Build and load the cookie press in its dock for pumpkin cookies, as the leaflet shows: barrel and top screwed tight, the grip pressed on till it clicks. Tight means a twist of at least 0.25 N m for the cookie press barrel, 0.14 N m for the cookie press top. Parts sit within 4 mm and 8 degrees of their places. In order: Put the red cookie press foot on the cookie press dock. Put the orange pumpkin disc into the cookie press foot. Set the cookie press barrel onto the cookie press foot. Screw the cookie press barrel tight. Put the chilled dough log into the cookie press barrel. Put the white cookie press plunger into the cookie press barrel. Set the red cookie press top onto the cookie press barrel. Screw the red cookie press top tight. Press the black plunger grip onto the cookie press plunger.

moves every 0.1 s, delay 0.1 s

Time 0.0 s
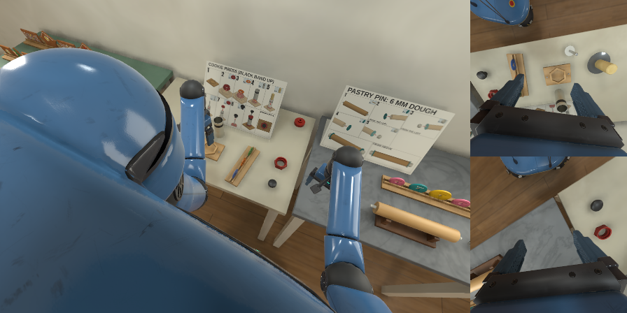C558 R579693329500600500427500569094e560639252 L466682385500600500427500569094e469648309

hold
B501502502
B505508506
B509517512
B513525519
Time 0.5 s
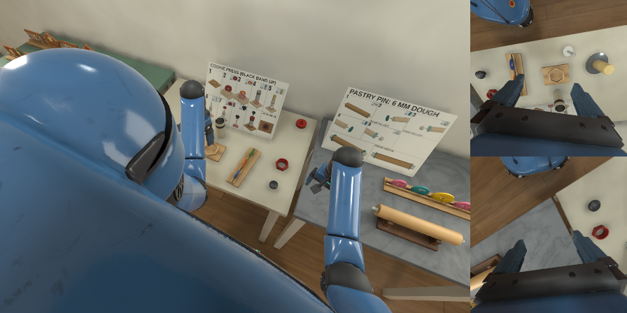C558 R579692330500600501427500569094e559639252 L466681385500600501427499569094e469648310

B517532525
B522539530
B524546535
B526551539
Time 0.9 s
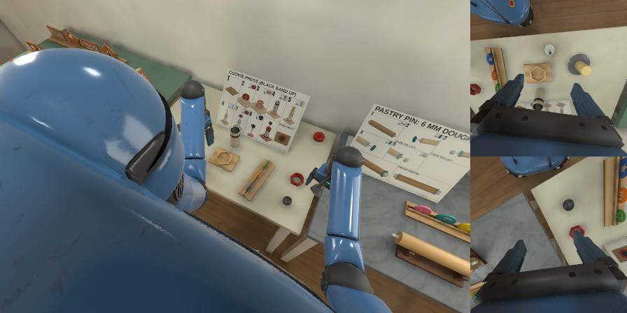C558 R579692329500600500427500569094e561639248 L466681385500600500427500569094e470648307

B528554541
B530558544
B530560546
B531560546
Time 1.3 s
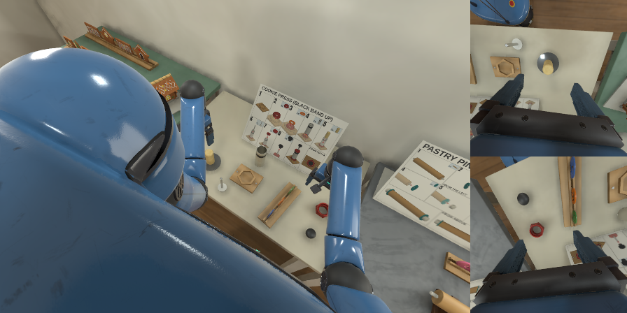C558 R579693329500600500427500569094e561639247 L466681385500600500427500569094e471648306

B531560546
B530559545
B528555542
B527551539
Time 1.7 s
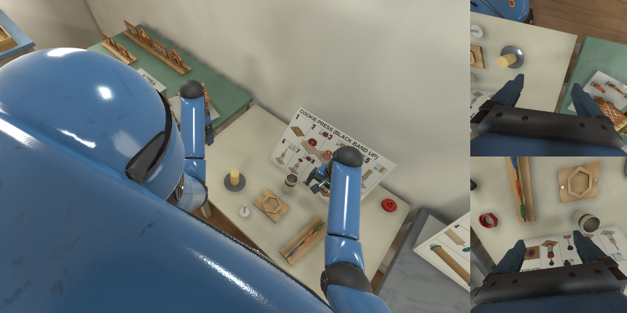C559 R579693329500600500427500569094e561639246 L466682384500600500427500569094e471648305

B524546536
B521540531
B518533526
B514526520
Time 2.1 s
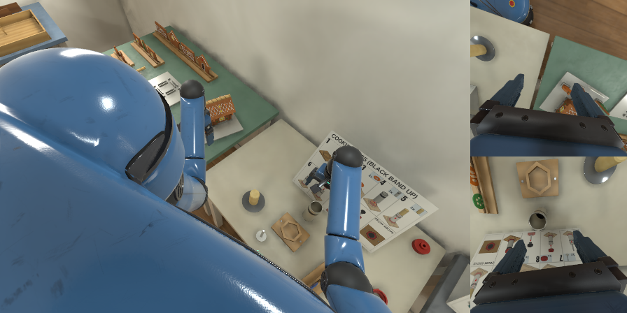C559 R579693329500600500427500569094e561639248 L467682384500600500427500569094e470648306

B510518514
B506510508
hold
hold
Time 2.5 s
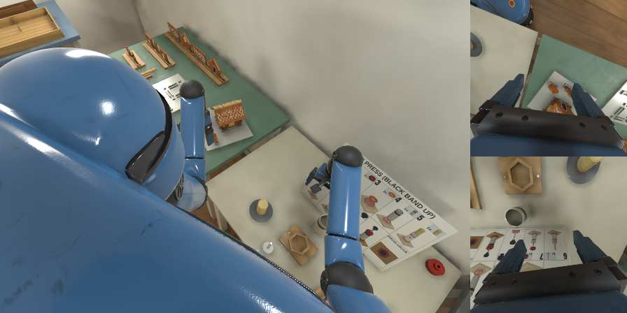C559 R579693329500600500427500569094e560639250 L467682384500600500427500569094e469648307

hold
hold
hold
L499501502
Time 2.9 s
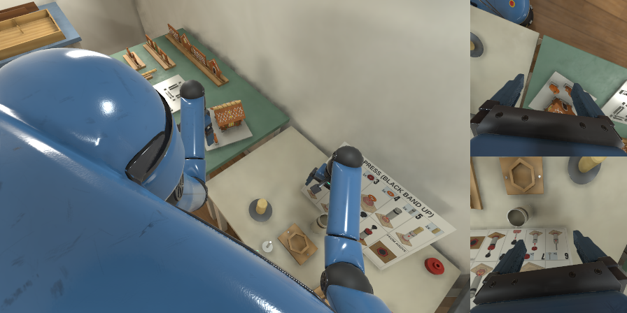C558 R579692329500600500427500569094e559639252 L466681385500600500427500569094e468648309

hold
hold
hold
R505502490500499500482 L507500494503498499474
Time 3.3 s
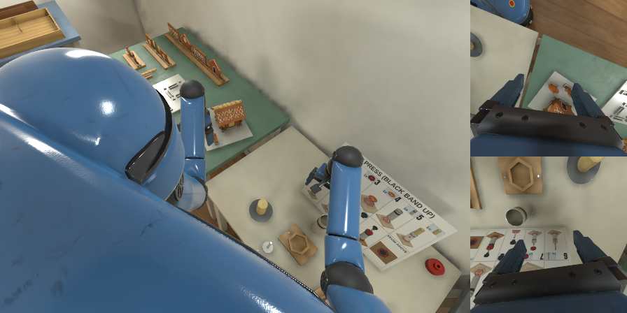C558 R579693329500600500427500569094e560639251 L466682385500600500427500569094e469648309

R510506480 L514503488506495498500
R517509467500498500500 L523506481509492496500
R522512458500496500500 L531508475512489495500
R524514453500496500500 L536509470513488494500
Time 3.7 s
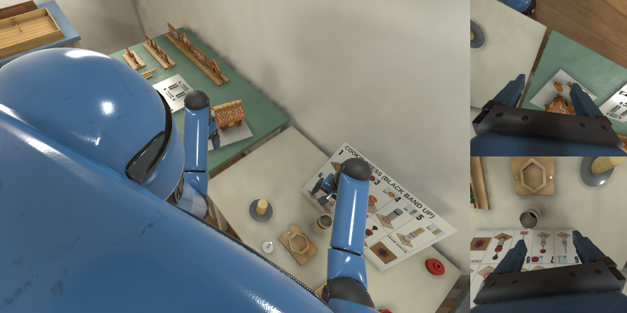C559 R585696318500600500425500566084e560643244 L474684378504599511421496561082e470651299

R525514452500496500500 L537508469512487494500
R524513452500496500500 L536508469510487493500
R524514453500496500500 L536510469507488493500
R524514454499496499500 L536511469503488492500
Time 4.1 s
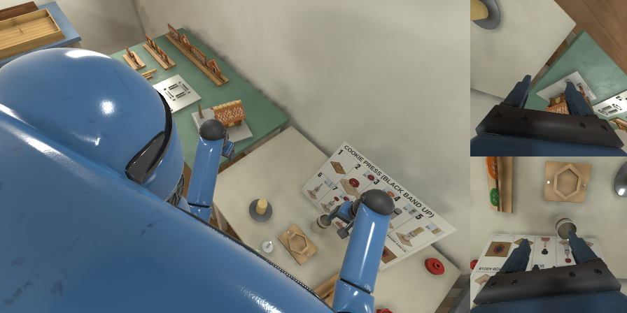C558 R595702298499600501421499562076e559650229 L490687365508595529410495543068e469654276

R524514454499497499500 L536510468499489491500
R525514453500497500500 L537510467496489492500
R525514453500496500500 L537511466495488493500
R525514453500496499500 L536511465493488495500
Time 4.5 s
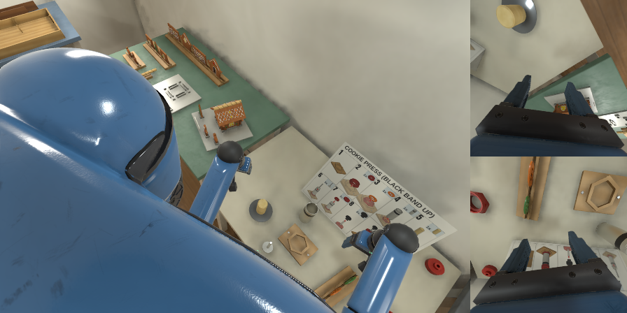C558 R606708277499600501418499557076e557652215 L507692351514595529404506526068e463652264

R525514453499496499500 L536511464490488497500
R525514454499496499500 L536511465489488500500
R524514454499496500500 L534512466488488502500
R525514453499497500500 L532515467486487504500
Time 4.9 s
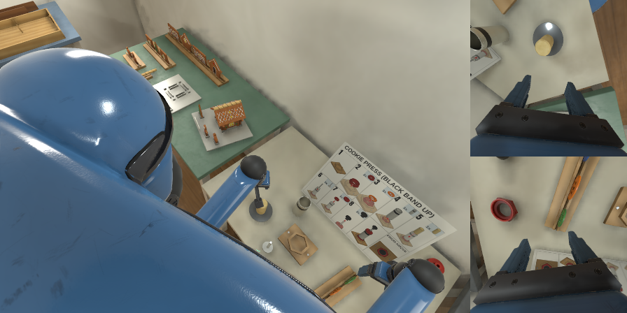C558 R617714256500600501414499552076e554653209 L522697335511598519401510506068e459652267

R525515453500497499500 L528517470486488505500
R525517455500496499500 L519516479488490506500
R522519458499496500500 L509513488492493506500
R516519471499497500500 L503507495496497503500
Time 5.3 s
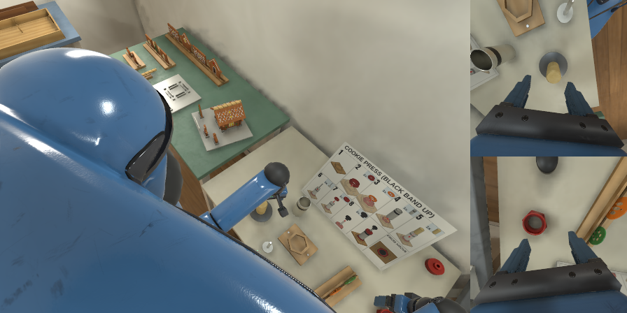C558 R629723233499600501411499546076e554653206 L532704323500600502401501487068e467654276

R509516484499498499500 L501502499
R504509494 L499500501499500500500
L499500501
R500500500
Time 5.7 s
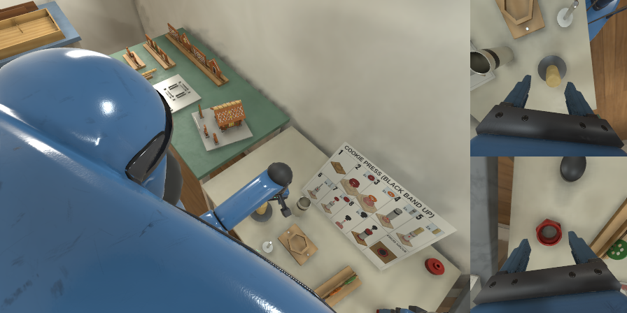C558 R631727229500600500410500545076e556653206 L533705323500600500401500487068e468654277

hold
R500501500 L502500500
R500505500 L508500500500497500500
R500511500 L516499501500493500500
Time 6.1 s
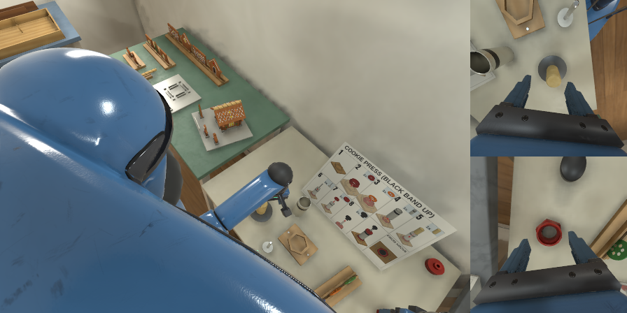C558 R631728229500600500411500545076e556653206 L533705323500600500401500486068e468654277

R500516501 L529499503500488500500
R500519501 L539500504500484500500
R500516500 L545499504500482500500
R501511500 L547499504500482500500
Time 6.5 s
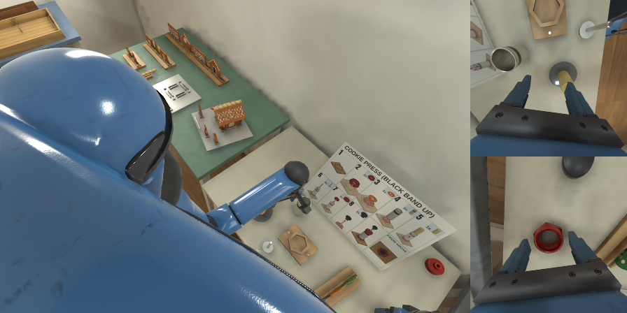C558 R631735229500600500411500545076e558653207 L547705324499600500406500466068e477653283

R501505500 L545499504500482499500
L541499503500483499500
L531499502500488499500
L519499502500492499500
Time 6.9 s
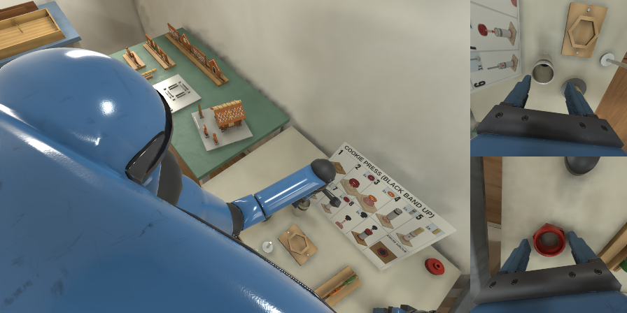C558 R631737229500600500411500545076e559653207 L566705326499600500418500443068e493650290

L509499501
hold
hold
hold
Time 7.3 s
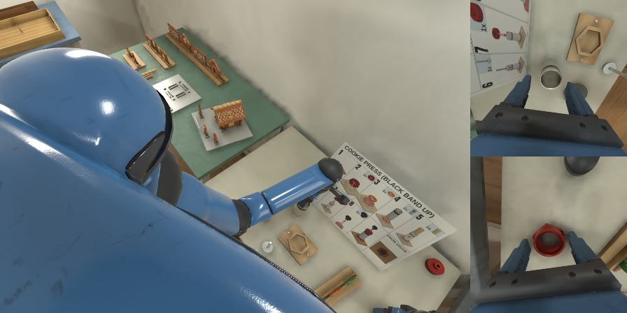C558 R631737229500600500411500545076e559653207 L570705326500600500421500439068e498648292

hold
R499500500500500500476
hold
hold
hold
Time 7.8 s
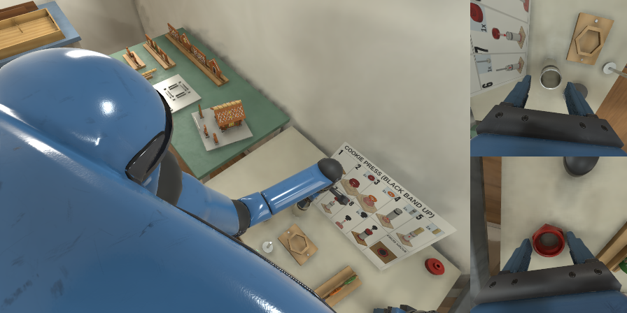C558 R631737229500600500411500545058e558653207 L570705326500600500421500439068e498648292

hold
hold
R500498500500500500494
R500490500500502500500
R499479500500505500500
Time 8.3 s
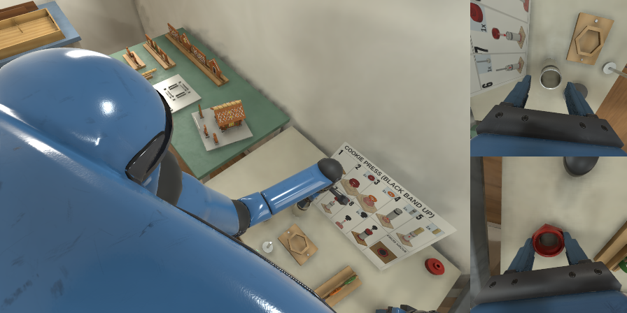C558 R631737229500600500411500545057e558653207 L570705326500600500421500439068e498648292

R496466504500511500500
R490458509500518500500
R480463518500522501500
R470473527500523501500
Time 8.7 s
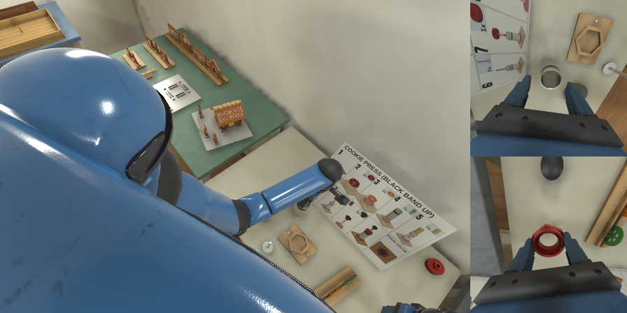C558 R626720234500600500425500566057e552654206 L570705326500600500421500439068e498648292

R464486533500522501500
R461496535501520501500
R460500536501519500500
R460500537500519500500
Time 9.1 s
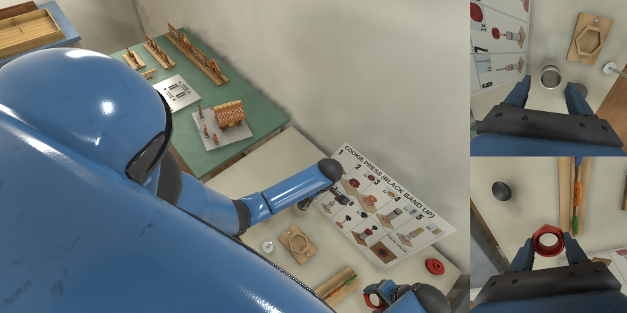C558 R610716248501600500449500586057e545654202 L570705326500600500421500439068e498648292

R460500537501519501500
R460500536501519501500
R460500536501519501500
R460500537501519501500
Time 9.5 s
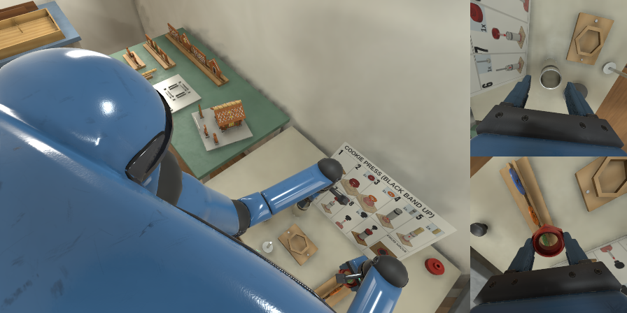C558 R595716262500600500472500596057e545654200 L570705326500600500421500439068e498648292

R460500537500518501500
R460500537500518500500
R460502536501520500500
R461506535501521501500
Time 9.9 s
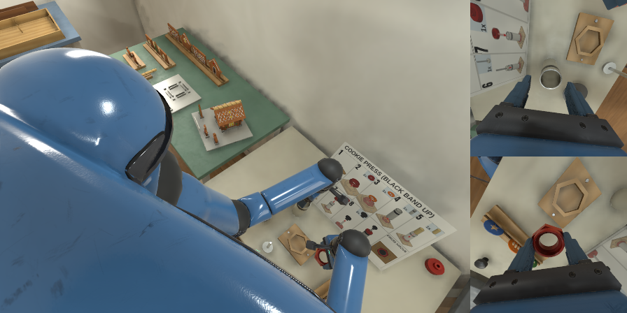C558 R575716280501600500505500600057e548654205 L570705326500600500421500439068e498648292

R466516531501521501500
R473525525501521501500
R484526515501517501500
R493521506500511500500
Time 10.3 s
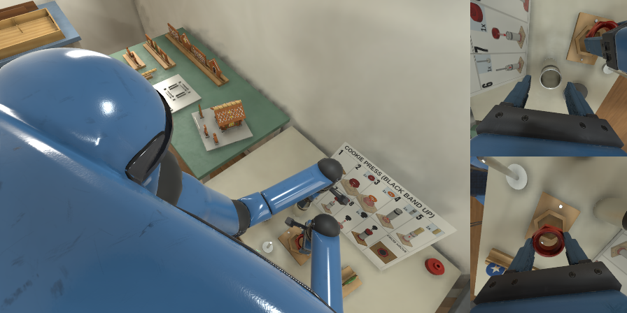C558 R565724290500600500531500595057e549653212 L570705326500600500421500439068e498648292

R498512501500505500500
hold
R500500500
hold
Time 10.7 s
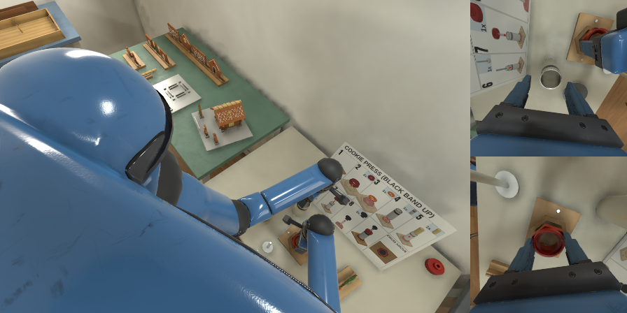C558 R564728291500600500538500593057e550653214 L570705326500600500421500439068e498648292

hold
R500502501
R500505501
R500505501500501500500
R500505501
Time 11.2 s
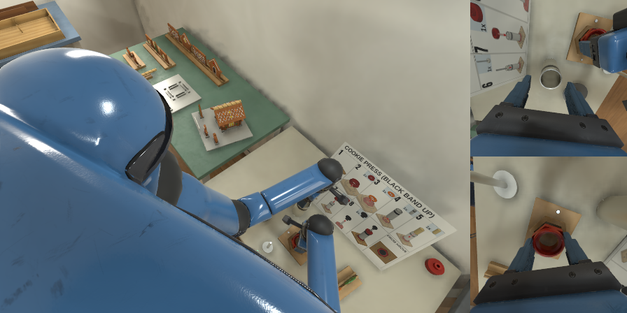C558 R564730291500600500538500593057e550653215 L570705326500600500421500439068e498648292

R500505500
R500505500
R500505500
R500505500
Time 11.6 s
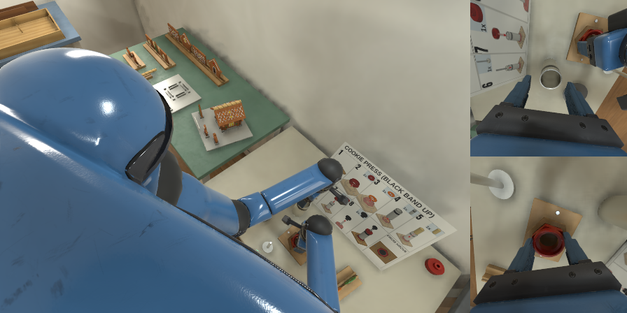C558 R564732292500600500539500592057e550653216 L570705326500600500421500439068e498648292

R500505500
R500505500
hold
hold
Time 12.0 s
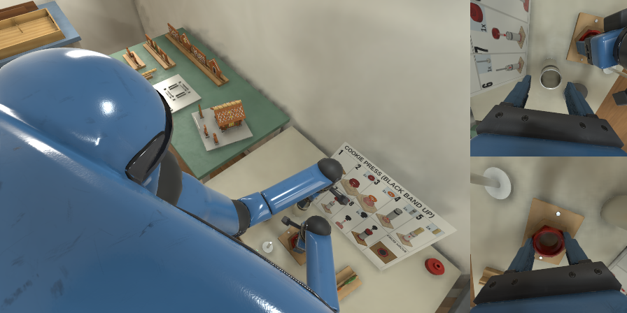C558 R564734292500600500539500592057e550653216 L570705326500600500421500439068e498648292

R499500500500500500513
hold
hold
hold
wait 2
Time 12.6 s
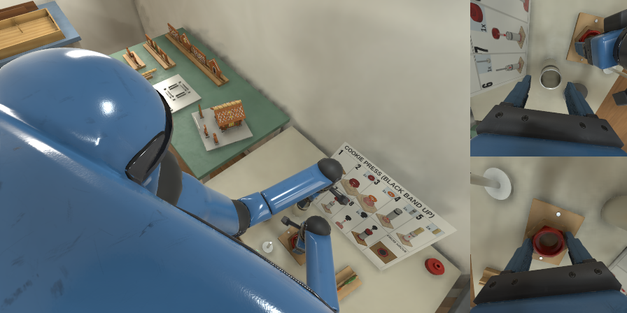C558 R563734292500600500539500592070e550653216 L570705326500600500421500439068e498648292

R500498500
R501491499500501500500
R502483497499503499500
R508480487498509496500
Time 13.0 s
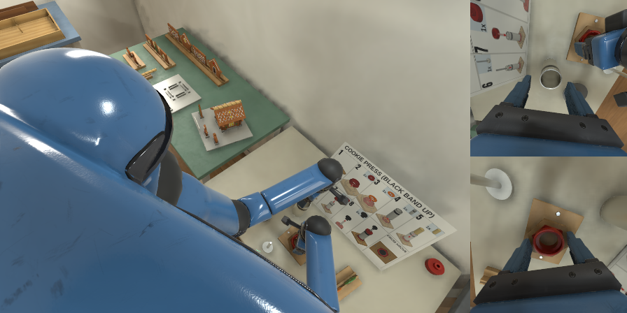C558 R564732291500600500540500592070e550653215 L570705326500600500421500439068e498648292

R516481475496516492500
R523486464494519491500
R527492457494520492500
R529494454493520492500
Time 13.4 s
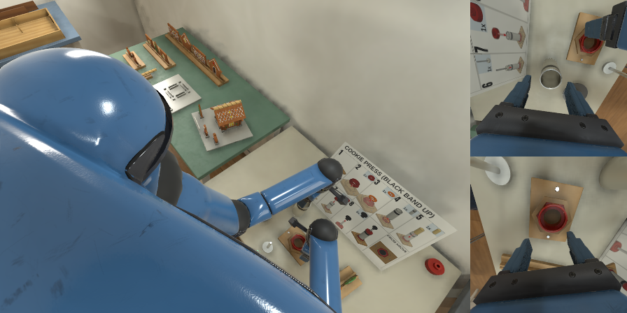C558 R572724279510599492560500580070e548654205 L570705326500600500421500439068e498648292

R529494454492520492500
R528494455492520493500
R525495458492518494500
R519496468493514495500
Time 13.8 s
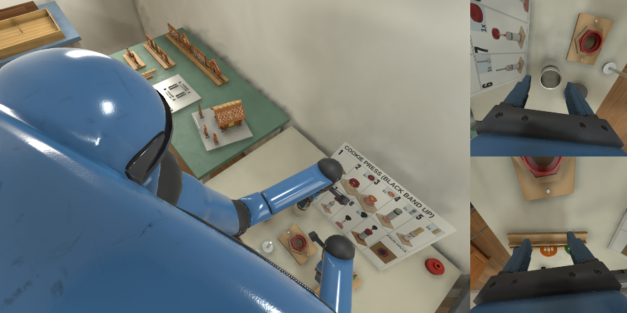C558 R582722262515597480579500561070e546654200 L570705326500600500421500439068e498648292

R512497479495509496500
R506498489
R502499497499501499500
R500500500
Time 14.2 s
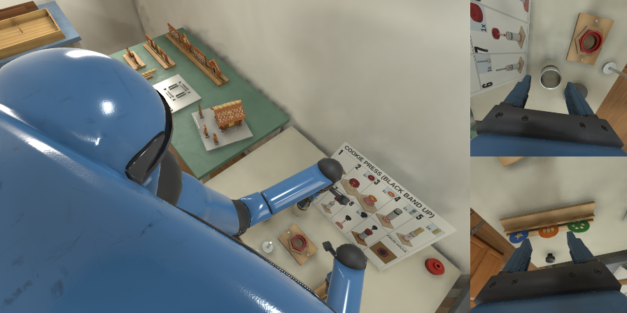C558 R588721252516594471587500549070e545653198 L570705326500600500421500439068e498648292

R500500500
R500501500500500500492
R501508500
R501515500
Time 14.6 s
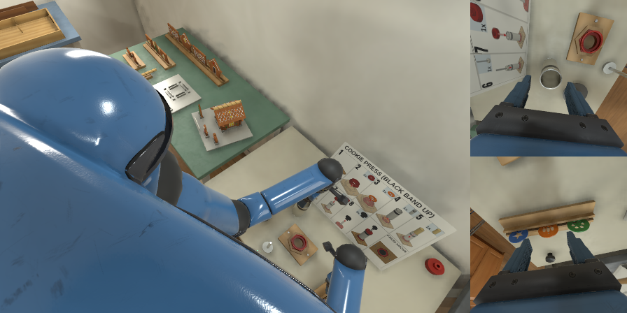C558 R588721252517594470588500548070e545653198 L570705326500600500421500439068e498648292

R500520500
R500523501
R500520500
R499513500
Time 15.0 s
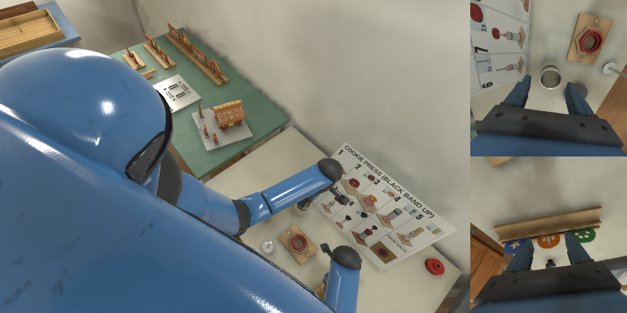C558 R589731252517594470588500548062e546654200 L570705326500600500421500439068e498648292

R499506500
R500502500
hold
hold
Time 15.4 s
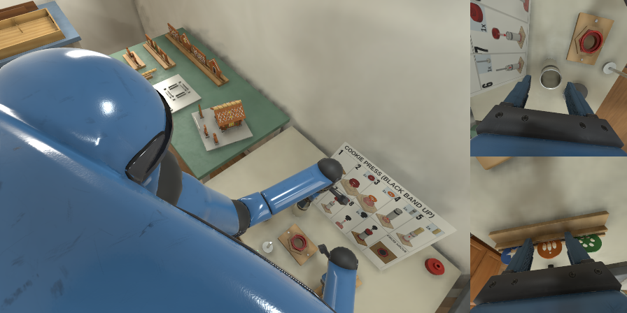C558 R589733252517594470588500548062e546654200 L570705326500600500421500439068e498648292

hold
hold
R500499500500500500480
hold
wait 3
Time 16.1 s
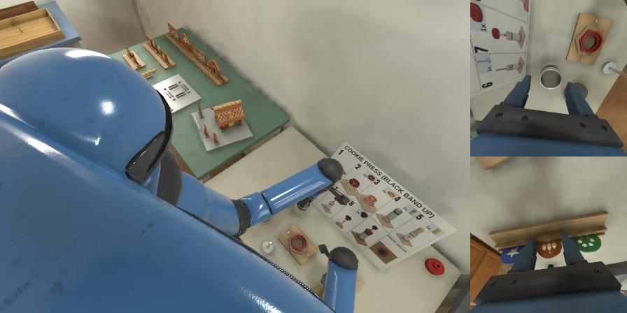C558 R589733252517594470588500548047e546654200 L570705326500600500421500439068e498648292

hold
R500495500
R500487500500500500494
R499479501504498502500
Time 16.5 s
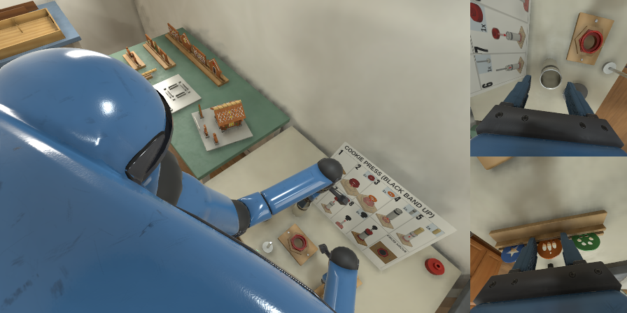C558 R589731252517594470588500548047e546653200 L570705326500600500421500439068e498648292

R497474505510495507500
R493476512516493511500
R489485522521491514500
R485494530523490516500
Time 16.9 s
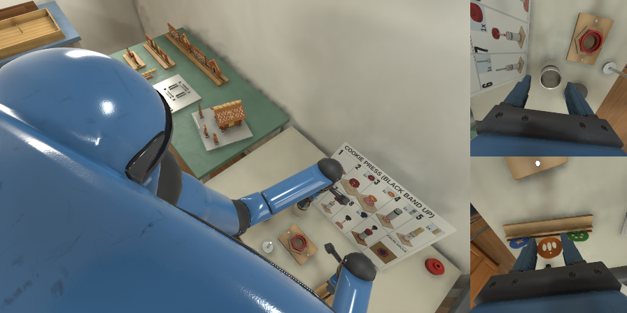C558 R586721258503600494582501557047e542653194 L570705326500600500421500439068e498648292

R482498535523490518500
R480499538522490519500
R480499538522490520500
R480499536521490521500
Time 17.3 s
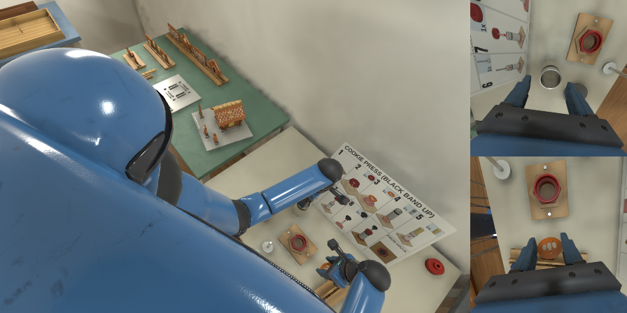C558 R577721273474593525572501570047e542653197 L570705326500600500421500439068e498648292

R480497535520490521500
R482497530517491519500
R487498522513494514500
R492498513508496509500
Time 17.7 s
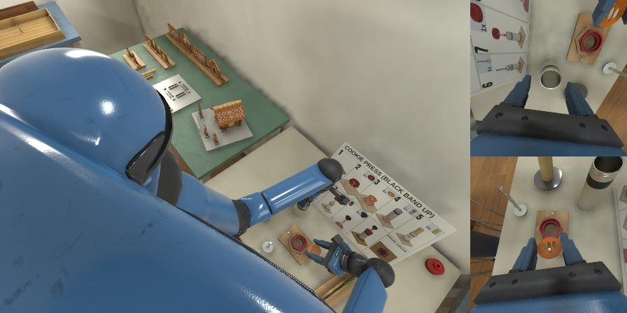C558 R570720286447574542562500579047e549654205 L570705326500600500421500439068e498648292

R497499505
R499500501
hold
hold
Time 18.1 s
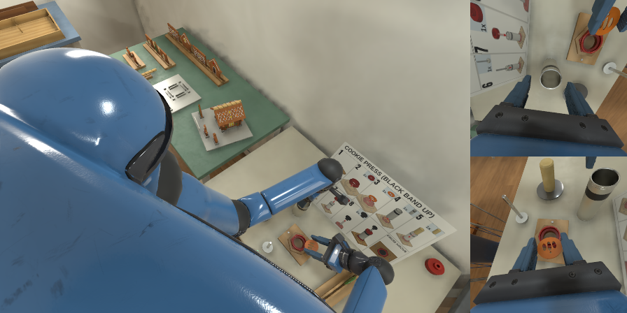C558 R569719288444571543561500580047e550654207 L570705326500600500421500439068e498648292

hold
R495504503 L499509498
R490509507 L497518496
R486511510 L498524497
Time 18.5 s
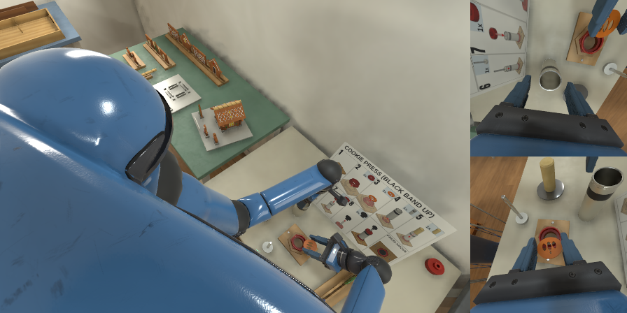C558 R567721289444571543561500580047e550654207 L570708326500600500421500439068e498648292

R485512511 L499526499
R489512509 L500522500
R493511506 L500516500
R496509503 L501508500
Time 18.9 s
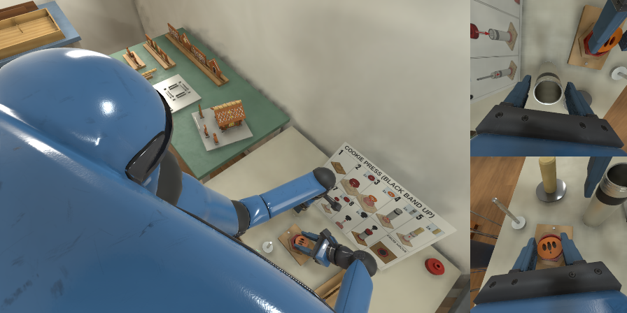C558 R562727293444571543560500580047e552653209 L569719325500600500421500439068e498648291

R498507501
R499503500
hold
L499500500
hold
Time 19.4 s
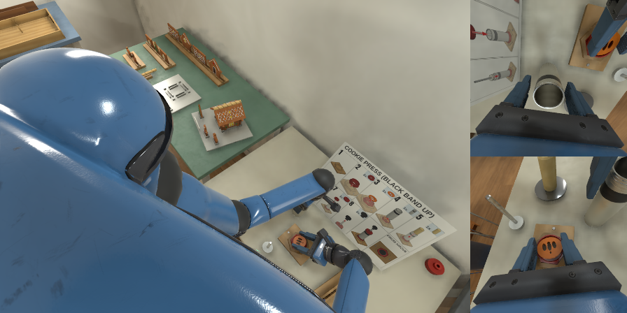C558 R561729294444571543561500580047e552653210 L569719325500600500421500439068e498648292

hold
hold
R500500500500500500510 L500499500500500500476
hold
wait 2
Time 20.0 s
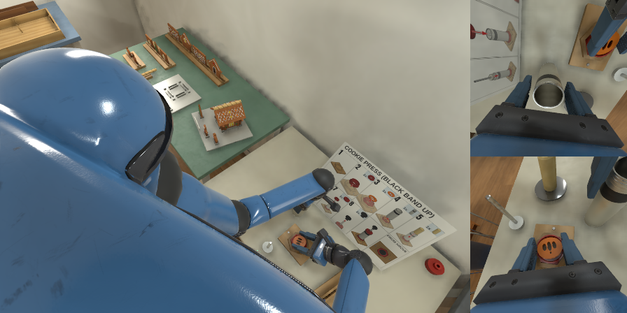C558 R561729294444571543561500580055e552653210 L569719325500600500421500439058e498648291

hold
L500500500
L500500500500500500494
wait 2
R502491500501498498519
R508483499502496496500
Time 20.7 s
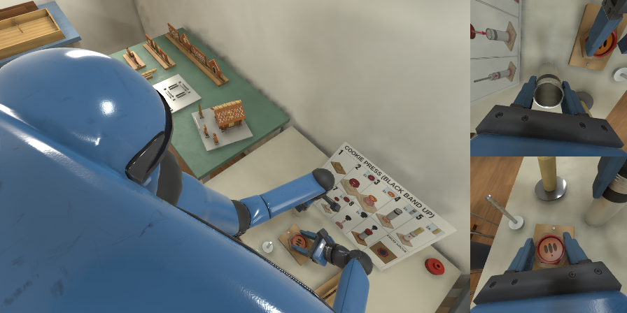C558 R561728294444571543560500580057e552653210 L569719325500600500421500439048e498648291

R521478496503493492500
R535475494504490487500 L500499500
R544475493504488485500 L500493500500499500500
R547477492503488485500 L500485498500496500500
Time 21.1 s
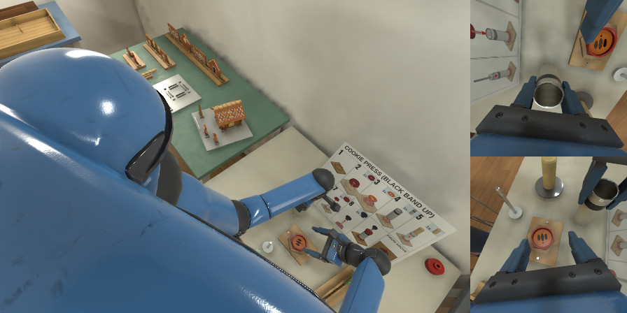C558 R573718292450577540549487586076e552653209 L569719325500600500421500439048e498648291

R548478492502488484500 L499479489500489500500
R549478492502488484500 L497477478500483500500
R549478491501488484500 L494480467500479500500
R549478491500489485500 L493484458500478501500
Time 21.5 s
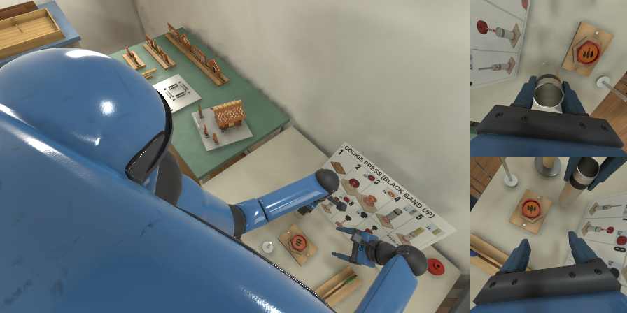C558 R594708288462586535528474592076e556653212 L568710318500600500434500425048e495649289

R549478492499489485500 L493487455500478501500
R550478492498489485500 L494488457500477500500
R550478492497489486500 L494492462499478500500
R549477491495490486500 L495497468499480500500
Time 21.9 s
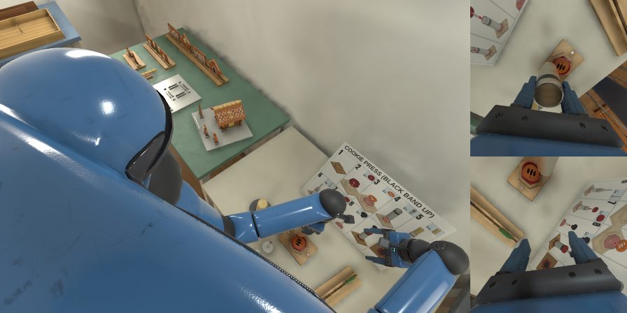C558 R616699284477593529506472596076e565651218 L565704300500600501464501407048e488652283

R549477491494490486500 L497504480500484500500
R549477491495490487500 L499509491500489500500
R549478492495489488500 L500507498
R549478492495489489500 L500502500
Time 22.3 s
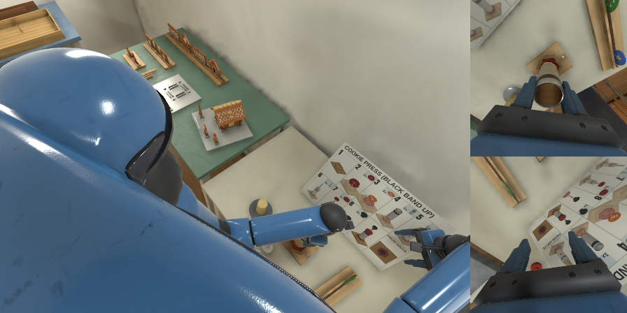C558 R638689280493598519486480597076e576647224 L564706292500600500484500401048e485652280

R548477492495489492500
R546476491495489494500
R546476491495488496500
R546477491495488498500
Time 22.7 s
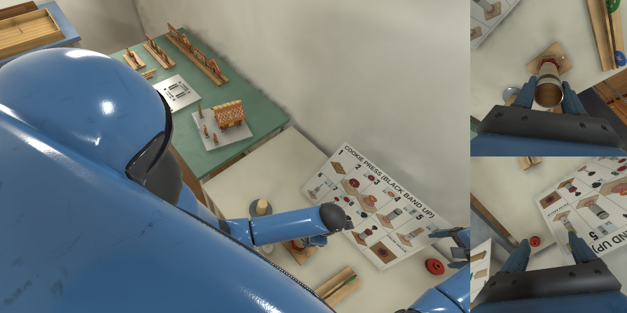C558 R659679276501599511467490594076e589640229 L564707292500600500484500401048e485652280

R546477491496488499500
R546476491496487499500
R544476492495487500500
R541478492495489500500
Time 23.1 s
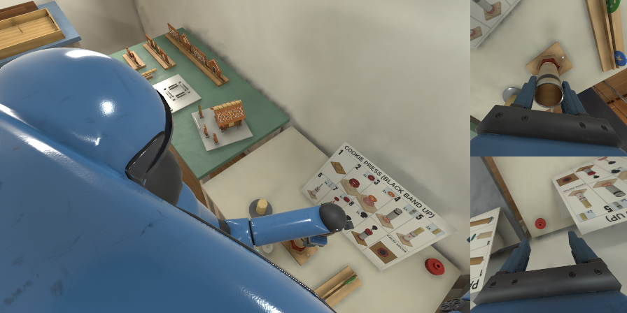C558 R679669272500600505449496586076e606625234 L564707292500600500484500401048e485652280

R532483494497491499500
R521488496498494499500
R509494498
L499499500500499500500
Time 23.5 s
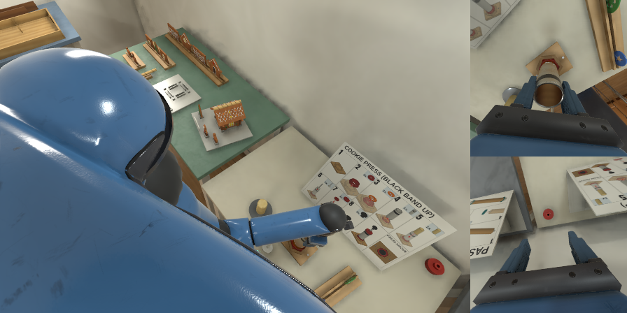C558 R692662270500600500439500579076e619609237 L564707292500600500484500401048e485652280

hold
R500500500 L500500500
hold
hold
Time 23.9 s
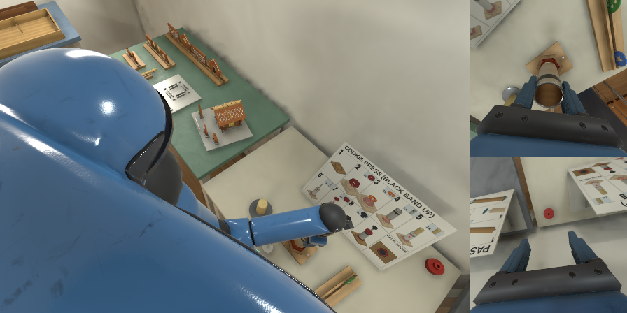C558 R692662270500600500439500579076e619608237 L564707292500600500485500401048e485652280

L499503499
L499506498
L499507499
L500506500
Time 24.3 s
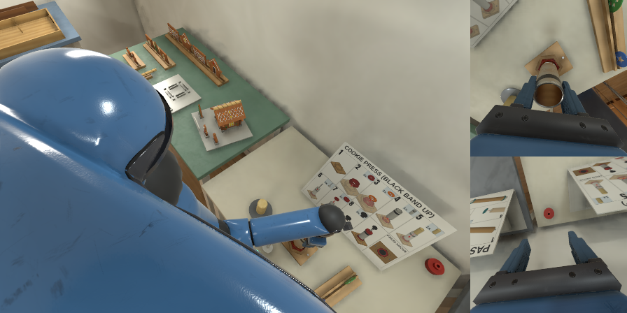C558 R692662270500600500439500579076e619608237 L564709292500600500485500401048e485652280

L500504500
L500503500
hold
hold
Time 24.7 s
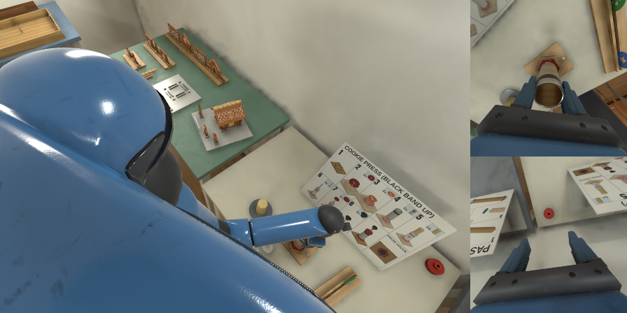C558 R692662270500600500439500579076e619608237 L564710292500600500485500401048e485652280

L500501500500514500500
L500501500500529500500
L500501500500541500500
L500501500500549500500
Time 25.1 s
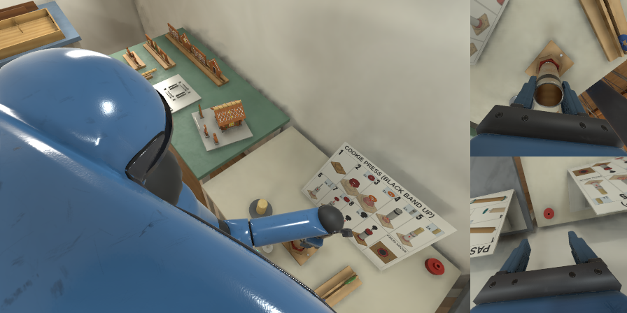C558 R692662270500600500439500579076e619608237 L564710292500600500457500410048e485652280

L500501500500553500500
L500501500500554500500
L500501500500554500500
L500501500500555500500
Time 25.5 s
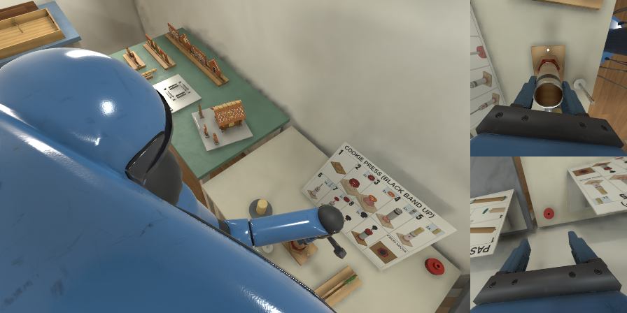C558 R692662270500600500439500579076e620608237 L564710292500600500405500467048e485652280

L500501500500555500500
L500501500500554500500
L500501500500554500500
L500501500500554500500
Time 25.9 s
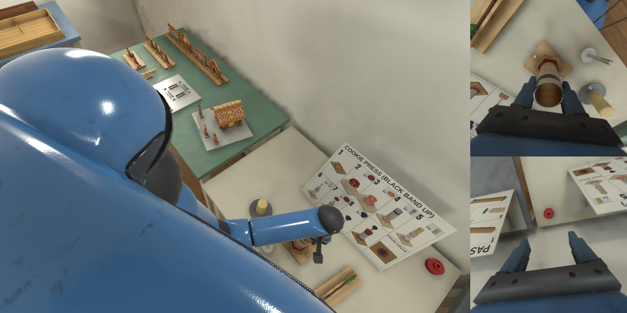C558 R692662270500600500439500579076e619608237 L564711292499600500417500556048e485652280

L501501500500554500500
L501501500500554500500
L500501500500554499500
L500501500500554499500
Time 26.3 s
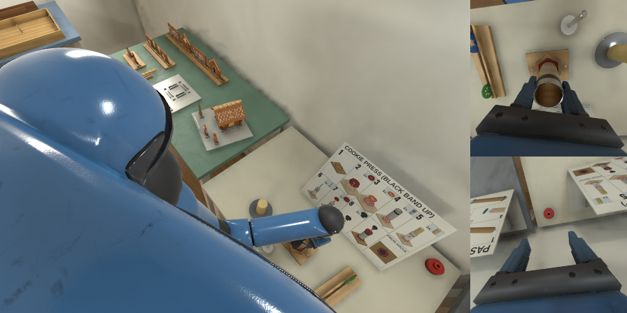C558 R692662270500600500439500579076e620608237 L564711292499600500474500597048e485652280

L501501500500555500500
L501501500500555500500
R500500500 L501501500500554499500
L500501500500554499500
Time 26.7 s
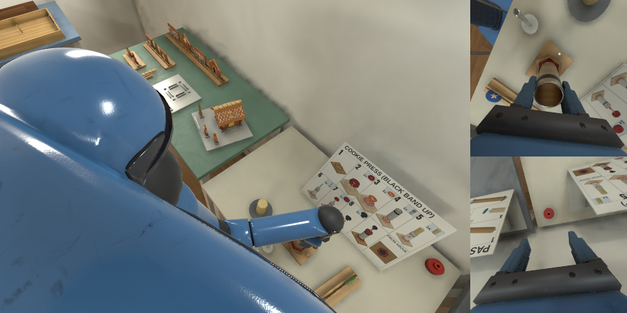C558 R692662270500600500439500579076e620608237 L564711292499600500553500585048e485652280

L501501500500554500500
L501501499500554500500
L500501499500554500500
L500501500499554500500
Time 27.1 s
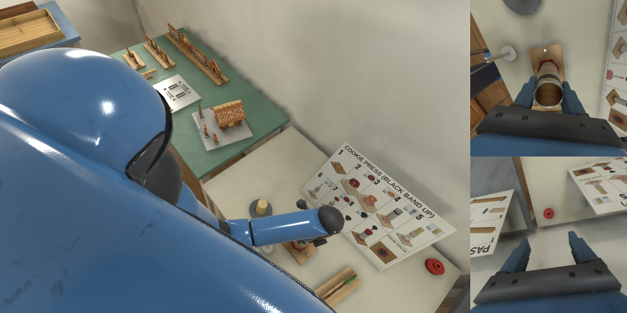C558 R692662270500600500439500579076e619608237 L564711292500600501600500508048e485652280

L500501500499553500500
L500501499500553500500
L500501499500554500500
L500501500499552500500
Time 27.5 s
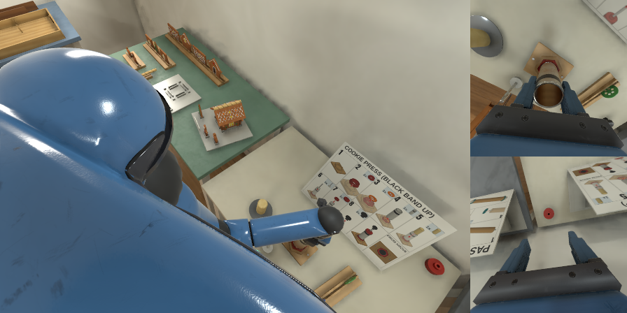C558 R692662270500600500439500579076e619608237 L564711292500600501581501441048e485652280

L499501500499543500500
L499501500500531500500
L500501499500516500500
L500501500500505500500
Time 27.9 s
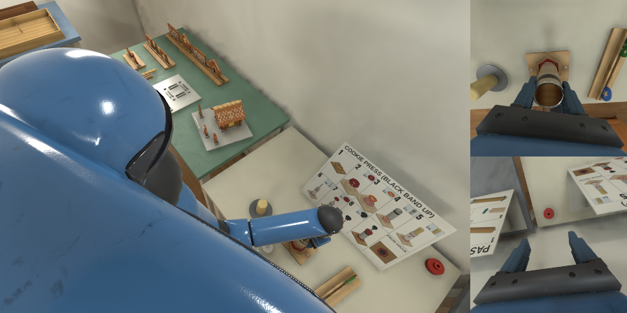C558 R692662270500600500439500579076e619608237 L564711292500600500535500407048e485652280

hold
hold
L500499500
hold
hold
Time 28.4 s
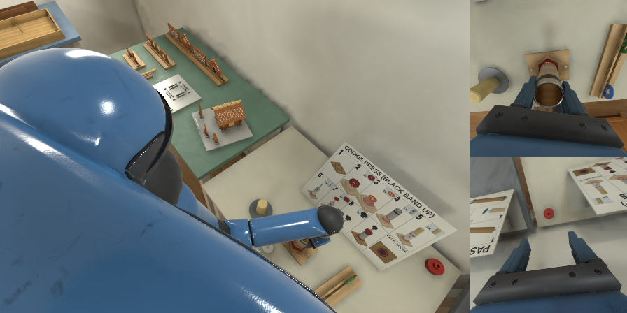C558 R692662270500600500439500579076e619608237 L564711292500600500534500406048e485652280

hold
L500500500500500500511
hold
hold
hold
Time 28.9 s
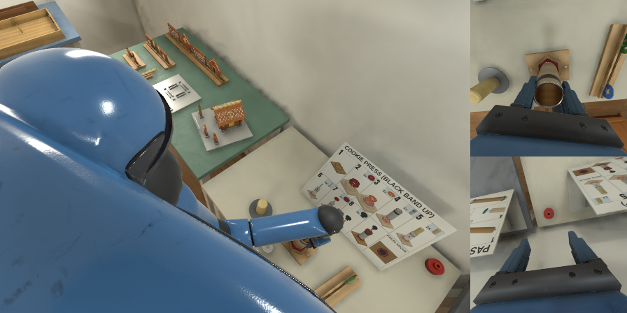C558 R692662270500600500439500579076e619608237 L564711292500600500535500406048e485652280

hold
hold
L499500500500495500500
L499501500500482500500
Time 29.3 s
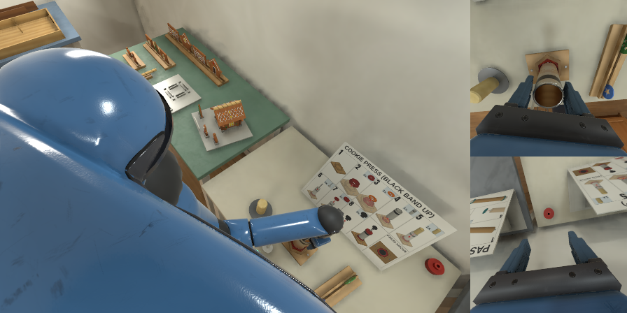C558 R692662270500600500439500579076e619608237 L564711292500600500535500406059e485652280

L499501500500470500500
L500500499500460500500
L500500499500454500500
L500500500500452500500
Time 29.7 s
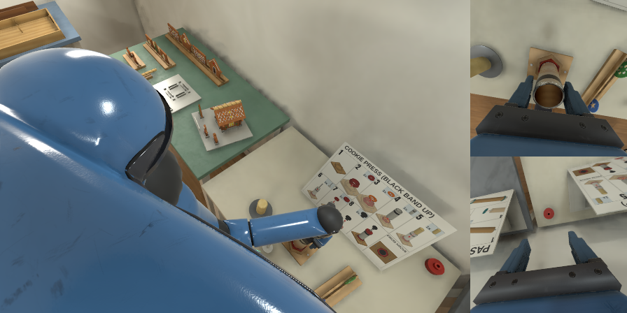C558 R692662270500600500439500579076e619608237 L564711292500600500576500435059e485652280

L499500500500452500500
L500500500500452500500
L500500500500452500500
L500499500500452500500
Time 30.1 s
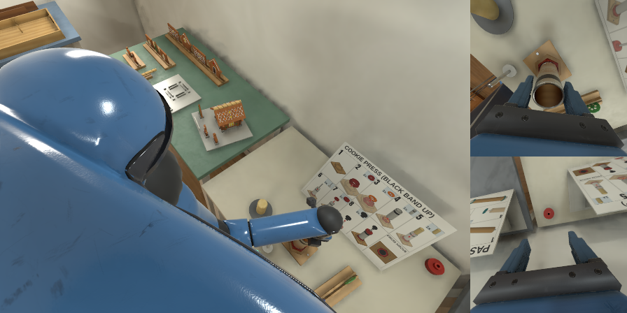C558 R692662270500600500439500579076e619608237 L564712292500600500600500503059e485652280

L500499500500452500500
L500500500500452500500
L499500500500453500500
L499500500500453500500
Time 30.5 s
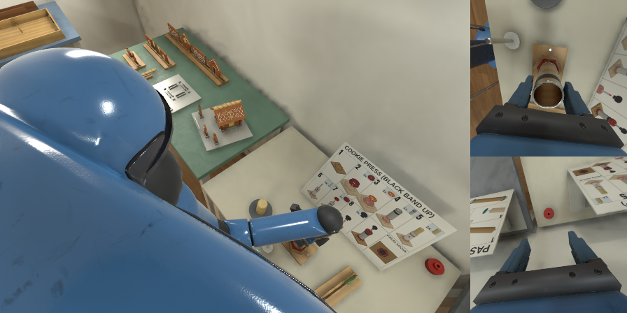C558 R692662270500600500439500579076e619608237 L564712292500600500572500570059e485652280

L500500500500452500500
L500500500500452500500
L500499500500452500500
L500499500500452500500
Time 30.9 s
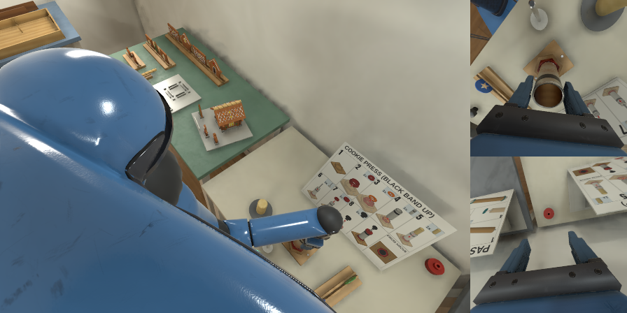C558 R692662270500600500439500579076e619608237 L564712292500600500507500600059e485652280

L500500500500455500500
L500500499500463500500
L500500500500475500500
L499499500500488500500
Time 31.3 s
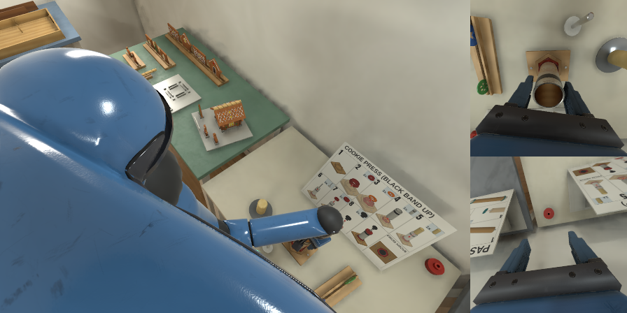C558 R692662270500600500439500579076e619608237 L564712292500600500452500588059e485652280

hold
L500500500
hold
L500500500500500500484
hold
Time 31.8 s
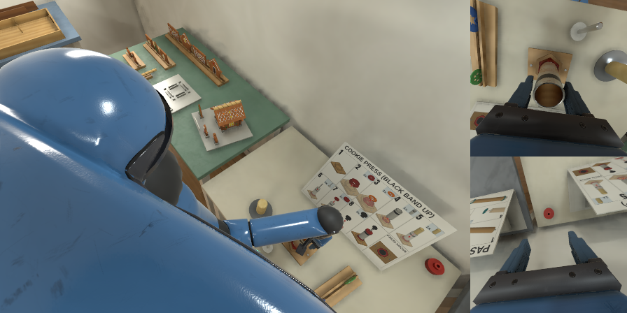C558 R692662270500600500439500579076e619608237 L564712292500600500443500582059e485652280

hold
hold
hold
hold
L500499500500505500500
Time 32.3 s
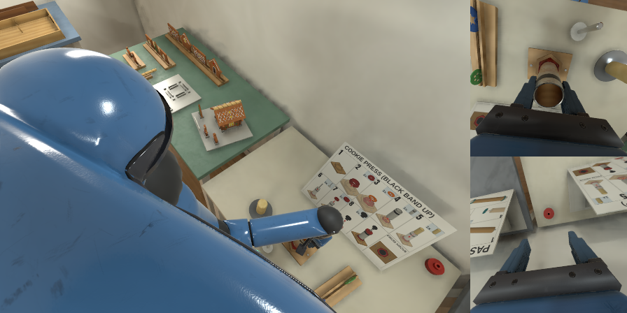C558 R692662270500600500439500579076e619608237 L564712292500600500443500582048e485652280

L500500500500518500495
L500500500500531500500
L500500500500540500500
L500500500500545500500
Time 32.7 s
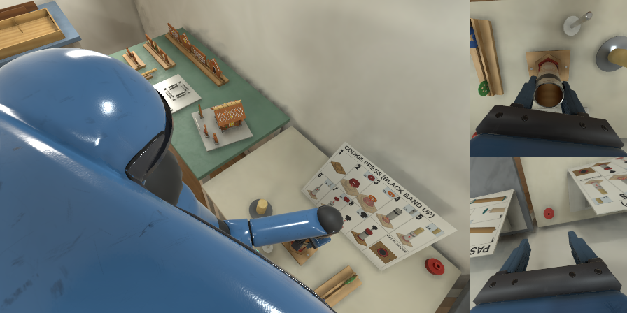C558 R692662270500600500439500579076e619608237 L564712292500600500466500594048e485652280

L500500500500547500500
L500500500500548500500
L500500500500548500500
L500500500500548500500
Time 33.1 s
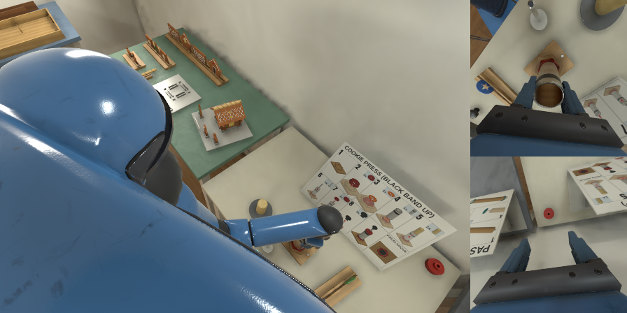C558 R692662270500600500439500579076e619608237 L564712292500600500535500594048e485652280

L500500501500548500500
L500500501500548500500
L500500500501548500500
L500500500501548500500
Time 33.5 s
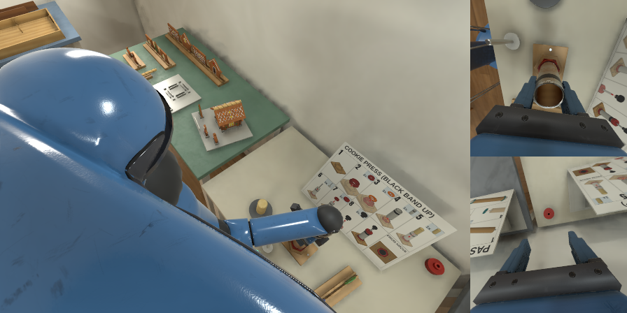C558 R692662270500600500439500579076e619608237 L564712292500600499589501546048e485652280

L500500501500548499500
L500500501500548499500
L500500501501548499500
L500500500501548500500
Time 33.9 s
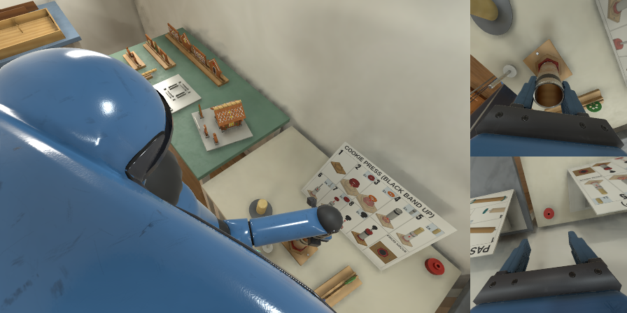C558 R692662270500600500439500579076e619608237 L564712292500600499597500474048e485652280

L500500500501548500500
L500500500500545500500
L500500501500537500500
L500500501500526500500
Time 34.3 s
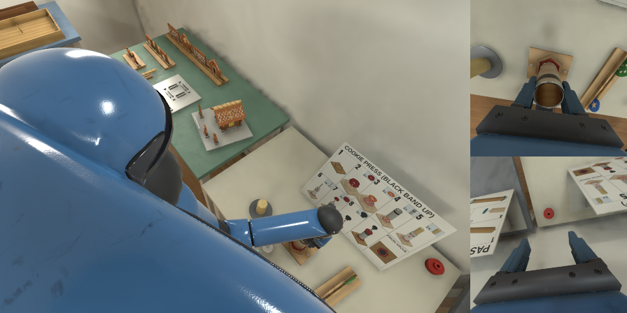C558 R692662270500600500439500579076e619608237 L564712292499600500556500417048e485652280

L500500501500512499500
hold
hold
L501500500501500500512
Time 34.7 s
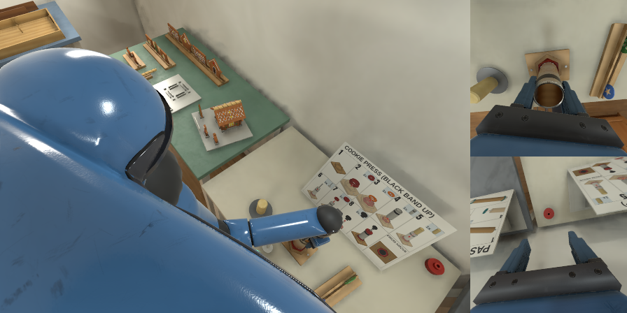C558 R692662270500600500439500579076e619608237 L564712292500600499535500406048e485652280

hold
hold
hold
hold
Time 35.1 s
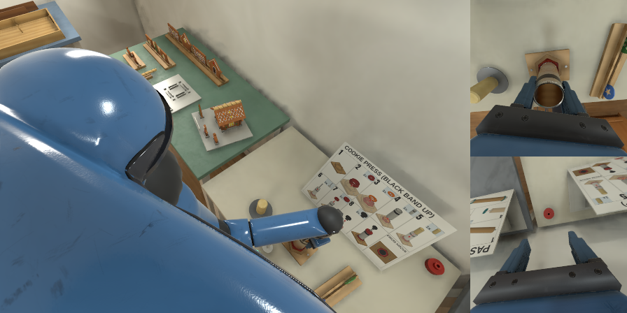C558 R692662270500600500439500579076e619608237 L564712292500600500535500406054e485652280

hold
hold
L499500500500489500500
L499500500500475500500
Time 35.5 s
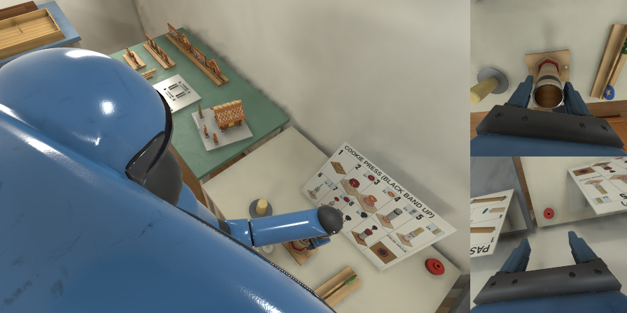C558 R692662270500600500439500579076e619608237 L564712292500600500535500406060e485652280

L499500500500463500500
L500499500500453500500
L500499500500448500500
L500500500500447500500
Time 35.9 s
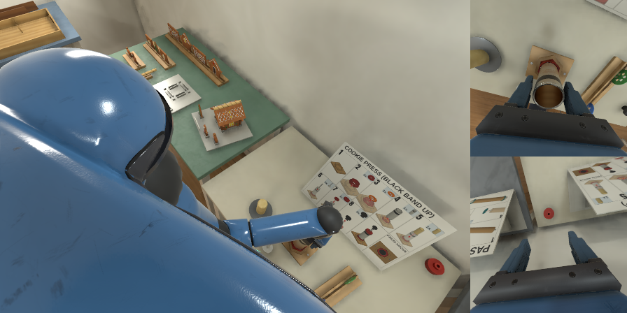C558 R692662270500600500439500579076e619608237 L564712292500600500578500437060e485652280

L500500500500448500500
L500500499500447500500
L500499499500447500500
L499500500500447500500
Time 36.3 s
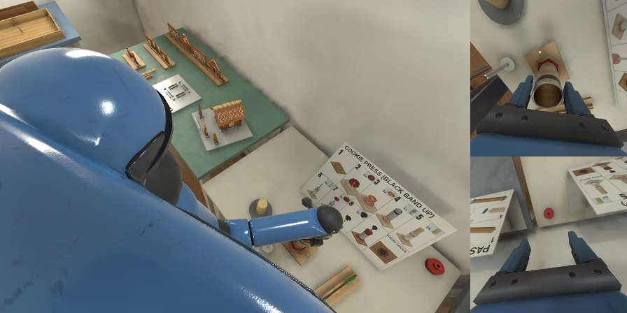C558 R692662270500600500439500579076e619608237 L564712292500600500597500523060e485652280

L499500500500447500500
L500500500500448500500
L500499500500448500500
L500499500500447500500
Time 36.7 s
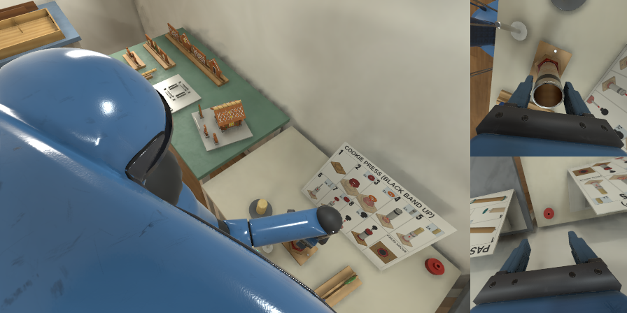C558 R692662270500600500439500579076e619608237 L564712292500600500559500581060e485652280

L500500500500447500500
L500500500500447500500
L500500500500448500500
L500500500500447500500
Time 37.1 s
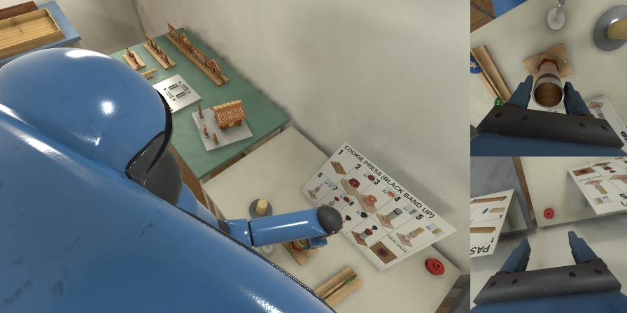C558 R692662270500600500439500579076e619608237 L564712292500600500482500598060e485652280

L500500500500447500500
L500499500500448500500
L499499500500456500500
L499500500500467500500
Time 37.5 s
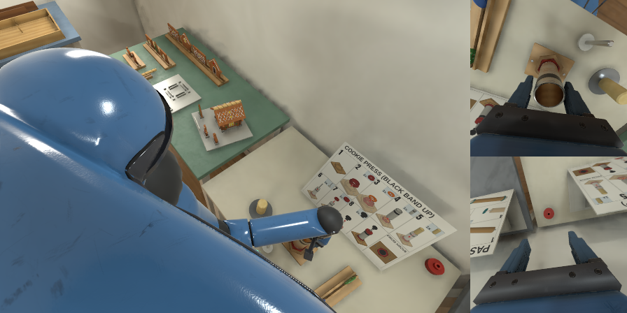C558 R692662270500600500439500579076e619608237 L564712292500600500417500555060e485652280

L500500500500481500500
hold
hold
L499500499500500500484
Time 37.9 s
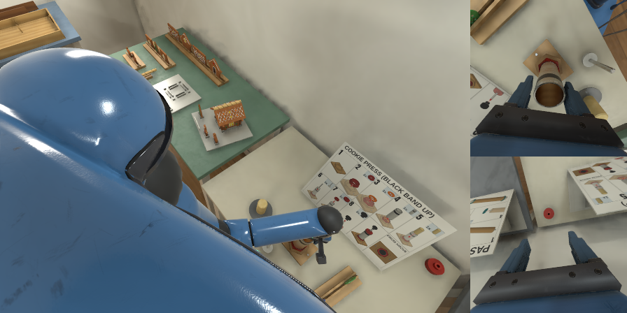C558 R692662270500600500439500579076e619608237 L564712292500600500403500526060e485652280

hold
hold
hold
hold
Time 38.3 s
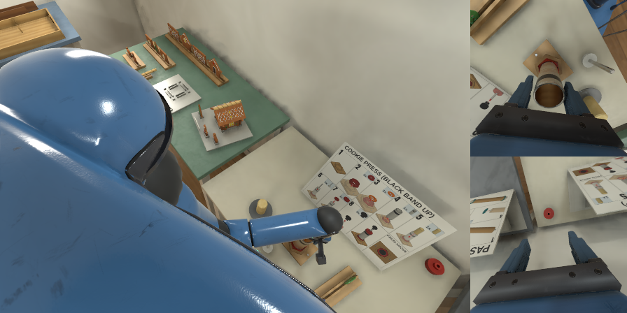C558 R692662270500600500439500579076e619608237 L564712292500600500403500526053e485652280

hold
L500500500500501500500
L500500500500511500494
L500500500500525500500
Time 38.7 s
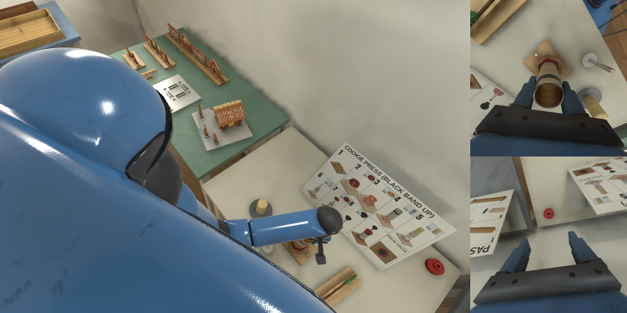C558 R692662270500600500439500579076e619608237 L564712292500600500405500533048e485652280

L500500500500537500500
L500500500500546500500
L500500500500550500500
L500500500500551500500
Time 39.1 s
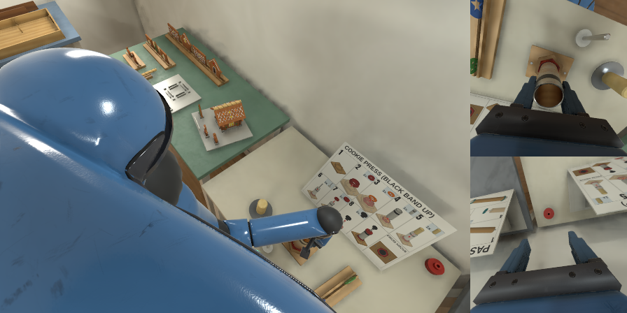C558 R692662270500600500439500579076e619608237 L564712292500600500437500578048e485652280

L500500500500551500500
L500500500500551500500
L500500500500551500500
L500500501500551500500
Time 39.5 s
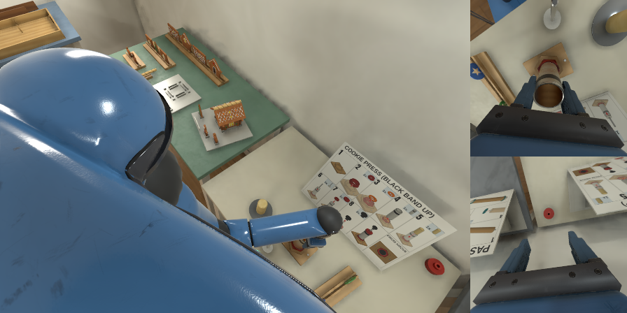C558 R692662270500600500439500579076e619608237 L564712292500600500511500599048e485652280

L500500501500551500500
L500500500501551500500
L500500500501552500500
L500500501500552500500
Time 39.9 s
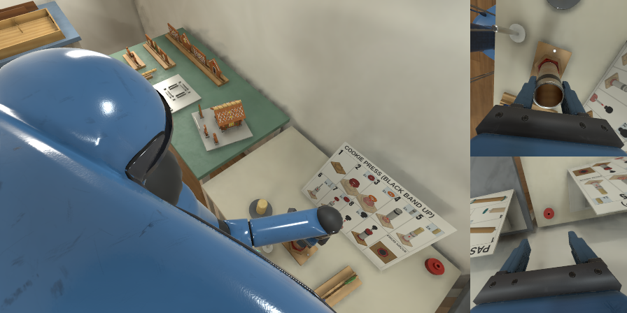C558 R692662270500600500439500579076e619608237 L564712292500600500578500563048e485652280

L500500501500551500500
L500500500501550499500
L500500500501545499500
L501500501500538500500
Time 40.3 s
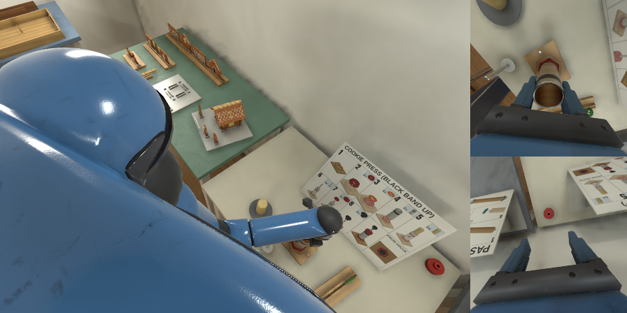C558 R692662270500600500439500579076e619608237 L564712292500600500600500491048e485652280

L501500501500530500500
L500500500500522499500
L500500500501515499500
L501500500501510499500
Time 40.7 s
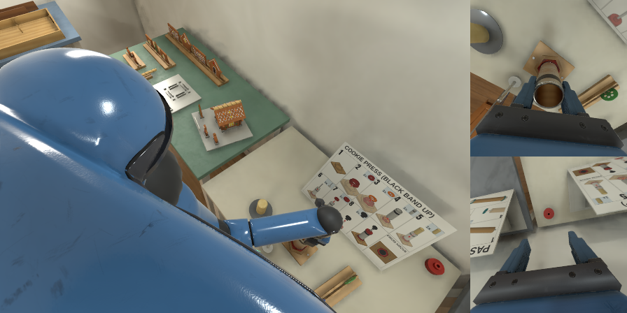C558 R692662270500600500439500579076e619608237 L564712292499600500588500452048e485652280

L501500501500508500500
L501500501500508500500
L500500500500508499500
L500500500501508499500
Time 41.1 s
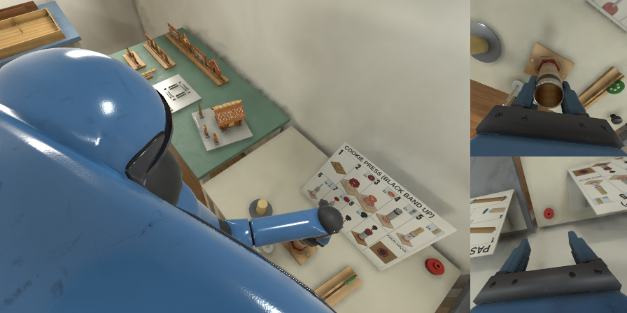C558 R692662270500600500439500579076e619608237 L564712292499600500581500441048e486652280

L500500500500508499500
L500500500500508500500
L500500500500507500500
L500500500500505500500
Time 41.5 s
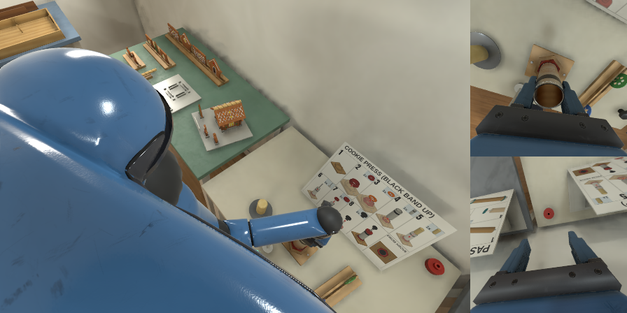C558 R692662270500600500439500579076e619608237 L564712292500600500574500433048e485652280

L500500500500503500500
L500500500500503500500
L500500500500503500500
L500500500500503500500
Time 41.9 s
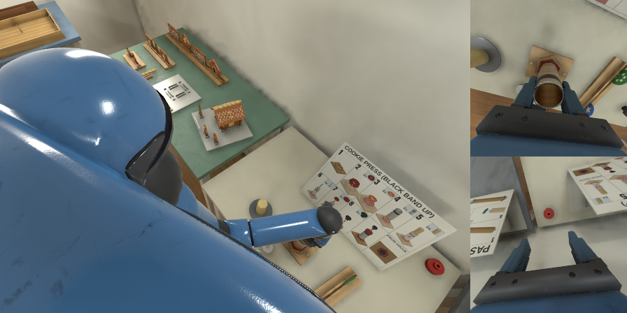C558 R692662270500600500439500579076e619608237 L564712292500600500571500430048e485652280

L500500500500504500500
L500500500500504500500
L500500500500504500500
L500500500500504500500
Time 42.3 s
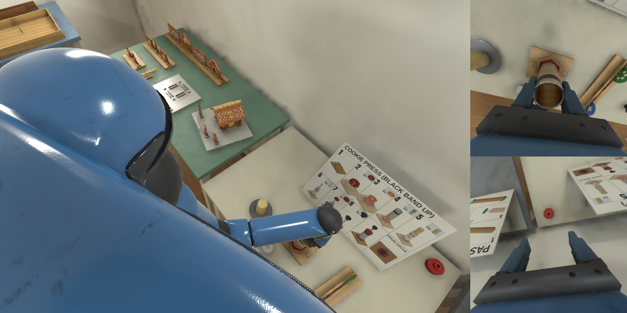C558 R692662270500600500439500579076e619608237 L564712292500600500569500427048e485652280

L500500500500504500500
L500500500500504500500
L500500500500505500500
L500500500500505500500
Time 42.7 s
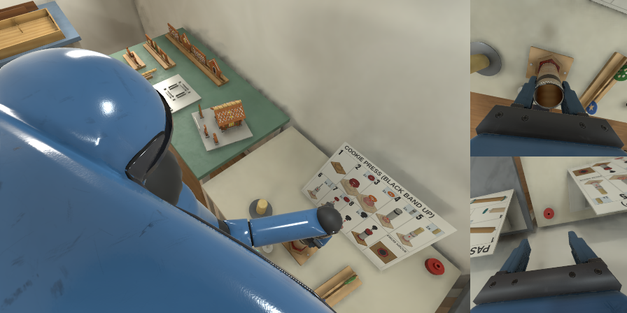C558 R692662270500600500439500579076e619608237 L564712292500600500566500425048e485652280

L500500500500499500500
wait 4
L500500500500500500517
hold
hold
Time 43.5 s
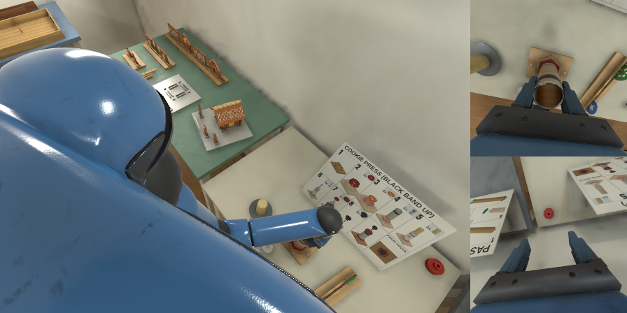C558 R692662270500600500439500579076e619608237 L564712292500600500566500425048e485652280

hold
hold
hold
L499497500
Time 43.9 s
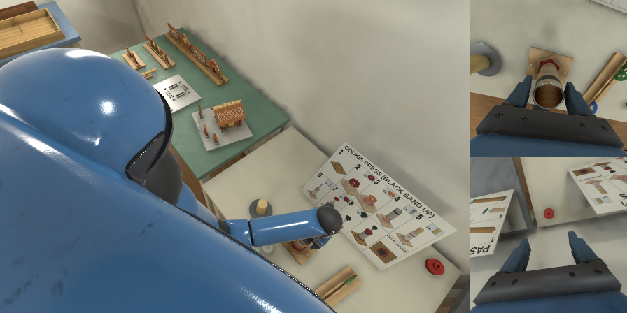C558 R692662270500600500439500579076e619608237 L564712292500600500566500425065e485652280

L499490500
L499482500500499500500
L499474503499493501500
L496472509498487502500
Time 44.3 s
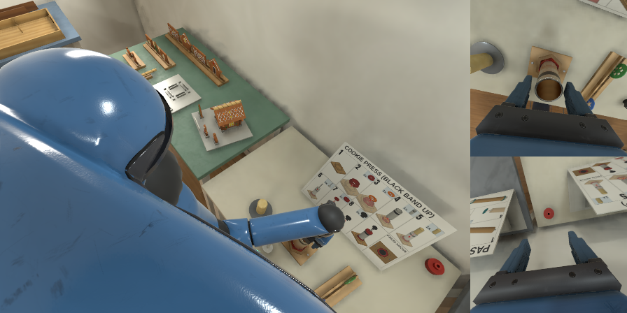C558 R692662270500600500439500579076e619608237 L564707292500600500568500427065e485652280

L491482521496480503500
L485493533495474503500
L480500539495473503500
L475504540495473503500
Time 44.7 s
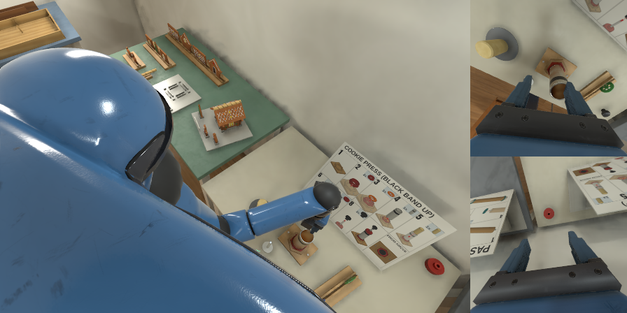C558 R692662270500600500439500579076e619608237 L559700303497600493588499453065e485652283

L470506537495473502500
L466506532495473502500
L462506527495473501500
L460507523495474500500
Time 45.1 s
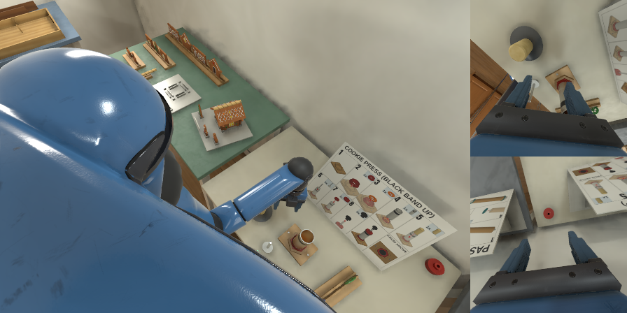C558 R692662270500600500439500579076e619608237 L545703318499599483600499493065e480653284

L461509518495474500500
L465512514495475500500
L478514508496481500500
L491513503498488500500
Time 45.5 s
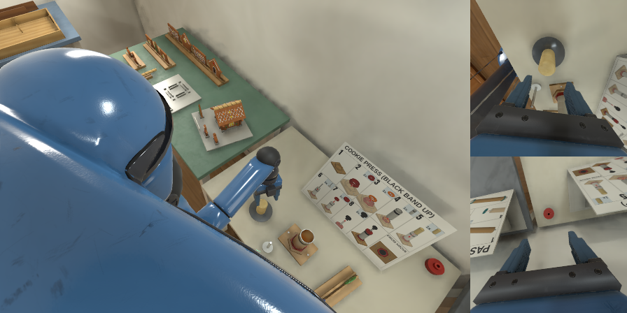C558 R692662270500600500439500579076e620608237 L529707326508597476595500531065e472654281

L498507501500494500500
L500502500
hold
hold
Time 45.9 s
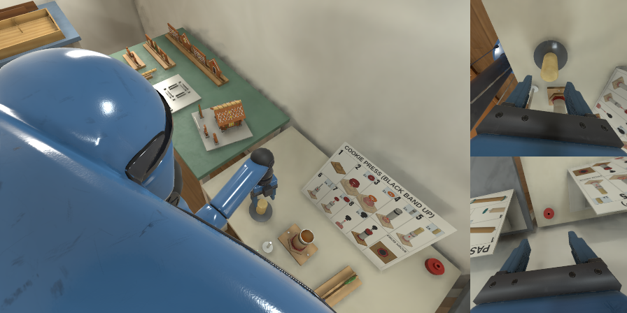C558 R692662270500600500439500579076e619608237 L528710326510597476592500539065e470654279

L499505500500501500495
L500512500
L500517500
L500518500
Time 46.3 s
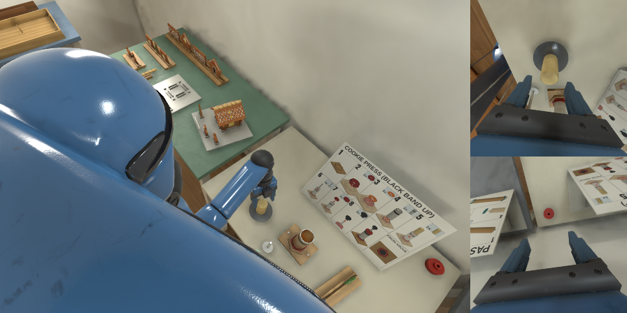C558 R692662270500600500439500579076e619608237 L528714326510597476592500538065e471654279

L500515500
L500510500
L500505500
hold
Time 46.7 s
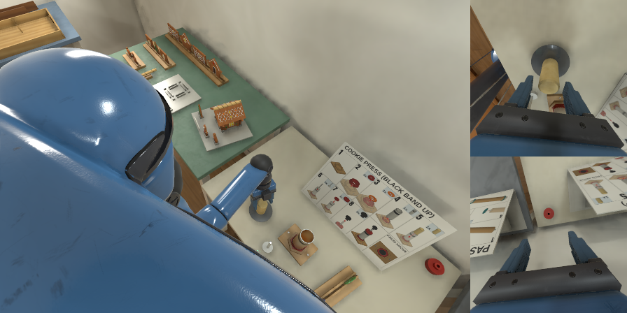C558 R692662270500600500439500579076e619608237 L528720326510597476592500538060e471654280

hold
L500500500500500500476
hold
hold
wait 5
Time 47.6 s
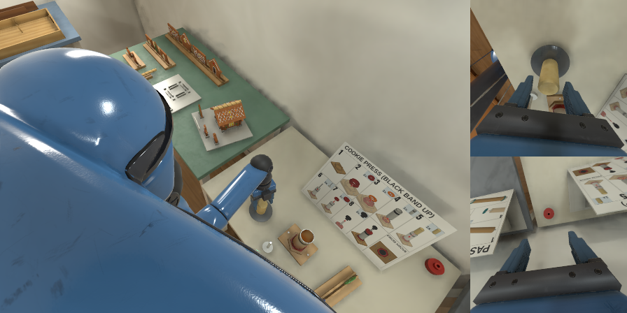C558 R692662270500600500439500579076e619608237 L528720326510597476592500538060e471654280

hold
hold
L500498500
L500490500500499500500
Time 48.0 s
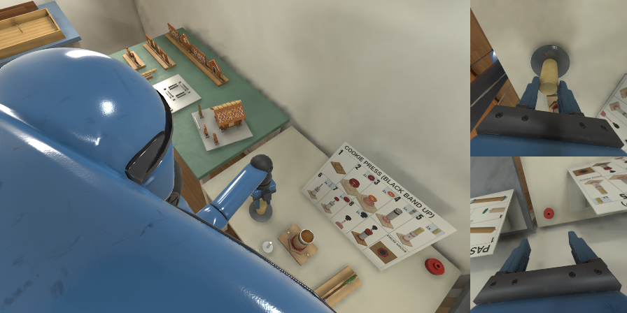C558 R692662270500600500439500579076e619608237 L528720326510597476592500538037e471654280

L500480500500498500500
L502467498500495500500
L505457495500491500500
L511456489500489500500
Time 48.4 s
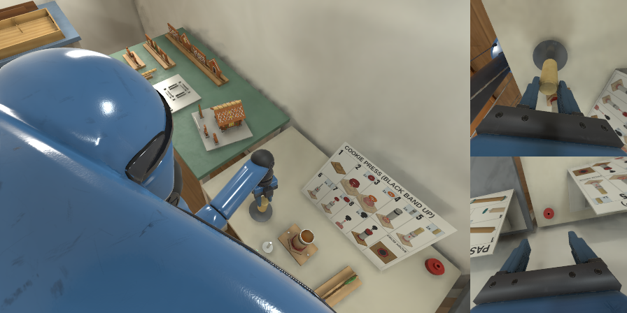C558 R692662270500600500439500579076e619608237 L529709326511597477590500544037e470654279

L518460482500489500500
L525468475499490500500
L531476470499490500500
L533479467499490500500
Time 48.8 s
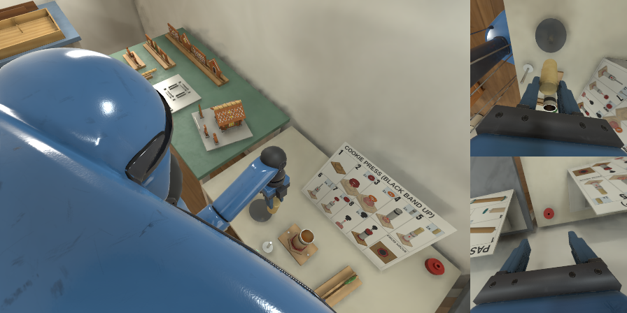C558 R692662270500600500439500579076e619608237 L538693317515597479582500558036e470654278

L533480466499490500500
L533480467500490500500
L533480468500490499500
L532482469499491499500
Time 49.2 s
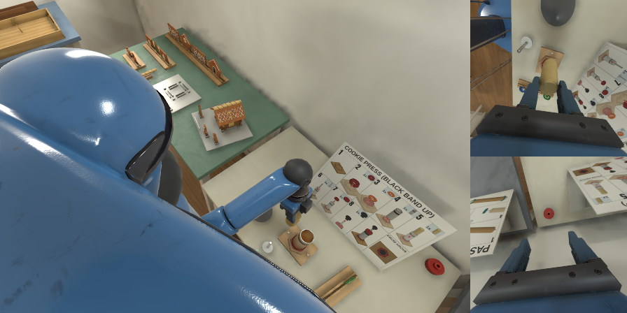C558 R692662270500600500439500579076e619608237 L554683301518597483570500571036e475653280

L530487471499491500500
L521498480499492500500
L511507490500494499500
L504507496500497499500
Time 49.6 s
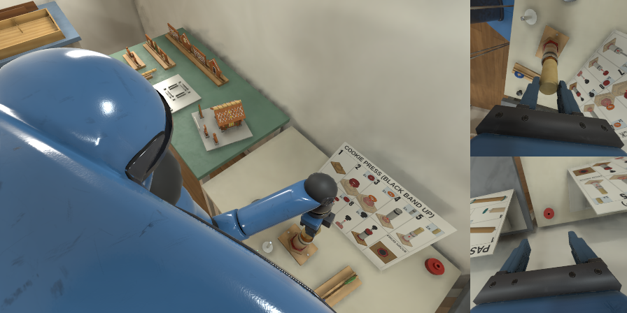C558 R692662270500600500439500579076e619608237 L563681292520597484562500579036e480653281

hold
hold
hold
L500503500
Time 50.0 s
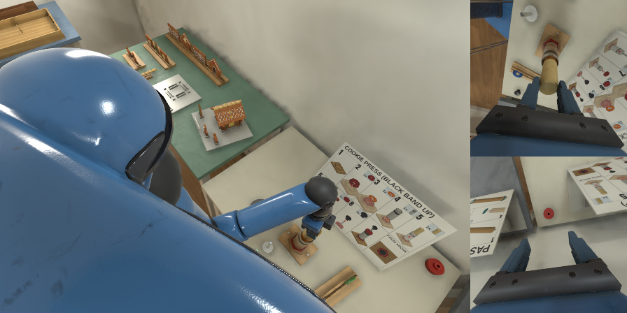C558 R692662270500600500439500579076e619608237 L564682292521597484561500580036e480653281

L500507500
L499510500
L499512500
L499517500
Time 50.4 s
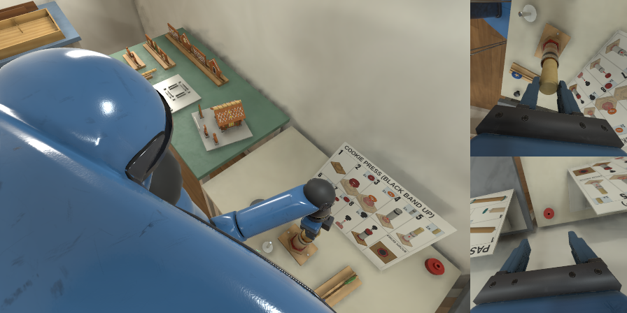C558 R692662270500600500439500579076e619608237 L564686292521597484561500579036e478653280

L499523500
L500526500
L500526500
L500521500
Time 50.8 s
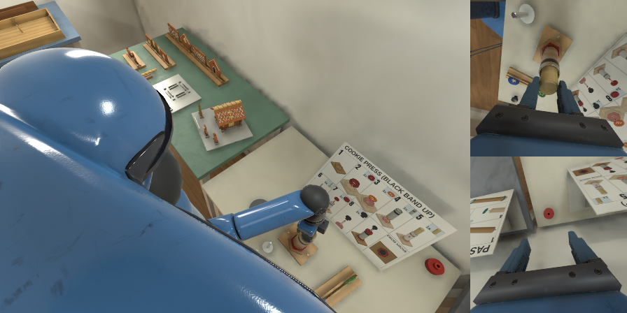C558 R692662270500600500439500579076e619608237 L564696292520597484561500579037e476653280

L499514500
L499507500
hold
hold
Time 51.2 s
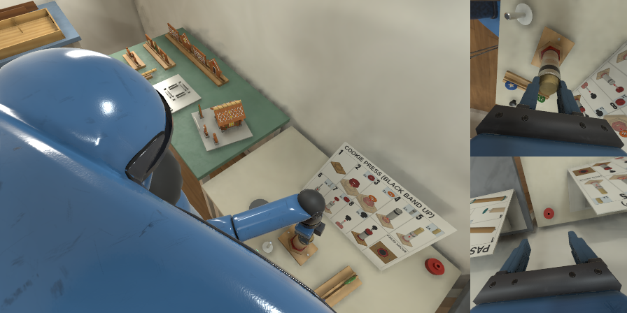C558 R692662270500600500439500579076e619608237 L563702292520597484561500579037e475653279

hold
hold
L500499500500500500513
hold
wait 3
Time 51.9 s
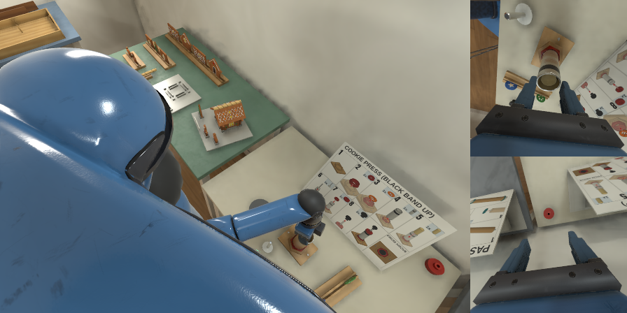C558 R692662270500600500439500579076e619608237 L563702292521597484561500579050e475653279

hold
L500499499
L499492499
L495486499
L481490497
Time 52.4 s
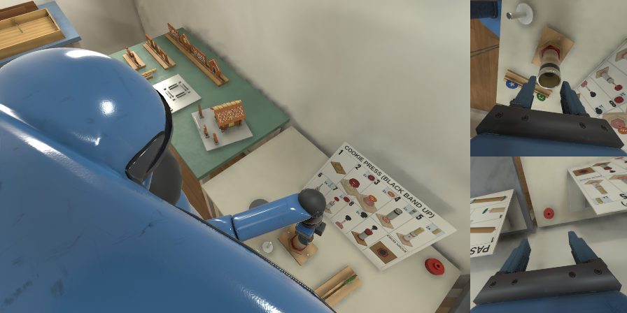C558 R692662270500600500439500579076e619608237 L563699291521597485561500579049e474653279

L467498495
L456506494
L453510493
L455512493
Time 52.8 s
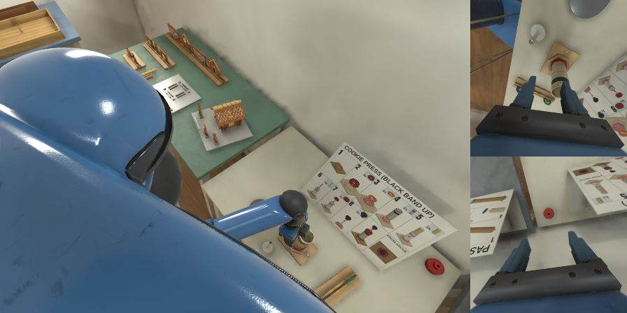C558 R692662270500600500439500579076e619608237 L545700289521597484561500579049e457653274

L462514494
L476516496
L490515498
L498509500
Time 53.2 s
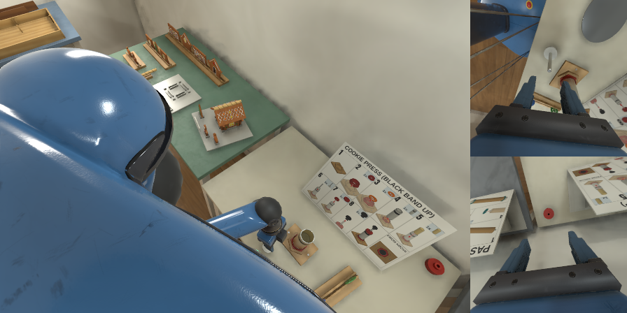C558 R692662270500600500439500579076e620608237 L534707287521597484561500579049e447650270

L499504500
hold
hold
hold
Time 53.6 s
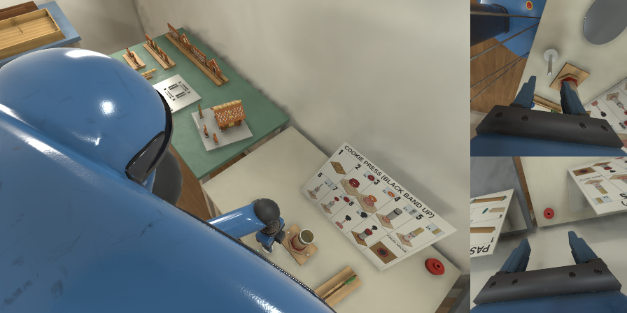C558 R692662270500600500439500579076e619608237 L534708287521597484561500579049e446650270

L500499500
hold
L501499500
hold
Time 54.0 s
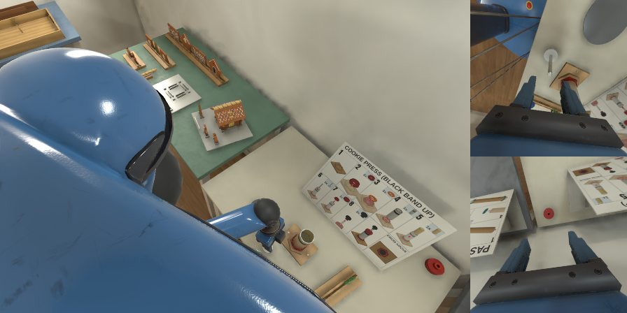C558 R692662270500600500439500579076e619608237 L534708287520597484561500579049e446650270

L500499500
hold
hold
L499507500500500500482
L500516500
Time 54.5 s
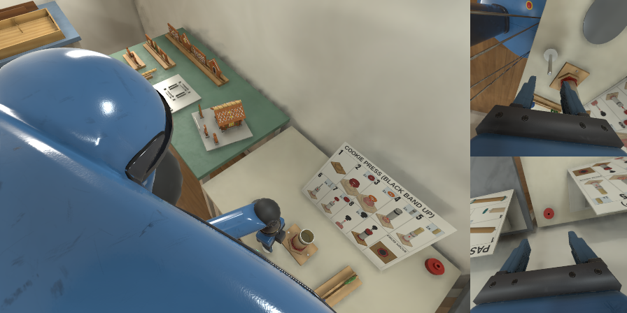C558 R692662270500600500439500579076e619608237 L534709287521597484561500579049e446650270

L500522500
L500524500
L500524500
L500523500
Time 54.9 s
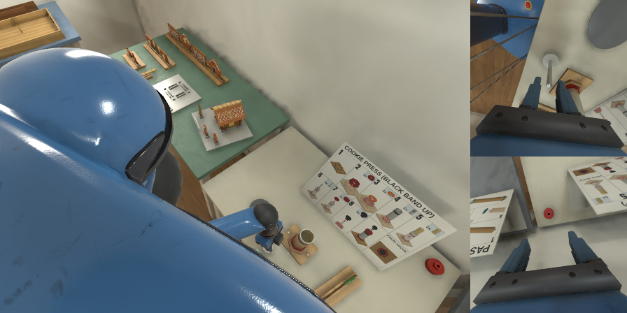C558 R692662270500600500439500579076e619608237 L534718287520597484561500579031e447651270

L500519499
L500513500
L499506500
hold
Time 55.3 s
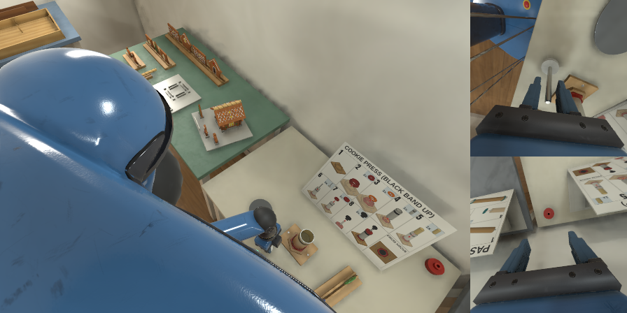C558 R692662270500600500439500579076e619608237 L534725287520597484561500579031e448651271

hold
L500500500
L500500500500500500468
hold
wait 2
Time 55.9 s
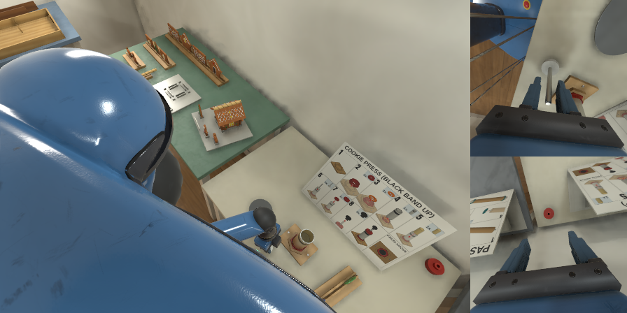C558 R692662270500600500439500579076e619608237 L534725287520597484561500579031e448651270

hold
hold
hold
hold
L500498500
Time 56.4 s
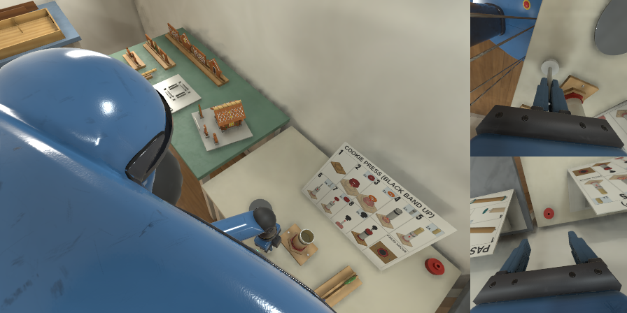C558 R692662270500600500439500579076e619608237 L534725287520597484561500579009e448651270

L500489500
L500478500
L500464500
L501453500
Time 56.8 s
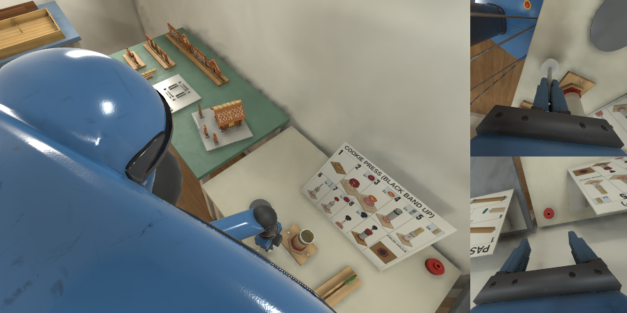C558 R692662270500600500439500579076e619608237 L534718287521597484561500579009e447651270

L503448500
L507449500
L517457502
L528467504
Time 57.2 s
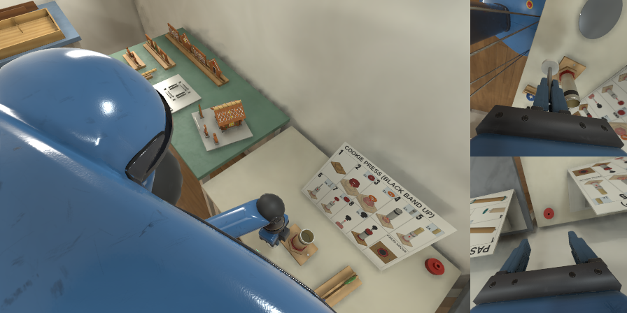C558 R692662270500600500439500579076e620608237 L536696288521597485561500580009e448651271

L540473505
L546477505
L547480505
L542484505
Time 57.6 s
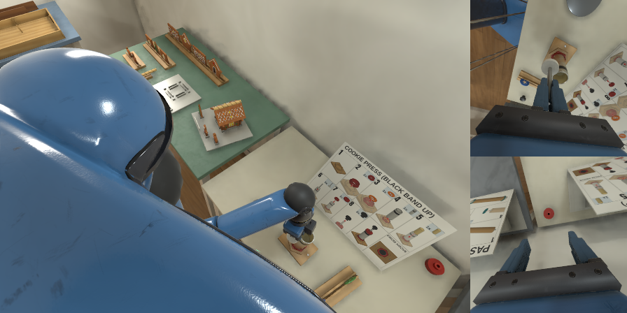C558 R692662270500600500439500579076e619608237 L556684290520597484561500579009e472654279

L528496503
L514507501
L504507500
L500502500
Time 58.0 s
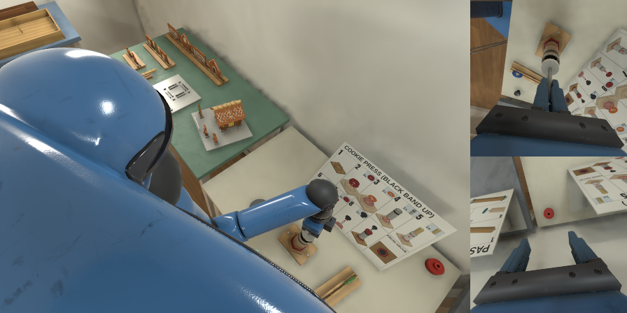C558 R692662270500600500439500579076e619608237 L565685291520597484561500579009e479653281

hold
hold
hold
hold
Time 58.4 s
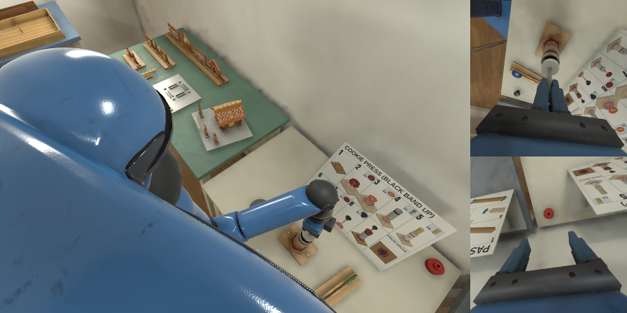C558 R692662270500600500439500579076e619608237 L565685291521597484561500579009e479653281

L500503500
L500506500
L500507500
L500508500
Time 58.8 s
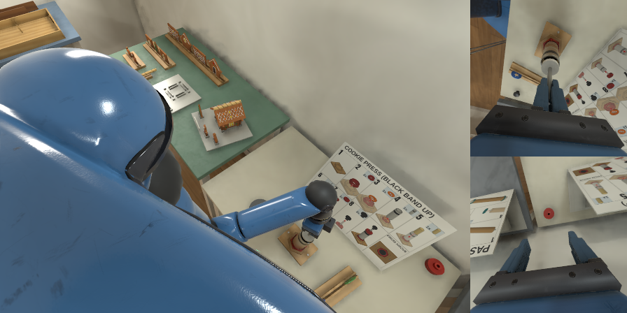C558 R692662270500600500439500579076e619608237 L565687291520597484561500579009e479653280

L500510500
L500511500
L499513500
L499515500
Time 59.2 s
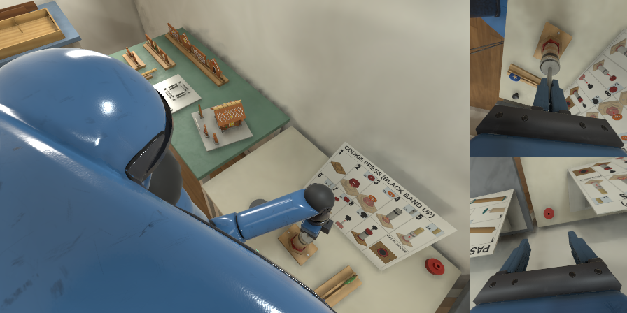C558 R692662270500600500439500579076e619608237 L565692291520597484561500579009e477653280

L500512500
L500508500
L500504500
hold
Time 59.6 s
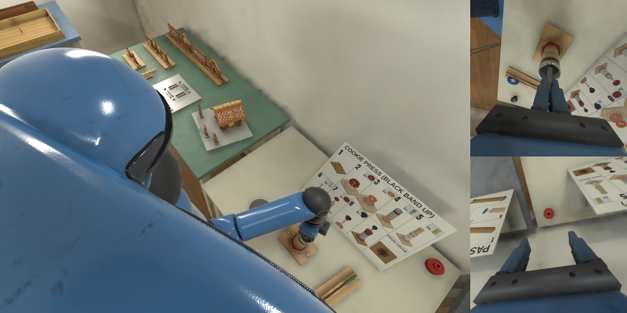C558 R692662270500600500439500579076e619608237 L565697291520597484561500579009e477653280

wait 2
L499500499500500500521
hold
L500499500
hold
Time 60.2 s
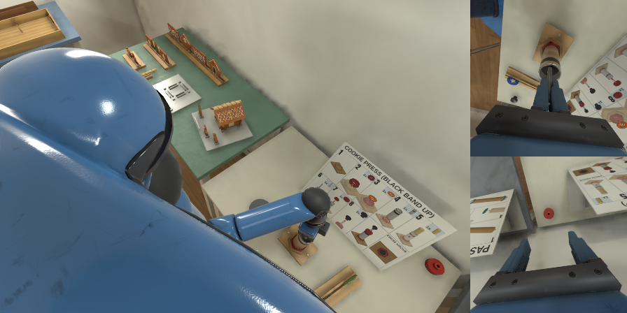C558 R692662270500600500439500579076e619608237 L565697291520597484561500579009e477653280

hold
hold
L500495500
L500486500
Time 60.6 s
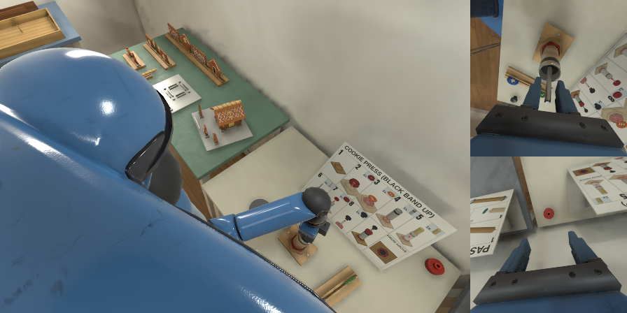C558 R692662270500600500439500579076e619608237 L565697291520597484561500579030e477653280

L499475501499497499500
L499465503499493499500
L495461511499487498500
L489462523498480496500
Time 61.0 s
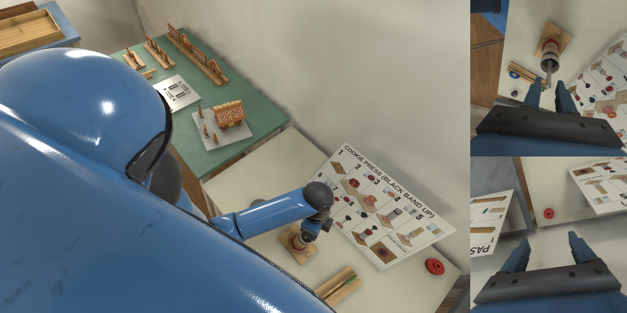C558 R692662270500600500439500579076e619608237 L565684292523596485554500584030e478653280

L483466533497477494500
L480470538498477494500
L479473540498477495500
L479473541499477495500
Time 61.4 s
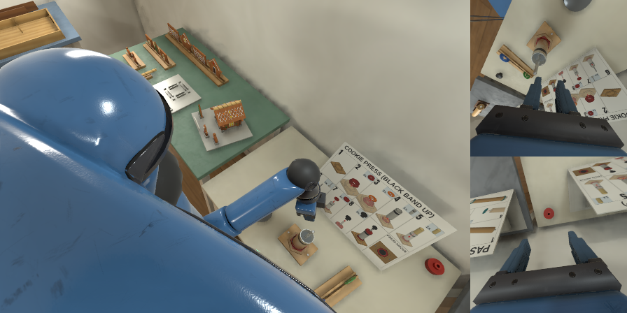C558 R692662270500600500439500579076e619608237 L558671304534594491527500596030e474653280

L479473541500477495500
L480473541501477494500
L480473541501477494500
L479474540501478495500
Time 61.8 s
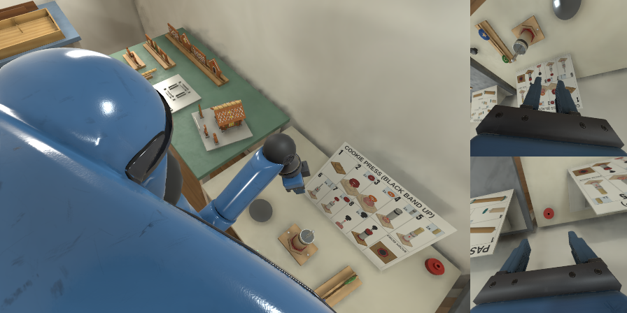C558 R692662270500600500439500579076e619608237 L549659322543590503493500600030e473654281

L482478534501481496500
L488484524501486497500
L493491514501492498500
L497496506
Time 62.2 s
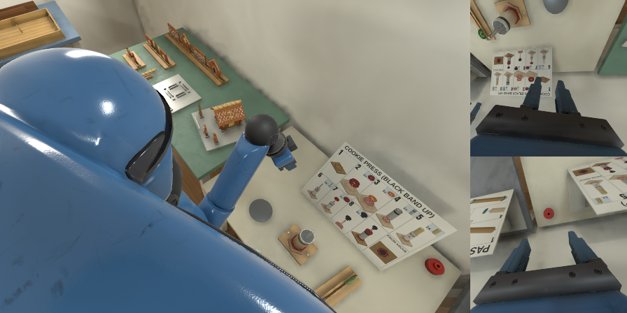C558 R692662270500600500439500579076e619608237 L542649337547587517466500594030e476653284

hold
hold
hold
hold
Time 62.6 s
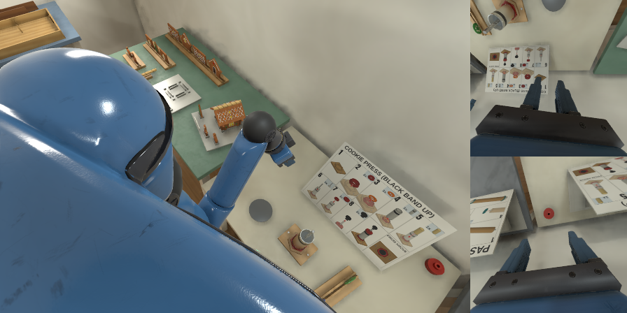C558 R692662270500600500439500579076e619608237 L541648338547586518463500593030e476653285

hold
L500501500
hold
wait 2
R500501500 L499501500
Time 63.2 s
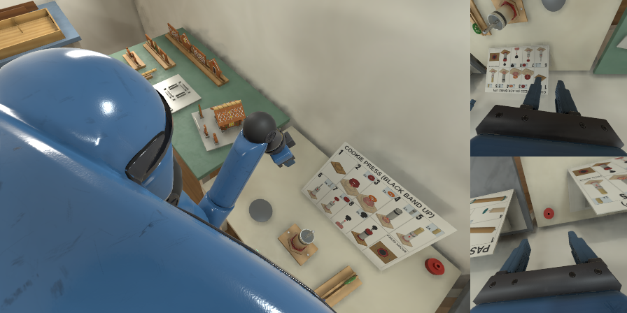C558 R692662270500600500439500579076e619608237 L541648338547586518463500593030e475653285

R500504500e500504500 L499504500e500504500
R500508500e500509500 L500508500e501509501
R500512500e500514500 L500512500e501514501
R500516500e500518500 L500517500e501517501
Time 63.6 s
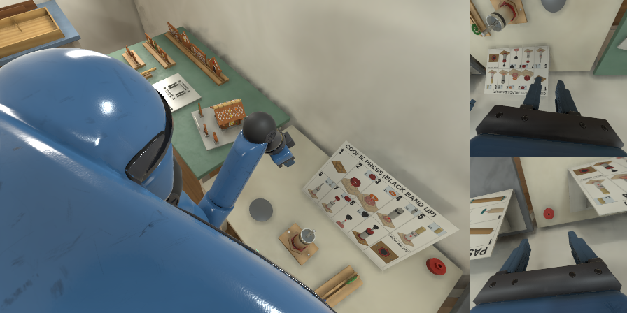C558 R692662270500600500439500579076e619608237 L541649338547586518463500593030e475652285

R500521500e500521500 L500521500e500520500
R500524500e500522500 L500524500e499521498
R500526500e500522500 L500526500e498521497
R499524500e500522500 L500524500e498521498
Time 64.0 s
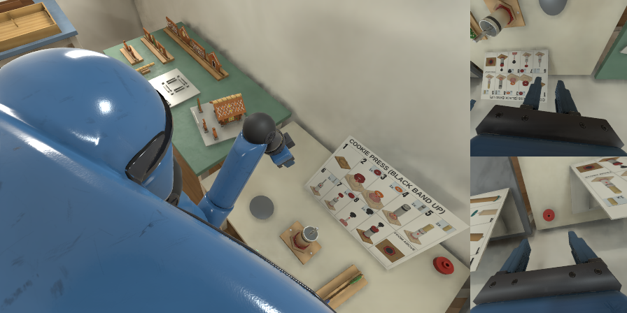C558 R692663270500600500439500579076e619607237 L541650338547587518463500593030e475652284

R499521500e500521500 L500521500e500520500
R500519500e500520500 L499520499e500520500
R500520500e500520500 L499520499e500520500
R500519500e500520500 L500519500e501520501
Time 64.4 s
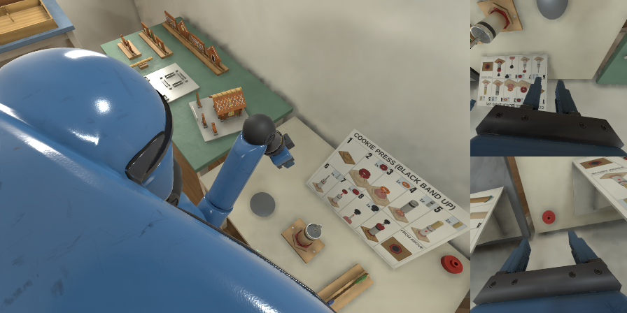C558 R692664270500600500439500579076e619607237 L541650338547587518463500593030e474652283

R500520500e500520500 L500520500e501520501
R500519500e500521500 L500519500e501520501
R500520500e500521500 L500520500e501520501
R500521500e500521500 L500521500e500521500
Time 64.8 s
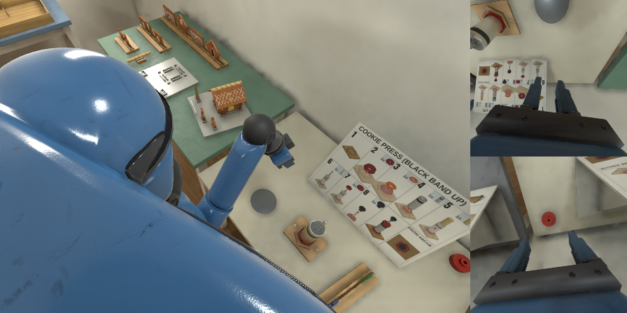C558 R692664270500600500439500579076e619608237 L541650338547586518463500593030e474653284

R500520499e500521500 L499520500e501521501
R500520499e500521500 L499520500e501521501
R500521500e500521500 L500521500e500521500
R500521500e500521500 L500521500e500521500
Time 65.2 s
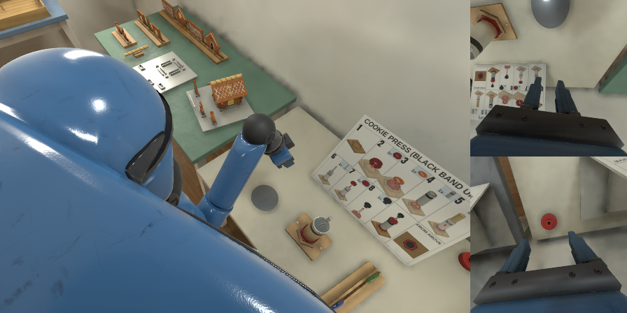C558 R692664270500600500439500579076e619608237 L541650338547586518463500593030e474653284

R500520500e500521500 L500520500e501521501
R499521500e500521500 L500521500e500521500
R499520500e500521500 L500520500e500520500
R500519500e500520500 L500520499e500520500
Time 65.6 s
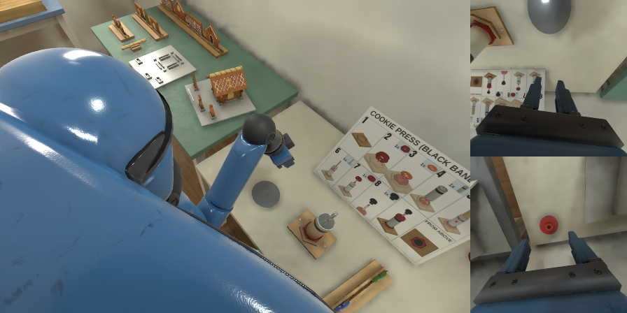C558 R692664270500600500439500579076e619607237 L541650338547586518463500593030e474652284

R500520500e500520500 L500520499e500520500
R500520500e500520500 L499520500e500520500
R500519500e500520500 L499519500e501520501
R500518500e500521500 L500518500e502520502
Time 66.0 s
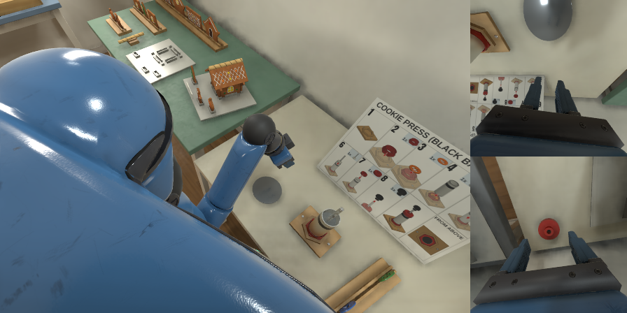C558 R692664270500600500439500579076e619607237 L541650338547587518463500593030e474652284

R500515500e500521500 L500515500e504520504
R500511500e500516500 L500511500e503516504
R500507500e500509500 L500507500e502509502
hold
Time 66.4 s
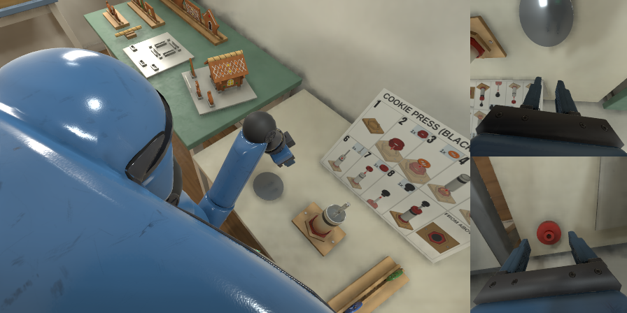C558 R692662270500600500439500579076e619608237 L541648338547586518463500593030e475653285

hold
R499501499
R500507500
R502514501
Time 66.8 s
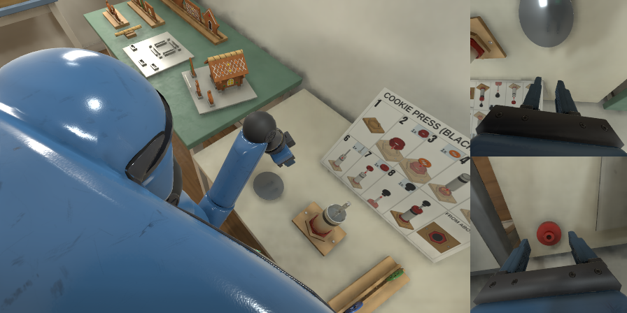C558 R692662270500600500439500579076e619608237 L541648338547586518463500593030e476653285

R502519501
R500520501
R500517500
R500512500
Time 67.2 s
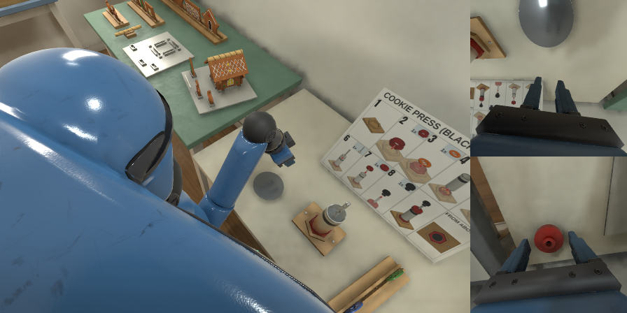C558 R692671270500600500439500579076e620607237 L541648338547586518463500593030e475653285

R500506500
hold
hold
R500500500500500500476
hold
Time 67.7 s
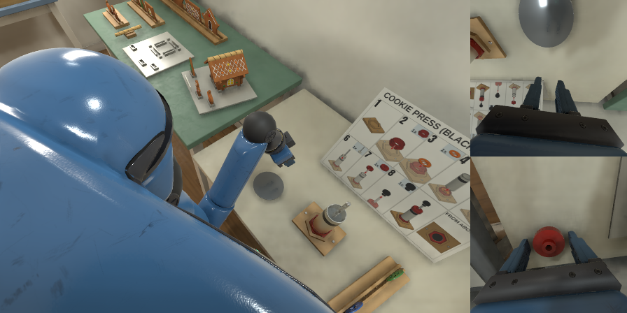C558 R693673270500600500439500579076e620607237 L541648338547586518463500593030e476653285

hold
hold
hold
hold
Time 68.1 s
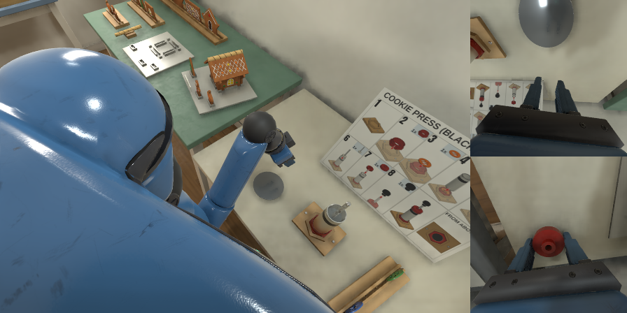C558 R693673270500600500439500579057e620607237 L541648338547586518463500593030e475653285

hold
R499499500500500500493
R499499500500500500504
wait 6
R500499500 L500499500
R500496500e500495500 L500496500e500495500
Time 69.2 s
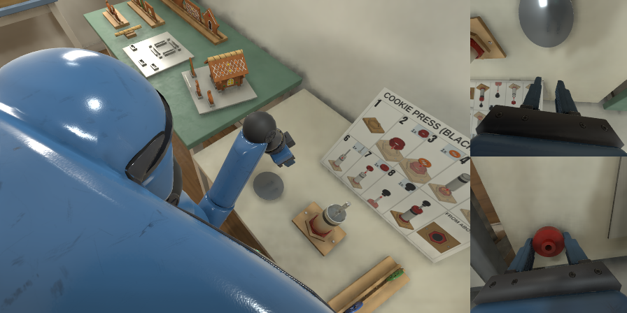C558 R692673270500600500439500579057e620607237 L541648338547586518463500593030e475653285

R500491499e500490500 L500491500e500490500
R500486499e500486500 L499487500e500486500
R499482500e500483500 L499483499e500483500
R499479500e500481500 L500479499e501480501
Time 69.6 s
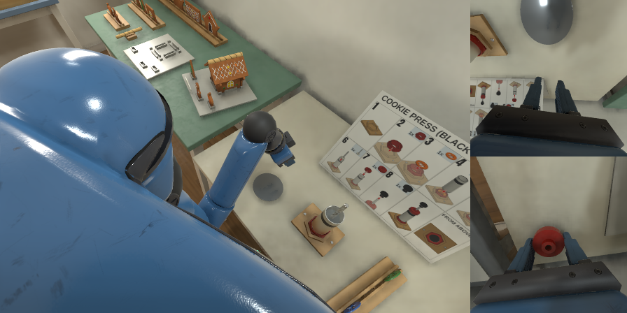C558 R692673270500600500439500579057e620607237 L541648338547587518463500593030e476653285

R500475500e499481500 L500475500e503479503
R500475500e500481500 L500475500e504480504
R500480500e500481500 L500479500e501481501
R500482500e500481500 L500482500e500481500
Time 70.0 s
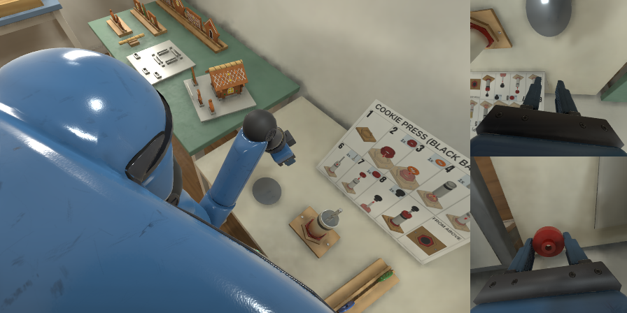C558 R693671270500600500439500579057e620607237 L541646338547586518463500593030e477653286

R500480500e500481500 L499481500e500481500
R500480500e500481500 L499481500e500481500
R499482500e500481500 L500482500e500481499
R499480500e500481500 L500481500e500480500
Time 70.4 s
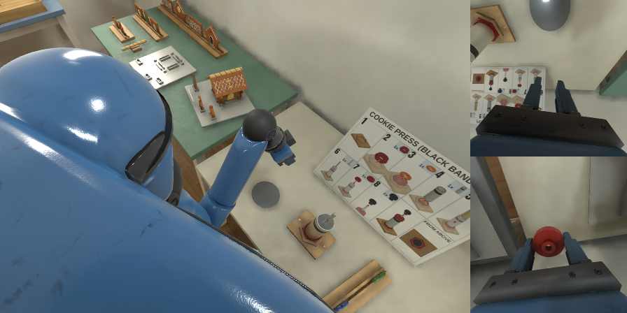C558 R693671270500600500439500579057e620606237 L541646338547586518463500593030e476652286

R500480500e500480500 L500480500e500480500
R500481499e500480500 L500481500e500480500
R500480499e500481500 L500480500e500480500
R500480500e500481500 L500480499e500480500
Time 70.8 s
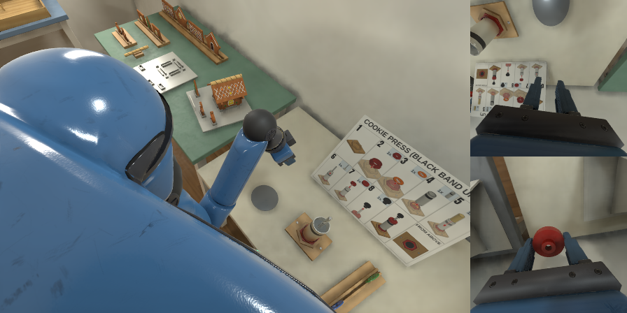C558 R692671270500600500439500579057e620607237 L541647338547587518463500593030e476653286

R500481500e500481500 L500481499e500480500
R499481500e500481500 L499482500e500481500
R499480500e500481500 L499480500e501480501
R500480500e500480500 L500480500e500480500
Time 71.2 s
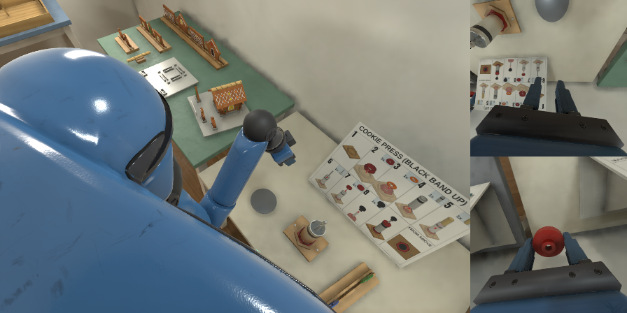C558 R692671270500600500439500579057e620607237 L541647338547587518463500593030e476653286

R500480500e500480500 L500480500e500480500
R500480500e500480500 L500480500e500480500
R500480500e500480500 L500480500e500480500
R500480500e500480500 L500481500e500480499
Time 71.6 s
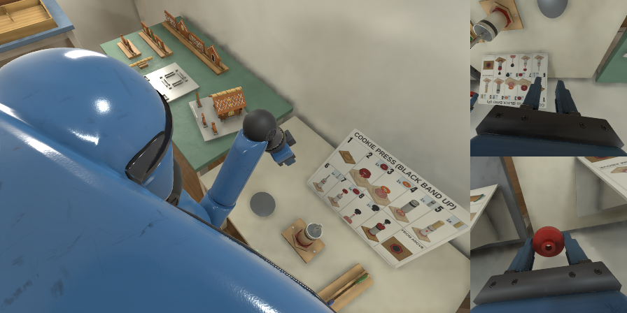C558 R692671270500600500439500579057e620607237 L541647338547586518463500593030e477653286

R500479500e500481500 L499480500e500480500
R500480500e500481500 L499480500e500480500
R499481500e500481500 L500481500e500480500
R499480500e500481500 L500481499e500480500
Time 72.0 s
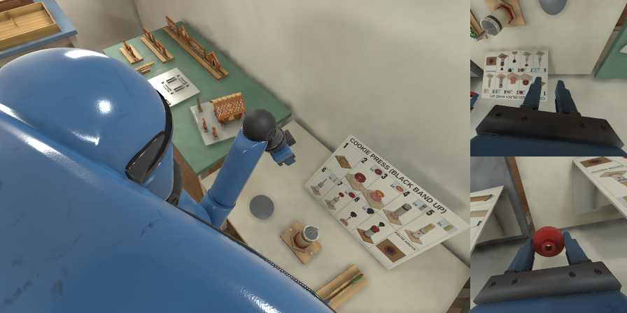C558 R693671270500600500439500579057e620606237 L541647338547586518463500593030e476652286

R500482500e500480500 L500482499e499480499
R500485499e501479500 L500485500e497481497
R500489499e500484500 L499490500e497485497
Re500492500 L499495500e498492498
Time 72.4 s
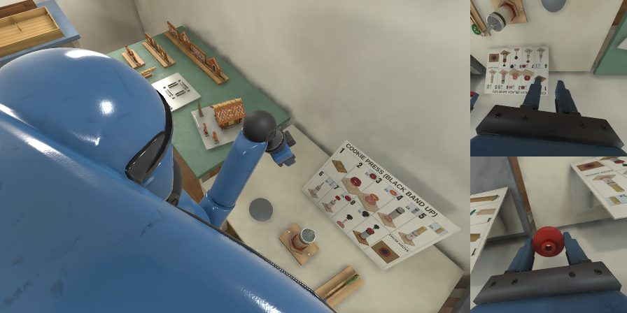C558 R692673270500600500439500579057e620606237 L541648338547587518463500593030e475653285

hold
hold
B499500499
B492501495
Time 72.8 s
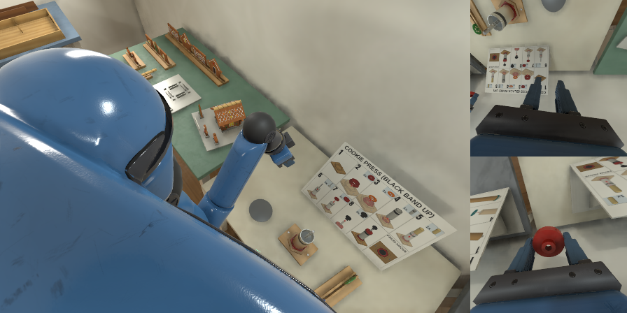C558 R693673270500600500439500579057e620607237 L541649338547587518463500593030e475653285

R499498500 B478503487
B463505479
B452507473
B446509469
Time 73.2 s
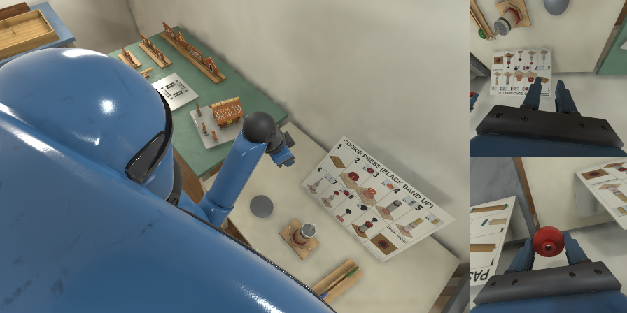C559 R691675269499600499439500579057e617607234 L540649337546587518463500593030e473653282

B446509468
B451507471
B461506477
B475504485
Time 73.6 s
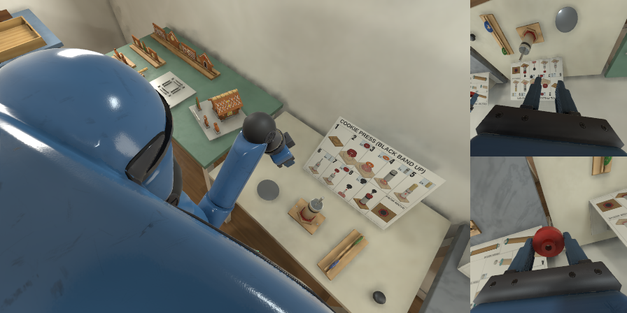C558 R693672271501600501439500579057e622607239 L542648339547586519463500593030e477653287

hold
hold
R504503503
hold
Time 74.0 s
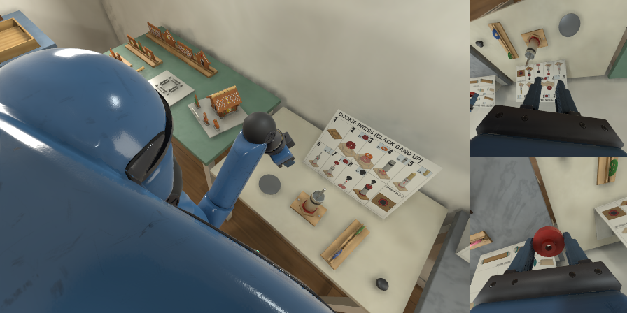C558 R692673270500600500439500579057e620607237 L541649338547586518463500593030e475653284

hold
hold
hold
hold
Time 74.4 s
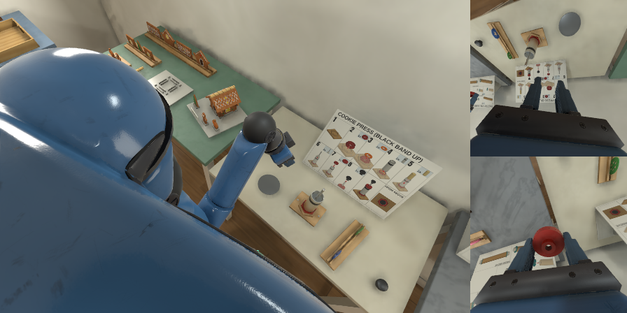C558 R693673271500600500439500579057e620607238 L541648338547586518463500593030e476653285

hold
hold
R493501504500494500500
R482499508500486500500
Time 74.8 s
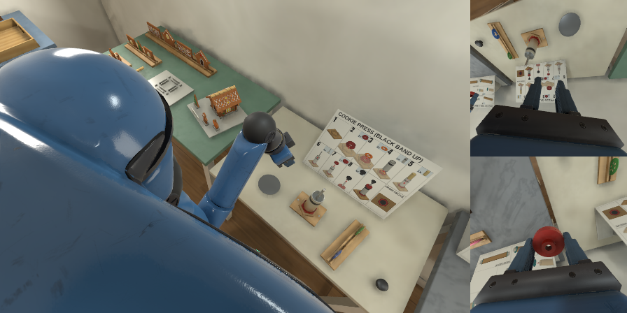C558 R692673270500600500438500579057e618609237 L541649338547587518463500593030e475653284

R472500513500477500500
R465500517500471500500
R462501519500469500500
R464502519500468500500
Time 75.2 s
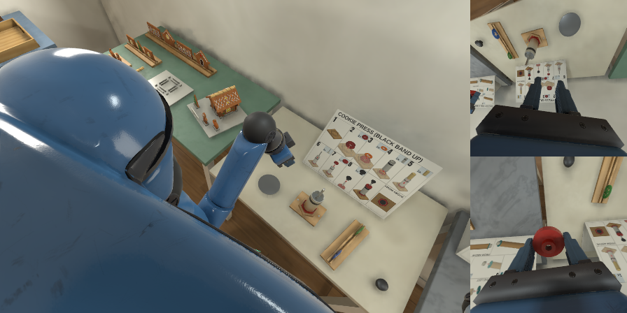C558 R682673276500600500417500556057e611618238 L541648338547586518463500593030e475653285

R464502519500467501500
R463502519500468501500
R462501519500468501500
R462501519500467500500
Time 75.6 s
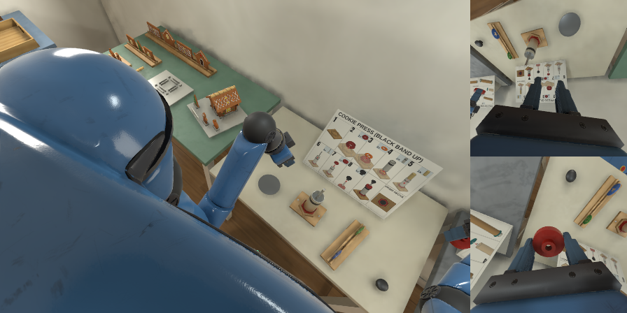C558 R665674284500600500400500509057e600628240 L541649338547587518463500593030e475653284

R462501520500468500500
R462501520500468501500
R462502520500467501500
R463502519500468500500
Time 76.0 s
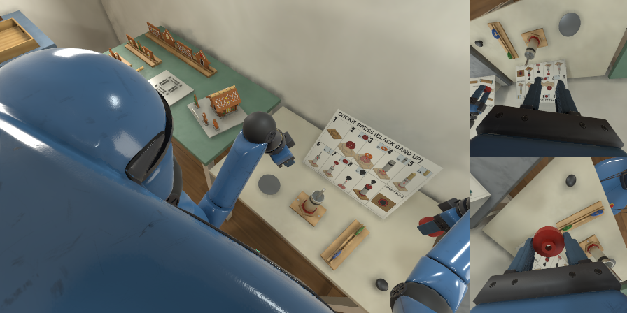C558 R646675295500600500411500454057e588635242 L541649338547586518463500593030e475653285

R464501519500468500500
R463501519500468500500
R463501519500468500500
R462501519500467501500
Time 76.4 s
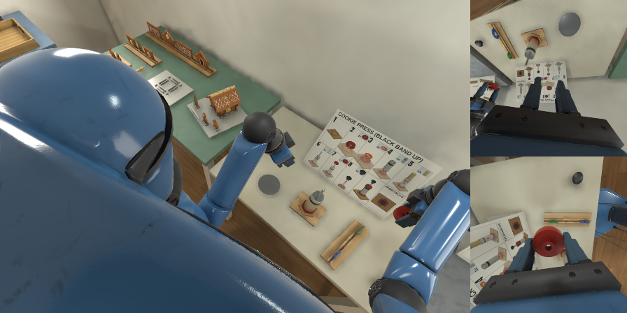C558 R630676303500600500444500417057e579638244 L541649338547587518463500593030e475653285

R462501520500467501500
R462501520500468500500
R462501519500468500500
R463501519500468501500
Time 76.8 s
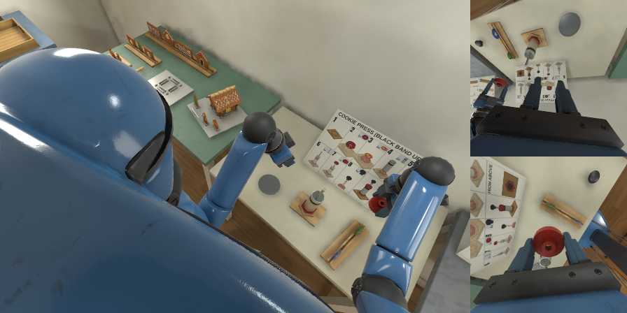C558 R613676312500600500491500400057e572639246 L541649338547587518463500593030e475653285

R463501519500468501500
R463501519501468500500
R464502519501468500500
R465503518500468500500
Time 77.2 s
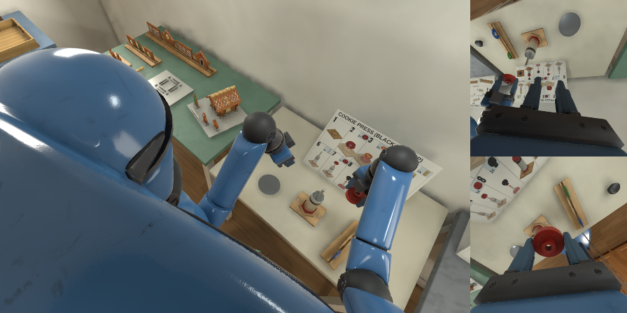C558 R597677320500600500540500408057e566639250 L541649338547586518463500593030e475653285

R467505517500468500500
R471508515500469501500
R480510511500475501500
R488511506501482500500
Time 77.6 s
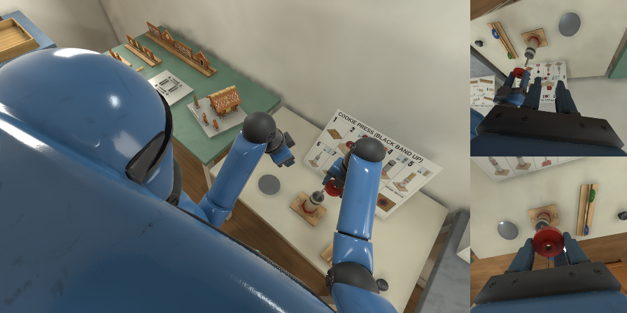C558 R584679327500600499575499433057e562638252 L541649338547586518463500593030e475653285

R495507502501490500500
hold
hold
hold
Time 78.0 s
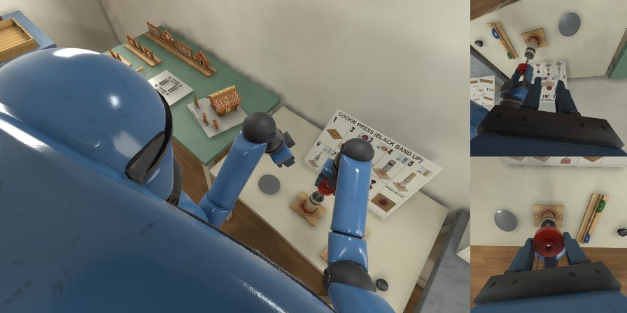C558 R581683329500600500585500447057e561638253 L541649338547586518463500593030e475653285

R499504500
R499508500
R499510500
R500510499
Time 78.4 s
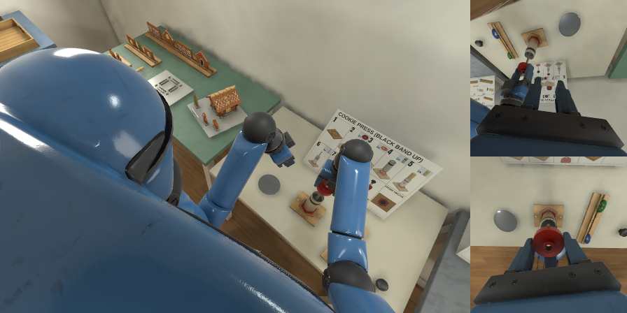C558 R581684329500600500585500447057e561639252 L541649338547586518463500593030e475653285

R500511499
R500514500
R500519500
R500524500
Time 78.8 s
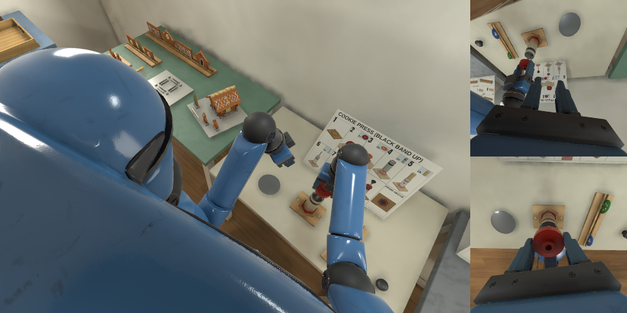C558 R581690329500600500585500447057e560639252 L541649338547586518463500593030e475653285

R500524500
R500521500
R500515500
R500509499
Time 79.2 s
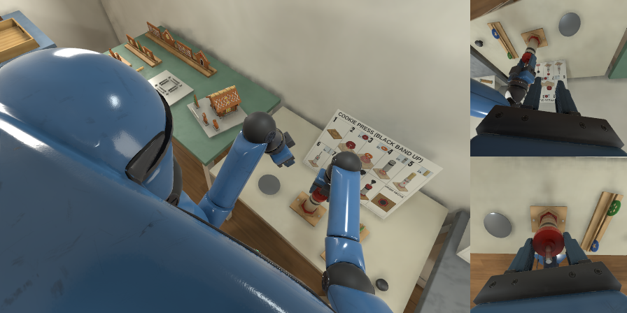C558 R581700329500600500585500447057e560639251 L541649338547586518463500593030e475653285

R500505499
R500504500
R500503500
hold
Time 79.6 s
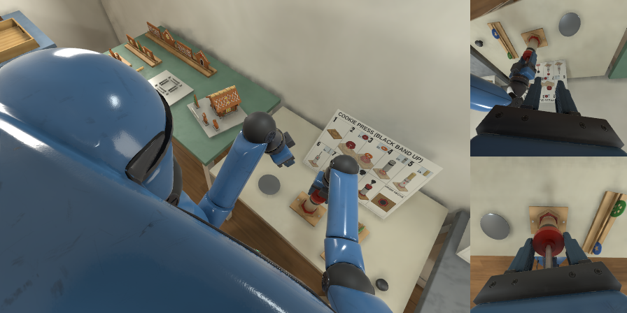C558 R581703329500600500585500447057e561639252 L541648338547586518463500593030e475653285

hold
hold
R500501500500513500500
R500501500500529500500
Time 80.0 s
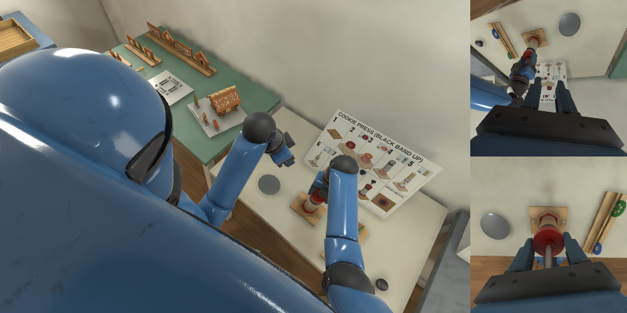C558 R581703329500600500583500445057e561639252 L541649338547586518463500593030e475653285

R500502500500541500500
R501502500500549500500
R501502500500553500500
R501502500500554500500
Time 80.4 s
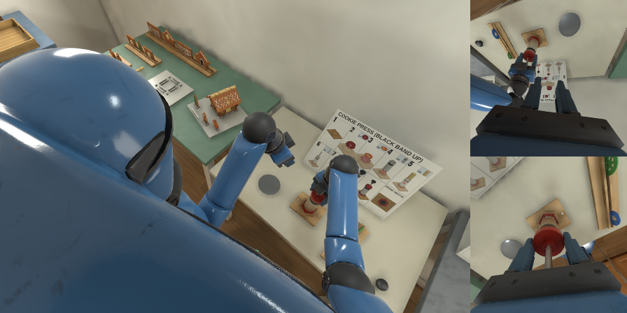C558 R581703329500600500533500406057e561639252 L541648338547586518463500593030e476653285

R501502500500554500500
R501502500500554500500
R501502499500554500500
R500502499500555500500
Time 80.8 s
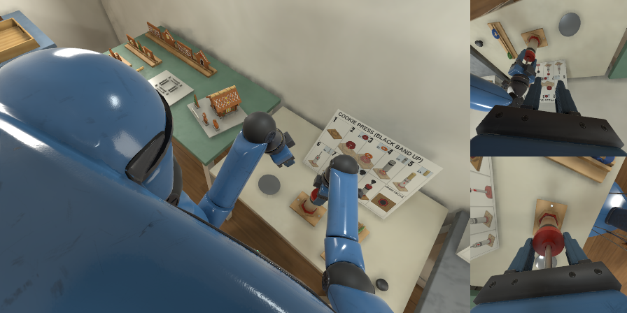C558 R581703329500600500454500411057e561639252 L541648338547586518463500593030e476653285

R500502499500554500500
R500502499500554500500
R501502499500554500500
R501502499500554500500
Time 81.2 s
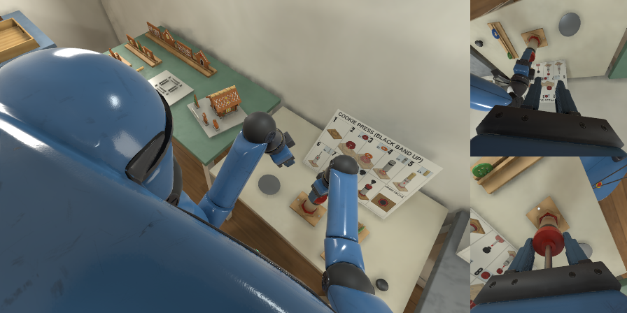C558 R581704329500600500404500474057e560639251 L541649338547586518463500593030e475653285

R500502499500554500500
R500502499499554500500
R500502499499554500500
R500502499500554500500
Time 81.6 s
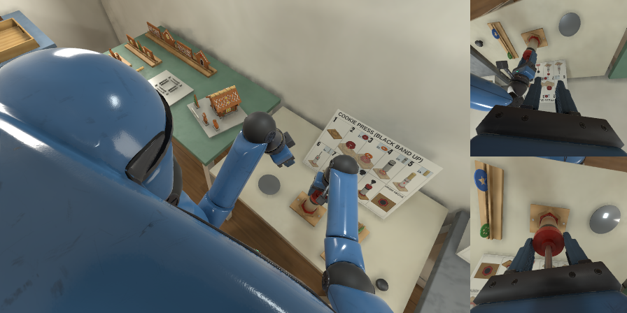C558 R581704329500600500415500552057e561639252 L541648338547586518463500593030e475653285

R500502499500554500500
R500502499500554500500
R500502499500554500500
R500502499500554500500
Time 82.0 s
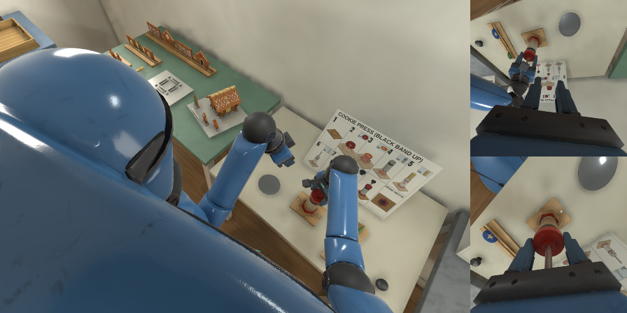C558 R581704329500600500490500599057e561639252 L541648338547586518463500593030e475653285

R500502499500554500500
R500502500500554500500
R500502500500555500500
R500502500500554500500
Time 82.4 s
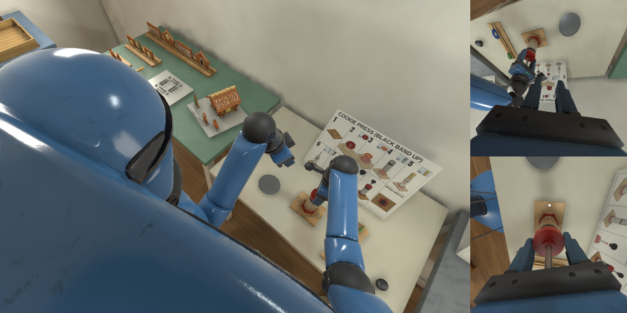C558 R581704329500600500558500582057e561639252 L541648338547586518463500593030e475653285

R500502500500554500500
R500502500500552500500
R500502500500543500500
R500501500500531500500
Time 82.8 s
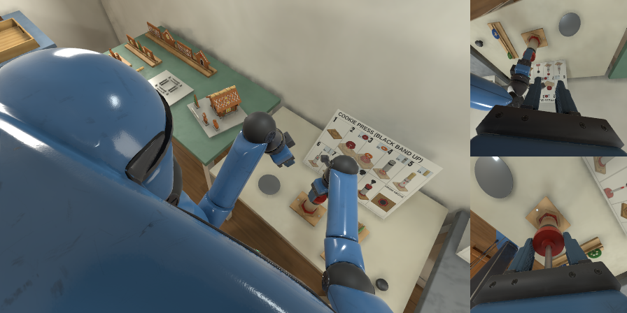C558 R581704329500600500599500511057e561639252 L541648338547586518463500593030e476653285

R500501500500517500500
R500501500500506500500
hold
hold
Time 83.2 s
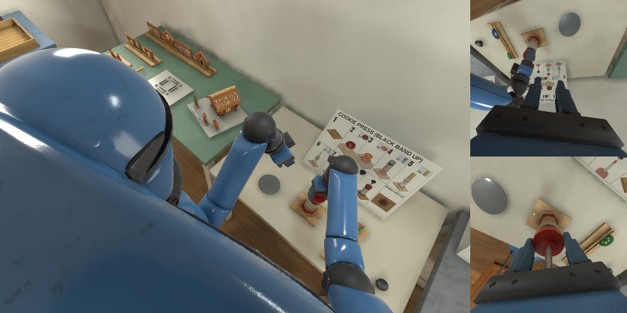C558 R581704329500600500600500495057e560639252 L541648338547586518463500593030e475653285

R501501500500500500511
hold
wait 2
R500501500
hold
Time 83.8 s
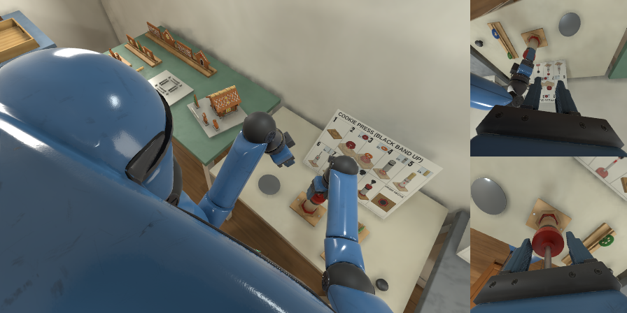C558 R581704329500600500600500495068e560639251 L541649338547586518463500593030e475653285

R499500500500493500500
R500499500500480500500
R500499500500466500500
R500500500500455500500
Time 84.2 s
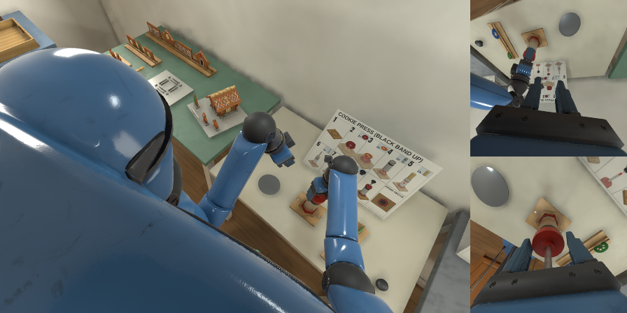C558 R581704329500600500599500517068e561639252 L541648338547586518463500593030e475653285

R500500500500449500500
R500500500500446500500
R500500499500446500500
R500500499500447500500
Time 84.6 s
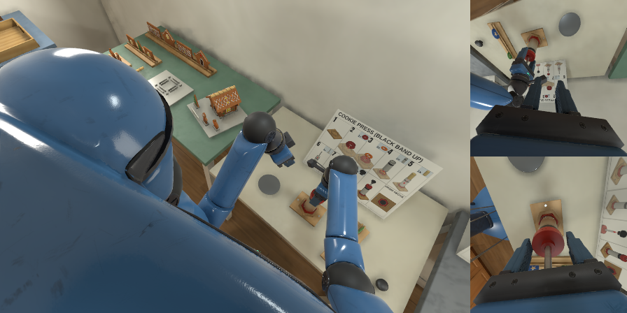C558 R581705329500600500558500581068e560639252 L541649338547586518463500593030e475653285

R500499500500447500500
R500499500500446500500
R500500500500446500500
R500500500499447500500
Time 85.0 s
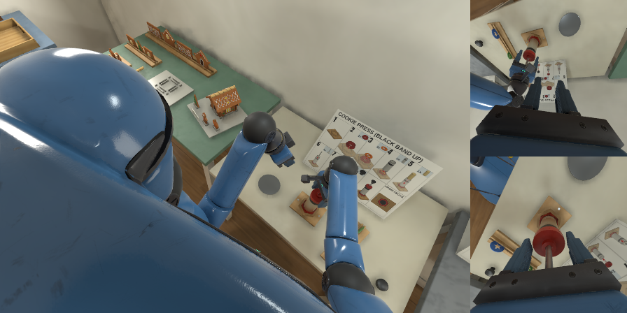C558 R581704329500600500480500598068e560639251 L541649338547586518463500593030e475653285

R500500500499447500500
R499499500500446501500
R499500500500446501500
R500500500500447500500
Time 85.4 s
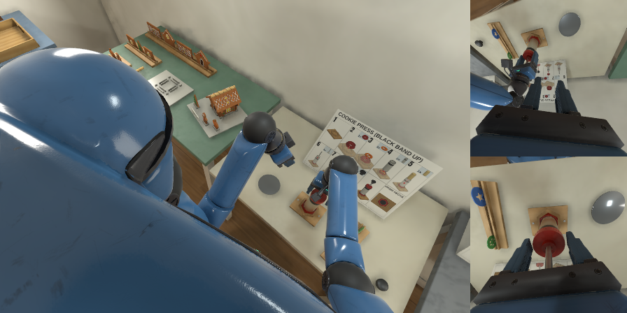C558 R581704329500600500410500543068e561639252 L541649338547586518463500593030e475653285

R500500500500453500500
R500500499500463500500
R500499499500477500500
R500499500500490500500
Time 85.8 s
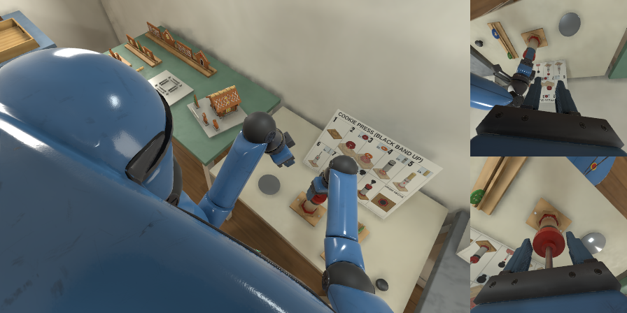C558 R581704328500600500401500488068e560639252 L541649338547586518463500593030e475653285

hold
R500500500
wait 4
R499500499
hold
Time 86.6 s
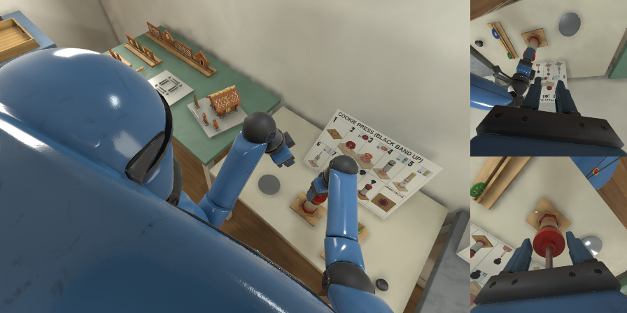C558 R581704329500600500401500486068e560639252 L541649338547586518463500593030e475653285

hold
hold
R500499500500500500484
hold
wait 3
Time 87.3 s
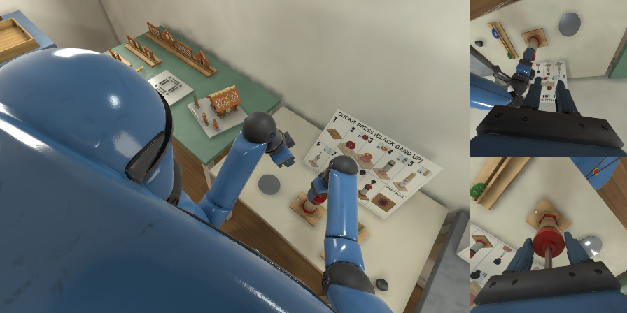C558 R581704328500600500401500486057e560639252 L541649338547586518463500593030e475653285

hold
R500500500500507500494
R500500500500520500500
R500500500500534500500
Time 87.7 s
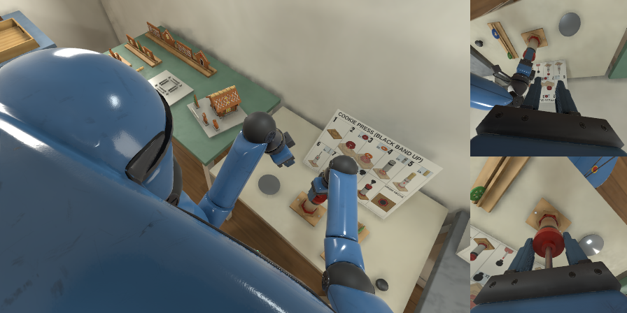C558 R581704328500600500400500495057e560639252 L541649338547586518463500593030e475653285

R500500500500546500500
R500500500500552499500
R501500500500553499500
R501500499500553500500
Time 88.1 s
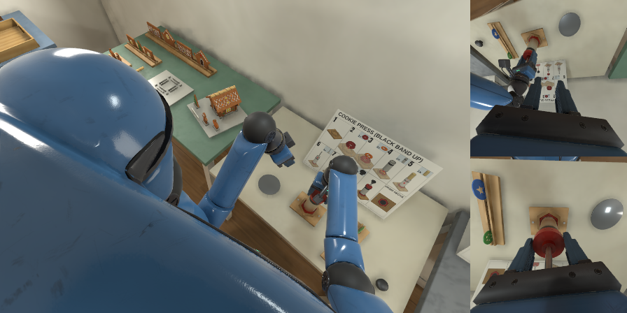C558 R581704329500600500427500569057e560639252 L541649338547586518463500593030e475653285

R501500499500553499500
R500500500500554499500
R501500499499554499500
R501500499499553500500
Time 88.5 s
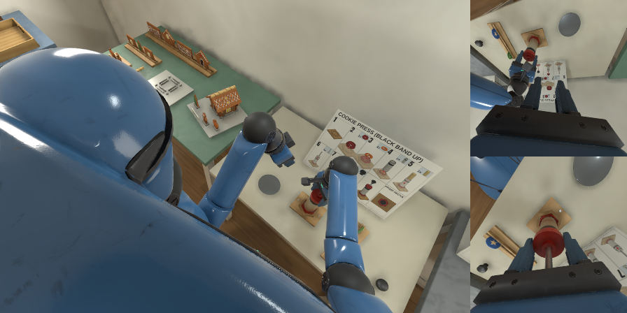C558 R581705329500600500490500600057e560639251 L541649338547586518463500593030e475653285

R500500499500553500500
R500500499499554500500
R500500499499554500500
R500500499499554500500
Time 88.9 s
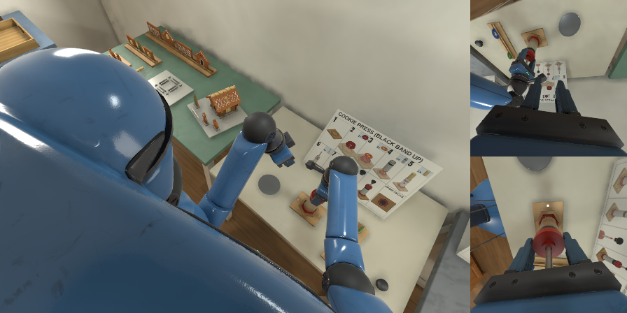C558 R581705329500600500574500568057e560639251 L541649338547586518463500593030e475653285

R500500499499553500500
R500500499499547500500
R500500499500537500500
R500500499500524500500
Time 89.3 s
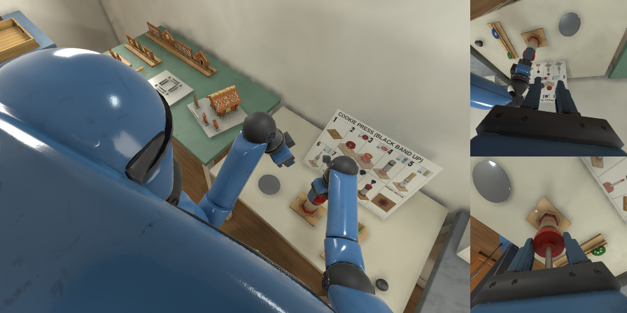C558 R581705328500600500599500510057e560639251 L541649338547586518463500593030e475653284

hold
hold
hold
R500500499499500500511
hold
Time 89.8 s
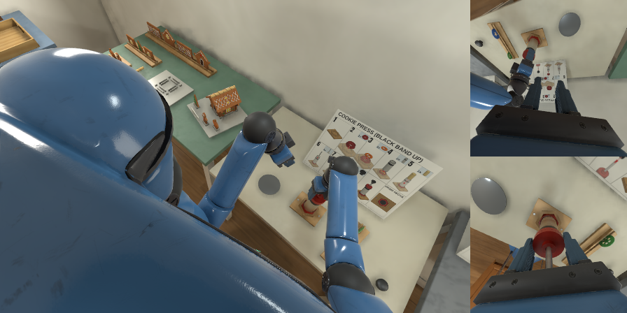C558 R581705328500600500600500496057e560639251 L541649338547586518463500593030e475653285

hold
hold
hold
hold
R499500501500493500500
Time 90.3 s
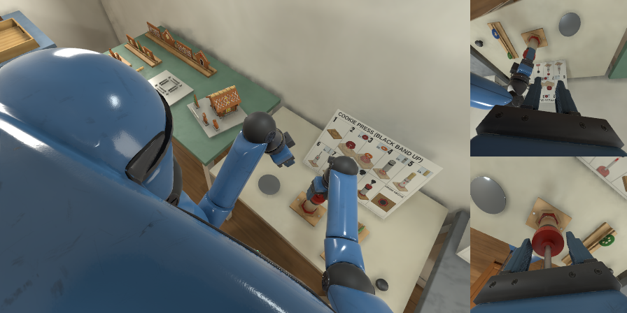C558 R581705328500600500600500495068e560639252 L541649338547586518463500593030e475653285

R499500501500480500500
R500500500501467500500
R500499500501456500500
R500499499500450500500
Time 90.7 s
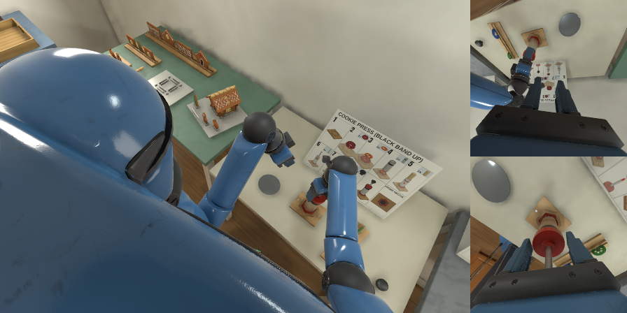C558 R581705328500600500595500533068e560639251 L541649338547586518463500593030e475653284

R500499500500448500500
R500500500500448500500
R500500500500448500500
R500500500500448500500
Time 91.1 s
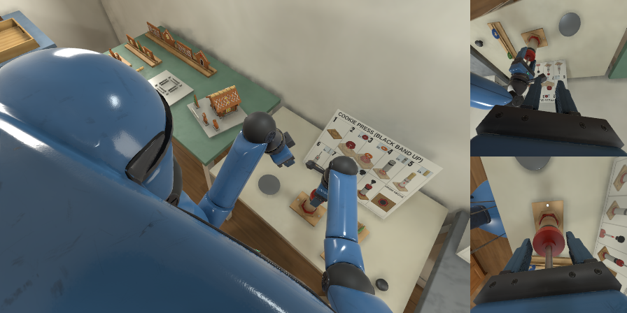C558 R581705328500600500552500585068e560639251 L541649338547586518463500593030e475653285

R500500500500449500500
R500500500500449500500
R500499500500448500500
R500499500500448500500
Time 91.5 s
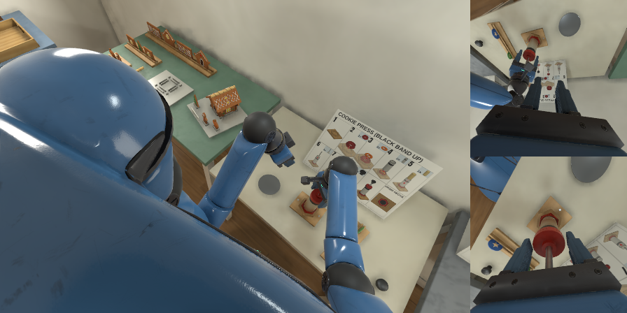C558 R581705328500600500476500597068e560639251 L541649338547586518463500593030e475653285

R500500499500448500500
R500500499500448500500
R500500500500448500500
R500500500500449500500
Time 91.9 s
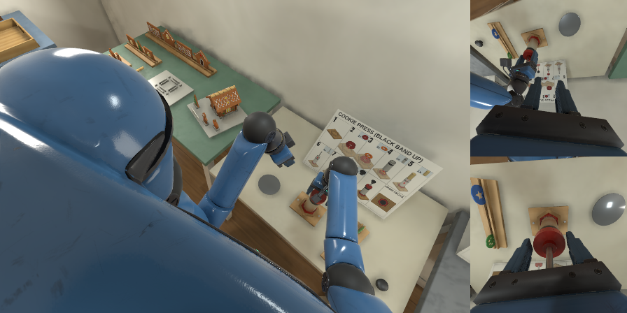C558 R581705328500600500409500542068e560639251 L541649338547586518463500593030e475653285

R500500500500448500500
R500499500500448500500
R500499500500448500500
R500500500500454500500
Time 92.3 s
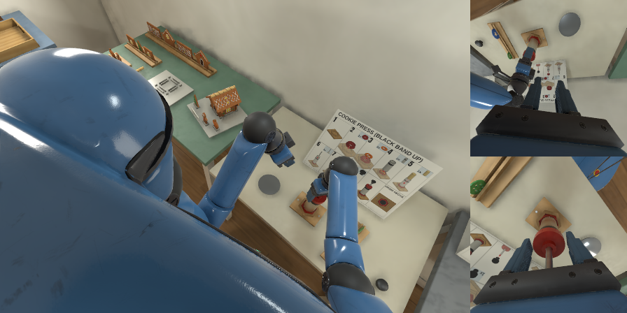C558 R581705328500600500407500464068e560639251 L541649338547586518463500593030e475653285

R500500500500464500500
R500500500500477500500
R499500500500490500500
hold
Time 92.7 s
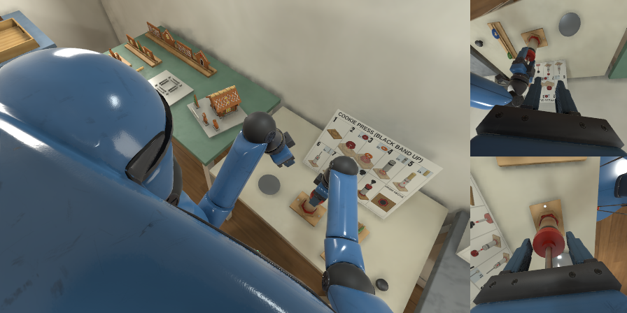C558 R581705328500600500432500427068e560639251 L541649338547586518463500593030e475653285

R500499499
hold
R500500500
R500500500500500500484
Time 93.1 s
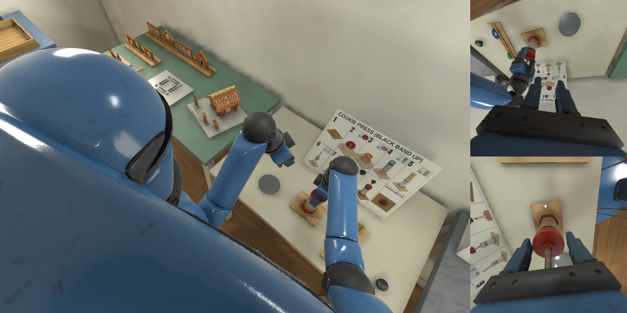C558 R581705328500600500433500426068e560639251 L541649338547586518463500593030e475653285

hold
hold
hold
hold
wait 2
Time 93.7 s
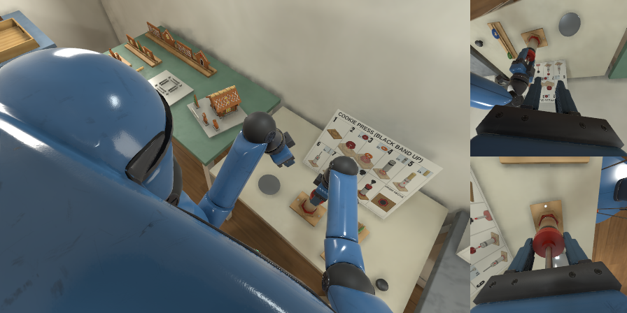C558 R581705328500600500433500425057e560639251 L541649338547586518463500593030e475653285

R500500500500500500493
R500500500500507500504
R500500500500520499500
R500500500500534499500
R500500500500544500500
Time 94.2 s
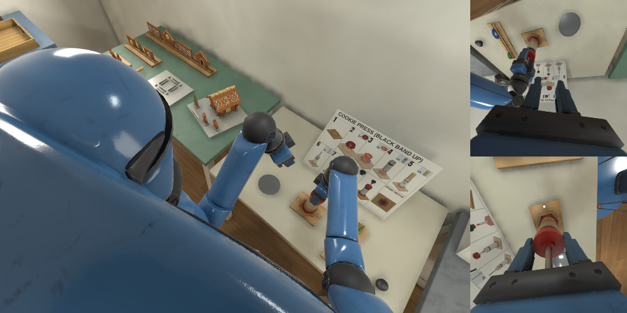C558 R581705328500600500423500436057e560639252 L541649338547586518463500593030e475653285

R500500500500548500500
R500500500500549499500
R500500500500550499500
R500500500500550500500
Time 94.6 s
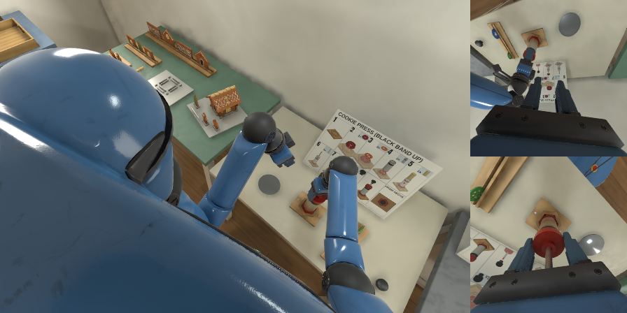C558 R581705328500600500401500510057e560639251 L541649338547586518463500593030e475653285

R501500500500550500500
R501500500499550499500
R500500499499550499500
R500500499500550499500
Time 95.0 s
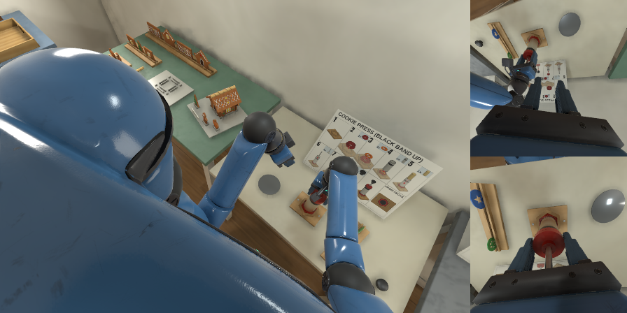C558 R581705329500600500436500577057e561639251 L541649338547586518463500593030e475653285

R501500499500550500500
R501500499499550500500
R501500499499550500500
R500500499499550499500
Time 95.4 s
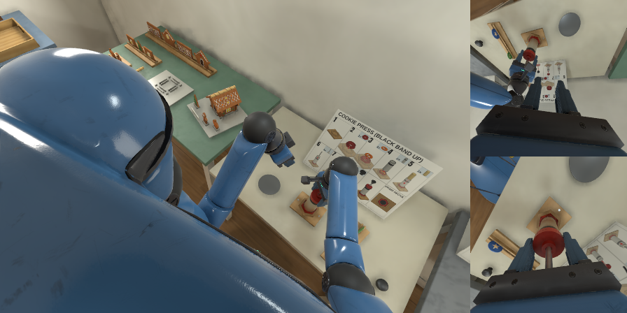C558 R581705329499600501497499600057e561639251 L541649338547586518463500593030e475653285

R500500499499547499500
R500500499499540500500
R500500499499532500500
R500500499499524500500
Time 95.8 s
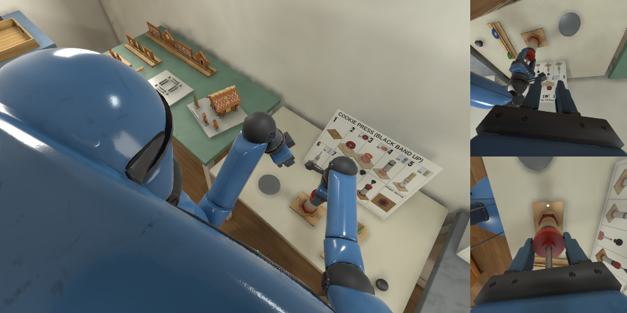C558 R581705329500600500562500578057e560639251 L541649338547586518463500593030e475653284

R500500499500517500500
R500500499500512500500
R500500499500509500500
R500500499500508500500
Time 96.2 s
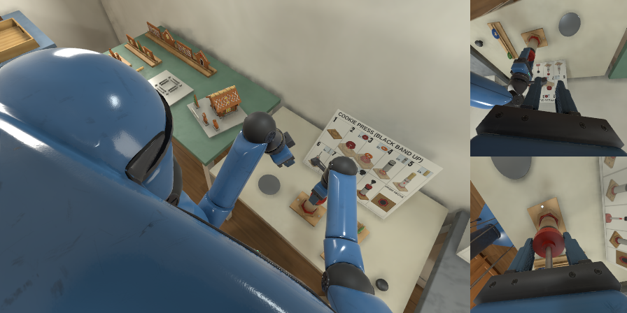C558 R581705329500600500582499557057e560639251 L541649338547586518463500593030e475653285

R500500499499507501500
R500500499499505501500
R500500499500504500500
R500500499500504500500
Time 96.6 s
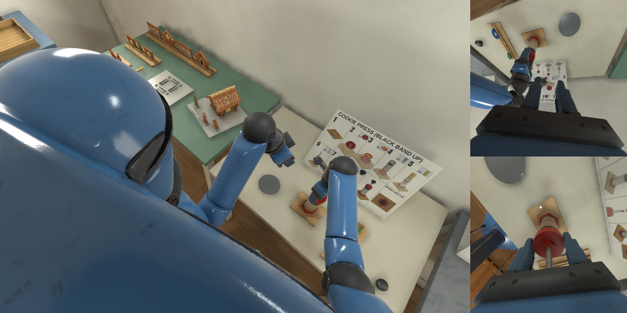C558 R581705328500600500587500550057e560639251 L541649338547586518463500593030e475653284

hold
R500500499500503500500
R500500499499505500500
R500500499499507500500
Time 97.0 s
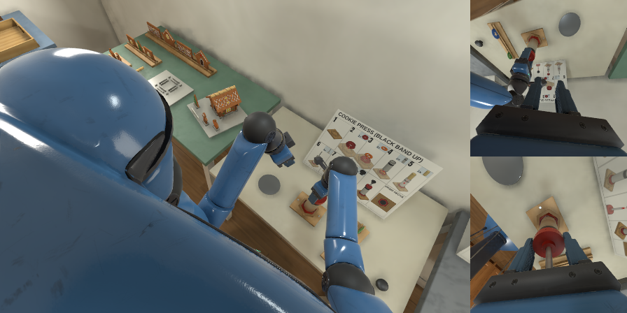C558 R581705328500600500588500547057e560639251 L541649338547586518463500593030e475653285

R500500500500508500500
R500500500500498500500
hold
hold
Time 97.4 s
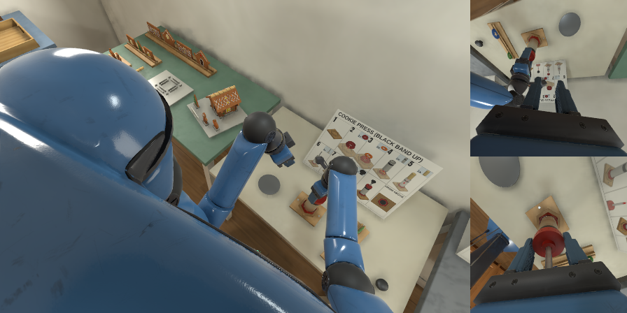C558 R581705328500600499589500545057e560639252 L541649338547586518463500593030e475653285

hold
hold
R500499500501500500515
hold
hold
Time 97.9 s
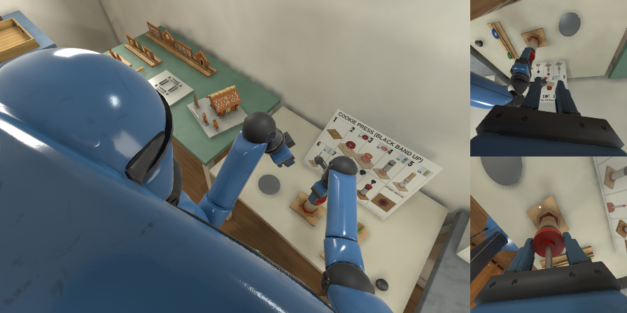C558 R581705328500600500589500546057e560639251 L541649338547586518463500593030e475653285

hold
hold
hold
R502499497
R505496489
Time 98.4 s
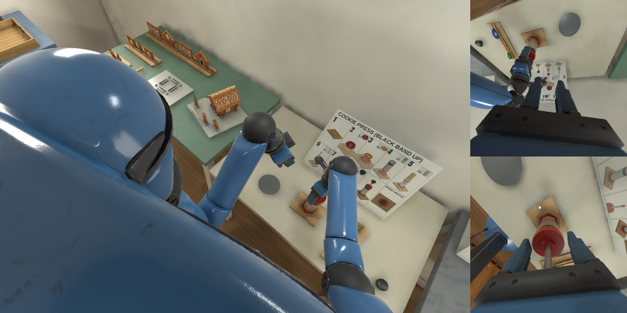C558 R581705328500600500589500546072e560640251 L541649338547586518463500593030e475653285

R510493480
R515489471500501500500
R520489464
R524493460499502500500
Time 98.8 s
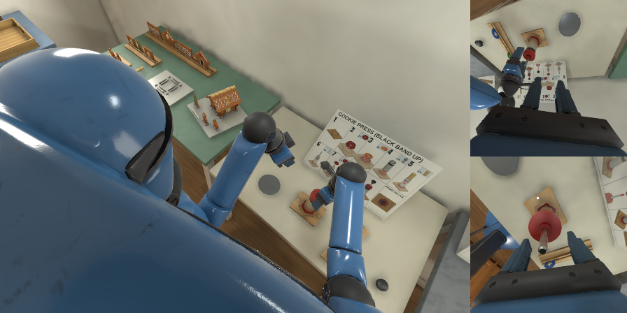C558 R585702320500600500589500545072e561643244 L541649338547586518463500593030e475653284

R527499458499503500500
R530507459499504500500
R531513461500503500500
R530515462500503500500
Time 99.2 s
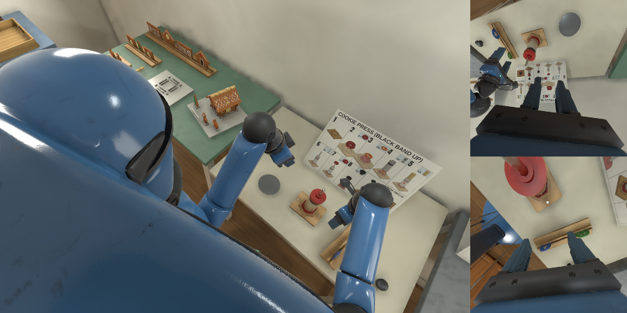C558 R597701302500600500591500542072e561648231 L541648338547586518463500593030e475653285

R530516461499503500500
R531516462499503499500
R531516462500503499500
R530516462500503499500
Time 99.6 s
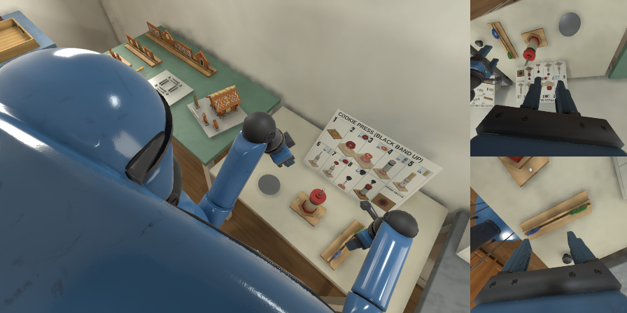C558 R611708285500600500593500537072e562651222 L541649338547586518463500593030e475653285

R530516462500503500500
R530516462500503500500
R530517462499503499500
R528519464499503499500
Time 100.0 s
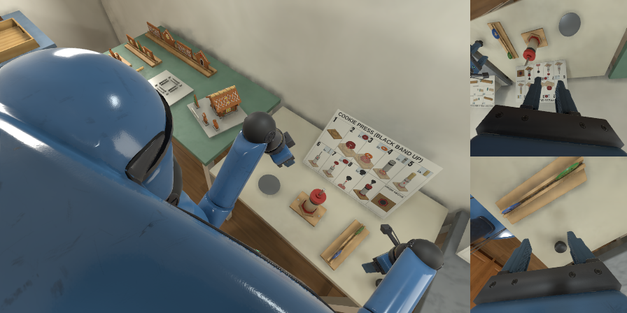C558 R624716268500600501594500533072e563651217 L541649338547586518463500593030e475653285

R524520471500503499500
R515519482
R507515492500501500500
R502507498
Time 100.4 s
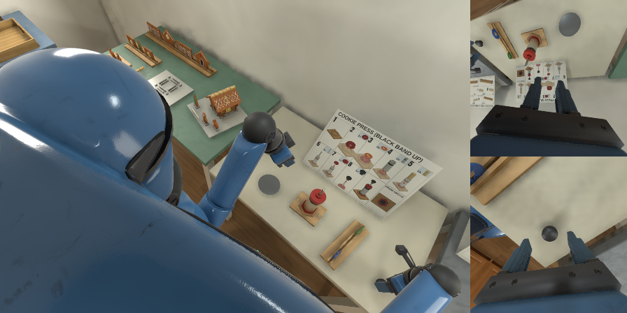C558 R634725256500600500596500530072e566651215 L541648338547586518463500593030e475653285

hold
hold
R500499500
hold
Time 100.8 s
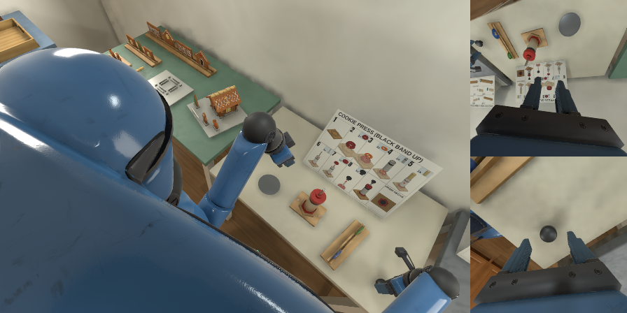C558 R635726255500600500596500529072e567651215 L541649338547586518463500593030e475653285

R501499501
hold
hold
hold
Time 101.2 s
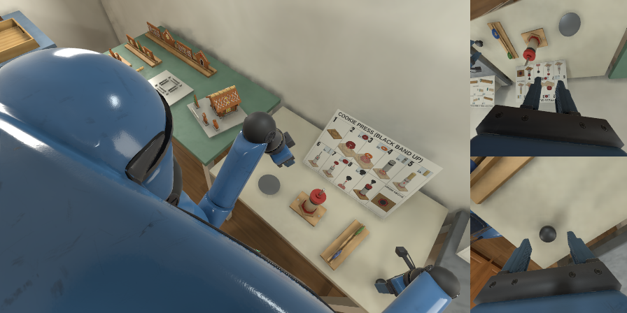C558 R635726255500600500596500529072e567651216 L541649338547586518463500593030e475653285

R499507499500500500486
R499516499
R500521499
R500522500
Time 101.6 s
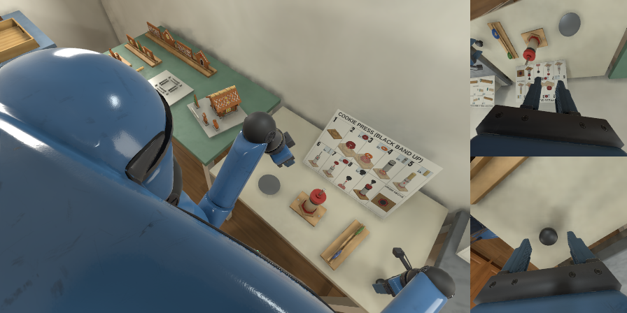C558 R635732255500600500596500529061e569650216 L541648338547586518463500593030e475653285

R500519500
R500513500
R500507500
hold
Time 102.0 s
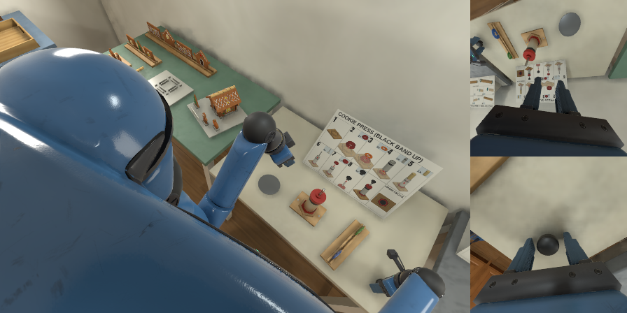C558 R635738255500600500596500529058e570650217 L541649338547586518463500593030e475653285

hold
hold
R499499500500500500475
hold
R500500500
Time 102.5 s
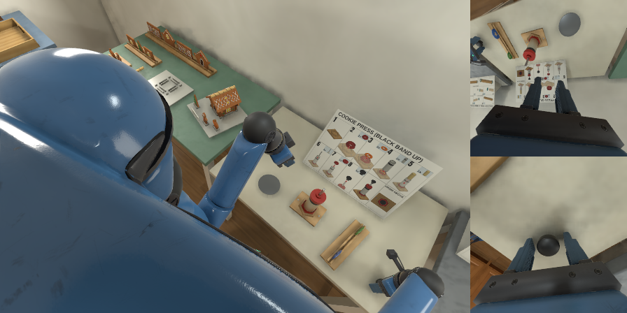C558 R634738255500600500596500529058e571650217 L541649338547586518463500593030e475653285

hold
hold
hold
R500498500
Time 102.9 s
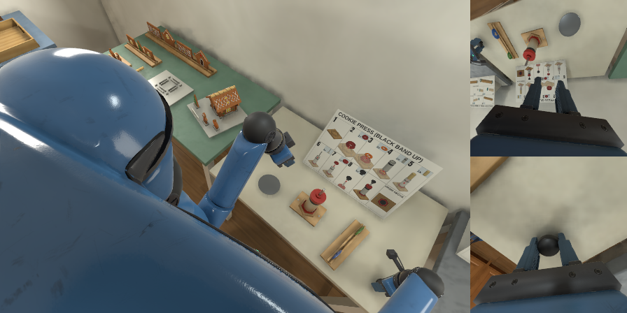C558 R635739255500600500596500529038e571650218 L541649338547586518463500593030e475653285

R500490500
R497481503500500500494
R490474513
R483470523
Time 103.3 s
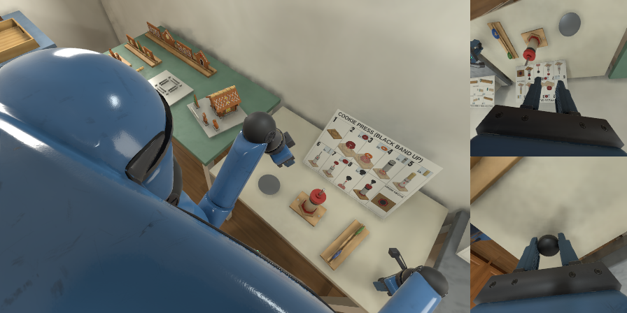C558 R633733257500600500596500529038e569650217 L541649338547587518463500593030e475653285

R477470531499500500500
R474471535
R473472537
R473474537
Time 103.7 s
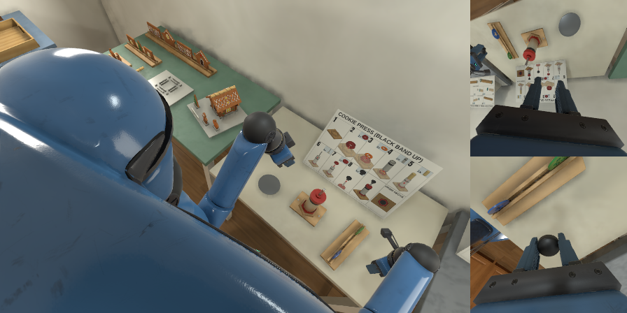C558 R624719270501600499596499529038e564651218 L541649338547586518463500593030e475653285

R473473537
R473473536
R473473537
R473473537
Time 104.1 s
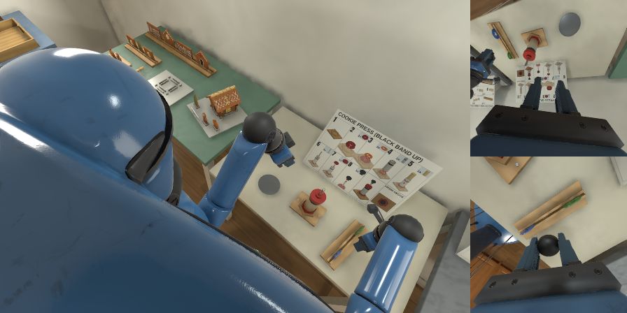C558 R611708287501600499596499529038e562651223 L541649338547586518463500593030e475653285

R474473537
R474473536
R473473536
R473473537
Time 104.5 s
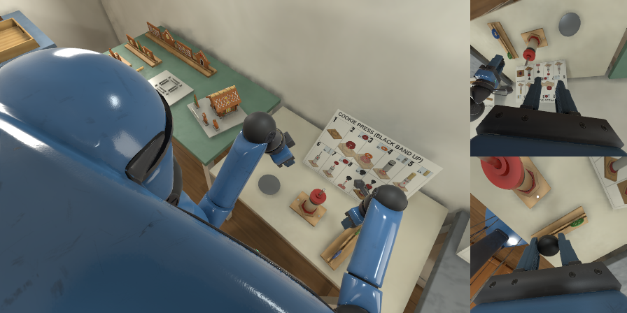C558 R598694305501600499596499529038e563647234 L541649338547586518463500593030e475653285

R473473537
R473473536
R474476536
R475481534
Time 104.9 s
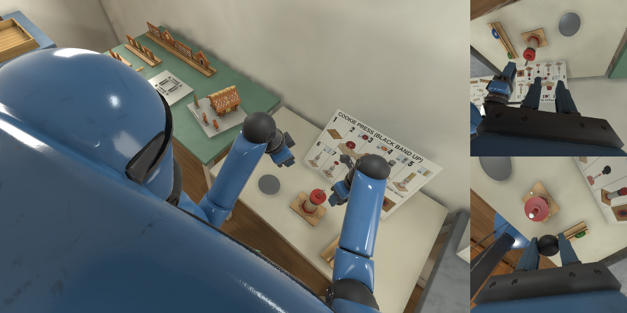C558 R588684319501600499596500529038e562643244 L541649338547586518463500593030e475653285

R481492525
R489502514
R496504506
hold
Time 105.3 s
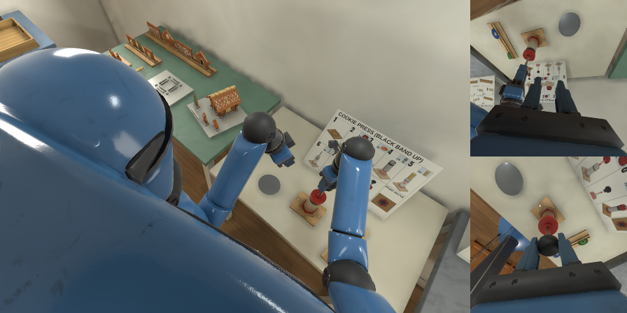C558 R581682329500600499596500529038e561638253 L541649338547586518463500593030e476653284

hold
hold
hold
R499502499
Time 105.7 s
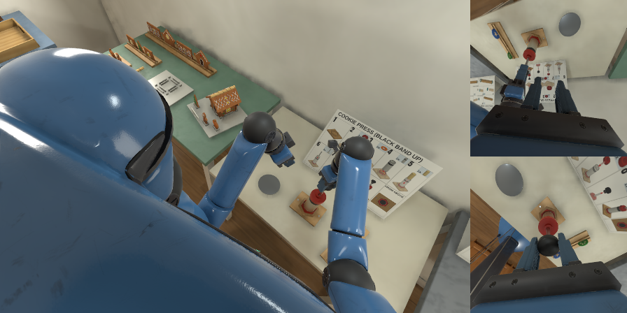C558 R581682329500600500596500529038e561638253 L541649338547586518463500593030e475653285

R499504498
R500505498
R500505499
R500505500
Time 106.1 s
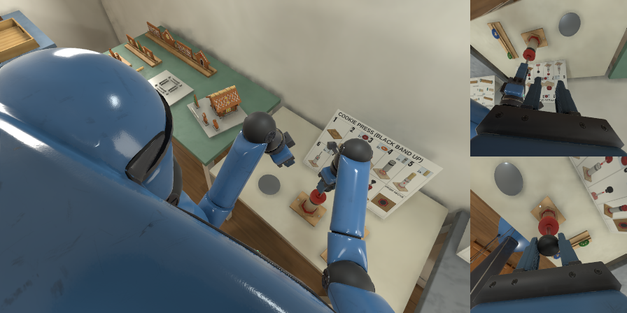C558 R581684328500600499596500529038e560638253 L541649338547586518463500593030e475653285

R500505500
R500504500
R500504500
R500505500
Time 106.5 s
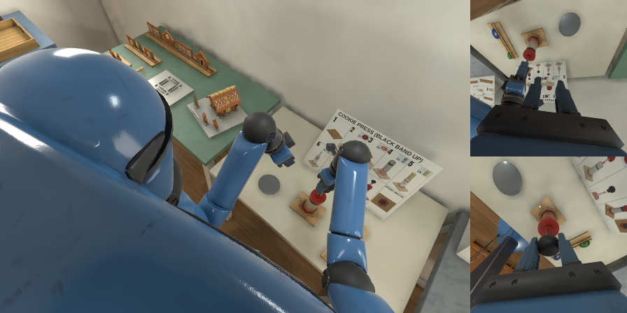C558 R581686329500600499596500529038e560639252 L541649338547586518463500593030e475653285

R500505499
R500505499
R500505499
R500507499
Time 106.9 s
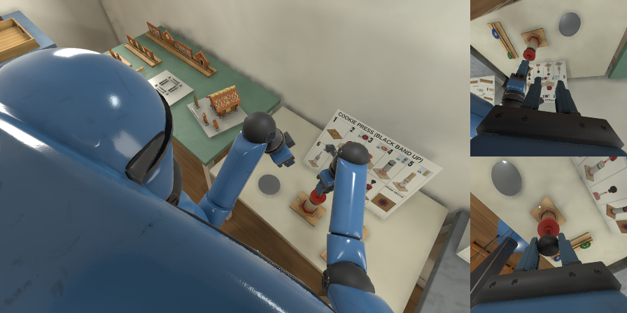C558 R581688329500600500596500529038e560639252 L541648338547586518463500593030e475653285

R500508500
R500509500
R500509499
R500509499
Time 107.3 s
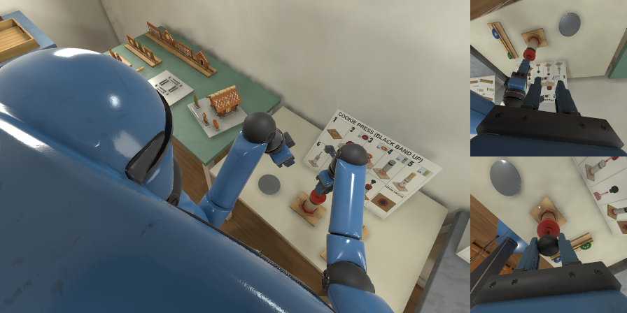C558 R581690329501600500596500529038e561639252 L541649338547586518463500593030e476653285

R499510499
R500500500
hold
R501502500
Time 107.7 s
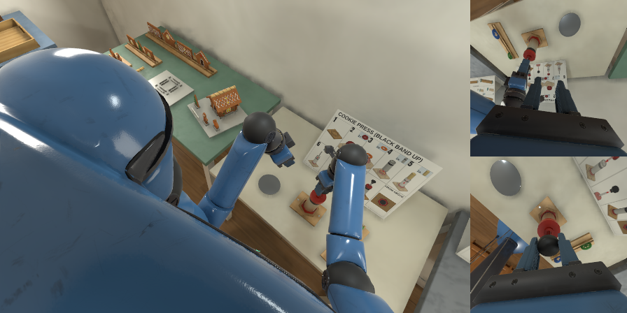C558 R581689329500600500596500529038e561639253 L541649338547586518463500593030e476653285

hold
hold
hold
R500501499
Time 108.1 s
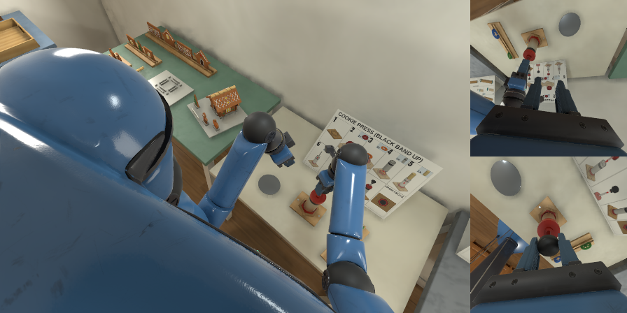C558 R581689329500600500596500529038e561639252 L541648338547586518463500593030e476653285

R500500499
R500500500
hold
hold
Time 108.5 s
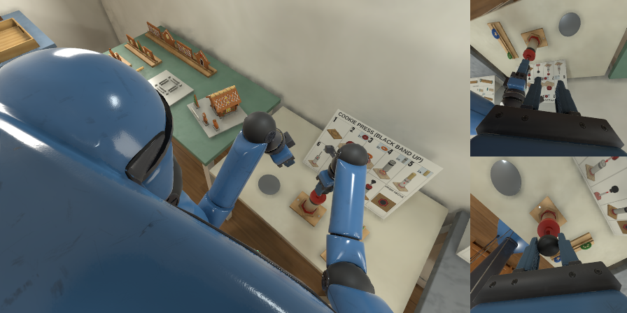C558 R581689328500600500596500529038e560639252 L541649338547586518463500593030e475653284

R500500499500500500530
hold
hold
R500501500
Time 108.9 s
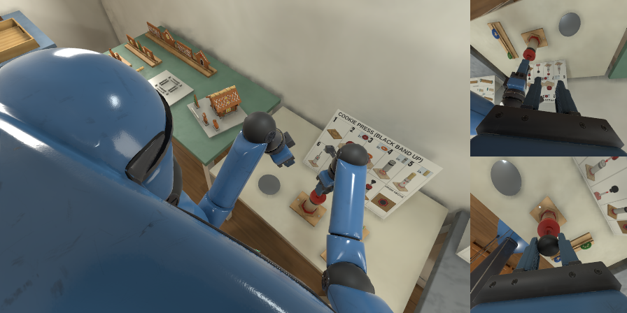C558 R581689329500600500596500529038e560639252 L541648338547586518463500593030e475653285

hold
hold
R500499499
R502496491
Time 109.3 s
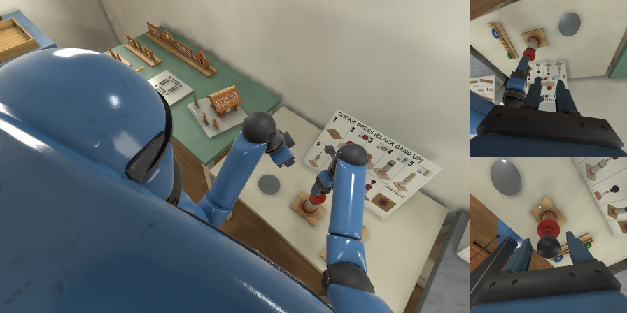C558 R581689328500600500596500529068e560639252 L541649338547586518463500593030e475653285

R506493481
R509490471
R513487463
R518488459
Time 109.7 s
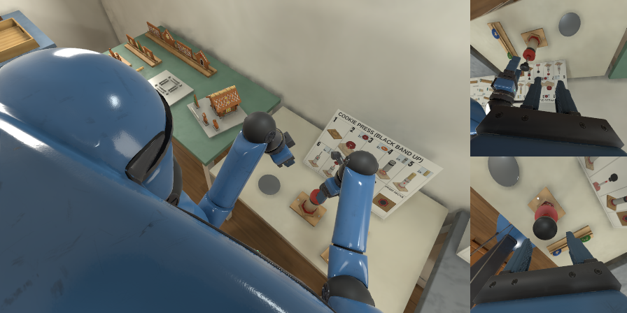C558 R584685319500600500596500529068e560643245 L541649338547586518463500593030e475653284

R524492460
R532500464
R538507467
R538510470
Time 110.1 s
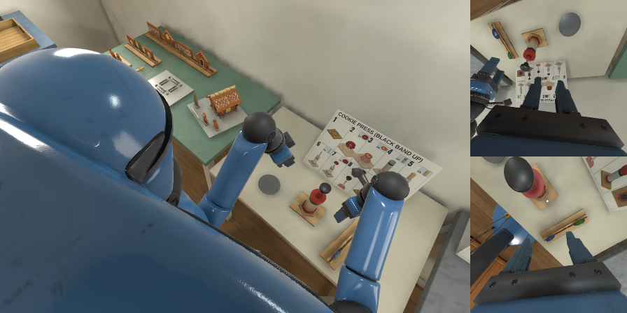C558 R596683302500600500596500529068e562647234 L541648338547586518463500593030e476653285

R534512474
R522515482
R510516491
R503510497
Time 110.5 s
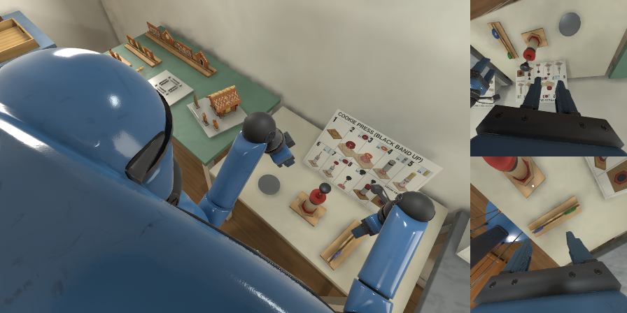C558 R608690292500600500596500529068e564649228 L541649338547586518463500593030e475653285

R500504500
hold
hold
R500499500
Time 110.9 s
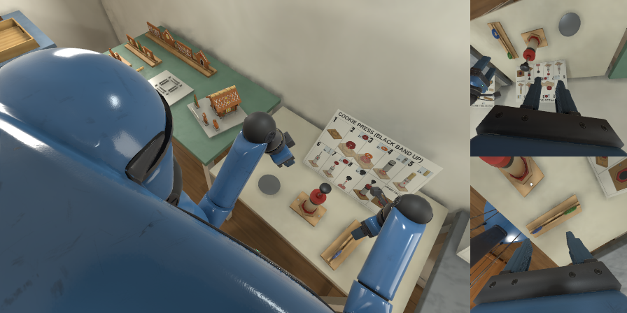C558 R608691292500600499596500529068e564649228 L541649338547586518463500593030e475653284

hold
hold
hold
hold
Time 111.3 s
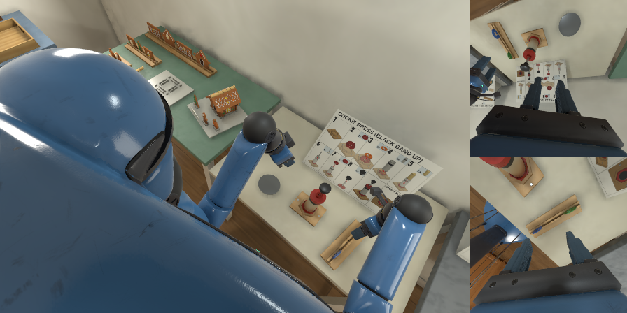C558 R608691292500600500596500529068e564649228 L541649338547586518463500593030e475653285

hold
hold
hold
hold
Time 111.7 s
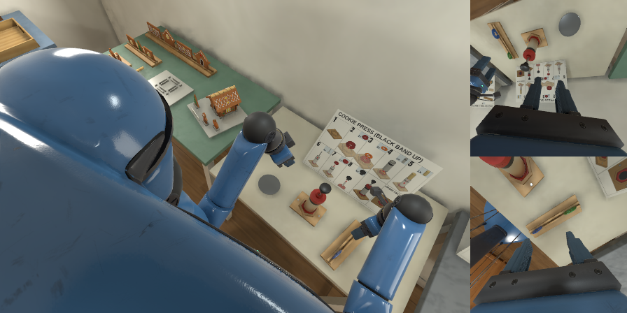C558 R608691292500600500596500529068e564649228 L541649338547586518463500593030e475653285

hold
hold
hold
hold
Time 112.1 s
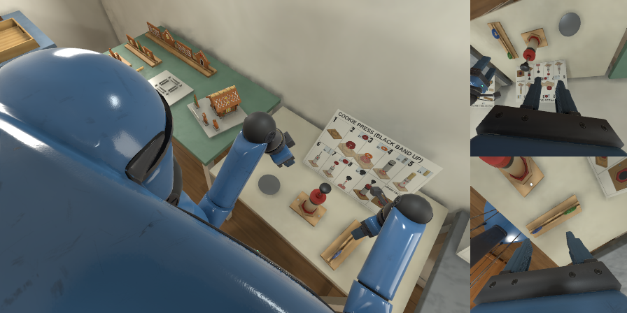C558 R608691292500600500596500529068e564649228 L541649338547586518463500593030e475653285

done
